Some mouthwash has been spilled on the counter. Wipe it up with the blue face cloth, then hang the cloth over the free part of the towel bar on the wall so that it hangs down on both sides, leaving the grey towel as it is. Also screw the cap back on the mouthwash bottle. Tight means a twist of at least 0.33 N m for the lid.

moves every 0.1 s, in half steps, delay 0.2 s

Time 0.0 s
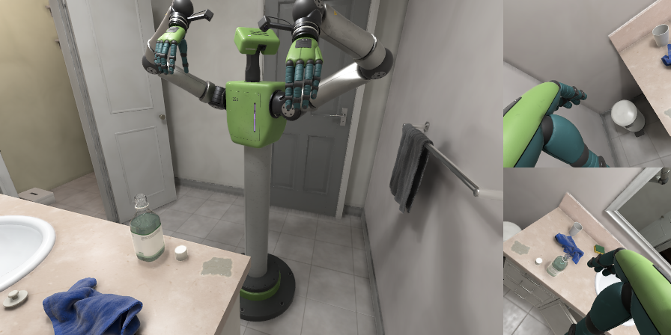C523 R437502470500600499480499402096t515488623i521606624m504606625r487607622l472604602e388497545 L522517396499600500520501598096t515512623i521394624m504394625r487393622l472396602e597497462

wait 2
Li501500500r500511501l500502501
Li502500500m501500500r500542494l502524507
Li502500500m502500500r502563467l506554496
Lr503549448l507560468
Ll505537455
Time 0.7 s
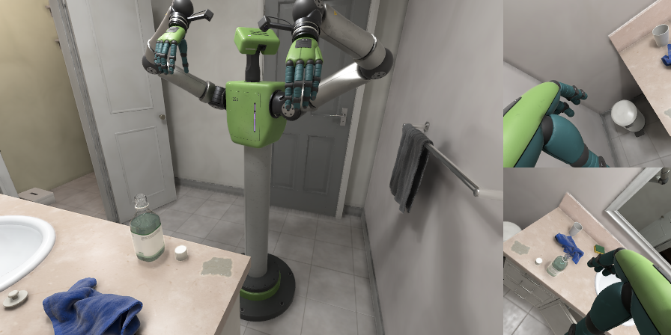C523 R437502469500600499480499402096t515488623i521606624m504606625r487607622l472604602e388497545 L522517396499600500520501598096t515512623i523395624m505394625r488439612l474425609e597497462

Lr501503481l501510466
Ll500500486
Lr500500498l500498495
L504506499500500502500r500499496l500499497
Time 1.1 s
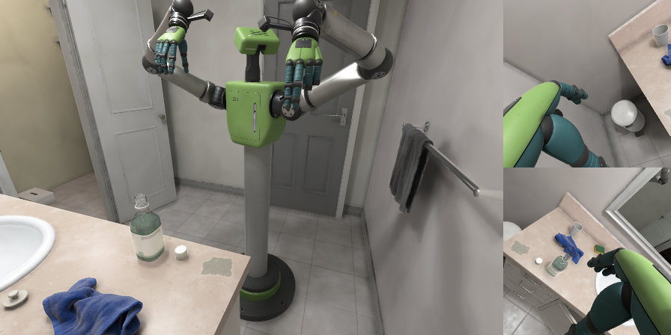C523 R437502469500600499480499402096t515488623i521606624m504606625r487607622l472604602e388497545 L522517396499600500520501598096t515512623i523394624m506394625r490460570l478462563e597497462

L510518500499502504500
L520538498496504509500r500500498
L532560496494504513500r500500499
L536578495495506517500
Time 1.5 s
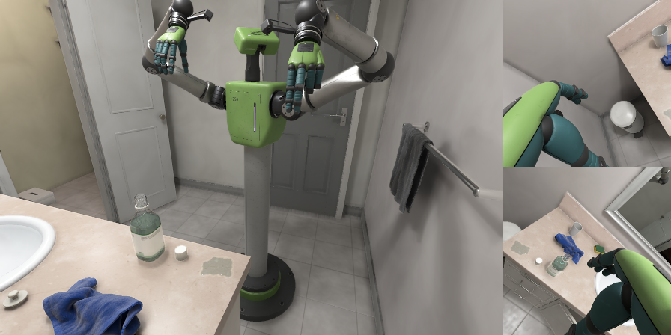C523 R437502470500600499480499402096t515488623i521606624m504606625r487607622l472604602e388497545 L524521396496600498522503598096t515512623i523394624m506394625r490460567l478461560e601503462

L533592491494508522500
L520598488493508524500
L509600484494508524500
L496604480494508524500e496650513
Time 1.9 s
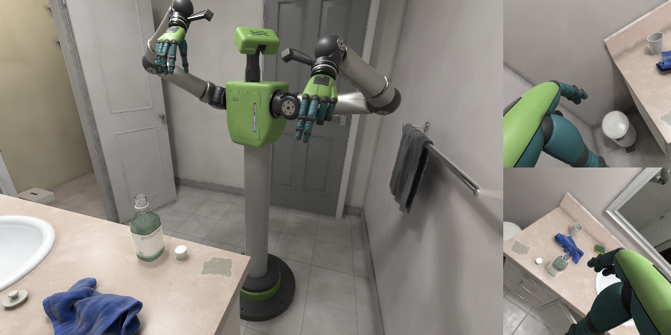C523 R437502469500600499480499402096t515488623i521606624m504606625r487607622l472604602e388497545 L530540393480598494526511596096t515512623i523394624m506394625r490460566l478461560e611535461

L486600478494506522500
L475596476496504519500
L464588472496504519500
L453586469495504517500
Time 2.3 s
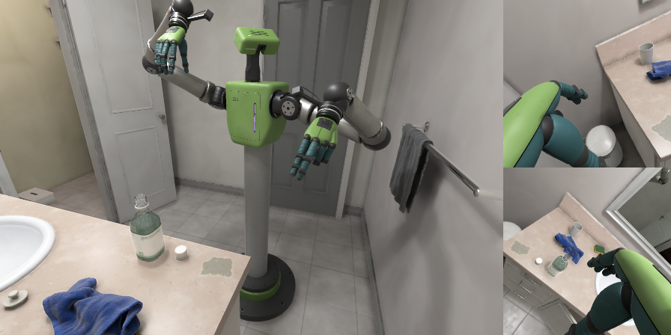C523 R437502469500600499480499402096t515488623i521606624m504606625r487607622l472604602e388497545 L526564388463592492528520594096t515512623i523394624m506394625r490460566l478461560e609562464

L444582466497502515500
L436572466498502513500e471524479
L430564465498502511500
L423556462498500509500
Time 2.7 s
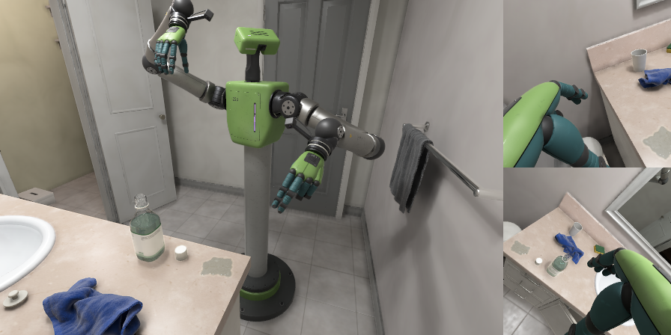C523 R437502470500600499480499402096t515488623i521606624m504606625r487607622l472604602e388497545 L515579382454588491528524593096t515512623i523394624m506394625r490460566l478461560e605569463

L418550459499500506500
L415542460
L413536460502500500500
L411530461502500498500
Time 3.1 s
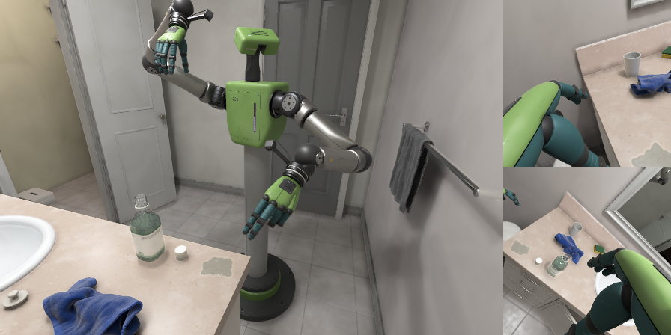C523 R437502469500600499480499402096t515488623i521606624m504606625r487607622l472604602e388497545 L497591373450586491528525593096t515512623i523394624m506394625r490460566l478461560e589580455

L409528463501500496500
L407524465501500494500
L406522466501498494500
L404520468503498493500
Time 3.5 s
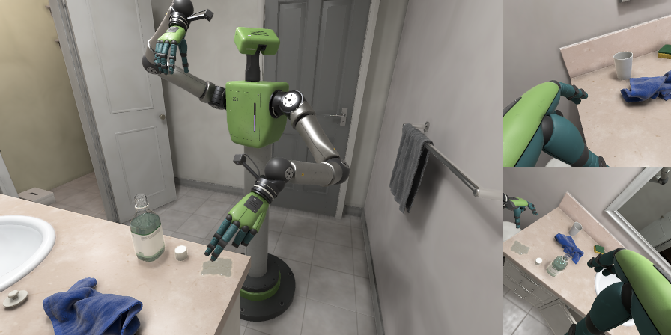C523 R437502469500600499480499402096t515488623i521606624m504606625r487607622l472604602e388497545 L477597365452588493529523593096t515512623i523394624m506394625r490460566l478461560e567586447

L402520470502498491500
L403516474500498492500
L402514477500496490500
L398512479502496489500
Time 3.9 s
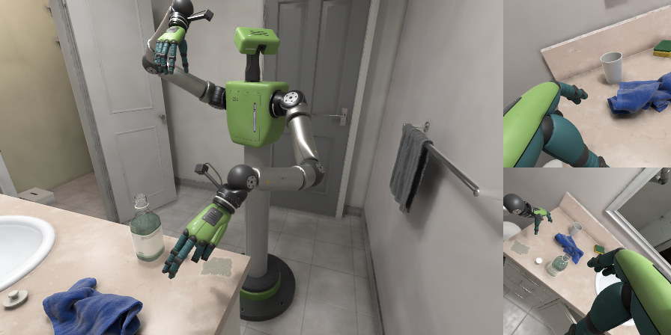C523 R437502469500600499480499402096t515488623i521606624m504606625r487607622l472604602e388497545 L453602359458591495529519594096t515512623i523394624m506394625r490460566l478461560e543584442

L397512484502496487500
L412522489500496490500
L438540494500496492500
L462548495
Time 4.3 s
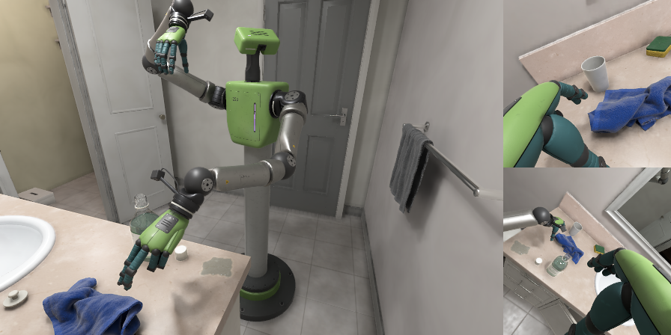C523 R437502470500600499480499402096t515488623i521606624m504606625r487607622l472604602e388497545 L434605356465594495529516594096t515512623i523394624m506394625r490460566l478461560e519575441

L487538496
L500524500
L502510500500500500500
hold
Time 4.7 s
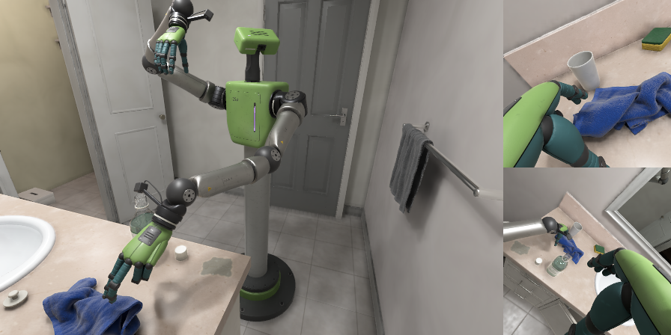C523 R437502469500600499480499402096t515488623i521606624m504606625r487607622l472604602e388497545 L430614355467594495528515595096t515512623i523394624m506394625r490460566l478461560e511573443

hold
L502502500
L502512500
L500526502
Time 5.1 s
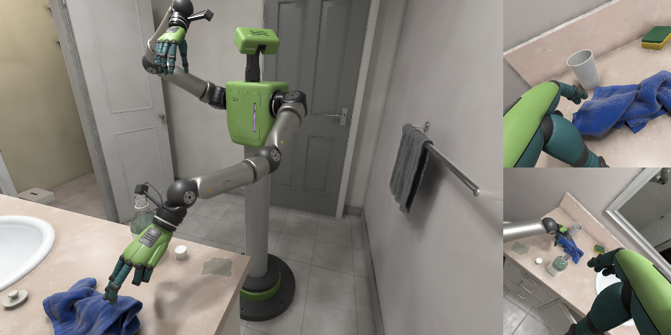C523 R437502469500600499480499402096t515488623i521606624m504606625r487607622l472604602e388497545 L430614355468594495528515595096t515512623i523394624m506394625r490460566l478461560e511573443

L500542502
L502552500
L500544500
L500532502
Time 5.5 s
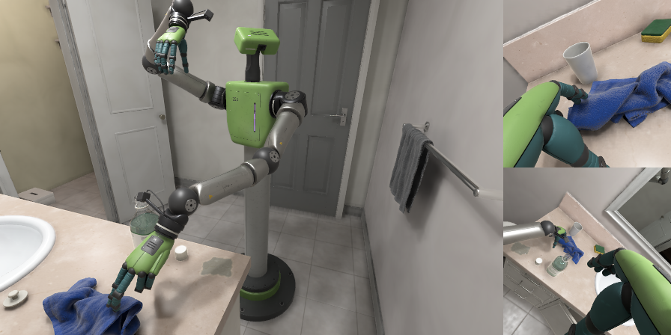C523 R437502469500600499480499402096t515488623i521606624m504606625r487607622l472604602e388497545 L430622355468595495528515595096t515512623i523394624m506394625r490460566l478461560e509575445

L500516500
hold
hold
hold
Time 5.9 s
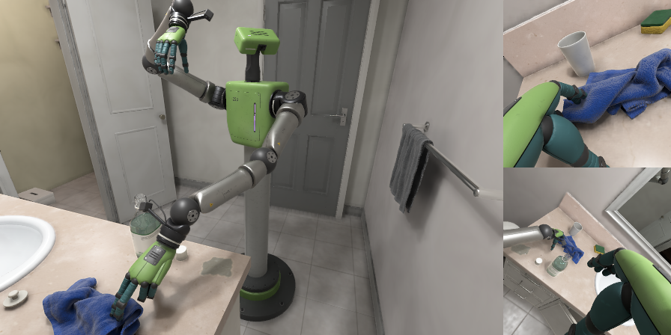C523 R437502469500600499480499402096t515488623i521606624m504606625r487607622l472604602e388497545 L430626356468594495528515595096t515512623i523394624m506394625r490460566l478461560e508575445

hold
hold
L500502500
L500508500
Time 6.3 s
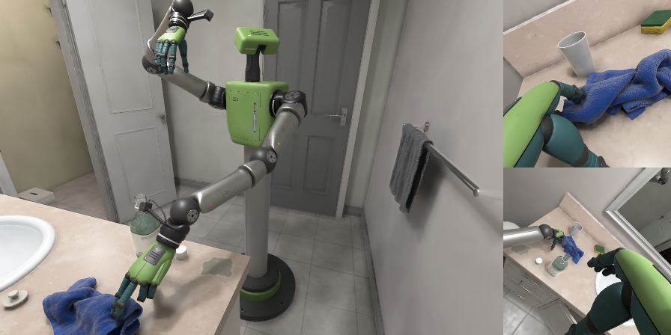C523 R437502469500600499480499402096t515488623i521606624m504606625r487607622l472604602e388497545 L430626356468594495528515595096t515512623i523394624m506394625r490460566l478461560e508575445

L500512500
L500512500
L500508500
Li501500500
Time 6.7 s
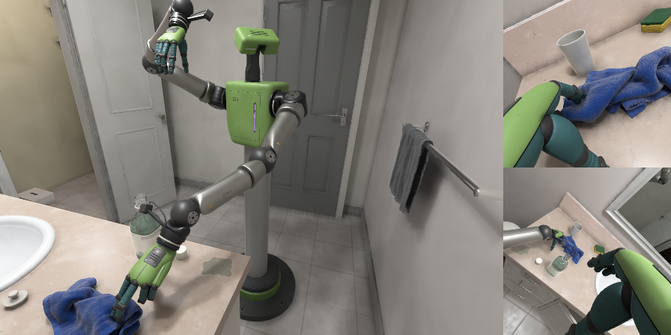C523 R437502469500600499480499402096t515488623i521606624m504606625r487607622l472604602e388497545 L430628356468594495528515595096t515512623i523394624m506394625r490460566l478461560e507575446

hold
hold
L509502504t500495501i500509501m500506500
L520502510t500489501i500515501m500511500
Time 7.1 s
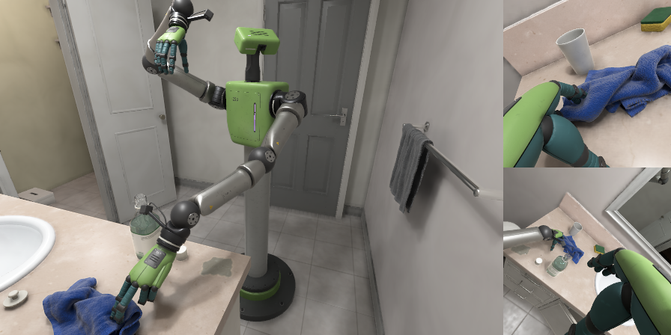C523 R437502469500600499480499402096t515488623i521606624m504606625r487607622l472604602e388497545 L430628356467594495528515595096t515512623i524394624m506394625r490460566l478461560e507574446

L534502516t500489501i500515501m500512500
L538502519t500487500i500513500m500512500
L541502520t500488500i500513500m500512500e567536499
L541502520t500488500i500512500m500512500
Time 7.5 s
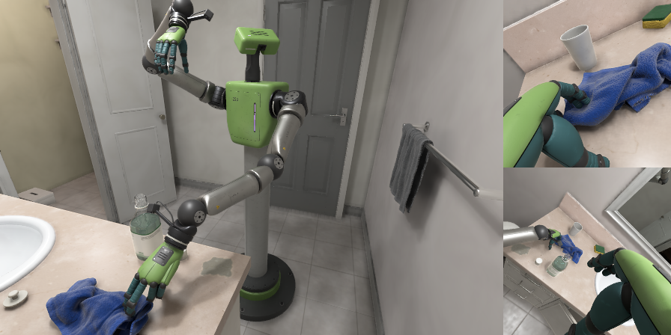C523 R437502469500600499480499402096t515488623i521606624m504606625r487607622l472604602e388497545 L437629359468594494528515595071t515497624i524413625m507409625r490460566l478461560e518583446

L541502520t500487500i500512500m500512500
L541502520t500489500i500510500m500512500
L543502520t500490500i500505500m500507500
L540500518t500498500i500504500m500505500
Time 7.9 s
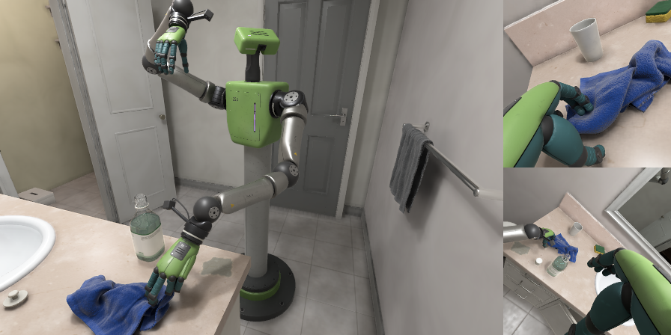C523 R437502470500600499480499402096t515488623i521606624m504606625r487607622l472604602e388497545 L445629363468594494528515595044t515483624i524425625m507423625r490460566l478461560e531589447

L539490513t500498500m500503500
L538478505t500497499i499503499l501500499
L529460490t501485497i499508498m499508498r500500497l501500497
L516446478t500498500i500501500m500501500r500500499l501500500
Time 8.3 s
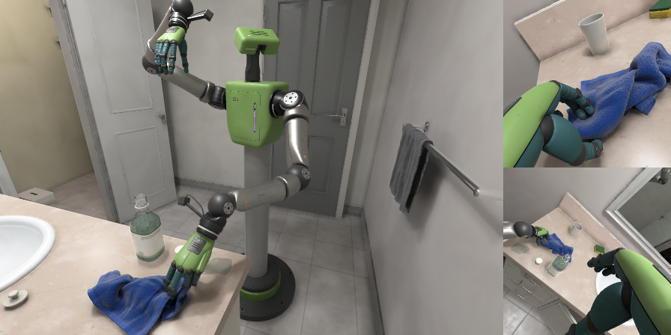C523 R437502469500600499480499402096t515488623i521606624m504606625r487607622l472604602e388497545 L455626365468594495528515595033t515477624i524430625m507428625r490460566l479461559e541592447

L508450478t500494499i500503500m500504499r500500498l500500499
L504468487t500493499i499505500m500505499r500500497l500500497
Lt500505501i500497501m500497501r500500501l500500501
L500496498l500500502
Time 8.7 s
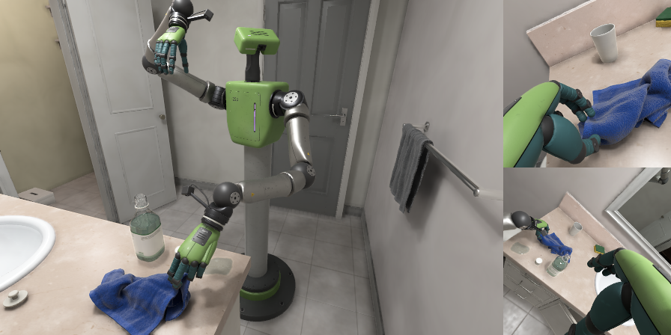C523 R437502469500600499480499402096t515488623i521606624m504606625r487607622l472604602e388497545 L456617362468594495528515595020t516469623i523434625m506434624r490460563l479461557e542588444

Lm500495501l500500502
Ll500500501
hold
L500500500
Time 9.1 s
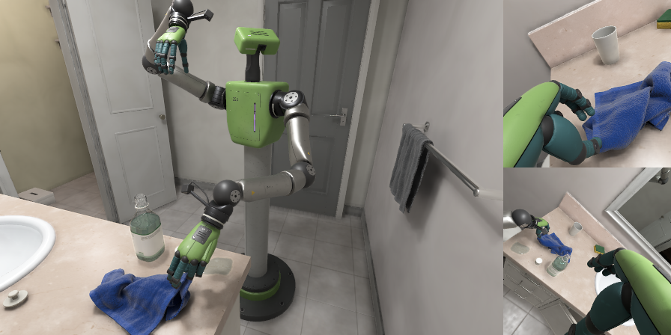C523 R437502469500600499480499402096t515488623i521606624m504606625r487607622l472604602e388497545 L456616362468594495528515595033t515477624i524429626m506429625r490460566l479461559e542588444

hold
L500504498499502496500
L497508496500506492500
L493514497499508486500
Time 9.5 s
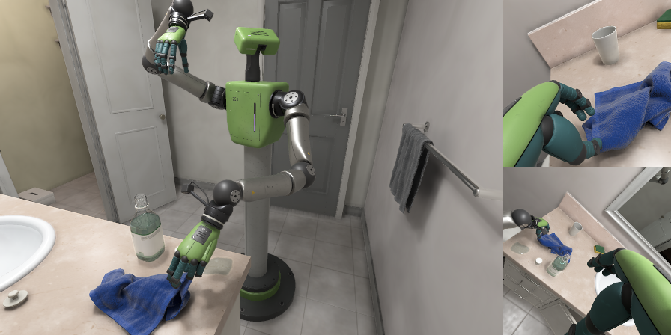C523 R437502469500600499480499402096t515488623i521606624m504606625r487607622l472604602e388497545 L457617361469595495529515595033t515477624i524429626m506429625r490460566l479461560e542587444

L491520496498512480500
L490524492499514476500
L490526492499516474500
L491524494499516476500
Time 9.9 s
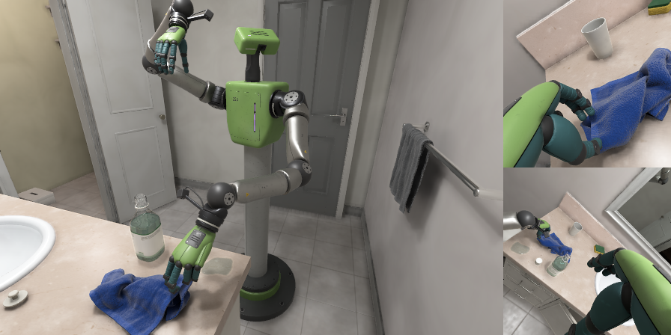C523 R437502469500600499480499402096t515488623i521606624m504606625r487607622l472604602e388497545 L455621360482598497539510592033t515477624i524429626m506429625r490460566l479461560e536584442

L493520493498512480500
L495514495499508486500
L498508498500504492500
L498502500499502496500
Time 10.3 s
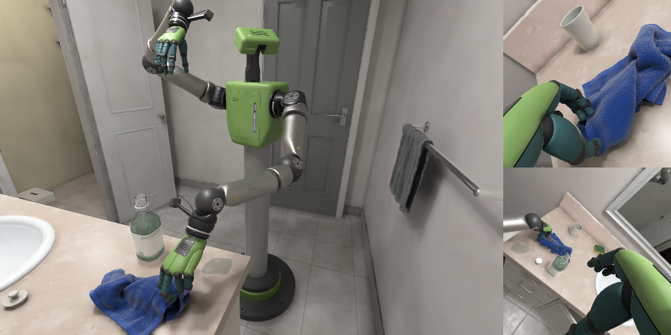C523 R437502469500600499480499402096t515488623i521606624m504606625r487607622l472604602e388497545 L454626359497600497548504587033t515477624i524429626m506429625r490460566l479461560e529580441

hold
hold
hold
L500502500
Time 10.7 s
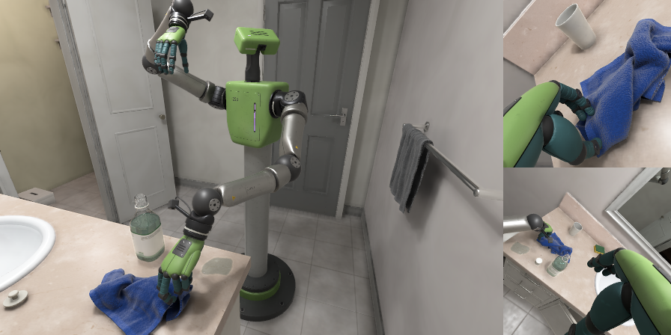C523 R437502469500600499480499402096t515488623i521606624m504606625r487607622l472604602e388497545 L454626359498600496549504587033t515477624i524429626m506429625r490460566l479461560e528580441

L500506500
L500512500
L500514500
L500512500
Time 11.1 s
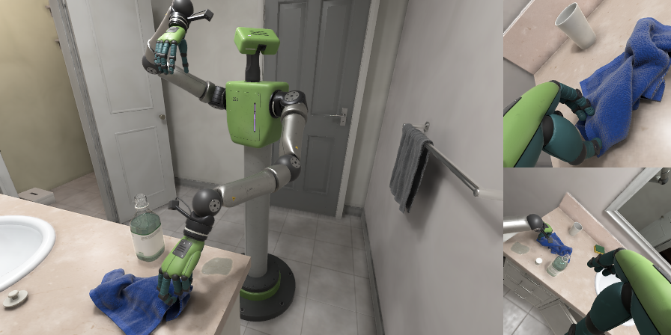C523 R437502469500600499480499402096t515488623i521606624m504606625r487607622l472604602e388497545 L454627359498600497549504587033t515477624i524429626m506429625r490460566l479461560e528580441

L500512500
L500512500
L500514500
L500514500t499501500i500499499
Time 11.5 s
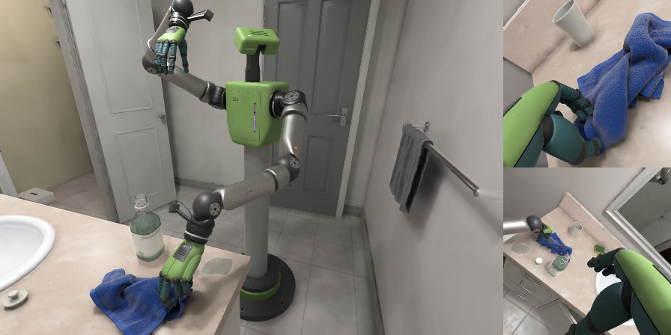C523 R437502470500600499480499402096t515488623i521606624m504606625r487607622l472604602e388497545 L454629359498600496549504587033t515477624i524429626m506429625r490460566l479461560e528581442

L500500500
hold
hold
hold
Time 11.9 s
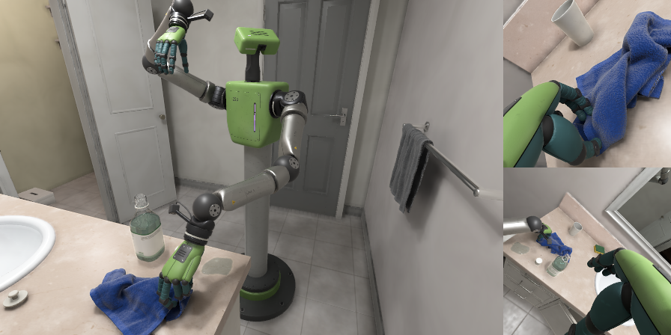C523 R437502470500600499480499402096t515488623i521606624m504606625r487607622l472604602e388497545 L454629359498600496549504587034t515478624i524429625m506429625r490460566l479461560e527581442

Li500499501
hold
Lt500499500m500502500
Lt500496500i500504500m500505500
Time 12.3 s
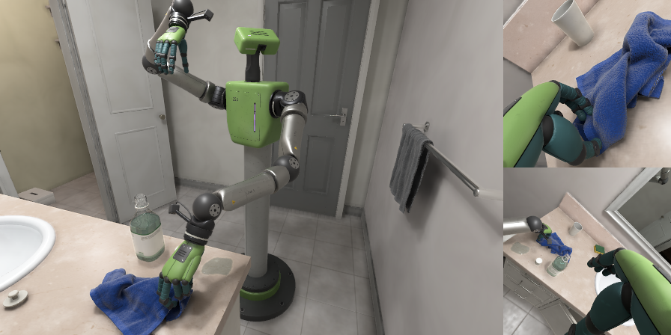C523 R437502470500600499480499402096t515488623i521606624m504606625r487607622l472604602e388497545 L454629359498600496549504587034t515478624i523429625m506429625r490460566l479461560e527581442

L500504500i500505500
L500506500t500496500i500505500m500505500
Lt500496500i500505500m500505500
L502506502t500496500i500505500m500505500
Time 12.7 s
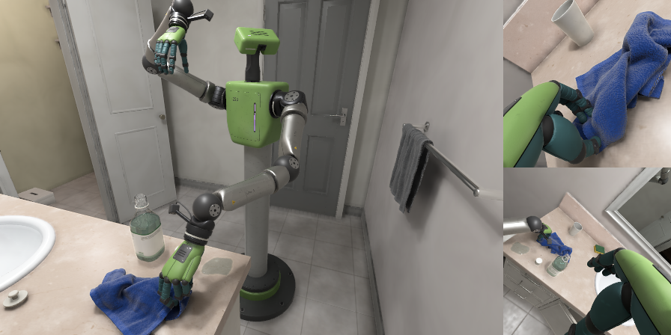C523 R437502470500600499480499402096t515488623i521606624m504606625r487607622l472604602e388497545 L454630359498600496549504587026t515475624i524432625m506434625r490460566l479461560e527581442

Lt500495500i500506500m500505500
L500506500t500495500i500506500m500505500
L500508500t500494500i500507500m500506500
Lt500493499i500507499m500506499
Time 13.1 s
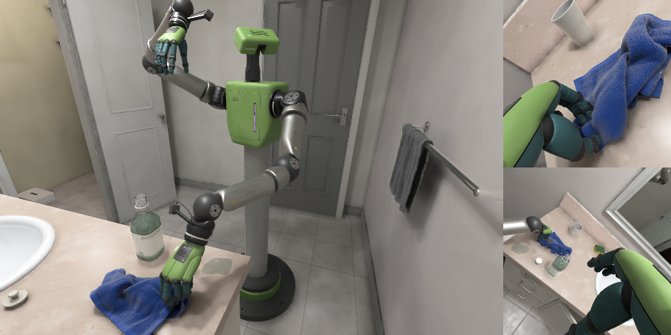C523 R437502470500600499480499402096t515488623i521606624m504606625r487607622l472604602e388497545 L454630359498600496549504587019t515472625i524438626m507439626r490460566l479461560e527581442

Lt501497499i500508499m500507499
Li500503499m500507499
Li499502499m499507499
Lm499508499
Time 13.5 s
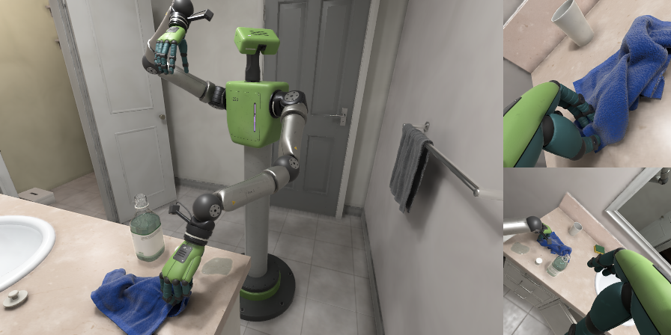C523 R437502470500600499480499402096t515488623i521606624m504606625r487607622l472604602e388497545 L454630359498600496549504587016t515473625i525441626m507443626r490460566l479461560e527581442

Lt501489497i499506498m499506497
Lt503472491i497514495m499513492r500500498l500500498
L502510502t505458481i496522491m498520487r500500497l501500497
Lt506455476i495523489m498521486
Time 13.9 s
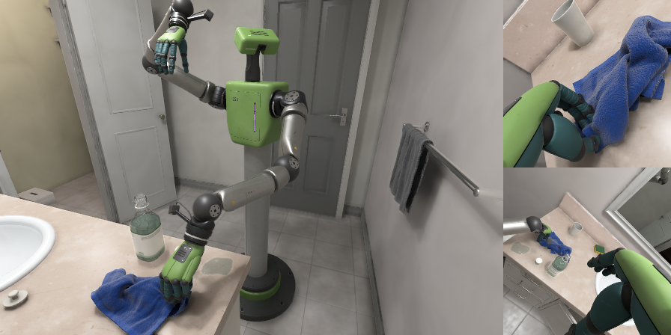C523 R437502470500600499480499402096t515488623i521606624m504606625r487607622l472604602e388497545 L454630359498600496549504587011t515471624i524443625m507446626r490460565l479461559e527581442

Lr500500497l501499497
L502508500i500521490m498521487r500500497
Lt506457477r500500497l500500498
Lt506457476i495521490m498522486r500500497l500500498
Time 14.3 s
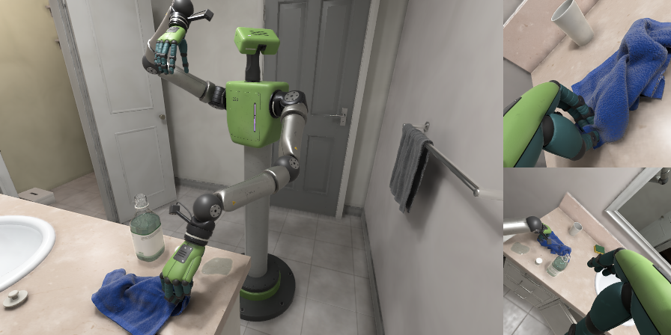C523 R437502470500600499480499402096t515488623i521606624m504606625r487607622l472604602e388497545 L454630359498600496549504587005t516467624i523447624m506447625r490460561l479460555e528581442

Lt506456476m498523486l500500498
Li496522489r500499497l500499498
Lt506455476l500499498
Lt506454475i494521489m497523485
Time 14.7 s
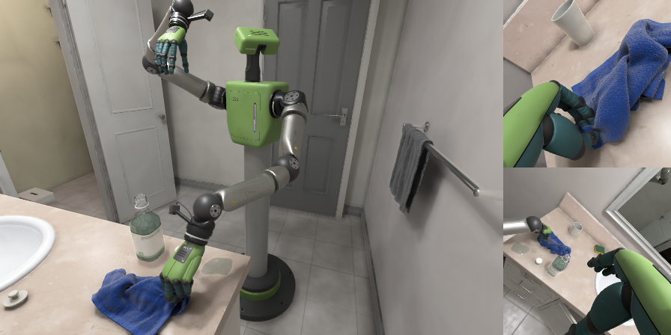C523 R437502470500600499480499402096t515488623i521606624m504606625r487607622l472604602e388497545 L454630359498600496549504587005t516468624i523448625m506448626r491460558l479460553e527581442

L502502500i495522489r499499499l500499499
L502490500m497524485
L500468502r499498499
L500442502i494522489
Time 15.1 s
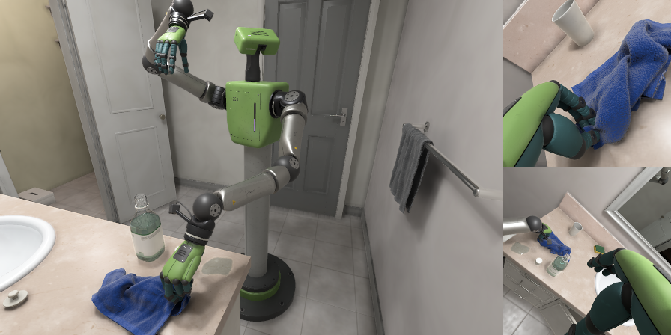C523 R437502469500600499480499402096t515488623i521606624m504606625r487607622l472604602e388497545 L454628359498600497549504587004t516467624i524449625m507448626r490458556l478458551e528581442

L503422505496500503500
L508406511495500505500t506454475m497524485
L511400516493502504500i494522489
L511398516493502504500t506454474
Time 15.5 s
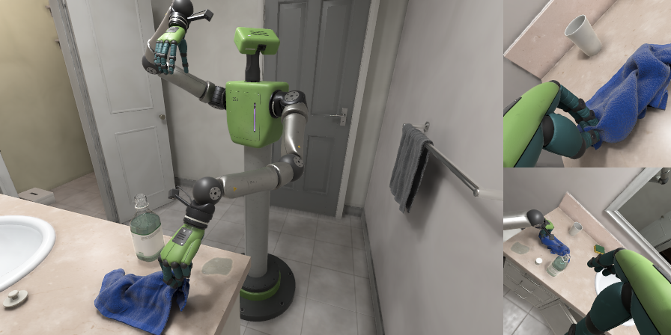C523 R437502469500600499480499402096t515488623i521606624m504606625r487607622l472604602e388497545 L455613360496600494549507587002t515467624i523450625m507449626r490457556l478458551e533578440

L511398516493500505500t506453474i494522488m497525484
L511398516493500505500e526474487
L512398518493502504500i493522488e524470485
L512398518493502504500
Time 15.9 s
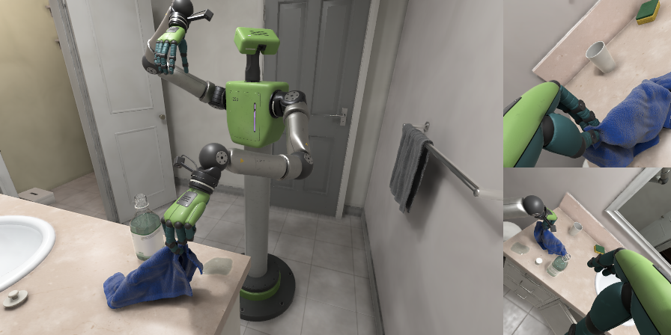C523 R437502469500600499480499402096t515488623i521606624m504606625r487607622l472604602e388497545 L458587364492599487550515586002t515467625i523450625m506449627r490457556l478458551e539574437

L515402526493500505500t506452473
L521406533491500506500
L531418545491502506500m496526483
L538426558493502505500
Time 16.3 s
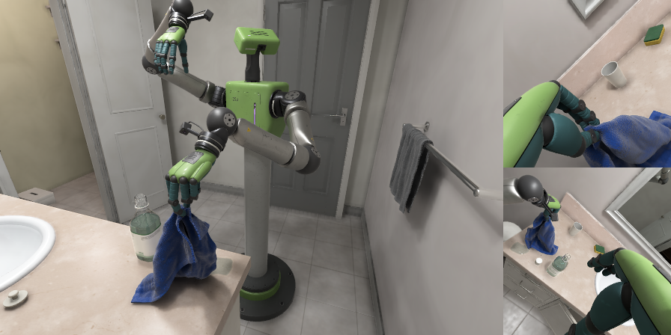C523 R437502469500600499480499402096t515488623i521606624m504606625r487607622l472604602e388497545 L461569369489598481549522584002t516466625i524451625m507449627r490457556l478458551e543569435

L546440568493500504500
L552454575493500504500
L552464577493502505500e563498510
L547470572495502505500
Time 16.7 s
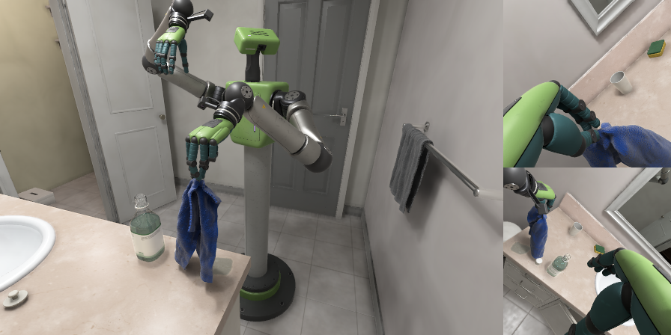C523 R437502469500600499480499402096t515488623i521606624m504606625r487607622l472604602e388497545 L470555383485596475549529582001t516466625i524451625m507449627r490457556l478458551e554568435

L538476558495500503500
L524486538
L512492518
L503498505
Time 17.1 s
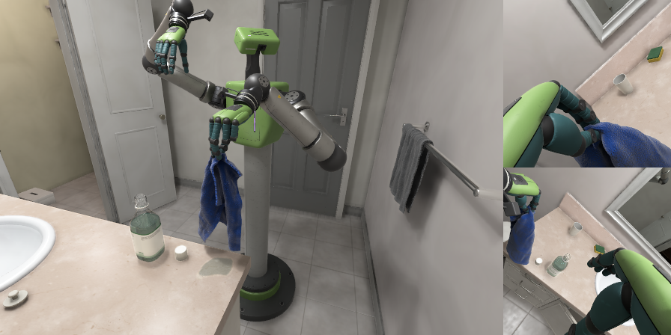C523 R437502469500600499480499402096t515488623i521606624m504606625r487607622l472604602e388497545 L479549396482594470549534580001t516466625i524450625m507449627r490457556l478458551e564568437

hold
L500500500
hold
hold
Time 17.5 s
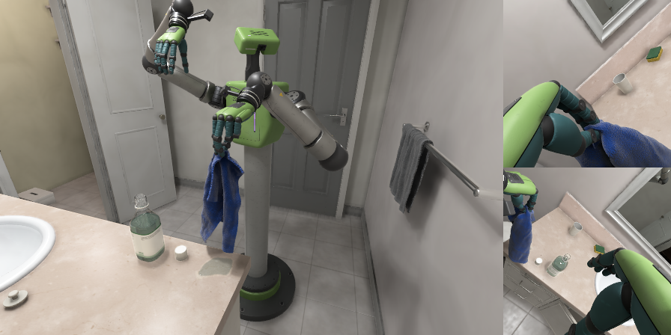C523 R437502469500600499480499402096t515488623i521606624m504606625r487607622l472604602e388497545 L479549396483594471549534580001t516466625i524450625m507449627r490457556l478458551e564568437

hold
hold
hold
hold
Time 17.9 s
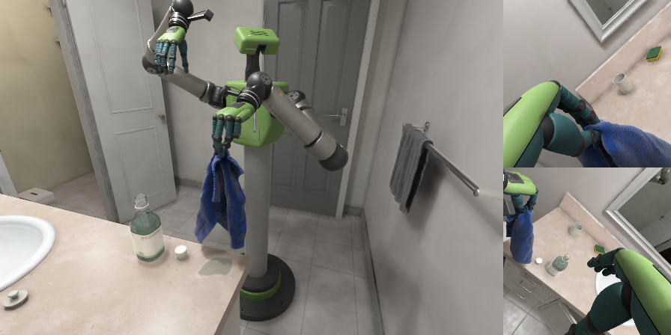C523 R437502469500600499480499402096t515488623i521606624m504606625r487607622l472604602e388497545 L479549396483594471549534580001t516466625i524450625m507449627r490457556l478458551e564568437

hold
hold
hold
hold
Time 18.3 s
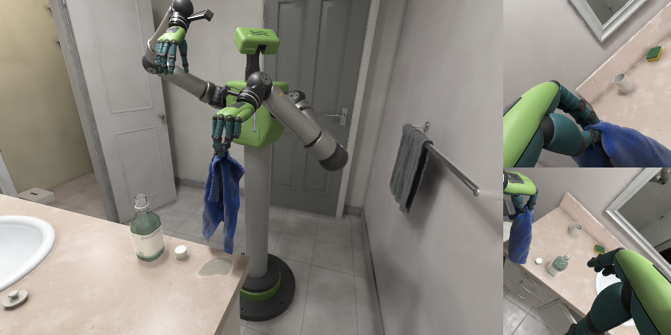C523 R437502469500600499480499402096t515488623i521606624m504606625r487607622l472604602e388497545 L479549396483594471549534580001t516466625i524450625m507449627r490457556l478458551e564568437

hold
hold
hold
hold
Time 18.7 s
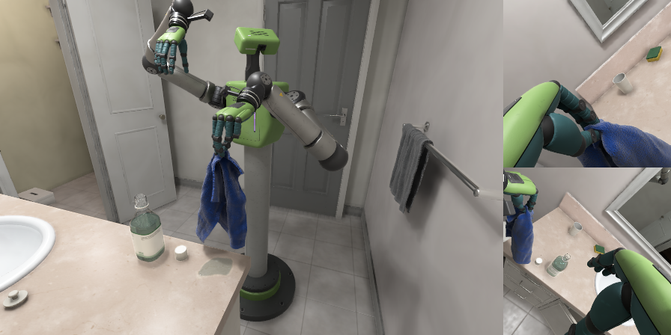C523 R437502469500600499480499402096t515488623i521606624m504606625r487607622l472604602e388497545 L479549396483594471549534580001t516466625i524450625m507449627r490457556l478458551e564568437

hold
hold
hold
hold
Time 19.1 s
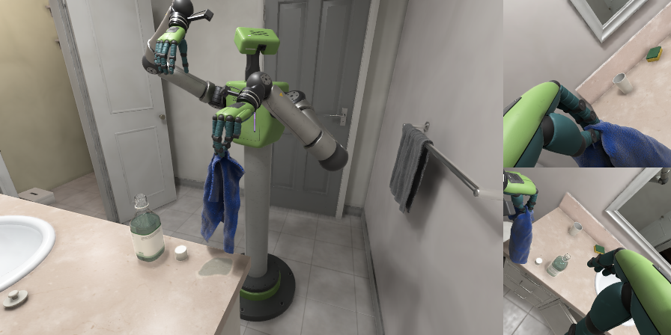C523 R437502469500600499480499402096t515488623i521606624m504606625r487607622l472604602e388497545 L479549396483594471549534580001t516466625i524450625m507449627r490457556l478458551e564568437

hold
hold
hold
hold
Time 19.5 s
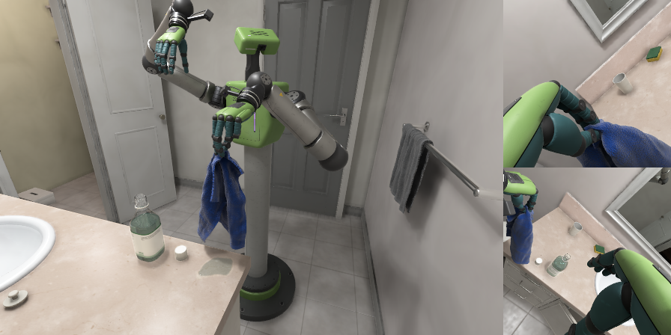C523 R437502469500600499480499402096t515488623i521606624m504606625r487607622l472604602e388497545 L479549396483594471549534580001t516466625i524450625m507449627r490457556l478458551e564568437

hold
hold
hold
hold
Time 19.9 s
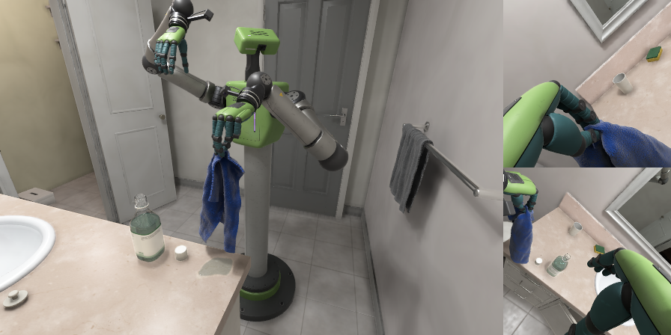C523 R437502469500600499480499402096t515488623i521606624m504606625r487607622l472604602e388497545 L479549396483594471549534580001t516466625i524450625m507449627r490457556l478458551e564568437

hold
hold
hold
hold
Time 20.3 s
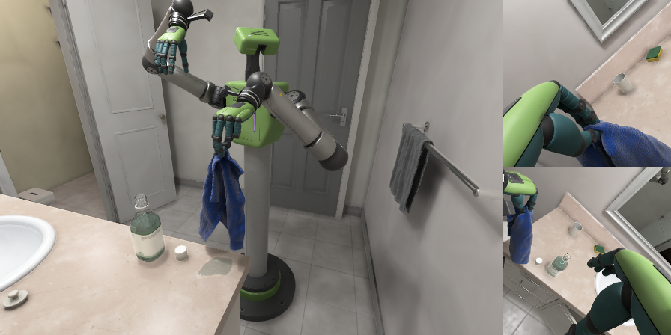C523 R437502469500600499480499402096t515488623i521606624m504606625r487607622l472604602e388497545 L479549396483594471549534580001t516466625i524450625m507449627r490457556l478458551e564568437

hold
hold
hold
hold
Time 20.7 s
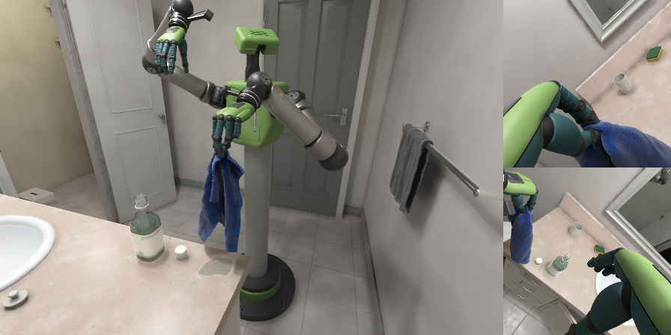C523 R437502469500600499480499402096t515488623i521606624m504606625r487607622l472604602e388497545 L479549396483594471549534580001t516466625i524450625m507449627r490457556l478458551e564568437

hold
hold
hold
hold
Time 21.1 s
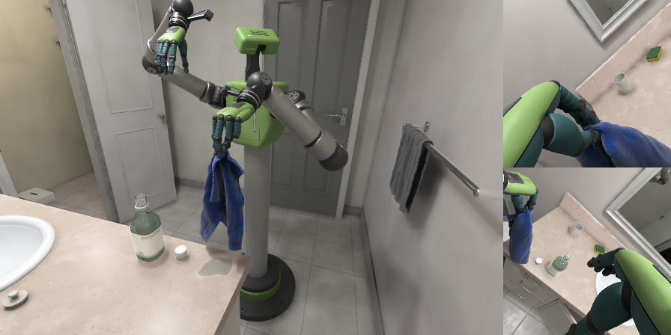C523 R437502469500600499480499402096t515488623i521606624m504606625r487607622l472604602e388497545 L479549396483594471549534580001t516466625i524450625m507449627r490457556l478458551e564568437

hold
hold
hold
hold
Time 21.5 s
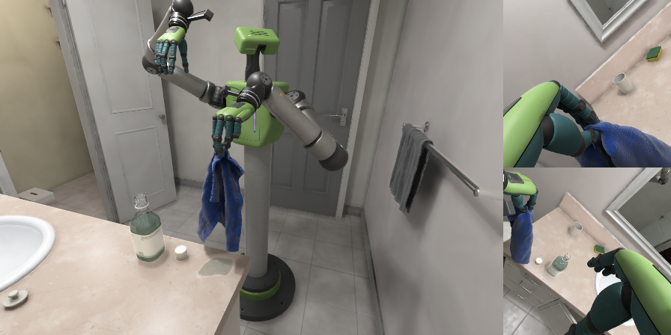C523 R437502469500600499480499402096t515488623i521606624m504606625r487607622l472604602e388497545 L479549396483594471549534580001t516466625i524450625m507449627r490457556l478458551e564568437

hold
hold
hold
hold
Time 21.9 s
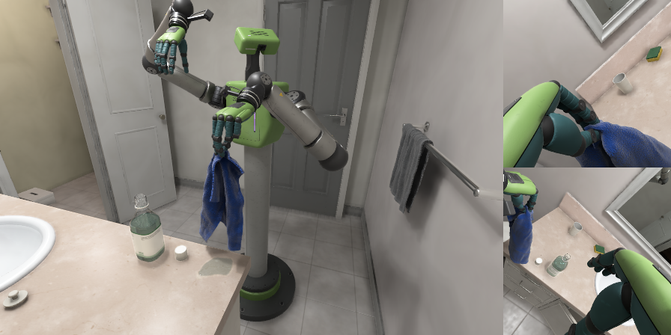C523 R437502469500600499480499402096t515488623i521606624m504606625r487607622l472604602e388497545 L479549396483594471549534580001t516466625i524450625m507449627r490457556l478458551e564568437

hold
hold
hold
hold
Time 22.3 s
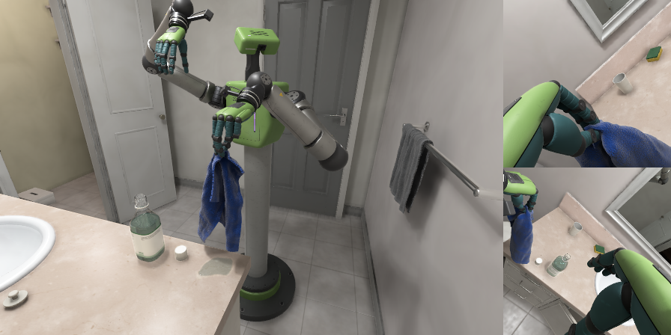C523 R437502469500600499480499402096t515488623i521606624m504606625r487607622l472604602e388497545 L479549396483594471549534580001t516466625i524450625m507449627r490457556l478458551e564568437

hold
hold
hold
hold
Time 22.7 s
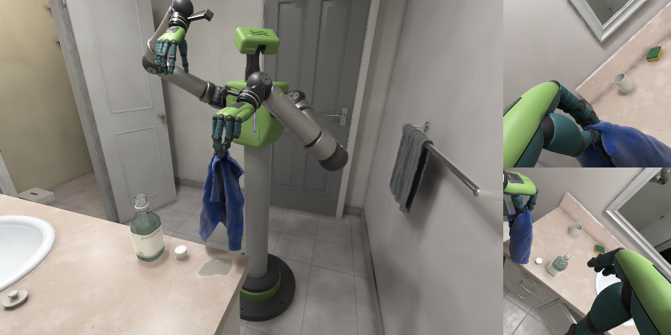C523 R437502469500600499480499402096t515488623i521606624m504606625r487607622l472604602e388497545 L479549396483594471549534580001t516466625i524450625m507449627r490457556l478458551e564568437

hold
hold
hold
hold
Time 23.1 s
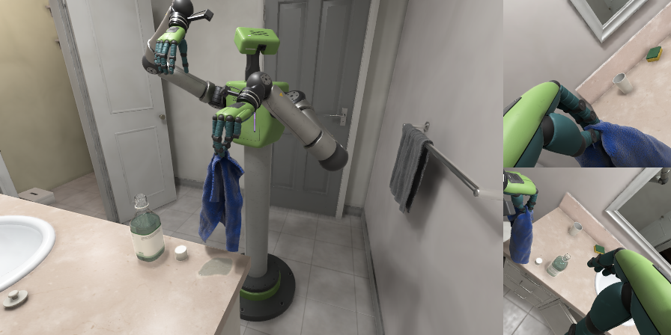C523 R437502469500600499480499402096t515488623i521606624m504606625r487607622l472604602e388497545 L479549396483594471549534580001t516466625i524450625m507449627r490457556l478458551e564568437

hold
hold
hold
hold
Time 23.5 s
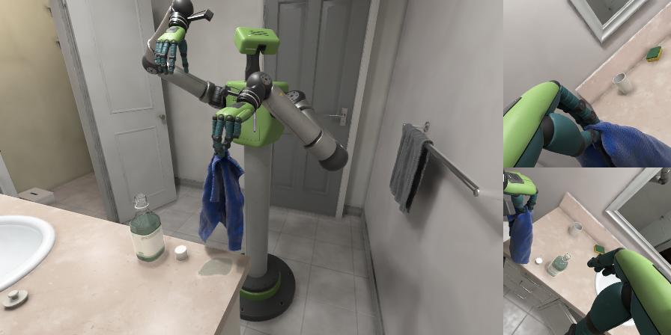C523 R437502469500600499480499402096t515488623i521606624m504606625r487607622l472604602e388497545 L479549396483594471549534580001t516466625i524450625m507449627r490457556l478458551e564568437

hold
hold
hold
L504510491
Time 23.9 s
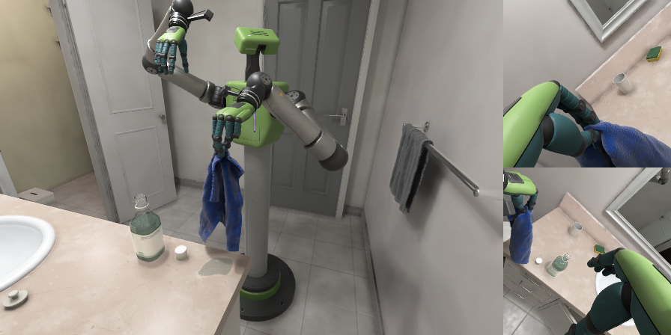C523 R437502469500600499480499402096t515488623i521606624m504606625r487607622l472604602e388497545 L479549396483594471549534580001t516466625i524450625m507449627r490457556l478458551e564568437

L508520478502500500500
L512538457505500497500
L515556440507500496500
L513572434507500496500
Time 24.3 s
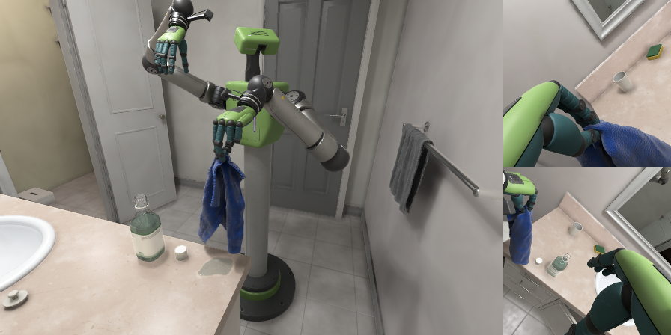C523 R437502470500600499480499402096t515488623i521606624m504606625r487607622l472604602e388497545 L481555390484595474549531581001t516466625i524451625m507449627r490457556l478458551e566569438

L507580431507500495500
L495586434509500494500
L486590440509500494500
L482592442507500495500
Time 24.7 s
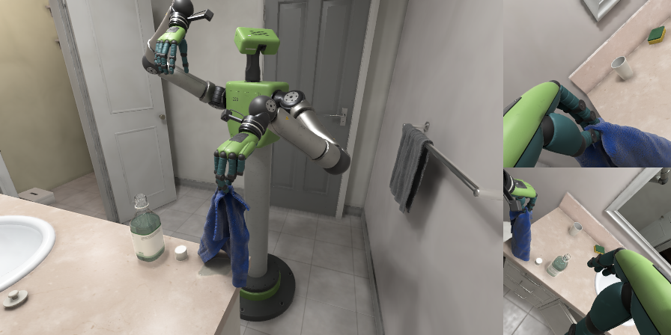C523 R437502469500600499480499402096t515488623i521606624m504606625r487607622l472604602e388497545 L482570377487597479550524583001t516466625i524451625m507449627r490457556l478458551e567573440

L479590447507500495500
L480598461509500494500
L484602483509500494500
L493596518509500494500
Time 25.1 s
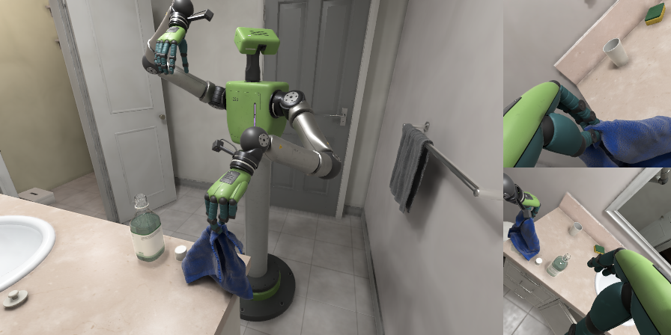C523 R437502469500600499480499402096t515488623i521606624m504606625r487607622l472604602e388497545 L478591366492599486552516584001t516467625i524451625m507449627r490457556l478458551e559578440

L500588549511500494500
L503578569509498494500e531528524
L507572574509498494500
L506564560m496525483
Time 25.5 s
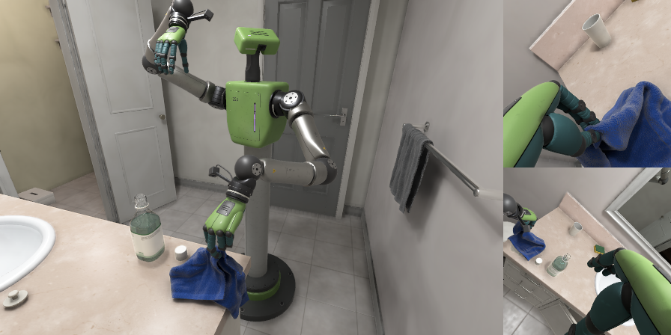C523 R437502469500600499480499402096t515488623i521606624m504606625r487607622l472604602e388497545 L478613377497600494552507585001t516467625i524451625m507450627r490457556l478458551e562585445

L506556540504500499500
L505544524
L503530514502500500500
L501516506
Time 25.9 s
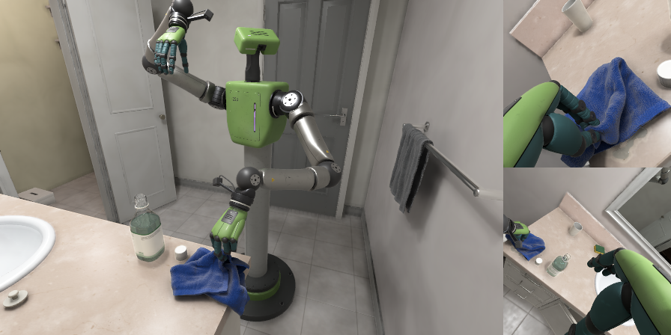C523 R437502469500600499480499402096t515488623i521606624m504606625r487607622l472604602e388497545 L479623385498600496552504585001t516467625i524451625m507450627r490457556l478458551e567589449

hold
hold
L500500500
hold
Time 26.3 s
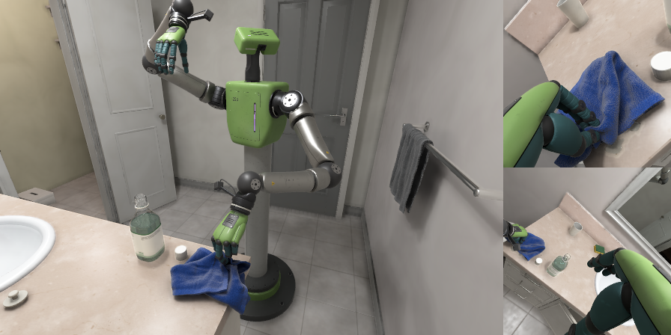C523 R437502469500600499480499402096t515488623i521606624m504606625r487607622l472604602e388497545 L479625386498600497552504585001t516467625i524451625m507450627r490457556l478458551e567590450

hold
hold
L500504500
L500508500
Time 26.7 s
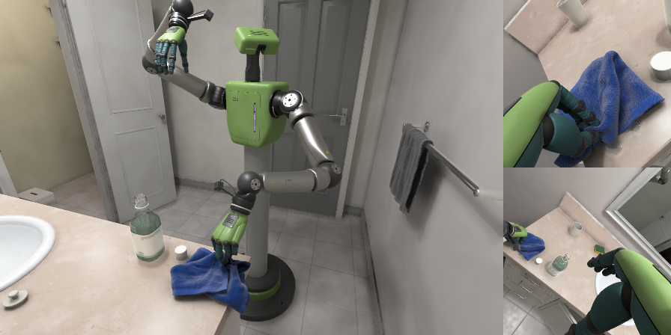C523 R437502469500600499480499402096t515488623i521606624m504606625r487607622l472604602e388497545 L479625386498600497552504585001t516467625i524451625m507450627r490457556l478458551e567590450

L500512500
L500512500
L500512500
L500514500
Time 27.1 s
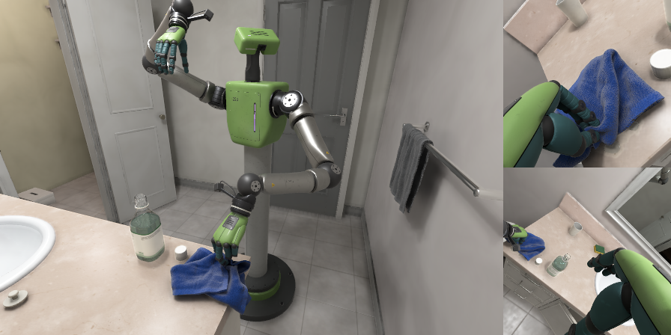C523 R437502470500600499480499402096t515488623i521606624m504606625r487607622l472604602e388497545 L479627385498600497552504585001t516467625i524451625m507450627r490457556l478458551e567591450

L500514500
L500514500
L500500500
hold
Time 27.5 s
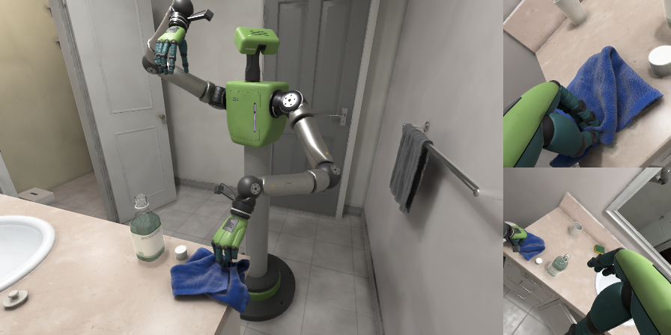C523 R437502470500600499480499402096t515488623i521606624m504606625r487607622l472604602e388497545 L479629386498600497552504585001t516467625i524451625m507450627r490457556l478458551e567591451

hold
hold
hold
hold
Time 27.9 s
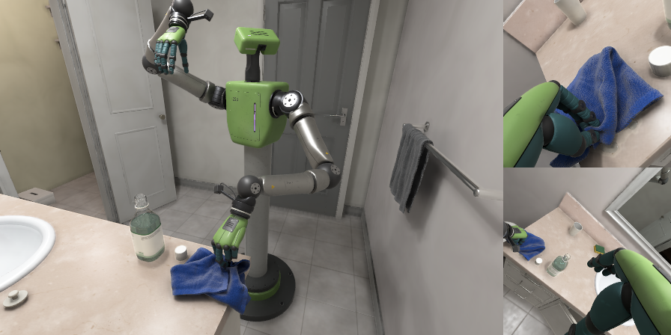C523 R437502470500600499480499402096t515488623i521606624m504606625r487607622l472604602e388497545 L479629386498600497552504585001t516467625i524451625m507450627r490457556l478458551e567591451

hold
hold
hold
L498504490
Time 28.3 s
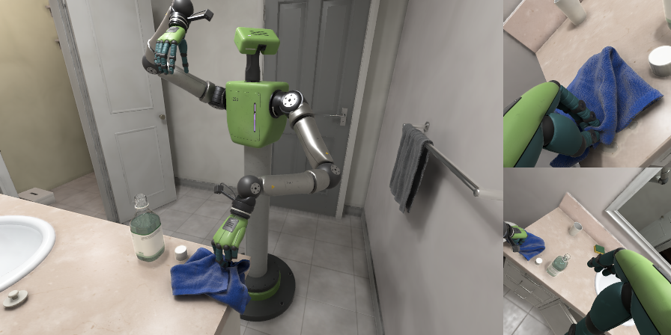C523 R437502470500600499480499402096t515488623i521606624m504606625r487607622l472604602e388497545 L479629386498600497552504585001t516467625i524451625m507450627r490457556l478458551e567591451

L493504473
L498504462
L517504462
L534504485
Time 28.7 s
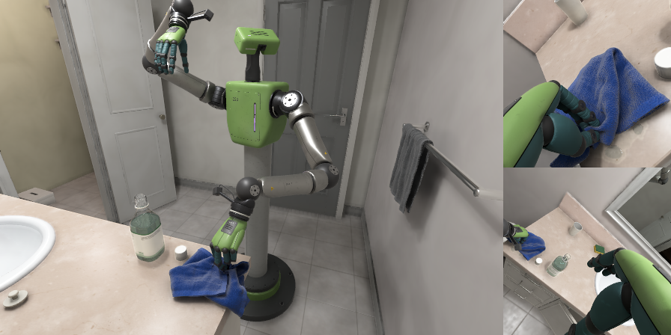C523 R437502470500600499480499402096t515488623i521606624m504606625r487607622l472604602e388497545 L478629381498600497552504585001t516467625i524451625m507450627r490457556l478458551e564591449

L540504518
L532506547
L518506560
L500506559
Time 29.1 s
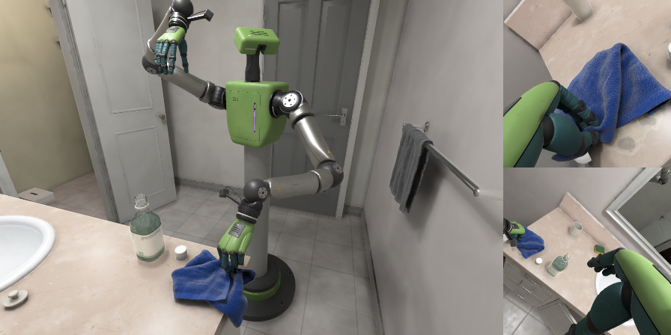C523 R437502469500600499480499402096t515488623i521606624m504606625r487607622l472604602e388497545 L485629383498600496552504585001t516467625i524451625m507450627r490457556l478458551e571590452

L480506551
L464508534
L453508511
L453506487
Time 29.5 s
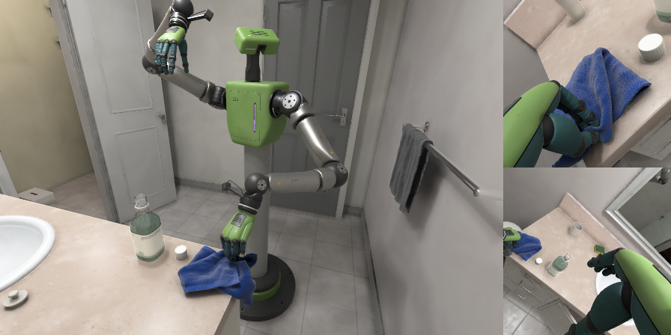C523 R437502470500600499480499402096t515488623i521606624m504606625r487607622l472604602e388497545 L482629393498600496552504585001t516467625i524451625m507450627r490457556l478458551e572592454

L455506466
L466506450
L482506438
L502504440
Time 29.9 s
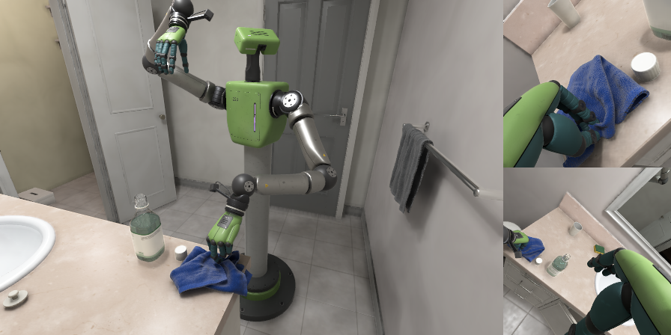C523 R437502470500600499480499402096t515488623i521606624m504606625r487607622l472604602e388497545 L473630386498600497552504585001t516467625i524452625m507450627r490457556l478458551e561593451

L522504449
L538506466
L549506488
L549506513
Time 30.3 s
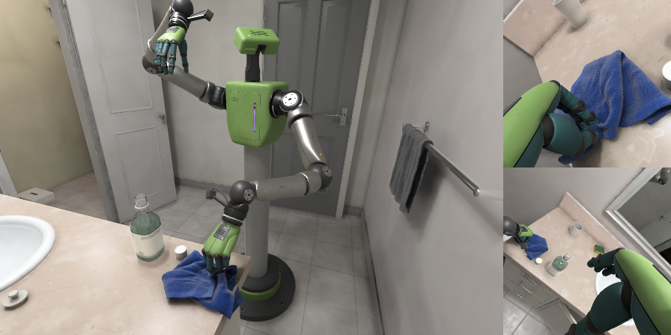C523 R437502470500600499480499402096t515488623i521606624m504606625r487607622l472604602e388497545 L476629377498600497552504585001t516467625i524451625m507450627r490457556l478458551e560591448

L548506535
L535506552
L518506562
L498508560
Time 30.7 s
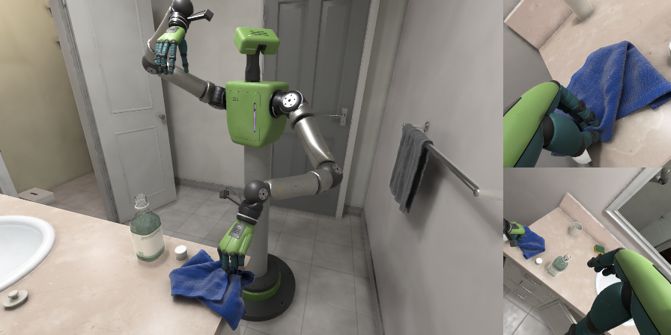C523 R437502470500600499480499402096t515488623i521606624m504606625r487607622l472604602e388497545 L486630385498600496552504585001t516467625i524451625m507450627r490457556l478458551e571591452

L480508551
L464508534
L454508513
L451506487
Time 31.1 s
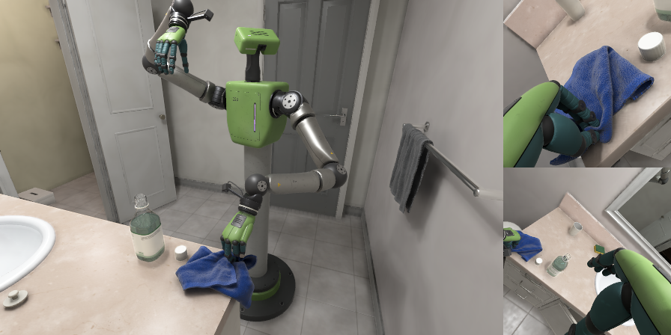C523 R437502470500600499480499402096t515488623i521606624m504606625r487607622l472604602e388497545 L481630393498600496552504585001t516467625i524452625m507450627r490457556l478458551e572593455

L455506466
L465506448
L482506438
L503506442
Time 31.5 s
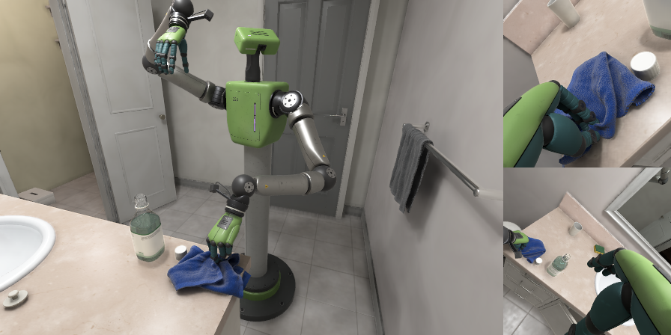C523 R437502470500600499480499402096t515488623i521606624m504606625r487607622l472604602e388497545 L473630386498600497552504585001t516467625i524452625m507450627r490457556l478458551e561594451

L522504449
L526504464
hold
L505506495
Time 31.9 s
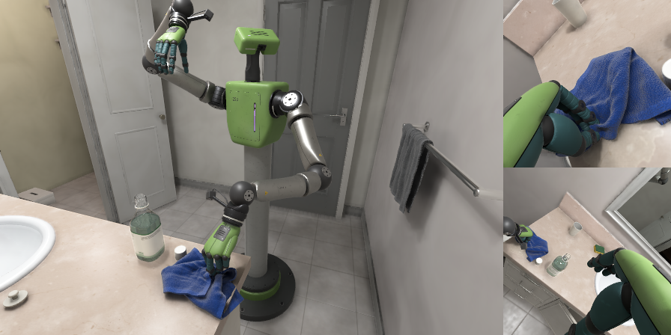C523 R437502470500600499480499402096t515488623i521606624m504606625r487607622l472604602e388497545 L476630377498600497552504585001t516467625i524452625m507450627r490457556l478458551e558592449

hold
hold
hold
hold
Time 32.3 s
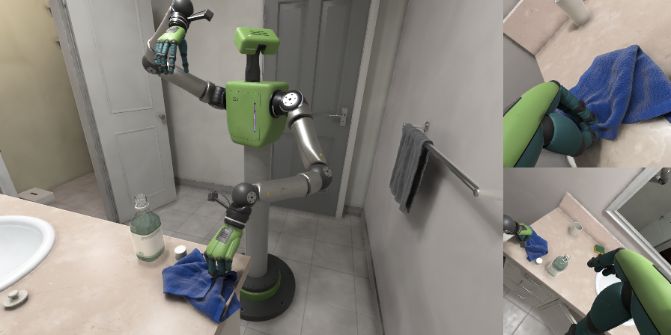C523 R437502470500600499480499402096t515488623i521606624m504606625r487607622l472604602e388497545 L476630377498600497552504585001t516467625i524452625m507450627r490457556l478458551e559592449

L504492497496498501500
L507478496493496504500
L510452498487492507500
L512426498482490510500
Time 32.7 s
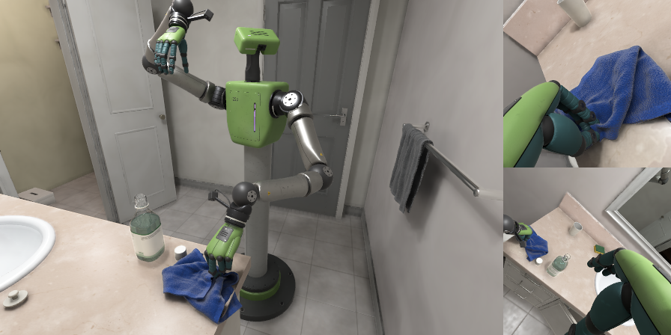C523 R437502469500600499480499402096t515488623i521606624m504606625r487607622l472604602e388497545 L477627376496600493550508586001t516467625i524451625m507450627r490457556l478458551e560592449

L516408497478488513500
L519402494476486515500
L523402493474486515500
L527402491474486515500
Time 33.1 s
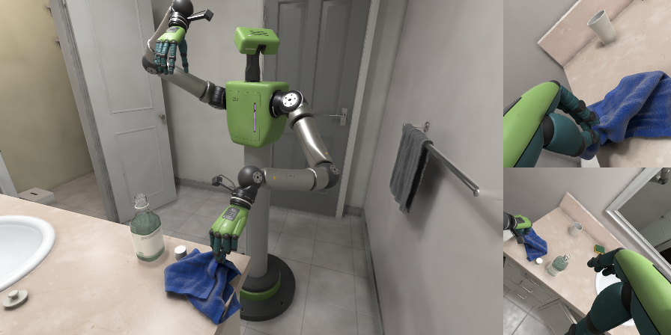C523 R437502469500600499480499402096t515488623i521606624m504606625r487607622l472604602e388497545 L480607375488596476540527587001t515466625i524451625m507449627r490457556l478458551e567590450

L532406487474486515500e531486502
L537408482474486515500e531484502
L543412479474486515500
L546416477474486515500
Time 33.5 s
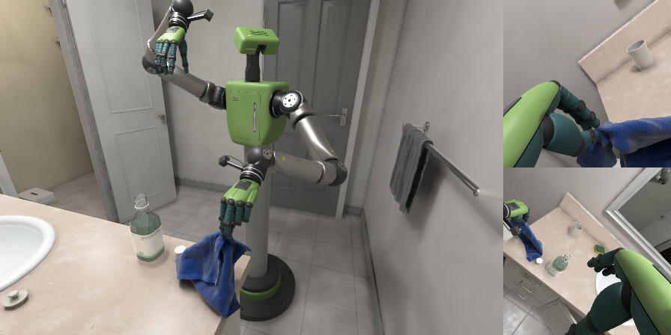C523 R437502469500600499480499402096t515488623i521606624m504606625r487607622l472604602e388497545 L487585371480587456527548583001t515466625i524451625m507448628r490457556l478458551e573587450

L548420476474486513500
L550418474474486513500
L550420474476486515500i492522488m496527481
L548418474474486515500e515492503
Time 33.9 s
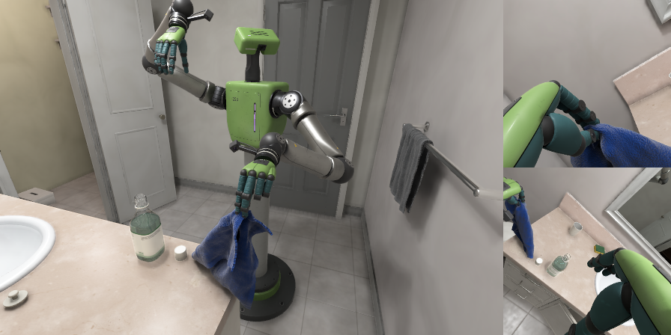C523 R437502469500600499480499402096t515488623i521606624m504606625r487607622l472604602e388497545 L498567364477575438512565575001t515465625i524451625m507448628r490457556l478458551e578586452

L550416474474486515500
L548418474474486515500
L546424477476486513500
L539434480478488513500
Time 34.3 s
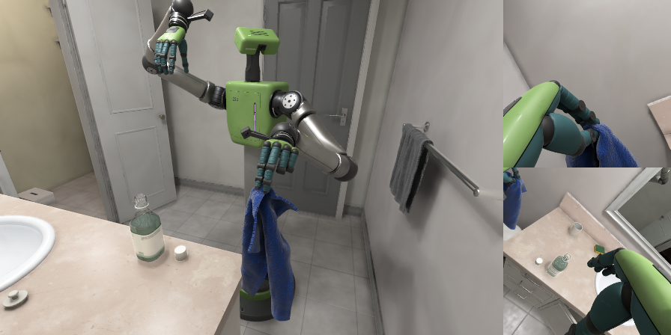C523 R437502469500600499480499402096t515488623i521606624m504606625r487607622l472604602e388497545 L509548358476560423497579562001t514465625i524450625m507447629r490457556l478458551e581584452

L527452484484492509500
L516472491491494504500
L509486494
hold
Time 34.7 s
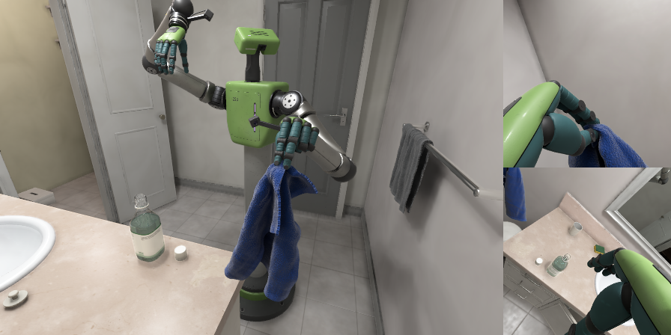C523 R437502469500600499480499402096t515488623i521606624m504606625r487607622l472604602e388497545 L514539355477551417490584554001t514464625i524450626m507447629r490457556l478458551e579584451

L500500500498500500500
hold
hold
hold
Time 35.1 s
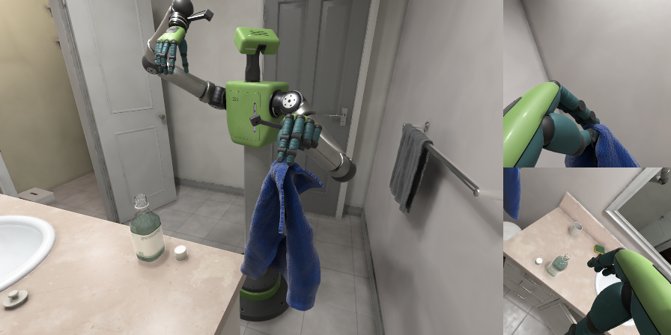C523 R437502469500600499480499402096t515488623i521606624m504606625r487607622l472604602e388497545 L514539355478550416490584553001t514464625i524450626m507447629r490457556l478458551e579584451

hold
hold
hold
hold
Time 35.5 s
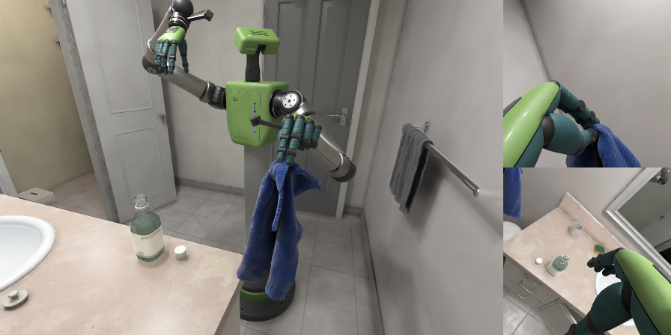C523 R437502469500600499480499402096t515488623i521606624m504606625r487607622l472604602e388497545 L514539355478550416490584553001t514464625i524450626m507447629r490457556l478458551e579584451

hold
hold
hold
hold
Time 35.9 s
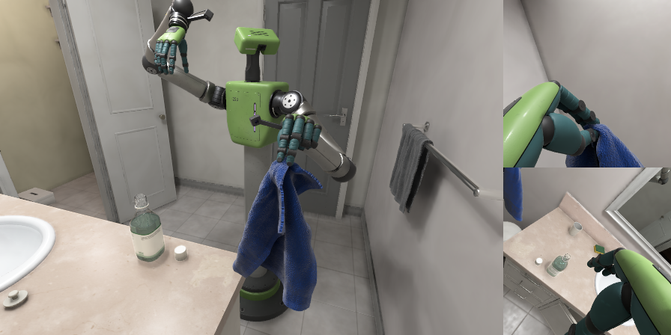C523 R437502469500600499480499402096t515488623i521606624m504606625r487607622l472604602e388497545 L514539355478550416490584553001t514464625i524450626m507447629r490457556l478458551e579584451

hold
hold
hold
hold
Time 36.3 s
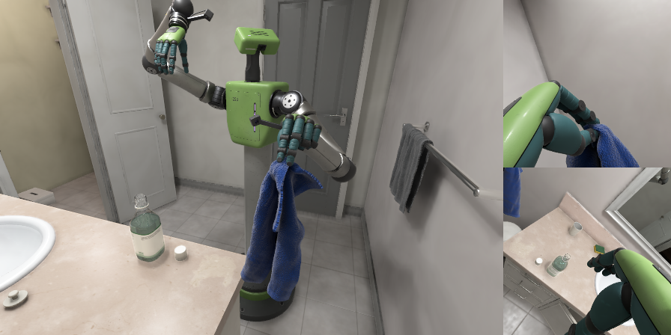C523 R437502469500600499480499402096t515488623i521606624m504606625r487607622l472604602e388497545 L514539355478550416490584553001t514464625i524450626m507447629r490457556l478458551e579584451

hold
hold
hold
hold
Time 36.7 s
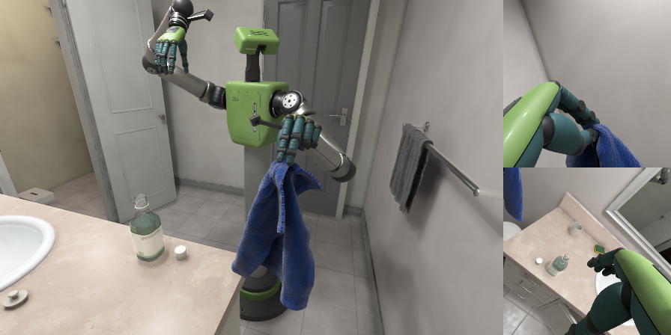C523 R437502469500600499480499402096t515488623i521606624m504606625r487607622l472604602e388497545 L514539355478550416490584553001t514464625i524450626m507447629r490457556l478458551e579584451

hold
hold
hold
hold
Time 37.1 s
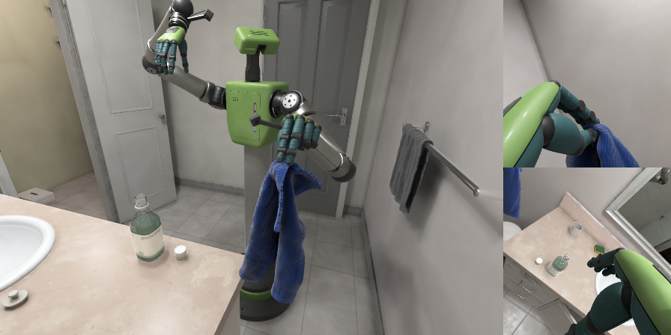C523 R437502469500600499480499402096t515488623i521606624m504606625r487607622l472604602e388497545 L514539355478550416490584553001t514464625i524450626m507447629r490457556l478458551e579584451

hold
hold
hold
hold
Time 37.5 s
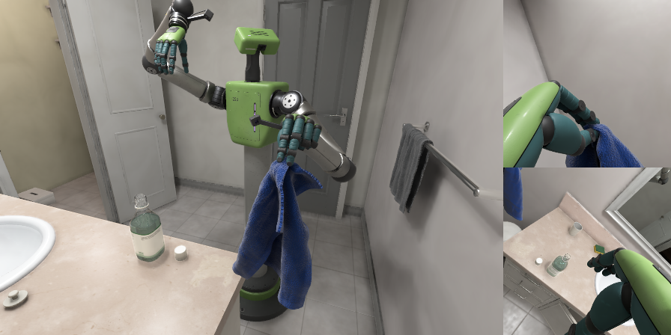C523 R437502469500600499480499402096t515488623i521606624m504606625r487607622l472604602e388497545 L514539355478550416490584553001t514464625i524450626m507447629r490457556l478458551e579584451

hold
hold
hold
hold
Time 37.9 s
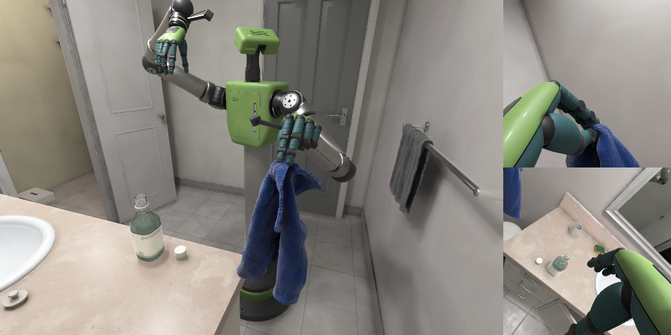C523 R437502469500600499480499402096t515488623i521606624m504606625r487607622l472604602e388497545 L514539355478550416490584553001t514464625i524450626m507447629r490457556l478458551e579584451

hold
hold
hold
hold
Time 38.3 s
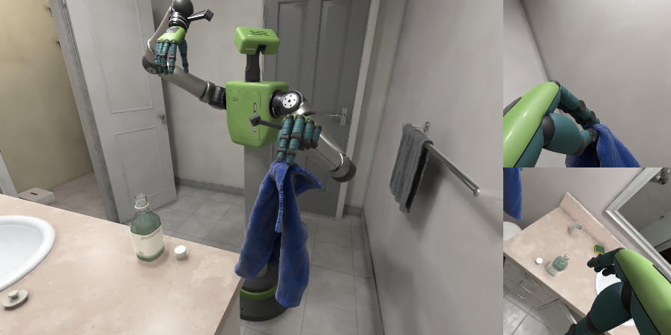C523 R437502469500600499480499402096t515488623i521606624m504606625r487607622l472604602e388497545 L514539355478550416490584553001t514464625i524450626m507447629r490457556l478458551e579584451

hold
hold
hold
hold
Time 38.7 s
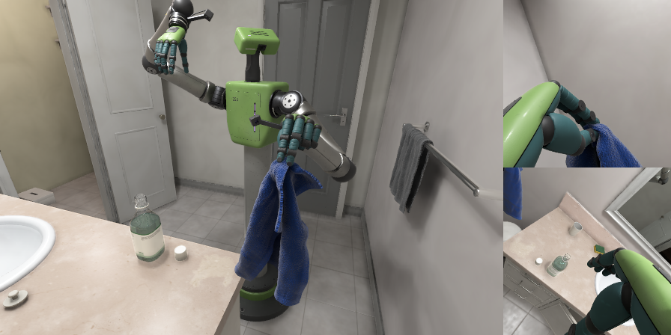C523 R437502469500600499480499402096t515488623i521606624m504606625r487607622l472604602e388497545 L514539355478550416490584553001t514464625i524450626m507447629r490457556l478458551e579584451

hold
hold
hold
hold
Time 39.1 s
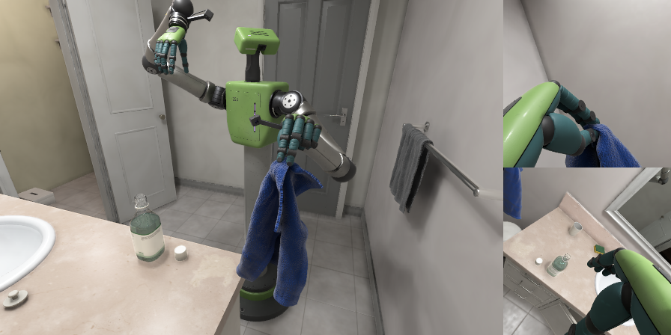C523 R437502469500600499480499402096t515488623i521606624m504606625r487607622l472604602e388497545 L514539355478550416490584553001t514464625i524450626m507447629r490457556l478458551e579584451

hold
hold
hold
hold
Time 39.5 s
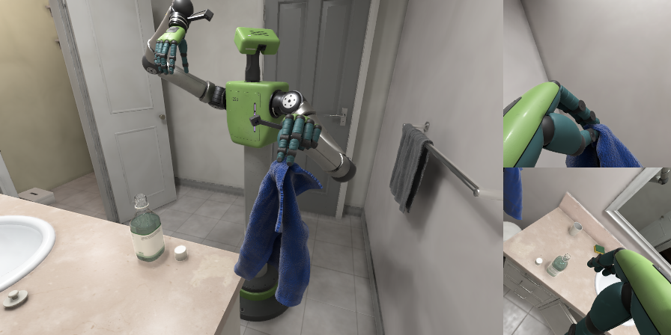C523 R437502469500600499480499402096t515488623i521606624m504606625r487607622l472604602e388497545 L514539355478550416490584553001t514464625i524450626m507447629r490457556l478458551e579584451

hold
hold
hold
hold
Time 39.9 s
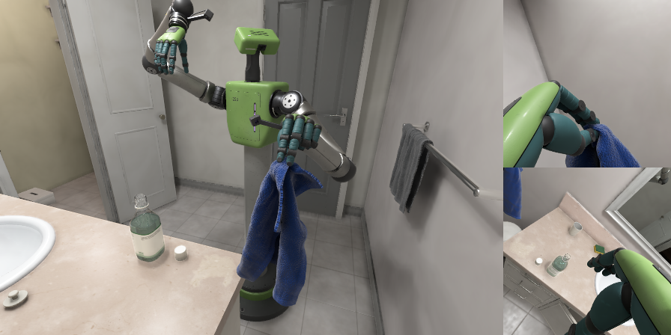C523 R437502469500600499480499402096t515488623i521606624m504606625r487607622l472604602e388497545 L514539355478550416490584553001t514464625i524450626m507447629r490457556l478458551e579584451

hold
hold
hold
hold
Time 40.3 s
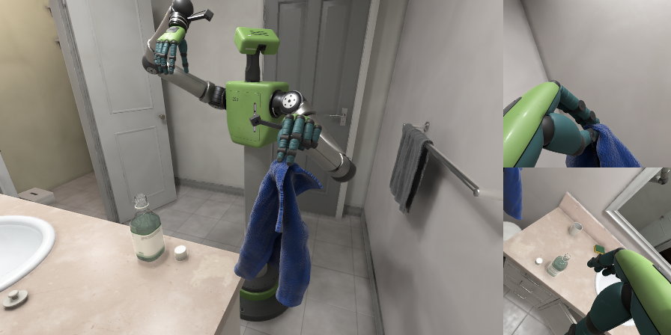C523 R437502469500600499480499402096t515488623i521606624m504606625r487607622l472604602e388497545 L514539355478550416490584553001t514464625i524450626m507447629r490457556l478458551e579584451

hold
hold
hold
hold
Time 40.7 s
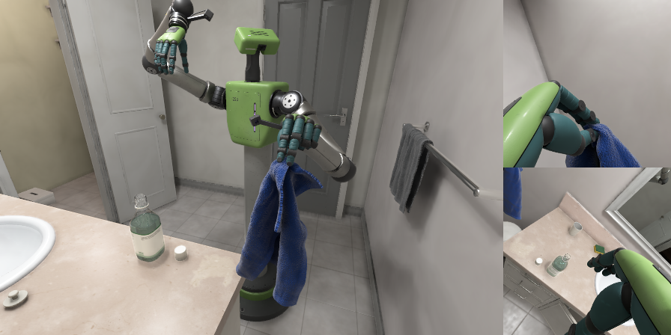C523 R437502469500600499480499402096t515488623i521606624m504606625r487607622l472604602e388497545 L514539355478550416490584553001t514464625i524450626m507447629r490457556l478458551e579584451

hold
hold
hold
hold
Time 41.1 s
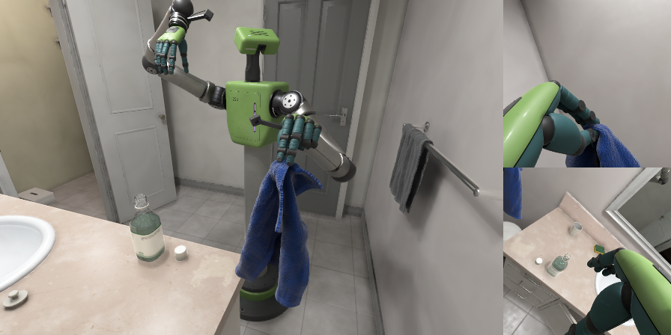C523 R437502469500600499480499402096t515488623i521606624m504606625r487607622l472604602e388497545 L514539355478550416490584553001t514464625i524450626m507447629r490457556l478458551e579584451

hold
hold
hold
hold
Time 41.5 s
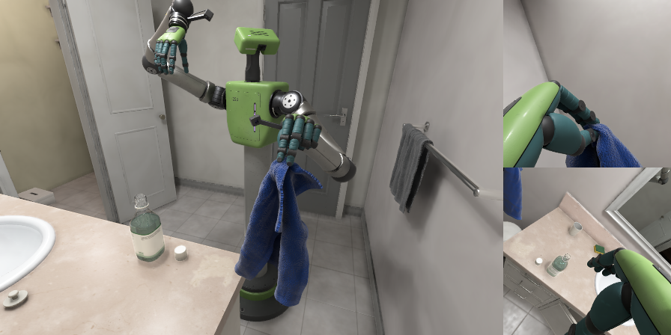C523 R437502469500600499480499402096t515488623i521606624m504606625r487607622l472604602e388497545 L514539355478550416490584553001t514464625i524450626m507447629r490457556l478458551e579584451

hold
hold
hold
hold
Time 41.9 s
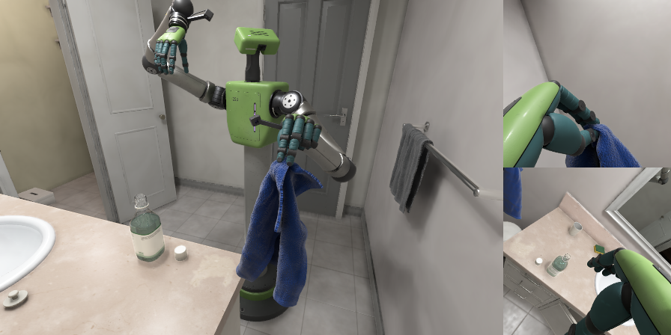C523 R437502469500600499480499402096t515488623i521606624m504606625r487607622l472604602e388497545 L514539355478550416490584553001t514464625i524450626m507447629r490457556l478458551e579584451

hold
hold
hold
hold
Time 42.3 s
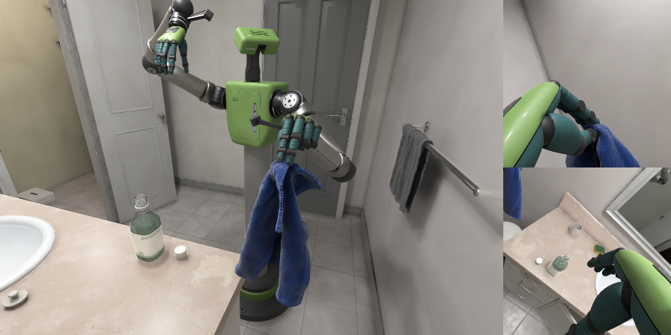C523 R437502469500600499480499402096t515488623i521606624m504606625r487607622l472604602e388497545 L514539355478550416490584553001t514464625i524450626m507447629r490457556l478458551e579584451

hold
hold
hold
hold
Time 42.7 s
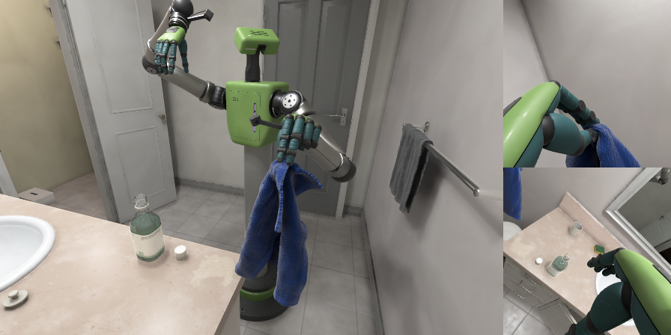C523 R437502469500600499480499402096t515488623i521606624m504606625r487607622l472604602e388497545 L514539355478550416490584553001t514464625i524450626m507447629r490457556l478458551e579584451

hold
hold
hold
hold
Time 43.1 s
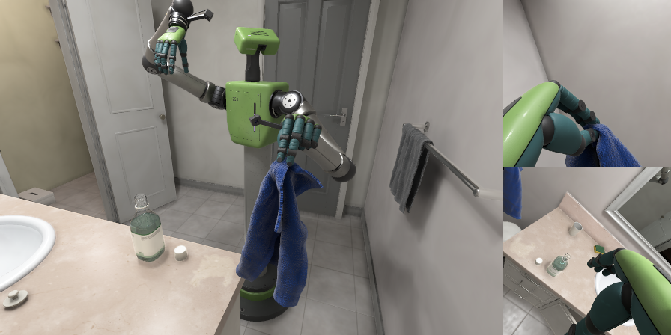C523 R437502469500600499480499402096t515488623i521606624m504606625r487607622l472604602e388497545 L514539355478550416490584553001t514464625i524450626m507447629r490457556l478458551e579584451

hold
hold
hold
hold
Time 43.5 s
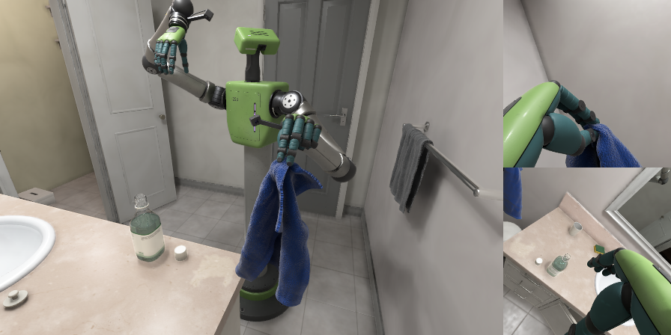C523 R437502469500600499480499402096t515488623i521606624m504606625r487607622l472604602e388497545 L514539355478550416490584553001t514464625i524450626m507447629r490457556l478458551e579584451

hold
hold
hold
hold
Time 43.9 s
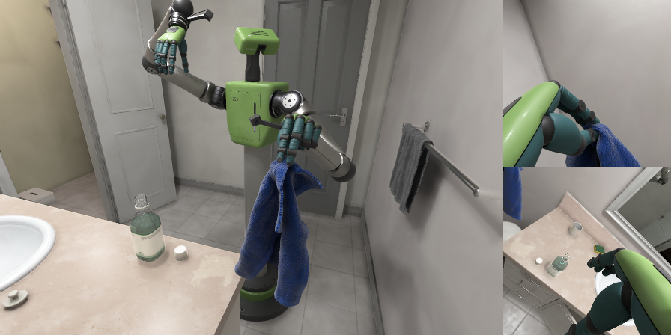C523 R437502469500600499480499402096t515488623i521606624m504606625r487607622l472604602e388497545 L514539355478550416490584553001t514464625i524450626m507447629r490457556l478458551e579584451

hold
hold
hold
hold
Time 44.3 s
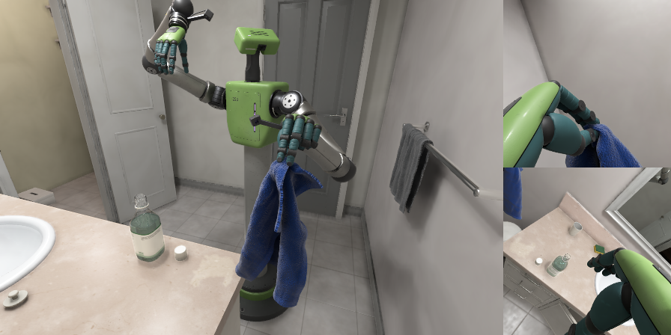C523 R437502469500600499480499402096t515488623i521606624m504606625r487607622l472604602e388497545 L514539355478550416490584553001t514464625i524450626m507447629r490457556l478458551e579584451

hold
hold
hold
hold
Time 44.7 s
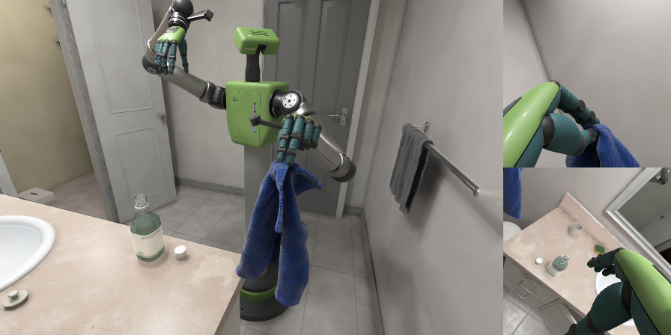C523 R437502469500600499480499402096t515488623i521606624m504606625r487607622l472604602e388497545 L514539355478550416490584553001t514464625i524450626m507447629r490457556l478458551e579584451

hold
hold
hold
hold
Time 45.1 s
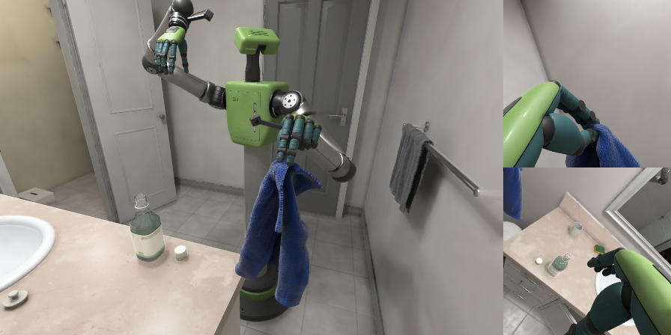C523 R437502469500600499480499402096t515488623i521606624m504606625r487607622l472604602e388497545 L514539355478550416490584553001t514464625i524450626m507447629r490457556l478458551e579584451

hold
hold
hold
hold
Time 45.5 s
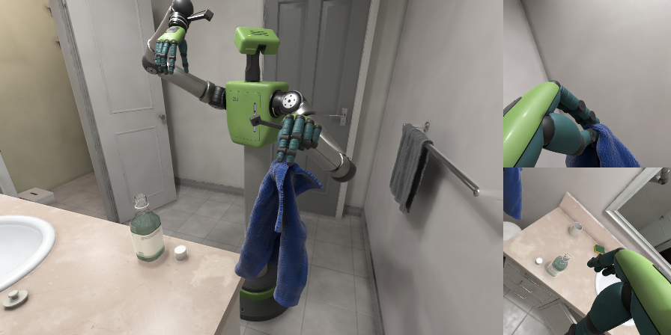C523 R437502469500600499480499402096t515488623i521606624m504606625r487607622l472604602e388497545 L514539355478550416490584553001t514464625i524450626m507447629r490457556l478458551e579584451

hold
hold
L507494503498496500500
L516486507498490500500e502496498
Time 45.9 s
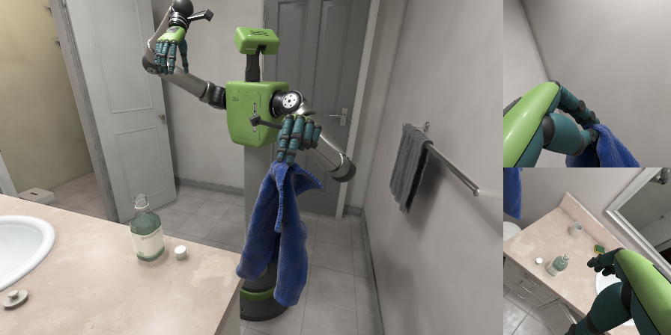C523 R437502469500600499480499402096t515488623i521606624m504606625r487607622l472604602e388497545 L514539355478550416489584553001t514464625i524450626m507447629r490457556l478458551e579584451

L531474512496480501500
L546462515494472499500
L555454520493466497500
L559450521493464497500
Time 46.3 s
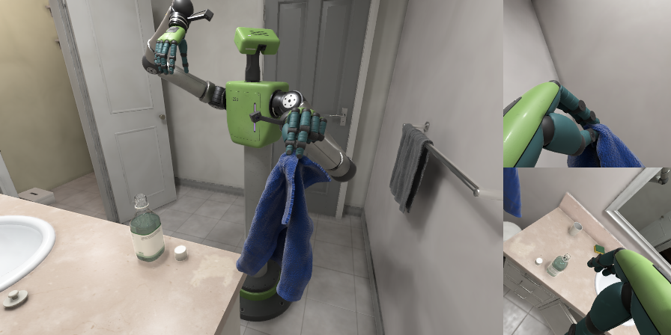C523 R437502469500600499480499402096t515488623i521606624m504606625r487607622l472604602e388497545 L521533357489547413483586549001t514464624i524450626m507447629r490457556l478458551e579584451

L562448522493464497500e493482485
L564446524495462497500e496476482
L566444526496462499500e494472481
L569442527498462498500
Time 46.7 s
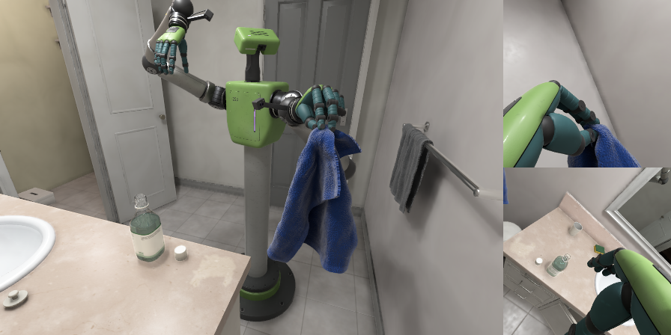C523 R437502469500600499480499402096t515488623i521606624m504606625r487607622l472604602e388497545 L538520363517543412471588538001t513464624i524450626m507446629r490457556l478458551e577580448

L575440530500462498500
L576440532500464500500
L576442534500466500500
L576442534502466500500e512456487
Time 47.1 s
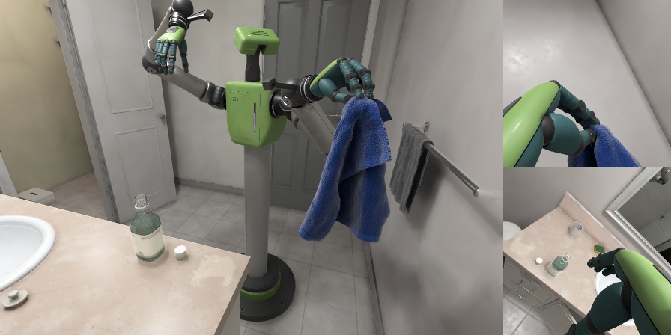C523 R437502469500600499480499402096t515488623i521606624m504606625r487607622l472604602e388497545 L553509369538543418463588529001t512464624i524451625m507446629r490457556l478458551e576573444

L578442535502466500500e516452489
L578444535502468502500
L580446535504470501500
L583446537504470501500
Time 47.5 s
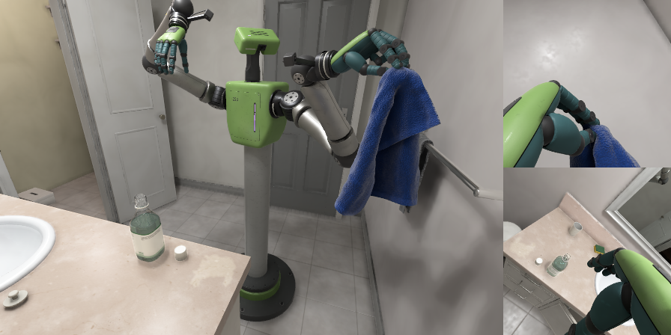C523 R437502469500600499480499402096t515488623i521606624m504606625r487607622l472604602e388497545 L570496377557544431457588521000t512464624i524451625m507445629r490457556l478458551e579564441

L583448539504472501500
L581450537505474503500e525456503
L585452538507474503500
L585456538507474503500
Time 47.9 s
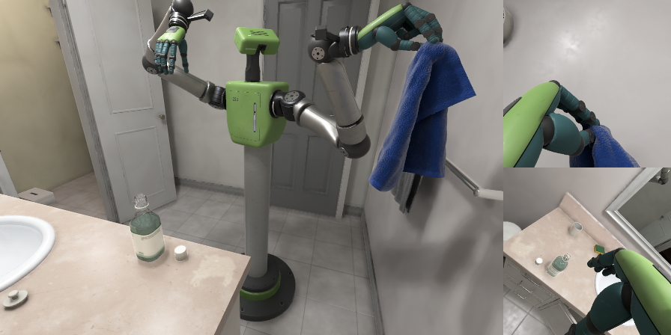C523 R437502469500600499480499402096t515488623i521606624m504606625r487607622l472604602e388497545 L589485385569548446451586515000t511464624i524452625m507445630r490457556l478458551e583555441

L587460538507476503500
L591462537507476503500
L594468532507476505500
L595476528507476505500e530470517
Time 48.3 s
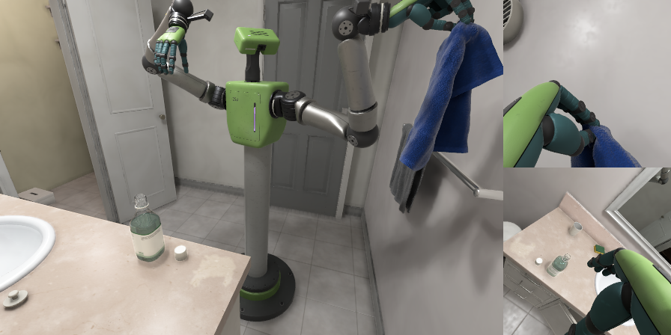C523 R437502470500600499480499402096t515488623i521606624m504606625r487607622l472604602e388497545 L612475395577554464446584510000t510464624i524452625m507445630r490457556l478458551e588547442

L599484525509476504500
L605492524509476506500
L602508519510478508500
L588524513510480508500
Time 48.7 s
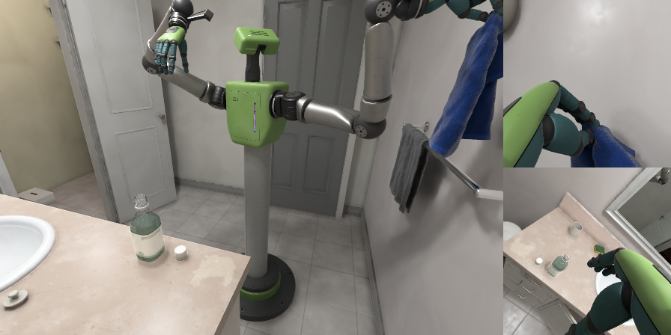C523 R437502469500600499480499402096t515488623i521606624m504606625r487607622l472604602e388497545 L634473401578560482440580505000t509464624i523453625m507445630r490457556l478458551e594541445

L557542509507486507500e547502540
L523554504503492505500e542516537
L506556501503494504500e511536512
L502570498503494505500e482560491
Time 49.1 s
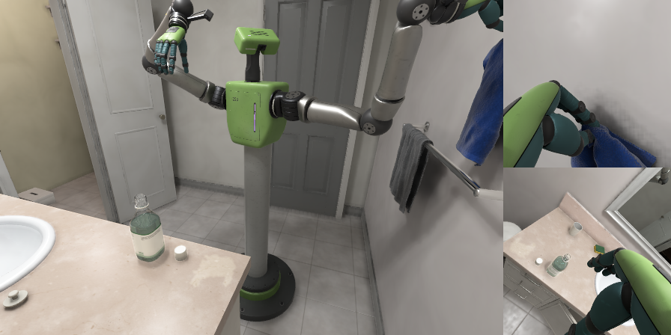C523 R437502470500600499480499402096t515488623i521606624m504606625r487607622l472604602e388497545 L645483403577564492436577503000t509464624i523454624m507445630r490457556l478458551e602542452

L502590498504492507500
L502604500504492507500
L502610500505492507500
L502608500505494507500
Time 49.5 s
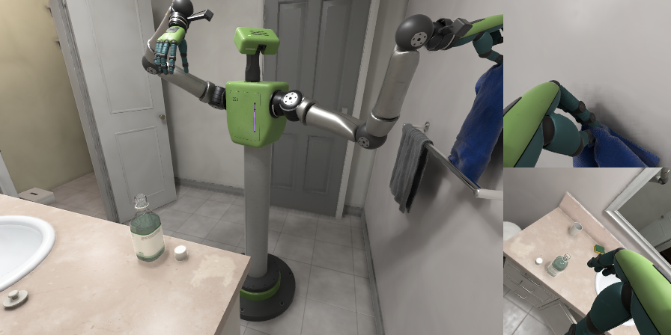C523 R437502469500600499480499402096t515488623i521606624m504606625r487607622l472604602e388497545 L645503403574567497433574502000t509464624i523454624m507445630r490457556l478458551e597558450

L500606500503494505500
L498604500503496505500e474576522
L496604501503496505500e477574527
L483594507e475568527
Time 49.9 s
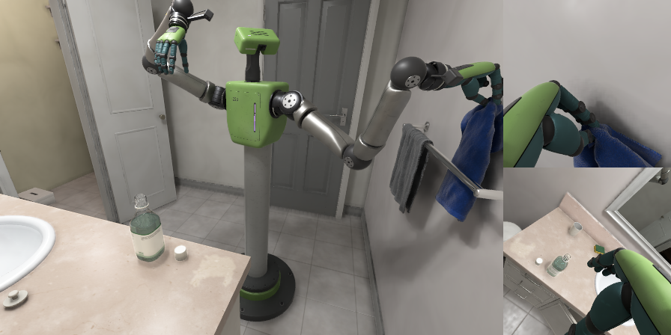C523 R437502469500600499480499402096t515488623i521606624m504606625r487607622l472604602e388497545 L645524403572570501430572502000t509464624i523454624m507445630r490457556l478458551e590577453

L458578514502498502500
L437558521e456556515
L427536525502500502500e437548502
L423532525e422546497
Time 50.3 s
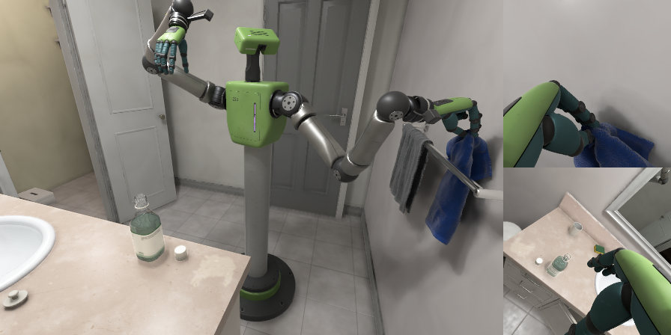C523 R437502469500600499480499402096t515488623i521606624m504606625r487607622l472604602e388497545 L635542407571571503429571502000t509464624i523454624m507445629r490457556l478458551e583591459

L425540525e411550501
L437550521502498502500e421548514
L450558516503498504500
L462570514503500504500
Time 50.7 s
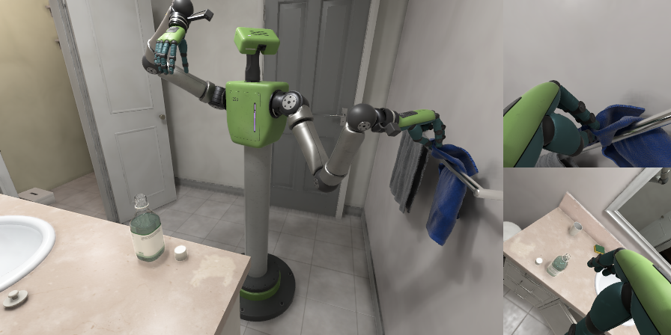C523 R437502469500600499480499402096t515488623i521606624m504606625r487607622l472604602e388497545 L620552412570571503429570503000t509464624i523454624m507445629r490457556l478458551e566602461

L473574509
L479576506502500502500
L481580506504500501500
L483578505e485532550
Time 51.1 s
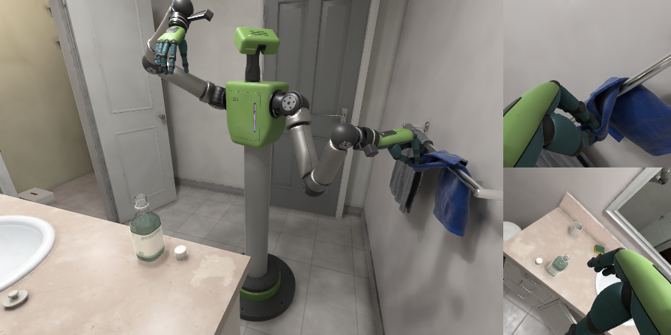C523 R437502469500600499480499402096t515488623i521606624m504606625r487607622l472604602e388497545 L615566414569572504428569504000t509464624i523454624m507445629r490457556l478458551e559611471

L483576505503500504500e489526547
L485564505
L491546504
L494526501
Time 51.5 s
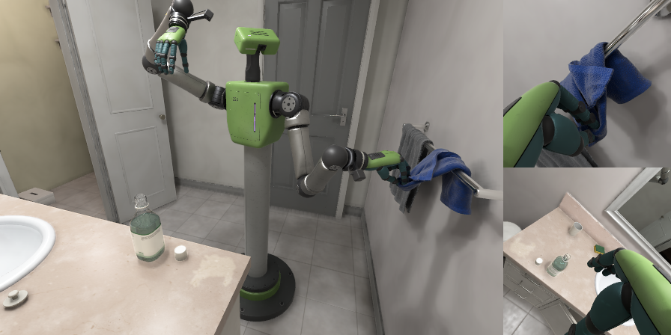C523 R437502469500600499480499402096t515488623i521606624m504606625r487607622l472604602e388497545 L610583415568573505427568505000t509464624i523454624m507445629r490457556l478458551e556618481

L498510500
hold
hold
hold
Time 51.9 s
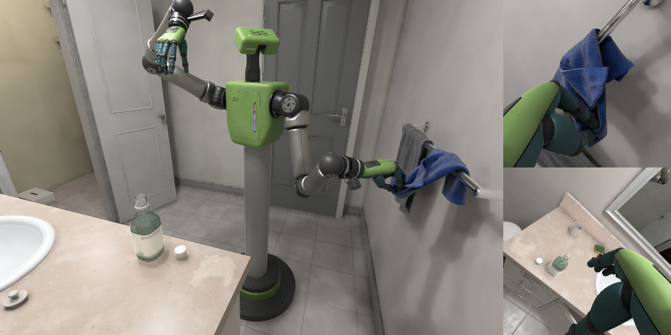C523 R437502469500600499480499402096t515488623i521606624m504606625r487607622l472604602e388497545 L610585416568573505427568505000t509464624i523454624m507445629r490457556l478458551e555619483

hold
hold
hold
hold
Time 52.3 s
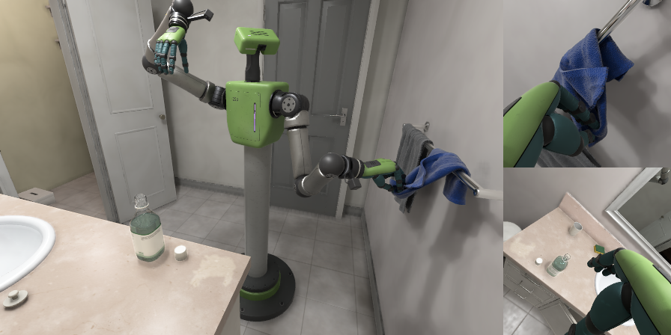C523 R437502469500600499480499402096t515488623i521606624m504606625r487607622l472604602e388497545 L610585416568573505427568505000t509464624i523454624m507445629r490457556l478458551e555619483

hold
hold
hold
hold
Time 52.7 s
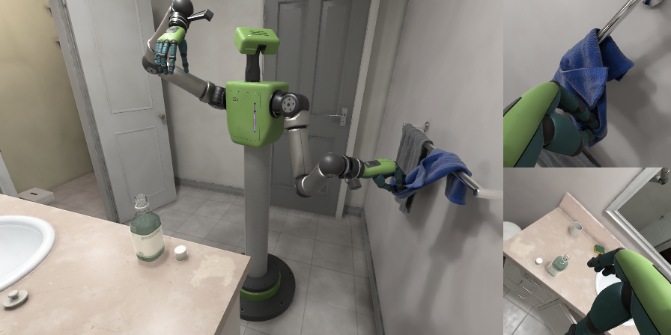C523 R437502469500600499480499402096t515488623i521606624m504606625r487607622l472604602e388497545 L610585416568573505427568505000t509464624i523454624m507445629r490457556l478458551e555619483

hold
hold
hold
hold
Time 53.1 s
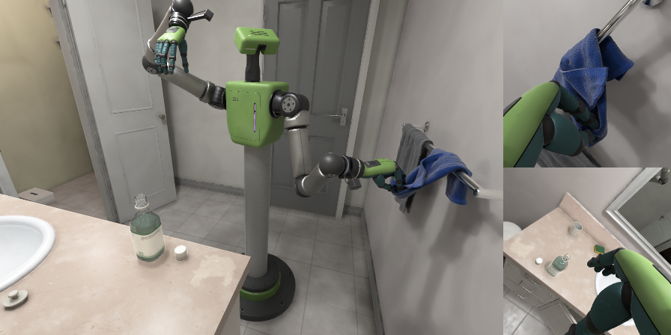C523 R437502469500600499480499402096t515488623i521606624m504606625r487607622l472604602e388497545 L610585416568573505427568505000t509464624i523454624m507445629r490457556l478458551e555619483

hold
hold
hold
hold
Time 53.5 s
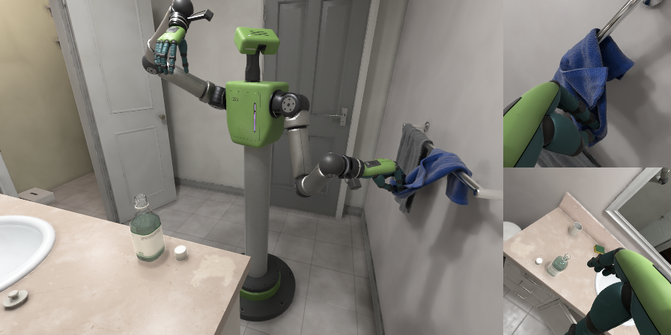C523 R437502469500600499480499402096t515488623i521606624m504606625r487607622l472604602e388497545 L610585416568573505427568505000t509464624i523454624m507445629r490457556l478458551e555619483

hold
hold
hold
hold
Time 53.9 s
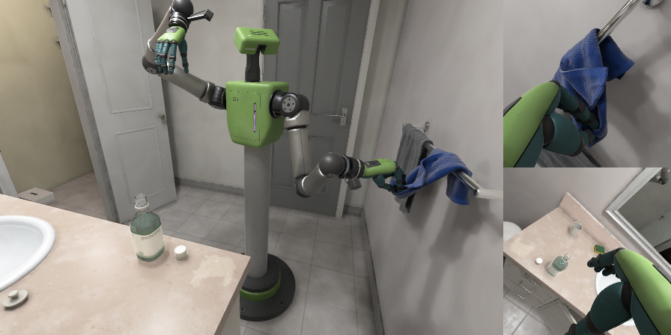C523 R437502469500600499480499402096t515488623i521606624m504606625r487607622l472604602e388497545 L610585416568573505427568505000t509464624i523454624m507445629r490457556l478458551e555619483

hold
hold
L506502499
L513502495
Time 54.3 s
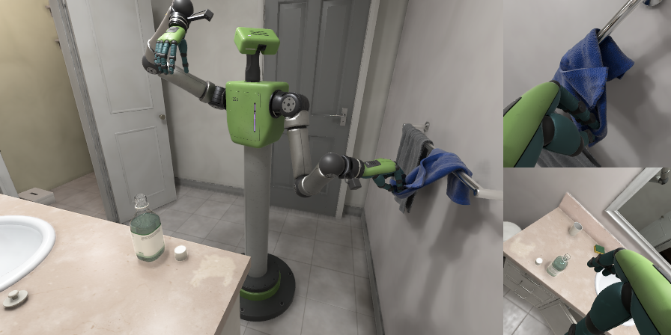C523 R437502469500600499480499402096t515488623i521606624m504606625r487607622l472604602e388497545 L610585416568573505427568505000t509464624i523454624m507445629r490457556l478458551e555619483

L521502492
L523504491
L521504494
L515502495
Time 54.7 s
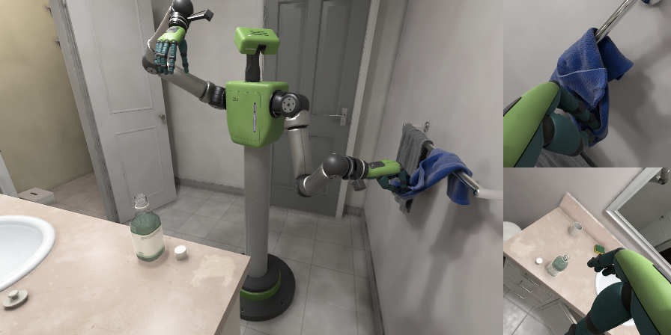C523 R437502469500600499480499402096t515488623i521606624m504606625r487607622l472604602e388497545 L614586414568573505427568505000t509464624i523454624m507445629r490457556l478458551e557618482

L507500496
hold
hold
hold
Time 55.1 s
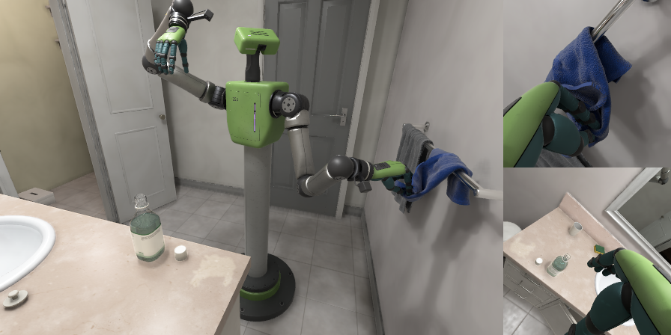C523 R437502469500600499480499402096t515488623i521606624m504606625r487607622l472604602e388497545 L616586413568573505427568505000t509464624i523454624m507445629r490457556l478458551e558618482

hold
hold
hold
Lt512456476i494517491m496528481
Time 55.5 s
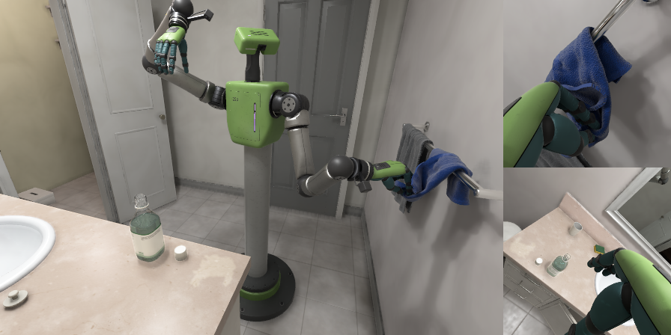C523 R437502469500600499480499402096t515488623i521606624m504606625r487607622l472604602e388497545 L616586413568573505427568505000t509464624i523454624m507445629r490457556l478458551e558618482

Lt509471487i497506496m498516488r500502502l501501502
Lt507494498i501490501m499498496r500502507l501502505
Lt508506501i502483502m502491497
Lt509509501i501483501m505492497l500501503
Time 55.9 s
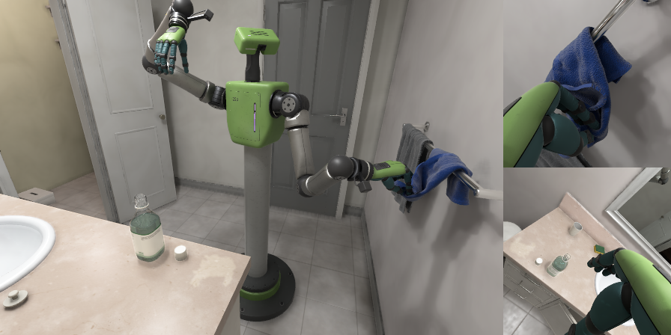C523 R437502469500600499480499402096t515488623i521606624m504606625r487607622l472604602e388497545 L616586413568573505427568505004t510463623i523447625m503440628r490459560l479460555e558618482

Lt505509501i500487500m503495497r500500502l500500502
Lt501504500i500495499m501498499r500500502
Lt499500500i500501500m500501500r500500502l500500502
R498502500 Lt499504500i500498500m499497501r500500502
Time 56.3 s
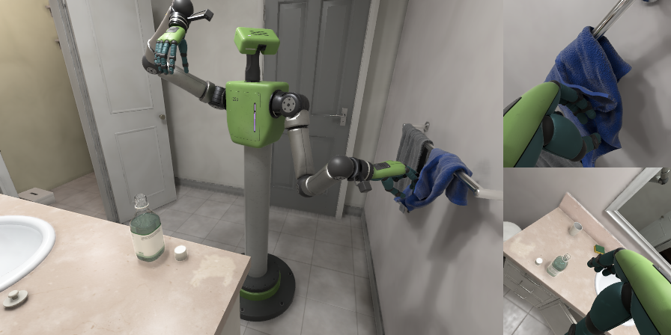C523 R437502469500600499480499402096t515488623i521606624m504606625r487607622l472604602e388497545 L616586413568573505427568505023t517472624i524433625m507434624r490459563l478460557e558618482

R495508497500500498500 L494500499500504500500t499509500i500492500m499491500
R491516494497500496500 L484500499498512500500t499515500i500486500m500485500l501500501
R484528491496502493500 L471502500496522499500t500513500i500487500m500487500
R477538488496502489500 L461500500492530500500
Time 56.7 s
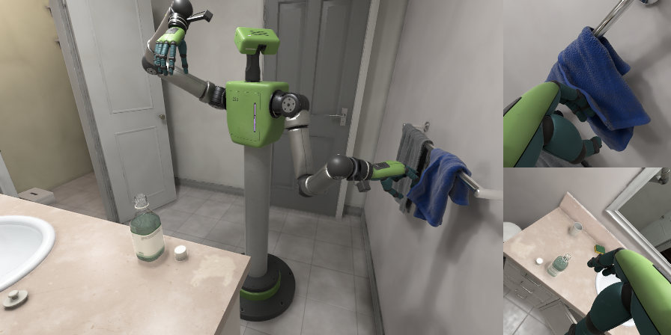C523 R436504468502600498479499402096t515488623i521606624m504606625r487607622l472604602e387498545 L614586413568573500427568509045t515483625i524423625m506423625r490459565l478461559e557619484

R470550482493502487500 L457502498492534500500e502516551
R465558478493502485500 L452504495492534500500r500501501e506516552
R463564479493502483500 L447508492494536501500
R463564479491502484500 L442510487495538503500
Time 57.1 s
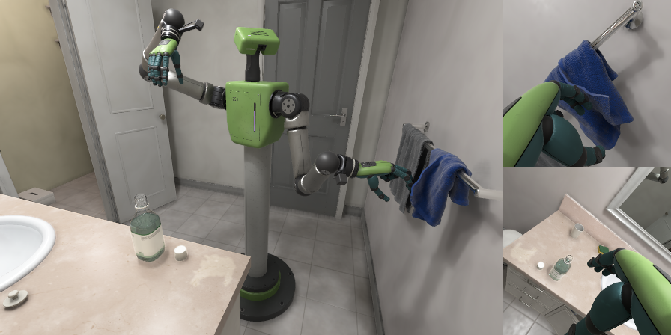C523 R430514465511599494478497403096t515488623i521606624m504606625r487607622l472604602e380508548 L605587412567572482431569521055t515488624i524418625m506418625r490460566l479461559e557622494

R463564477491502484500 L442512485495538503500e521506545
R465564476493502483500 L442514485497536505500e543498542
R463566477493504483500 L442514483499536504500e538498535
R463564477490504482500 L439514481499536506500e520500529
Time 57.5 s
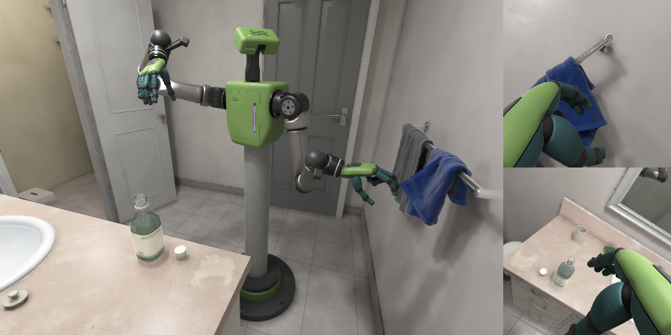C523 R423528460523596488476494403096t515488623i521606624m504606625r487607622l472604602e374522553 L592589408557573462438569537056t515489624i524418625m506418625r490460566l479461559e562623504

R465566476490502482500 L437512482502538508500
R469566476490502482500 L439512481504538507500
R468566472490504480500 L437510480504536507500
R470564471490504480500e494552520 L435508480506536509500
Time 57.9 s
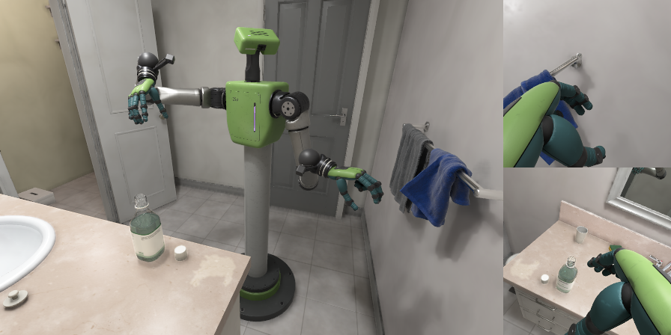C523 R415542454536591481473490404096t515488623i521606624m504606625r487607622l472604602e371536558 L578592404541576449447565555056t515489624i524418625m506418625r490460566l479461559e565623508

R472566471489504478500e498550519 L433508481508536509500
R476566472489504478500 L431508481510534508500
R478566470489504478500 L422506479512534508500e512492469
R480562469489504476500 L416504478514534509500e508492458
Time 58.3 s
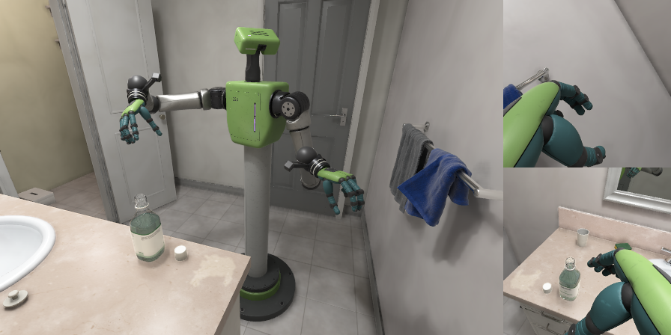C523 R410556447550582473469488406096t515488623i521606624m504606625r487607622l472604602e370548561 L562594400522581445460559570056t515489624i524418625m506418625r490460566l479461559e568622507

R484562469487504476500 L411506481518532509500e498492449
R486560468487504476500 L405504482520532506500
R490556469489504478500 L401504483519530504500
R492554469489504478500 L397504484519528504500
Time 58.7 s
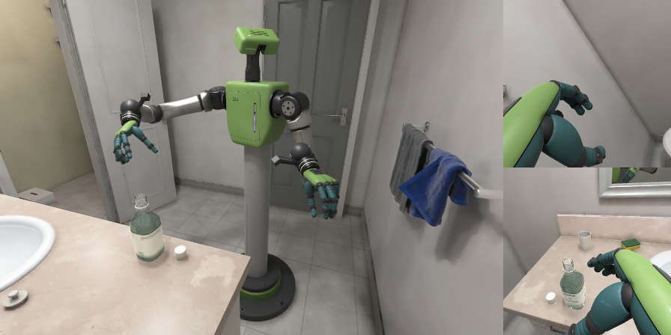C523 R406568440563569464464486408096t515488623i521606624m504606625r487607622l472604602e372560562 L542596396505588452476547585056t515489624i524418625m506418625r490460566l479461559e567620496

R492550469489504476500 L395504486521524504500
R494552471489504476500 L396504488521520502500
R496552468487504478500 L394506490518518500500
R496552468487504478500 L393508495518518500500
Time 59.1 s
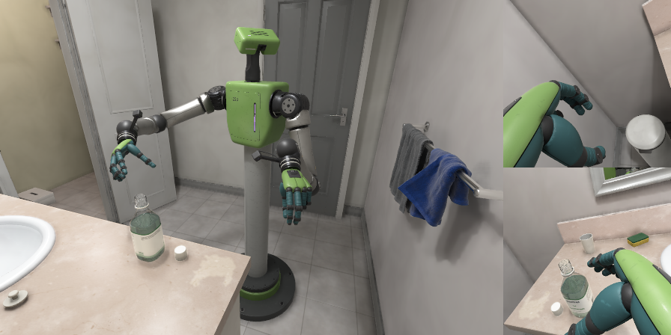C523 R405579433573554458459485410096t515488623i521606624m504606625r487607622l472604602e377572559 L519597393496594467492533594056t515489624i524418625m506418625r490460566l479461559e557618482

R496552468489504476500 L393510497516516499500
R496552470489504476500 L394510499516514497500
R498552468489504476500 L394512499516512497500
R498552468489504478500 L394512501514510497500
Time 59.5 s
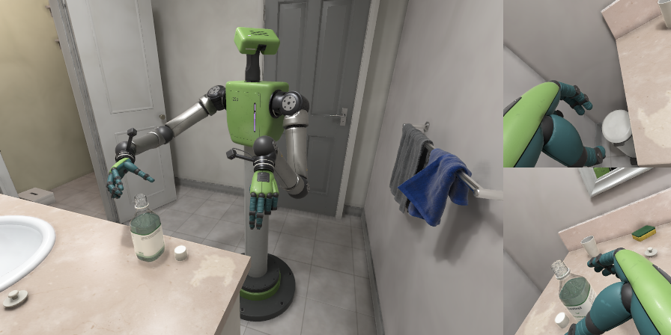C523 R404589426580536452454485412096t515488623i521606624m504606625r487607622l472604602e387586554 L495599393494598480504521598056t515489624i524418625m506418625r490460566l479461559e542615473

R496550468489504478500 L394516503514510497500e436478478
R496550470489504478500 L395518505513510495500e455470468
R498552468489504478500 L393520505511510496500e464464462
R498546472490504480500 L399522506509508496500e466464464
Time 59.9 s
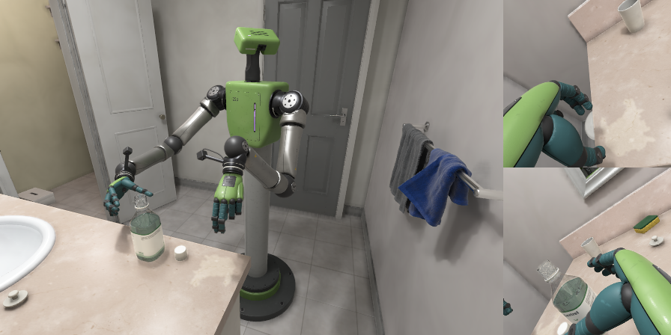C523 R403600419583518448449486415096t515488623i521606624m504606625r487607622l472604602e401596545 L472603394496600491512509599056t515489624i524418625m506418625r490460566l479461559e528609467

R499540476493504483500 L403522507509508496500e466460464
R498530482493504487500 L420518506509508496500e469464469
R500518488496502491500 L447512502e481472477
R500510492 L468508502504502499500e495480483
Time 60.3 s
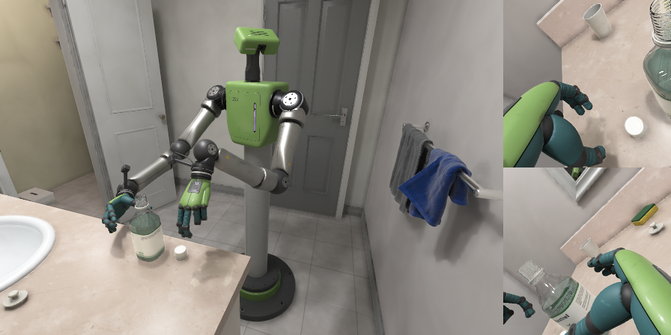C523 R402609413583502445445488417096t515488623i521606624m504606625r487607622l472604602e410596534 L450608396500600499518501598056t515489624i524418625m506418625r490460566l479461559e521601459

R499504496500500498500 L488504500
hold
hold
R507498495t500501501i500499501m500498500r500498500l500499501 L496510501t500499500i500501500m500501500
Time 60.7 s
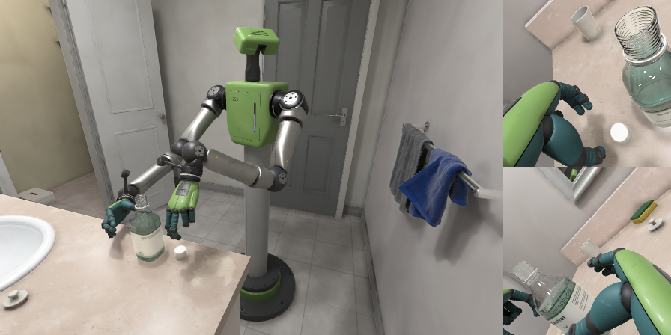C523 R402609412583500445445488417096t515488623i521606624m504606625r487607622l472604602e412594532 L448608396501600500519500598056t515489624i524418625m506418625r490460566l479461559e520598457

R516498489t500505501i500495501m500495500r500495500l500497502 L493522504
R531498480i500495501m500495500r500495500 L489540504
R540498474t500506501m500499500l500497502 L487554505
R543496471t500502500m500498500 L489558504
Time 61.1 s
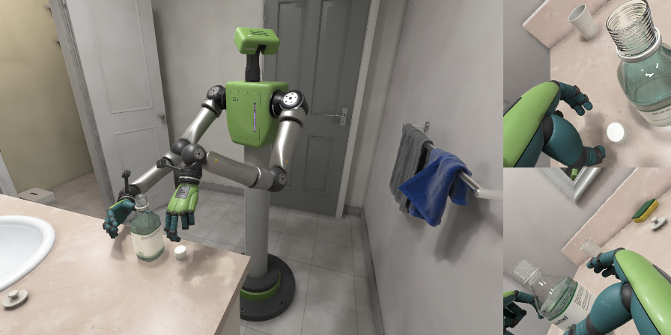C523 R407609409583500445445488417094t515493624i521601625m504602625r488602622l472602604e414594530 L446614397500600500519500598054t515488624i524419625m506419625r490460566l479461559e520599458

R543496469r500499500e518490478 L492556502e515510505
R543496469t500499500e514486477 L496548501e523502493
R543498471e514484479 L502544500e520504496
R533498479 L500534500
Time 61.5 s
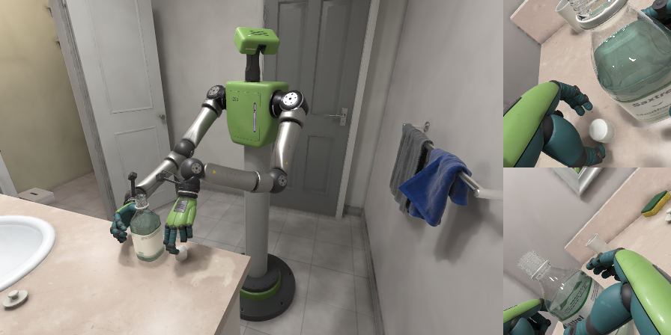C523 R416608402583500445445488417092t515494624i521600625m504600625r488601622l472600605e418592525 L444626397501600500519500598054t515488624i524419625m506419625r490460566l479461559e522601460

R520498486 L500526500
R509500494 L500512500
R504500497 L500504500
hold
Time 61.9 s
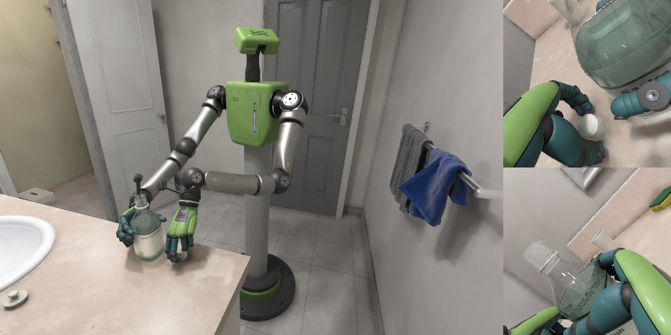C523 R420608400583500445445488417092t515494624i521600625m504600625r488601622l472600605e420590522 L444631397501600500519500598054t515488624i524419625m506419625r490460566l479461559e523603461

Rt500503500i500497500m500497500r500497500l500499500 Lt500497500i500503500m500503500
Rt500509500i500492500m500492500r500492500l501495502 Lt500492500i500508500m500508500
Rt500512500i500488500m500488500r500488500l500494503 Lt500488500i500512500m500512500
Rt500512500i500489500m500488500r500488500l500493503 Lt500489500i500512500m500512500
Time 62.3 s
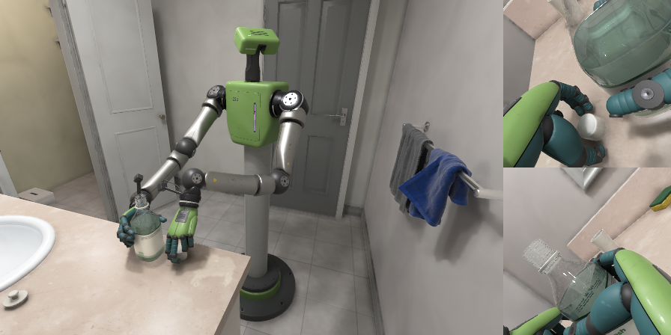C523 R420608400583500445445488417084t515498624i521596626m504597625r488597622l472598605e420590522 L444631397500600500519500598048t515485624i524422625m506422625r490460566l479461559e523603461

Rt500499500i500501500m500488500r500488500l500490503 Lt500498500i500501500m500501500
Rt500506500i500498500m500501500r500497500l500494502 Lt500490498i499504499m500504499r500499498l500500499
Rt500518500i500492501m500501500r500499500 Lt501479494i499509497m500508496r500500497l500500497
Rt501530498i500486500m500499499 Lt502475492i499513496m499512495r500500497
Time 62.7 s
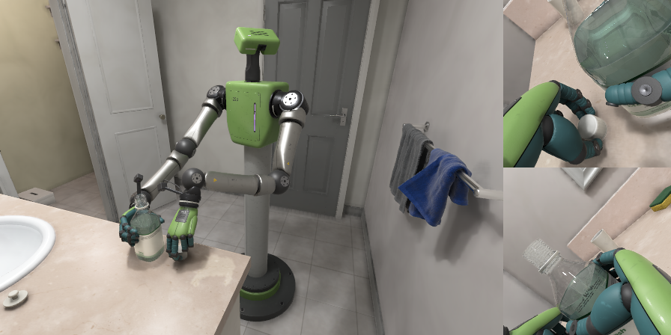C523 R420608400583500445445488417072t516502624i521591625m504586625r488585622l472588609e420590522 L444631397500600500519500598032t515477624i524430625m506430625r490460566l479461559e523603461

Rt501530497i500487500m500495499r500497500l501499500 Lr500500497l501499497
Rt501530496i500485499m500493499r500496500l501498500 Lt502475492i498514497m499513496r500500497
Rt501528496 Lr500500497l501499498
Rr500496500l500498501 Lr500500497l500500498
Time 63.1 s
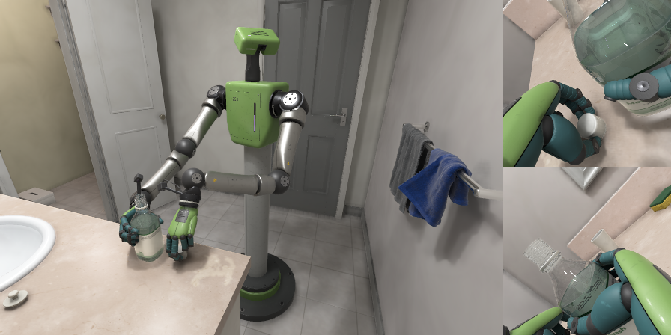C523 R420608400583500445445488417063t515508625i521587625m504586625r487585622l473587609e420590522 L444631397500600500519500598029t515475624i524431625m506431625r490460561l479460555e523603461

Rr500495500l499498501 Ll500500498
L500498500r500499497l500500498
Rl500499500 L500488500
L500474500
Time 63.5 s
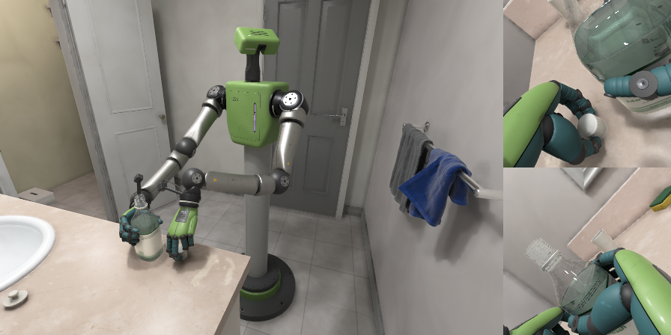C523 R420608400583500445445488417061t516509624i521586625m504585625r487584622l472586610e420590522 L444630397500600500519500598029t515475624i524431625m506432625r490459558l479459553e523603461

L500450500r500499499l500499499
L500426500500498500500
L498410500500490500500
L496402501500482500500r500499499
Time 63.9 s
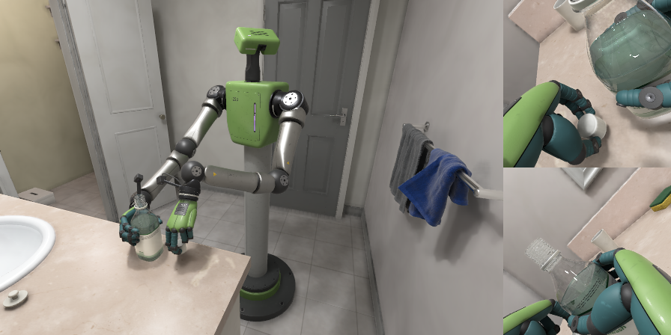C523 R420608400583500445445488417061t516510624i521586625m504585625r487584622l472586610e420590522 L444620397500600500518500598029t515475624i524431625m506432625r490459557l478459552e522600458

L494398499500476500500e465448466
L494396499500470500500e466436460
L496398499500468500500e459434467
L494404501502470500500
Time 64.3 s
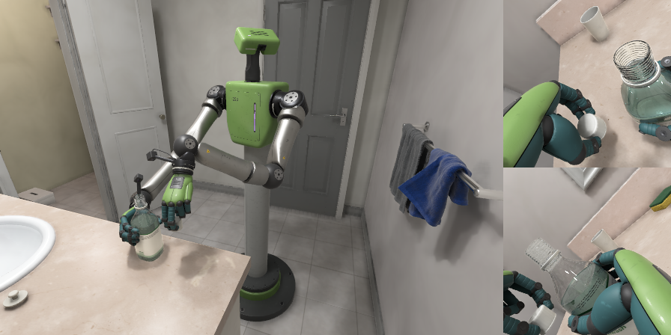C523 R420608400583500445445488417061t516510624i521586625m504585625r487584622l472586610e420590522 L443598397500600500500500600029t515475624i524431625m506432625r490458556l478458551e514589452

L494422501502476500500
L494438499500482500500e451468508
L494446499498482500500e420492547
L488450500500480498500e406490559
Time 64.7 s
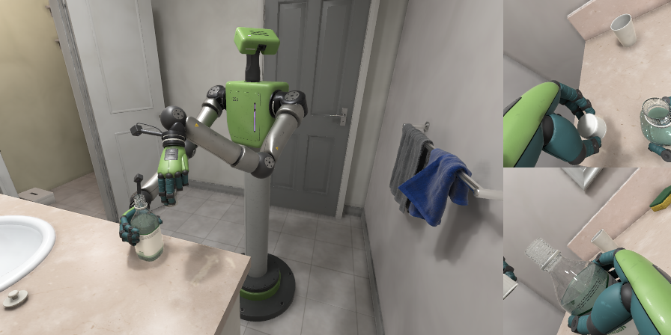C523 R420608400583500445445488417061t516510624i521586625m504585625r487584622l472586610e420590522 L442580397499600500482500598029t515475624i524431625m506432625r490458556l478458551e504579450

L468458504502474498500e410460550
R500500500 L444462505500468498500e419432534
L418482510498468498500e438416518
L413502511498472498500e454410507
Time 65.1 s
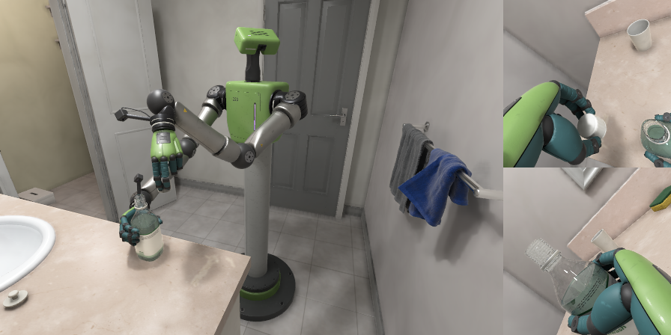C523 R420608400583500445445488417061t516510624i521586625m504585625r487584622l472586610e420590522 L435570398500600501463499593029t515475624i524431625m506432625r490458556l478458551e485571460

L434516507498478500500e469428506
L458520504500486502500e483454505
L480524500500494502500e494480501
L494520499e504502497
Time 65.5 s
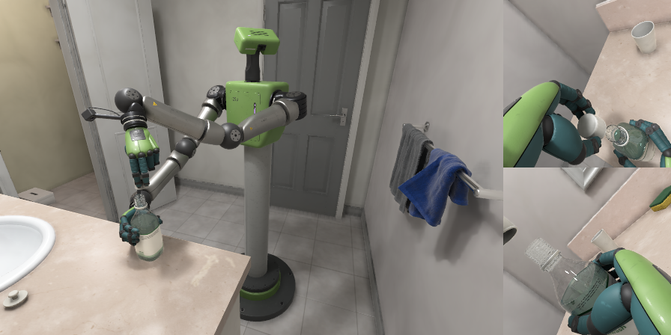C523 R420608400583500445445488417061t516510624i521586625m504585625r487584622l472586610e420590522 L421573400500600500448500586029t515475624i524431625m506432625r490458556l478458551e477555462

L500514500
hold
hold
hold
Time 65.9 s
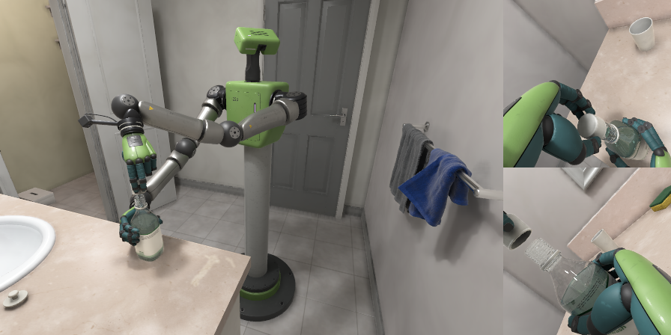C523 R420608400583500445445488417061t516510624i521586625m504585625r487584622l472586610e420590522 L420576400500600500448500585029t515475624i524431625m506432625r490458556l478458551e478556462

L498500498
L494502499
L494506501e500494498
Rt500525497i499487500m500495500r501495499l499500500 L496510501e505498493
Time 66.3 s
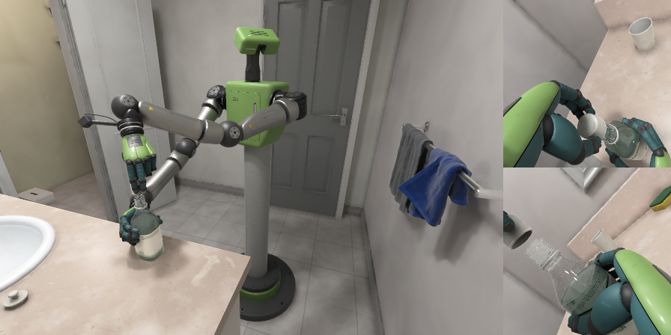C523 R420608400583500445445488417061t516510624i521586625m504585625r487584622l472586610e420590522 L420576400500600500448500585029t515475624i524431625m506432625r490458556l478458551e477555462

L500512500e507502493
L500512500e505504495
L500512500e505504497
L500512500e505504497
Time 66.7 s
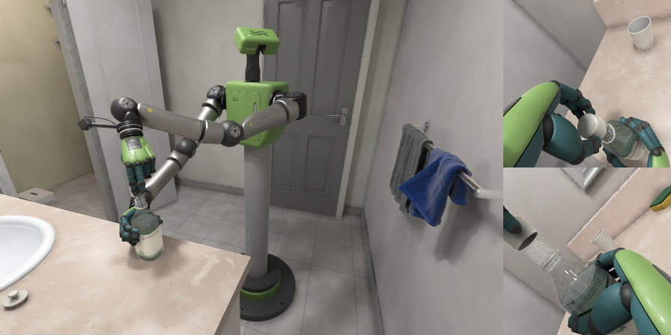C523 R420608400583500445445488417061t515509625i521586625m504584625r488583621l471586610e420590522 L419578400500600500448500585029t515475624i524431625m506432625r490458556l478458551e478555461

L500512500e505504495
L500512500e505504495
L500512500e505504495
L500510500e503502495
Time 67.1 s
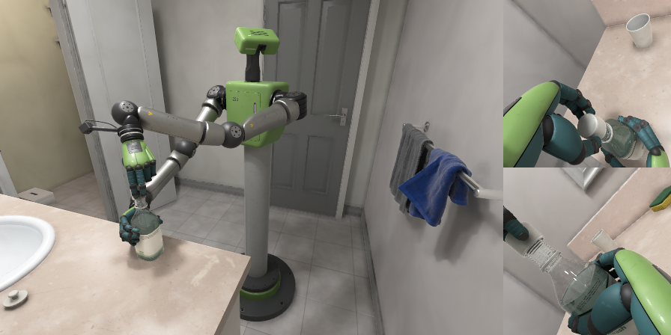C523 R420608400583500445445488417061t515509625i521585625m504584625r488583621l471586610e420590522 L419581400500600500448500585029t515475624i524431625m506432625r490458556l478458551e479556460

L500510500e504502497
L500512500e503502495
L500512500e505502495
L500510500e505502495
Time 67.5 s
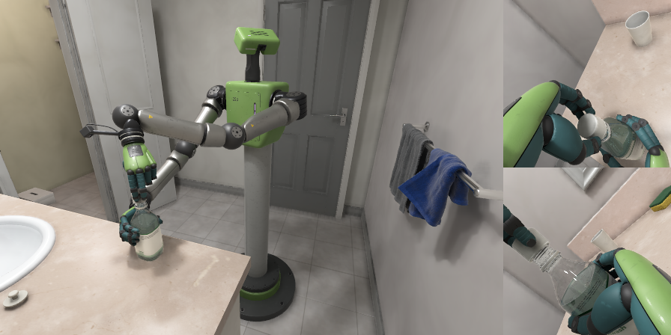C523 R420608400583500445445488417061t515509625i521585625m504584625r488583621l471586610e420590522 L419583400500600500448500585029t515475624i524431625m506432625r490458556l478458551e480557459

L500510500e503502495
L500512500i498515496r499499499e504502497
L500512500e504500497
L500500500e498500502
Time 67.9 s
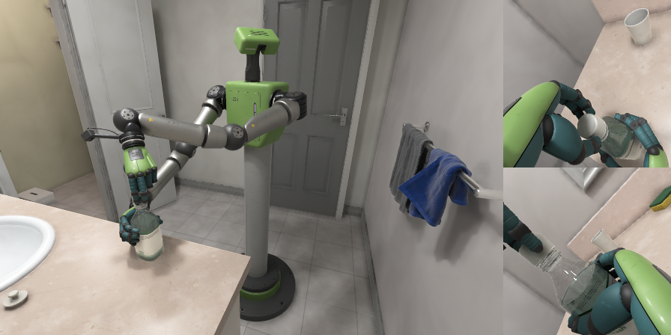C523 R420608400583500445445488417061t515509625i520586625m504584625r488583621l471586610e420590522 L419585400500600500448500585029t515475624i524431625m505432625r490457556l478458551e481557458

hold
hold
hold
hold
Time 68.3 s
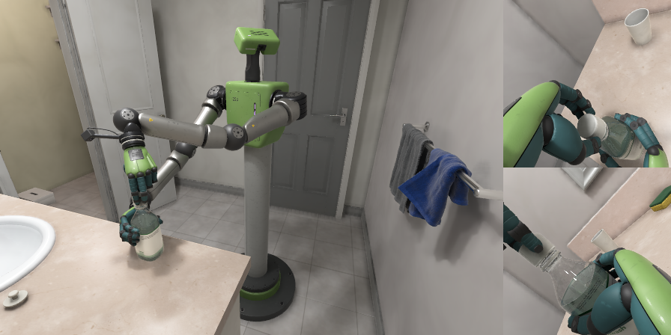C523 R420608400583500445445488417061t515509625i520586625m504584625r488583621l471586610e420590522 L419585400500600500448500585029t515475624i524431625m505432625r490457556l478458551e481557458

hold
L498500500500514500500t504467487i498519493m500516494
L498502500500550500500t505461483i497522492m500519493
L500504500500580500500t505459482i497524492m500520492
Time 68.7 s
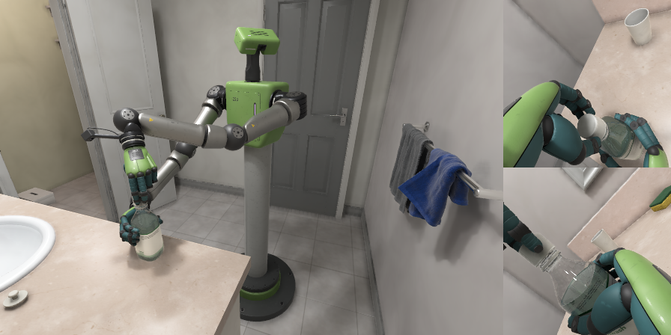C523 R420608400583500445445488417061t515509625i520586625m504584625r488583621l471586610e420590522 L419585400500600500451500587028t515475624i524431625m505432625r490457556l478458551e482559458

L502504500500592500500
L500506500502594500500
L500506500502594500500
L500504500502592500500
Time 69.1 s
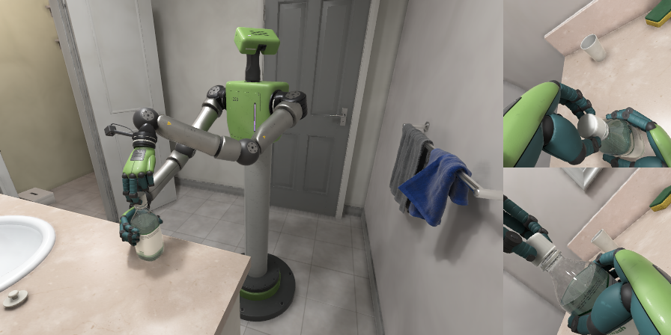C523 R420608400583500445445488417061t516509625i520585625m504584625r488583621l471586610e420590522 L419585400500600500514500599027t515475624i524432625m506433625r490457556l478458551e497571450

L500504500500594500500
L500506500500594502500
L500506500502596502500
L502504500502594500500
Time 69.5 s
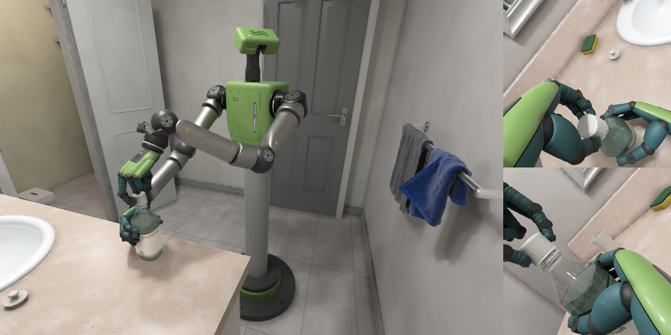C523 R420608400583500445445488417061t515509625i520585625m504584625r488583621l471586610e420590522 L419585400500600499574500567027t515474624i524433625m506433625r490457556l478458551e508574445

L502504500502594500500
L500504500502594500500
L498504498502594500500
L498502498502592500500
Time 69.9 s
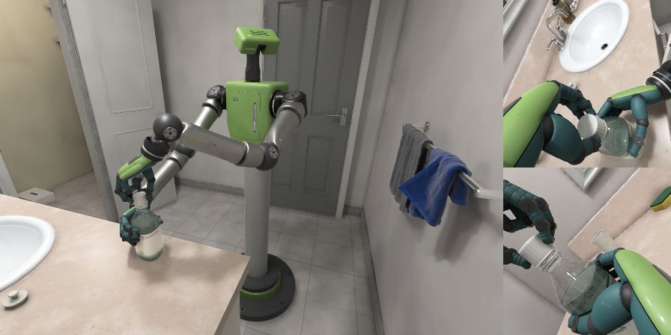C523 R421608400583500445445488417061t515509625i521585625m504584625r488583621l471586610e420590522 L419585400501600500600499503027t515474624i524433625m506433625r490457556l478458551e507567443

L490488502496590503500
L498500502500556502500
L504504501
hold
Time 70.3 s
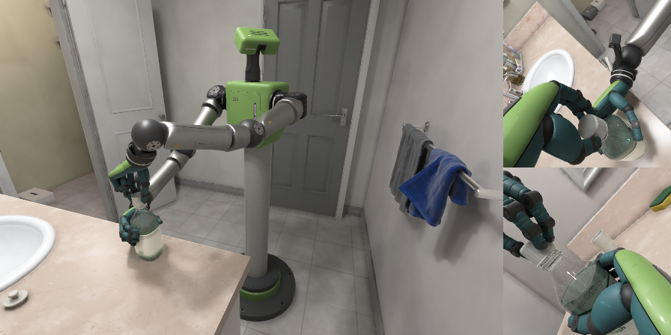C523 R420608400583500444445488417061t516510625i520585625m504584625r488584621l471586610e420590522 L418585401500600500585500448027t515475624i524433625m506433625r490457556l478458551e493546445

L502502500500500500500
hold
L500502500
hold
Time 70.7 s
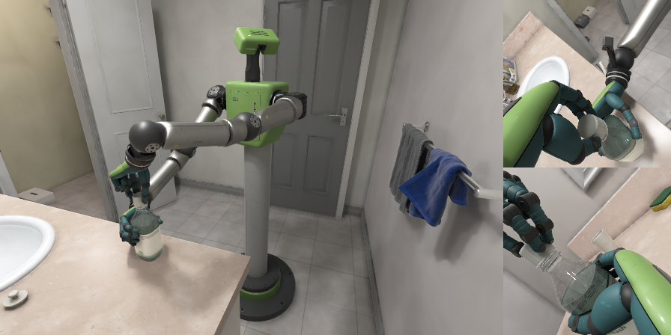C523 R420608400583500445445488417061t515510625i521585625m504585625r488584621l471586610e420590522 L419585400499600500585501447027t515475624i524433625m506433625r490457556l478458551e493545445

hold
Lt504466487i497519494m500515494
Lt501486497i499507498m500506498
Lt500501500i500499500m499500500
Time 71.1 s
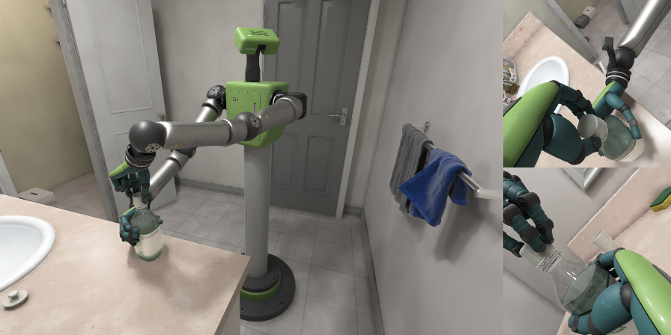C523 R420608400583500445445488417061t515510625i521585625m504585625r488584621l471586610e420590522 L419585400500600500585500447027t515475624i524433625m506433625r490457556l478458551e493545446

Lt500501500i500499500m500499500
Lt500501500i500498500m500498500
Lt500501500i500498500m500498500
Lt500504500i500495500m500495500r500501501l500500501
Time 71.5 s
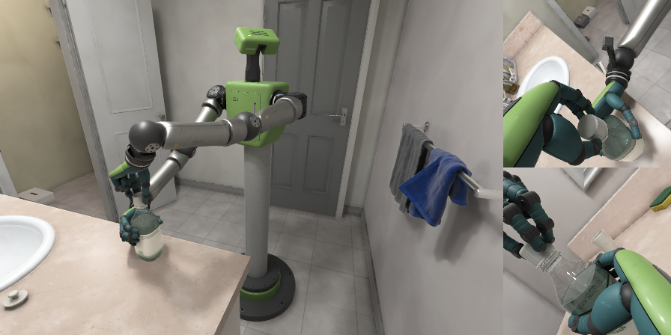C523 R420608400583500445445488417061t515510625i521585625m504585625r488584621l471586610e420590522 L419585400500600500585500447032t515478625i524430626m506431625r490457556l478458551e493545446

Lt501504500i500495500m500494500r500502504
Lt500502500i500498500m500497500l501502505
Lr500501506l500501503
L500500500500498500500t500501500i499499500m500499500r500501505l500501502
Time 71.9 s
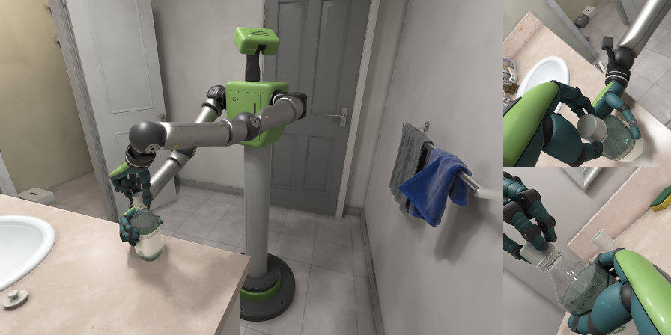C523 R420608400583500445445488417061t515510625i520585625m504585625r488584621l471586610e420590522 L419585400500600500585500447041t515482625i524426626m506425625r490459559l478459553e493545446

L500500498500486500500t500503500i499496500m500496500r500500504l501502503
L500500498500470500500i500496500r500500502
L502500500500462500500m500498500r500500502l501501503
Ri501488500r499496500l501500500 L500500502500460500500
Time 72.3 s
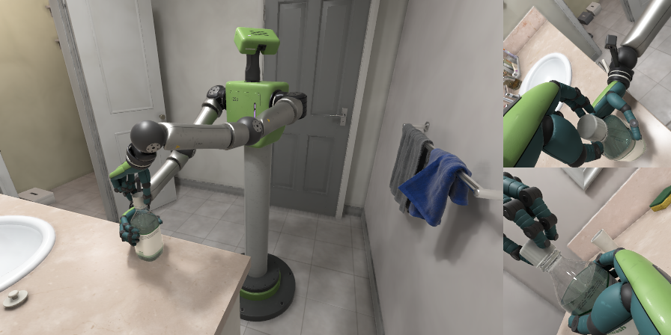C523 R420608400583500445445488417061t515510625i520585625m504585625r488584621l471586610e420590522 L419585400500600500592500460047t515484625i524422626m506422625r490460565l479462558e498553444

L498500502500454500500
L500502500500434500500l500499501
L500502500500414500500
L500500502500404500500
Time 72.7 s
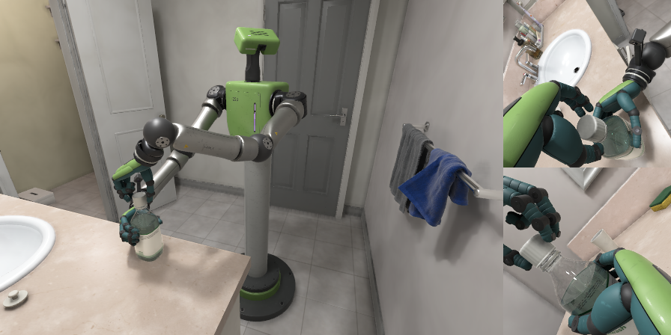C523 R420608400583500445445488417061t515510625i521586626m504585625r487584621l472587610e420590522 L419586400500600500600500502047t515484625i524422626m506422625r490460566l479461559e506566442

L498498502500402500500
L498498500500402502500
L498498500500402502500
L498500502500404500500
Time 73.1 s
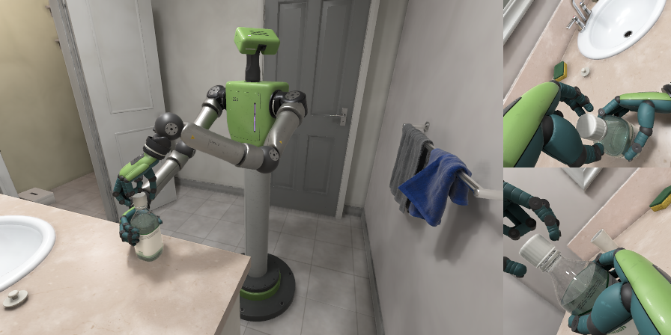C523 R420608400583500445445488417061t515510625i521586626m504585625r487584621l472587610e420590522 L419585400500600500573500568047t515484625i524422626m506422625r490460566l479461560e509574444

L498500500500402498500
L500500500500402498500
L500498500500402500500
L498498500500404498500e427444531
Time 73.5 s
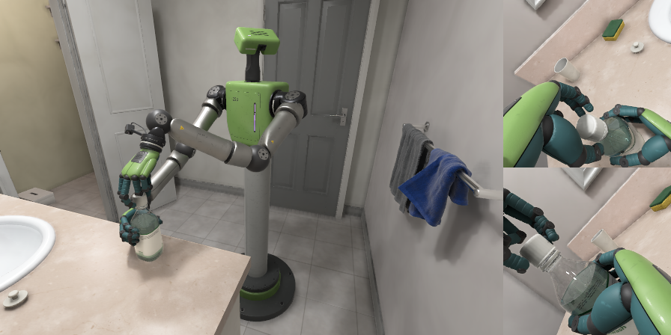C523 R420608400583500445445488417061t515510625i521586626m504585625r487584621l472587610e420590522 L419585400499600500509500600047t515484625i524422626m506422625r490460566l479461560e498572450

L498500502502408498500t500496500i500504500m500503500e431420524
L500500502502430498500t500494499i499503499e448424516
L500498500500450498500t501480496i499510498m500509497r500500498l500500498e460436516
L498500500500460500500t500496500i500502500m500502500r501500500l501500500e463440520
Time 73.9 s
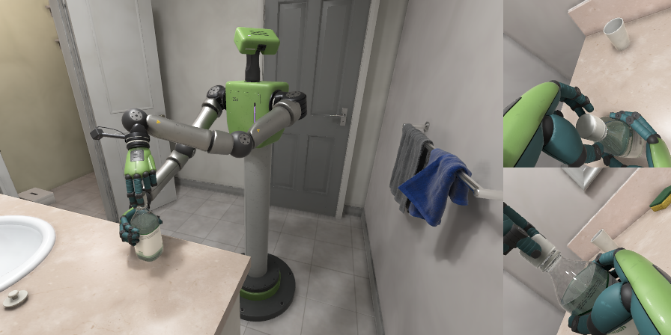C523 R420608400583500445445488417061t515510625i521586626m504585625r487584621l472587610e420590522 L419586400500600500456500590042t515481624i524425625m506424625r490460566l479461560e485559455

L498500500500462500500t501486497i500508499m500507498r500500499l500500499e459436529
L502500500500464500500t500506501i500498501m500498501r500500501l500500501e453430542
L502498500500480500500t501507501m500498501
L502498500500494500500t501508501i500497501r500500501
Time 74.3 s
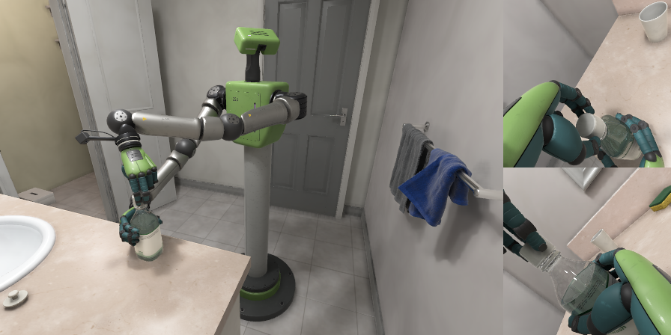C523 R420608400583500445445489417061t515510625i521586626m504585625r487584621l472587610e420590522 L419585400500600500430500572034t514477624i524428625m506427625r490460565l478461559e476545462

Rt502525496i500487499r501495500l499500500 Lt500503500i500499500
Lt500499500
hold
Rl501499500 Li500501500m500501500
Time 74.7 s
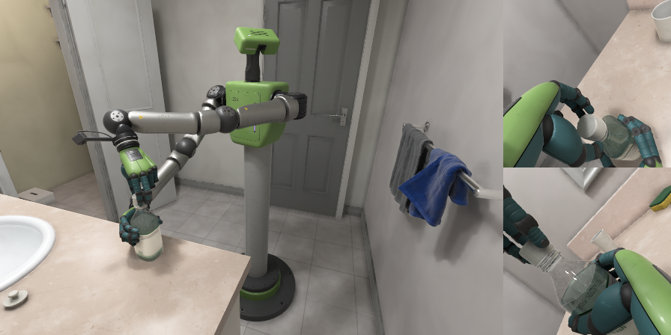C523 R420608400583500445445488417060t515510625i521586625m504585625r488584622l471587610e420590522 L419585400500600500429500571040t515481624i524426625m506426625r490460566l478461559e475543463

Lt500495500i500505500m500505500
Lt500495500
Lt500495500i500504500m500504500
Lt500491498i500504499m500504498
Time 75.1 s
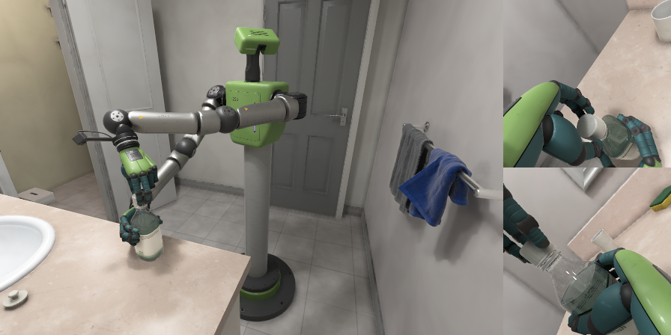C523 R420608400583500445445488417060t516510624i521586625m504585625r488584622l472586610e420590522 L419585400500600500430500571032t515477625i524430626m506430626r490460566l478461559e475543463

L500502500t502476493i499511497m500511496r500500497l501500498
L500504500t503465486i498517494m499516493
L500504500t503470489i498515496m499515495r500500497l501500497
L500504500t502471490i498515496r500500497
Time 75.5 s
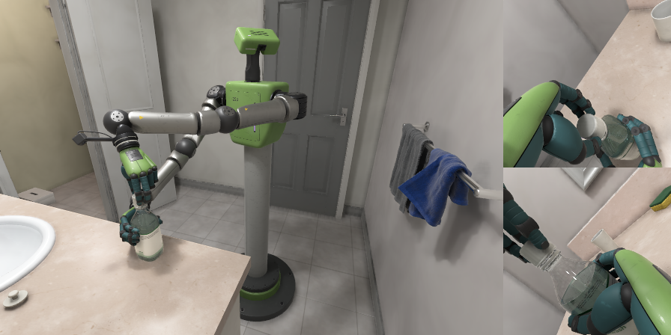C523 R420608400583500445445488417060t516510624i521586625m504585625r488584622l472586610e420590522 L419586400500600500430500571028t516474624i524431625m506431625r490460564l479461558e475543463

Lt502473491l501500498
Lt502476493i498513497m500513496r500500497l500500498
L504508497502524500500t504464485i497519494m500519492l500500498
L502506498502562500500t504461483i497521493m500521492r500499497l500500498
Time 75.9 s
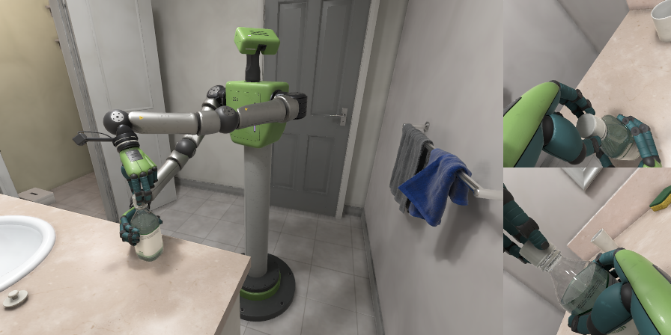C523 R420608400583500445445488417060t516510624i521586625m504585625r488584622l472586610e420590522 L419586400500600500430500571028t515474624i524431625m505431625r490460561l479461555e475543463

L502504500500588500500t504459481i498523492m500522491l500499498
L501504504500594500500r500499498l500499498
L503504504500596500500t504458481
L502504500502598500500r499499498l500499499
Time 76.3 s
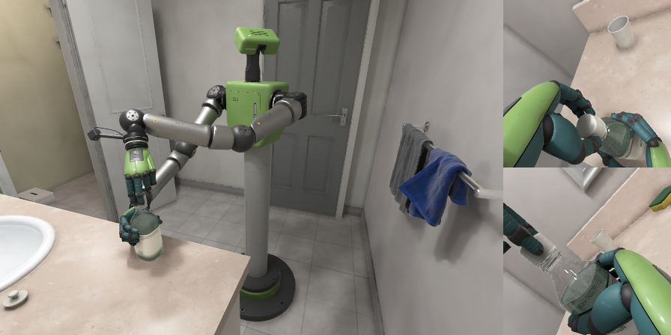C523 R420608400583500445445488417060t516510624i521586625m504585625r488583622l472586610e420590522 L419586400500600500478500598027t515474624i525433625m507431625r490459558l479460553e493560448

L500504500502596500500
L500506502500594500500
L502506502500596500500t506458481i496521493r500498499l500499499
L502504500502596500500
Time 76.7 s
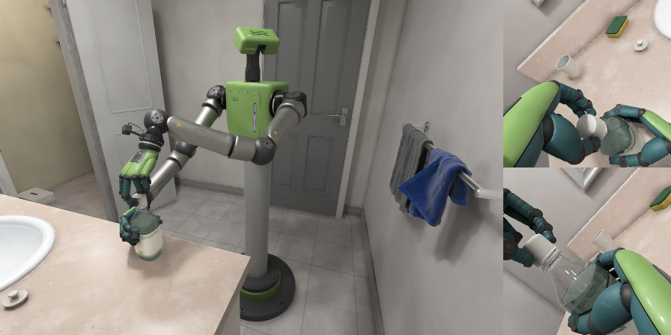C523 R420608400583500445445488417060t516510624i521585625m504585625r488583622l472586610e420590522 L419586400501600500556500583027t514475624i525433625m507431625r490458556l478459551e509566441

L500504500502592502500
L500504500500576502500t507458480
L500504500500564502500
L500504500500556500500
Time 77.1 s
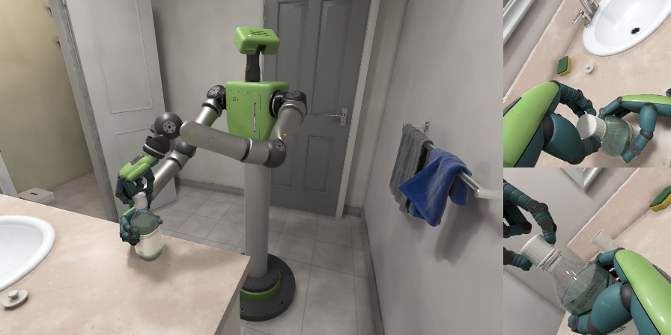C523 R420608400583500444445488417060t516510624i521585625m504585625r488583622l472586610e420590522 L419586400500600500593500536027t516474624i525433625m507431625r490457555l478458551e515566439

L500504500500556500500
L500504502502554500500
L500504502502554500500
L500504500500556500500t500459481i495523492
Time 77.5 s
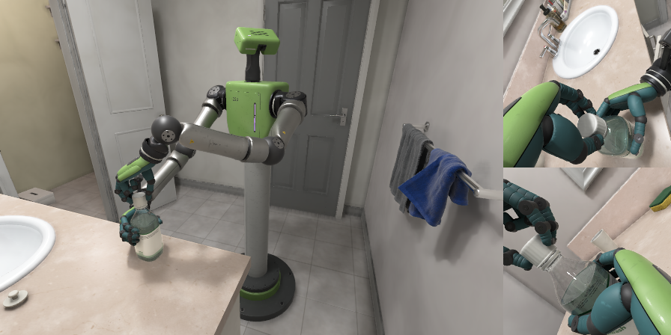C523 R420608400583500444445488418060t516510624i521585625m504585625r488583622l472586610e420590522 L419586400500600500600500501027t520474624i525432626m507432625r490457555l478458551e512562439

L500504500500556500500
L500502502500556500500t494459481m499518492
L500502502500552500500
L502502502500532500500t490459481i499525491
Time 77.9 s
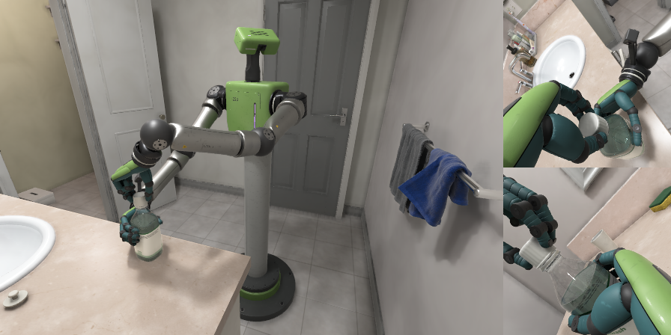C523 R421608399583500444444488418060t515510624i521585625m504584625r488583622l473586609e420590523 L419586400499600500591501458025t526474624i522431626m505435625r490457555l478458551e502553441

L502502502
Lt488460481
hold
Lt486460481i497524491
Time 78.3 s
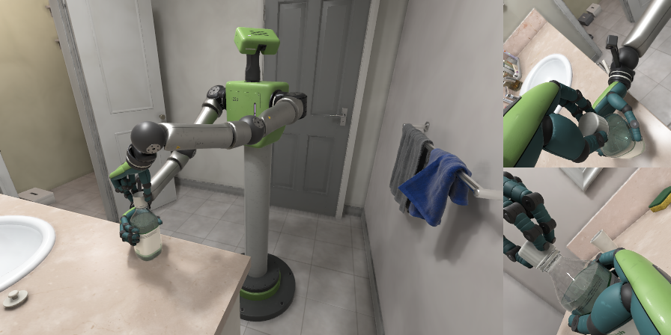C523 R420608399583500444444488418059t515511624i521585625m504584625r488583622l473586610e420591523 L419586400499600500587501450025t526473624i524431626m504435625r490457555l478458551e497547443

hold
Re511500496 Lt485461481
R500498502
Re517500493
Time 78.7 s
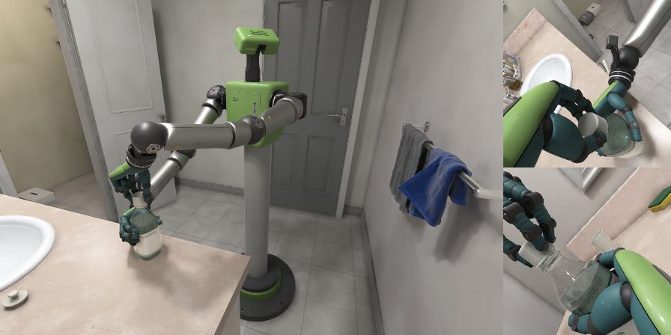C523 R421608399583500444444488418056t516513624i521585625m504583625r488582622l473586610e422591522 L418586400499600500587501450026t521473624i525431626m504433625r490457555l478458551e497547443

Rt500524495i499480498m501491499r500495500 Lt491461482m501522491
Rt500522496e515498491
R496498503t500518497i500485499m501494500 L506504499499502496500
R496500503500492500500t500515498i500489500m500497501e502476481 L505504497499504496500
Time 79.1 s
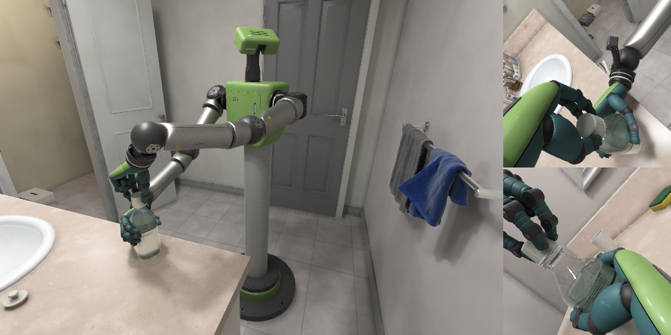C523 R420608399583500444444489418050t515516624i521582625m504580625r488579622l473586610e425592521 L418585401499600500587501450026t515473624i525432625m504432625r490457555l478458551e496547444

R496502501500486500500t500511498i500491500m500499500r500498500 L504504497500506498500
R500498502500484500500t500508499i500493500l500501500e469412455
R501496506t499505499i500494500m500500499e474440473
Rt499507500i500492500m500499500e488474490 L506504501499504496500
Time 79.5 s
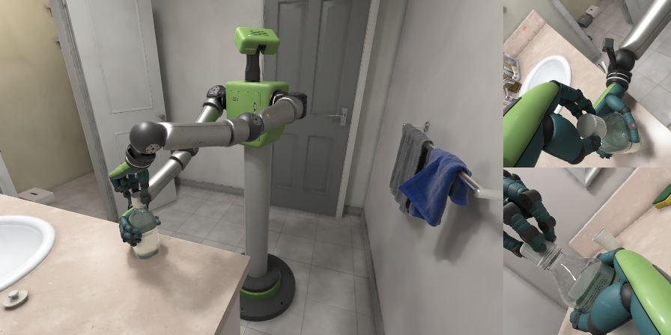C523 R420608399586500448449489415052t516515624i521584625m504580626r488579622l473587610e423582515 L418585400498600501586502449026t515474624i525432625m504432625r490457555l478458551e495545444

R501498506t500512499i500488500m500497500r500497499
Rt501519497i500484499m500494499
Rt501521497r501496499l500499500
Ri500484499 L500500500500500500500
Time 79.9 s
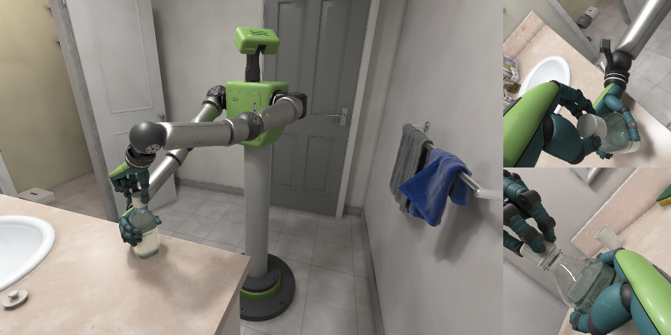C523 R421608399586500450450489414051t516515624i521583625m504580626r487579621l472588609e422579514 L419585400499600501586501448026t515474624i525432625m504433625r490457555l478458551e494545445

Rt500519497l500499500
hold
hold
L500500500500500500500
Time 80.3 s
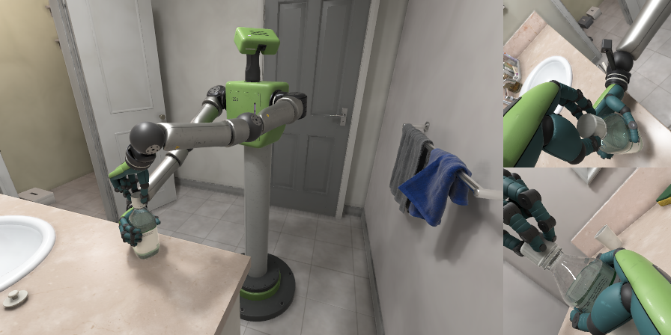C523 R421608399586500450450489414050t516516624i521583625m504579625r488579621l473586609e422579514 L418585400498600501586502449026t515474624i525432625m504433625r490457555l478458551e495545444

hold
hold
hold
Rt499515498i500487499m500496499r500497500 Lt497465485i496520493m502518492
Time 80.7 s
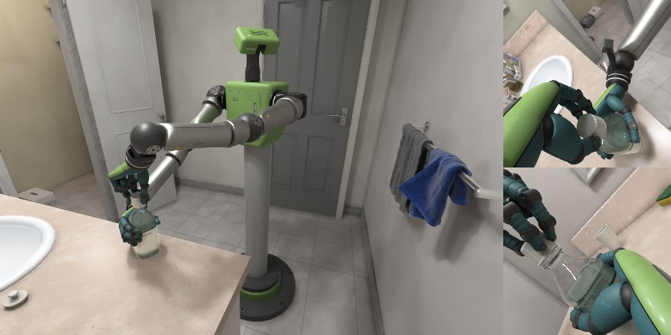C523 R421608399586500450450489414050t516516624i521583625m504579625r488579621l473586609e422579514 L418585400498600502587503450026t515474624i525432625m504433625r490457555l478458551e495546444

Rt500506499i500495500m500498499r500499500 Lt497485496i498508498m501508498
Rt500499500i500501500m500501500r500501500 Lt499500500i501500500m499500500
Rm500501500l500501500 Lt499501500i501499500m499499500
R501498504498498500500t500499500i500501500m500502500r500502500 Lt498501500i500499500m499498500
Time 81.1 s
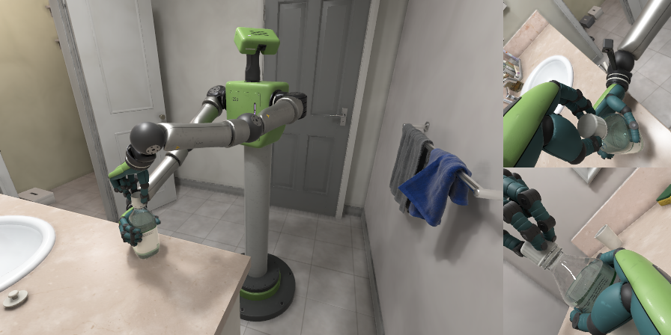C523 R421608400587500450451489414054t516514624i521585625m504581625r488580621l473586609e422579514 L418585400498600502587503450030t516476625i525431626m504432625r490457555l478458551e495546444

Rt500499500i500501500m500502500r500502500l500503500 Lt499501500i499499500m500498500
Rt500497500i500503500m500505500r500505500l500503499 Lt499504500i499497500m500495500
Rt499489501i501508501m500510500r500511500l501507498 Lt500509499i499490499m501490500r500501502l500501501
Rt499482500i501514500m500514500r500515500l501509496 Lt500509500i499488499r500502506l501502505
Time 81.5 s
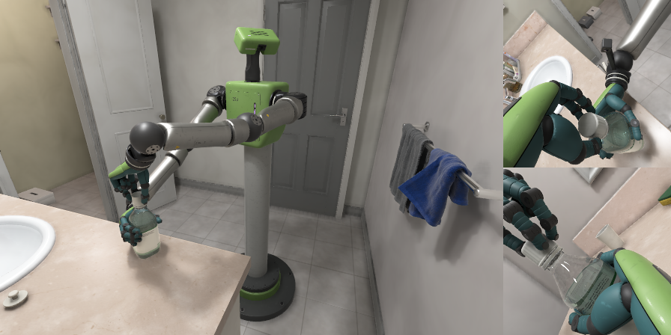C523 R421608400587499451451488414062t516510624i520589625m504585625r488584622l472591609e422579514 L418585400498600501586502449037t515479625i525427626m504428625r490457556l478458551e495545444

Rt499478498i501516499m500515500r500516500l501511495 Li499493500m502495500r500502504l501502504
Rt500482497i500508500l500511494 Lt500502500i499499500r500502506l501501506
Rt500492498l499505497 Lr500501505
Rt500503502l499500500 Li499502500r500501505l500501504
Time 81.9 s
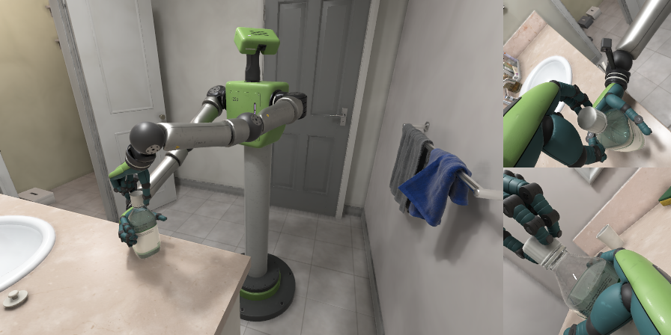C523 R421608400587499451451488414096t515485622i521606624m504601626r488602622l473604603e422579514 L418585400498600501586502449052t515486624i524417625m506421625r490460562l479460557e495545444

Rt500507503l499499501 Li500502500r500500502l500500502
Rt500508503i500499500l499500500 Lr500500501l500500501
Rt500509503i500495502m500499500r500497500l500498501
Rt500517504i499489503m500496500r500496500l500497502
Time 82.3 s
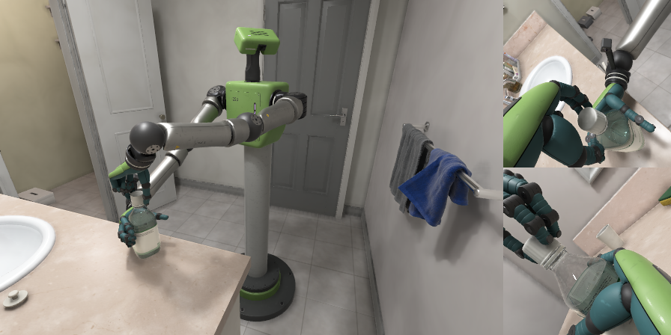C523 R421608400587500451451488414096t515487623i521605624m504602626r488602622l472602604e422579514 L418585400498600501586502449051t515486624i524418625m506421625r490460566l478461560e495545444

R500500500t501527505i499484504m500493501 Li500502500
R493500504m500494500 L502494500500502498500
R483500507t500513502i500493502m500498500e493510507 L506484499497504496500i500502501
R462500516t500503501i500496501m500502500e482510514 L508462498497504496500
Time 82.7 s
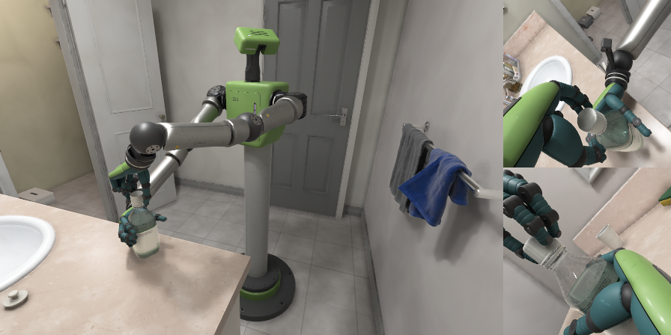C523 R420608400587500451451488413084t515498626i521600626m504595626r488598622l472597606e422579514 L419584400499600501586501449052t515486624i524418625m506420626r490460566l478461560e494544445

R442498528t500498500i500499501m500504500e472518524 L511442494
R428494537500500500500t499498500i500500499m500500499r500499500l500499500e462524534 L524432485
R425494541t500492498i500505498m500504499r500504500l500504498e456514535 L544436473i500501499
R428494539i500505499 L556446464
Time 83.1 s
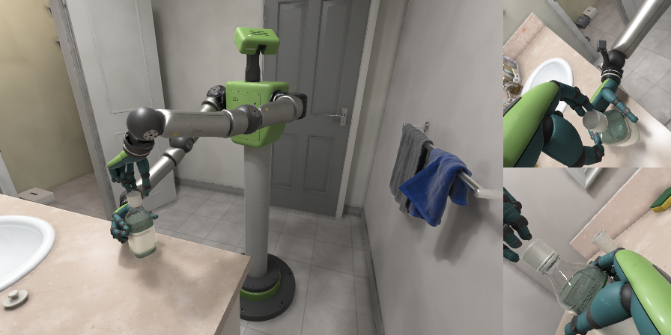C523 R409607406587500451451488414084t515498626i521597627m504597626r488598622l472596606e417583519 L421574399500600500585500447050t515486624i524421626m506420625r490460566l478461560e494537445

R443494532m500504500 L549460470
R473496516 L526482485i500499500
hold
R500500500
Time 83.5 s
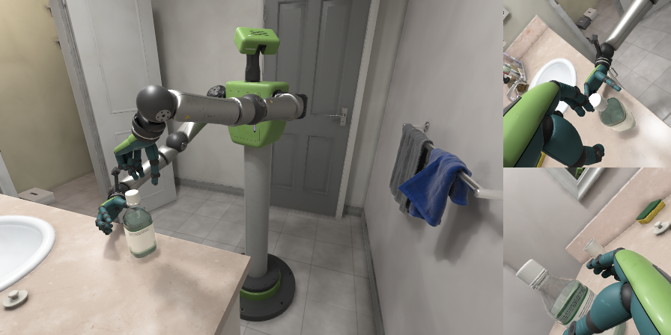C523 R398606412587500451451488413095t515492624i521602625m504601625r488602622l472601604e410582523 L431566393500600500585500448050t515486624i524421625m506420625r490460566l478461560e497530443

L500500500
hold
hold
R491498508t500496499i500504499m500505500r500505500l500504498
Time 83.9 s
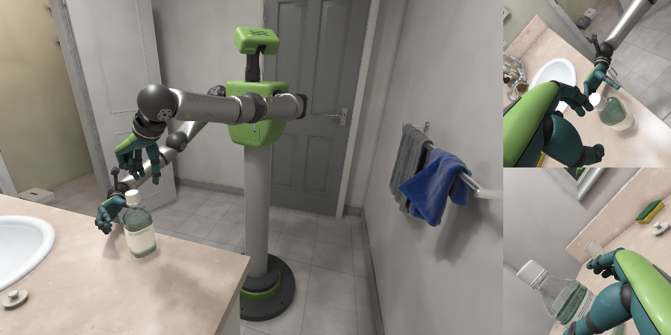C523 R398606412587500451451488413095t515492624i521602626m504601625r488602622l472601604e410582523 L431566393500600500585500447050t515486624i524421625m506420625r490460566l478461560e497530443

R481496518
R466492533r500503500
R459488541
R465492538
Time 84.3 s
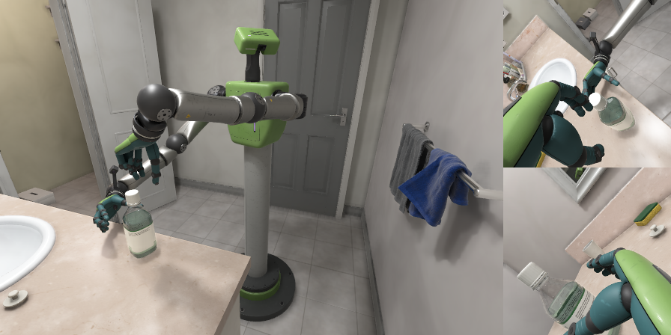C523 R394605416587500451451488414096t515488623i521604625m504606625r487607622l472604603e408587528 L431566393500600500585500447050t515486624i524421625m506420625r490460566l478461560e497530443

R476494525
R488496511
hold
hold
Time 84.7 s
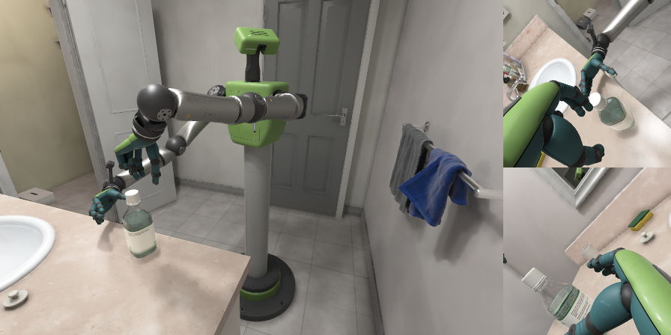C523 R388604422587500451451488413096t515488623i521604625m504606625r487607622l472604602e405590533 L431566393500600500585500447050t515486624i524421625m506420625r490460566l478461560e497530443

hold
hold
hold
hold
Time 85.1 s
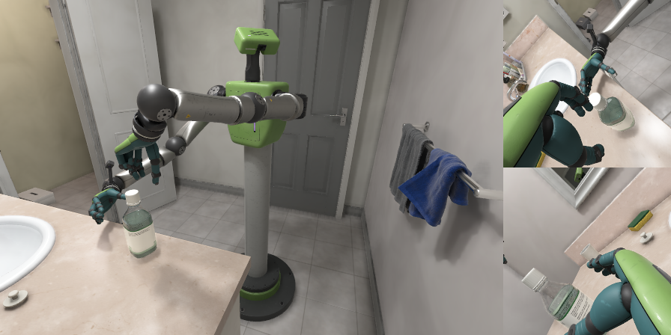C523 R388603422587500451451488414096t515488623i521604625m504606625r487607622l472604602e405590533 L431566393500600500585500447050t515486624i524421625m506420625r490460566l478461560e497530443

hold
hold
hold
hold
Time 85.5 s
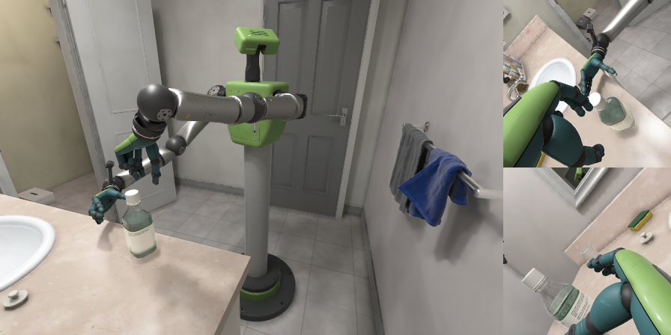C523 R388603422587500451451488414096t515488623i521604625m504606625r487607622l472604602e405590533 L431566393500600500585500447050t515486624i524421625m506420625r490460566l478461560e497530443

done
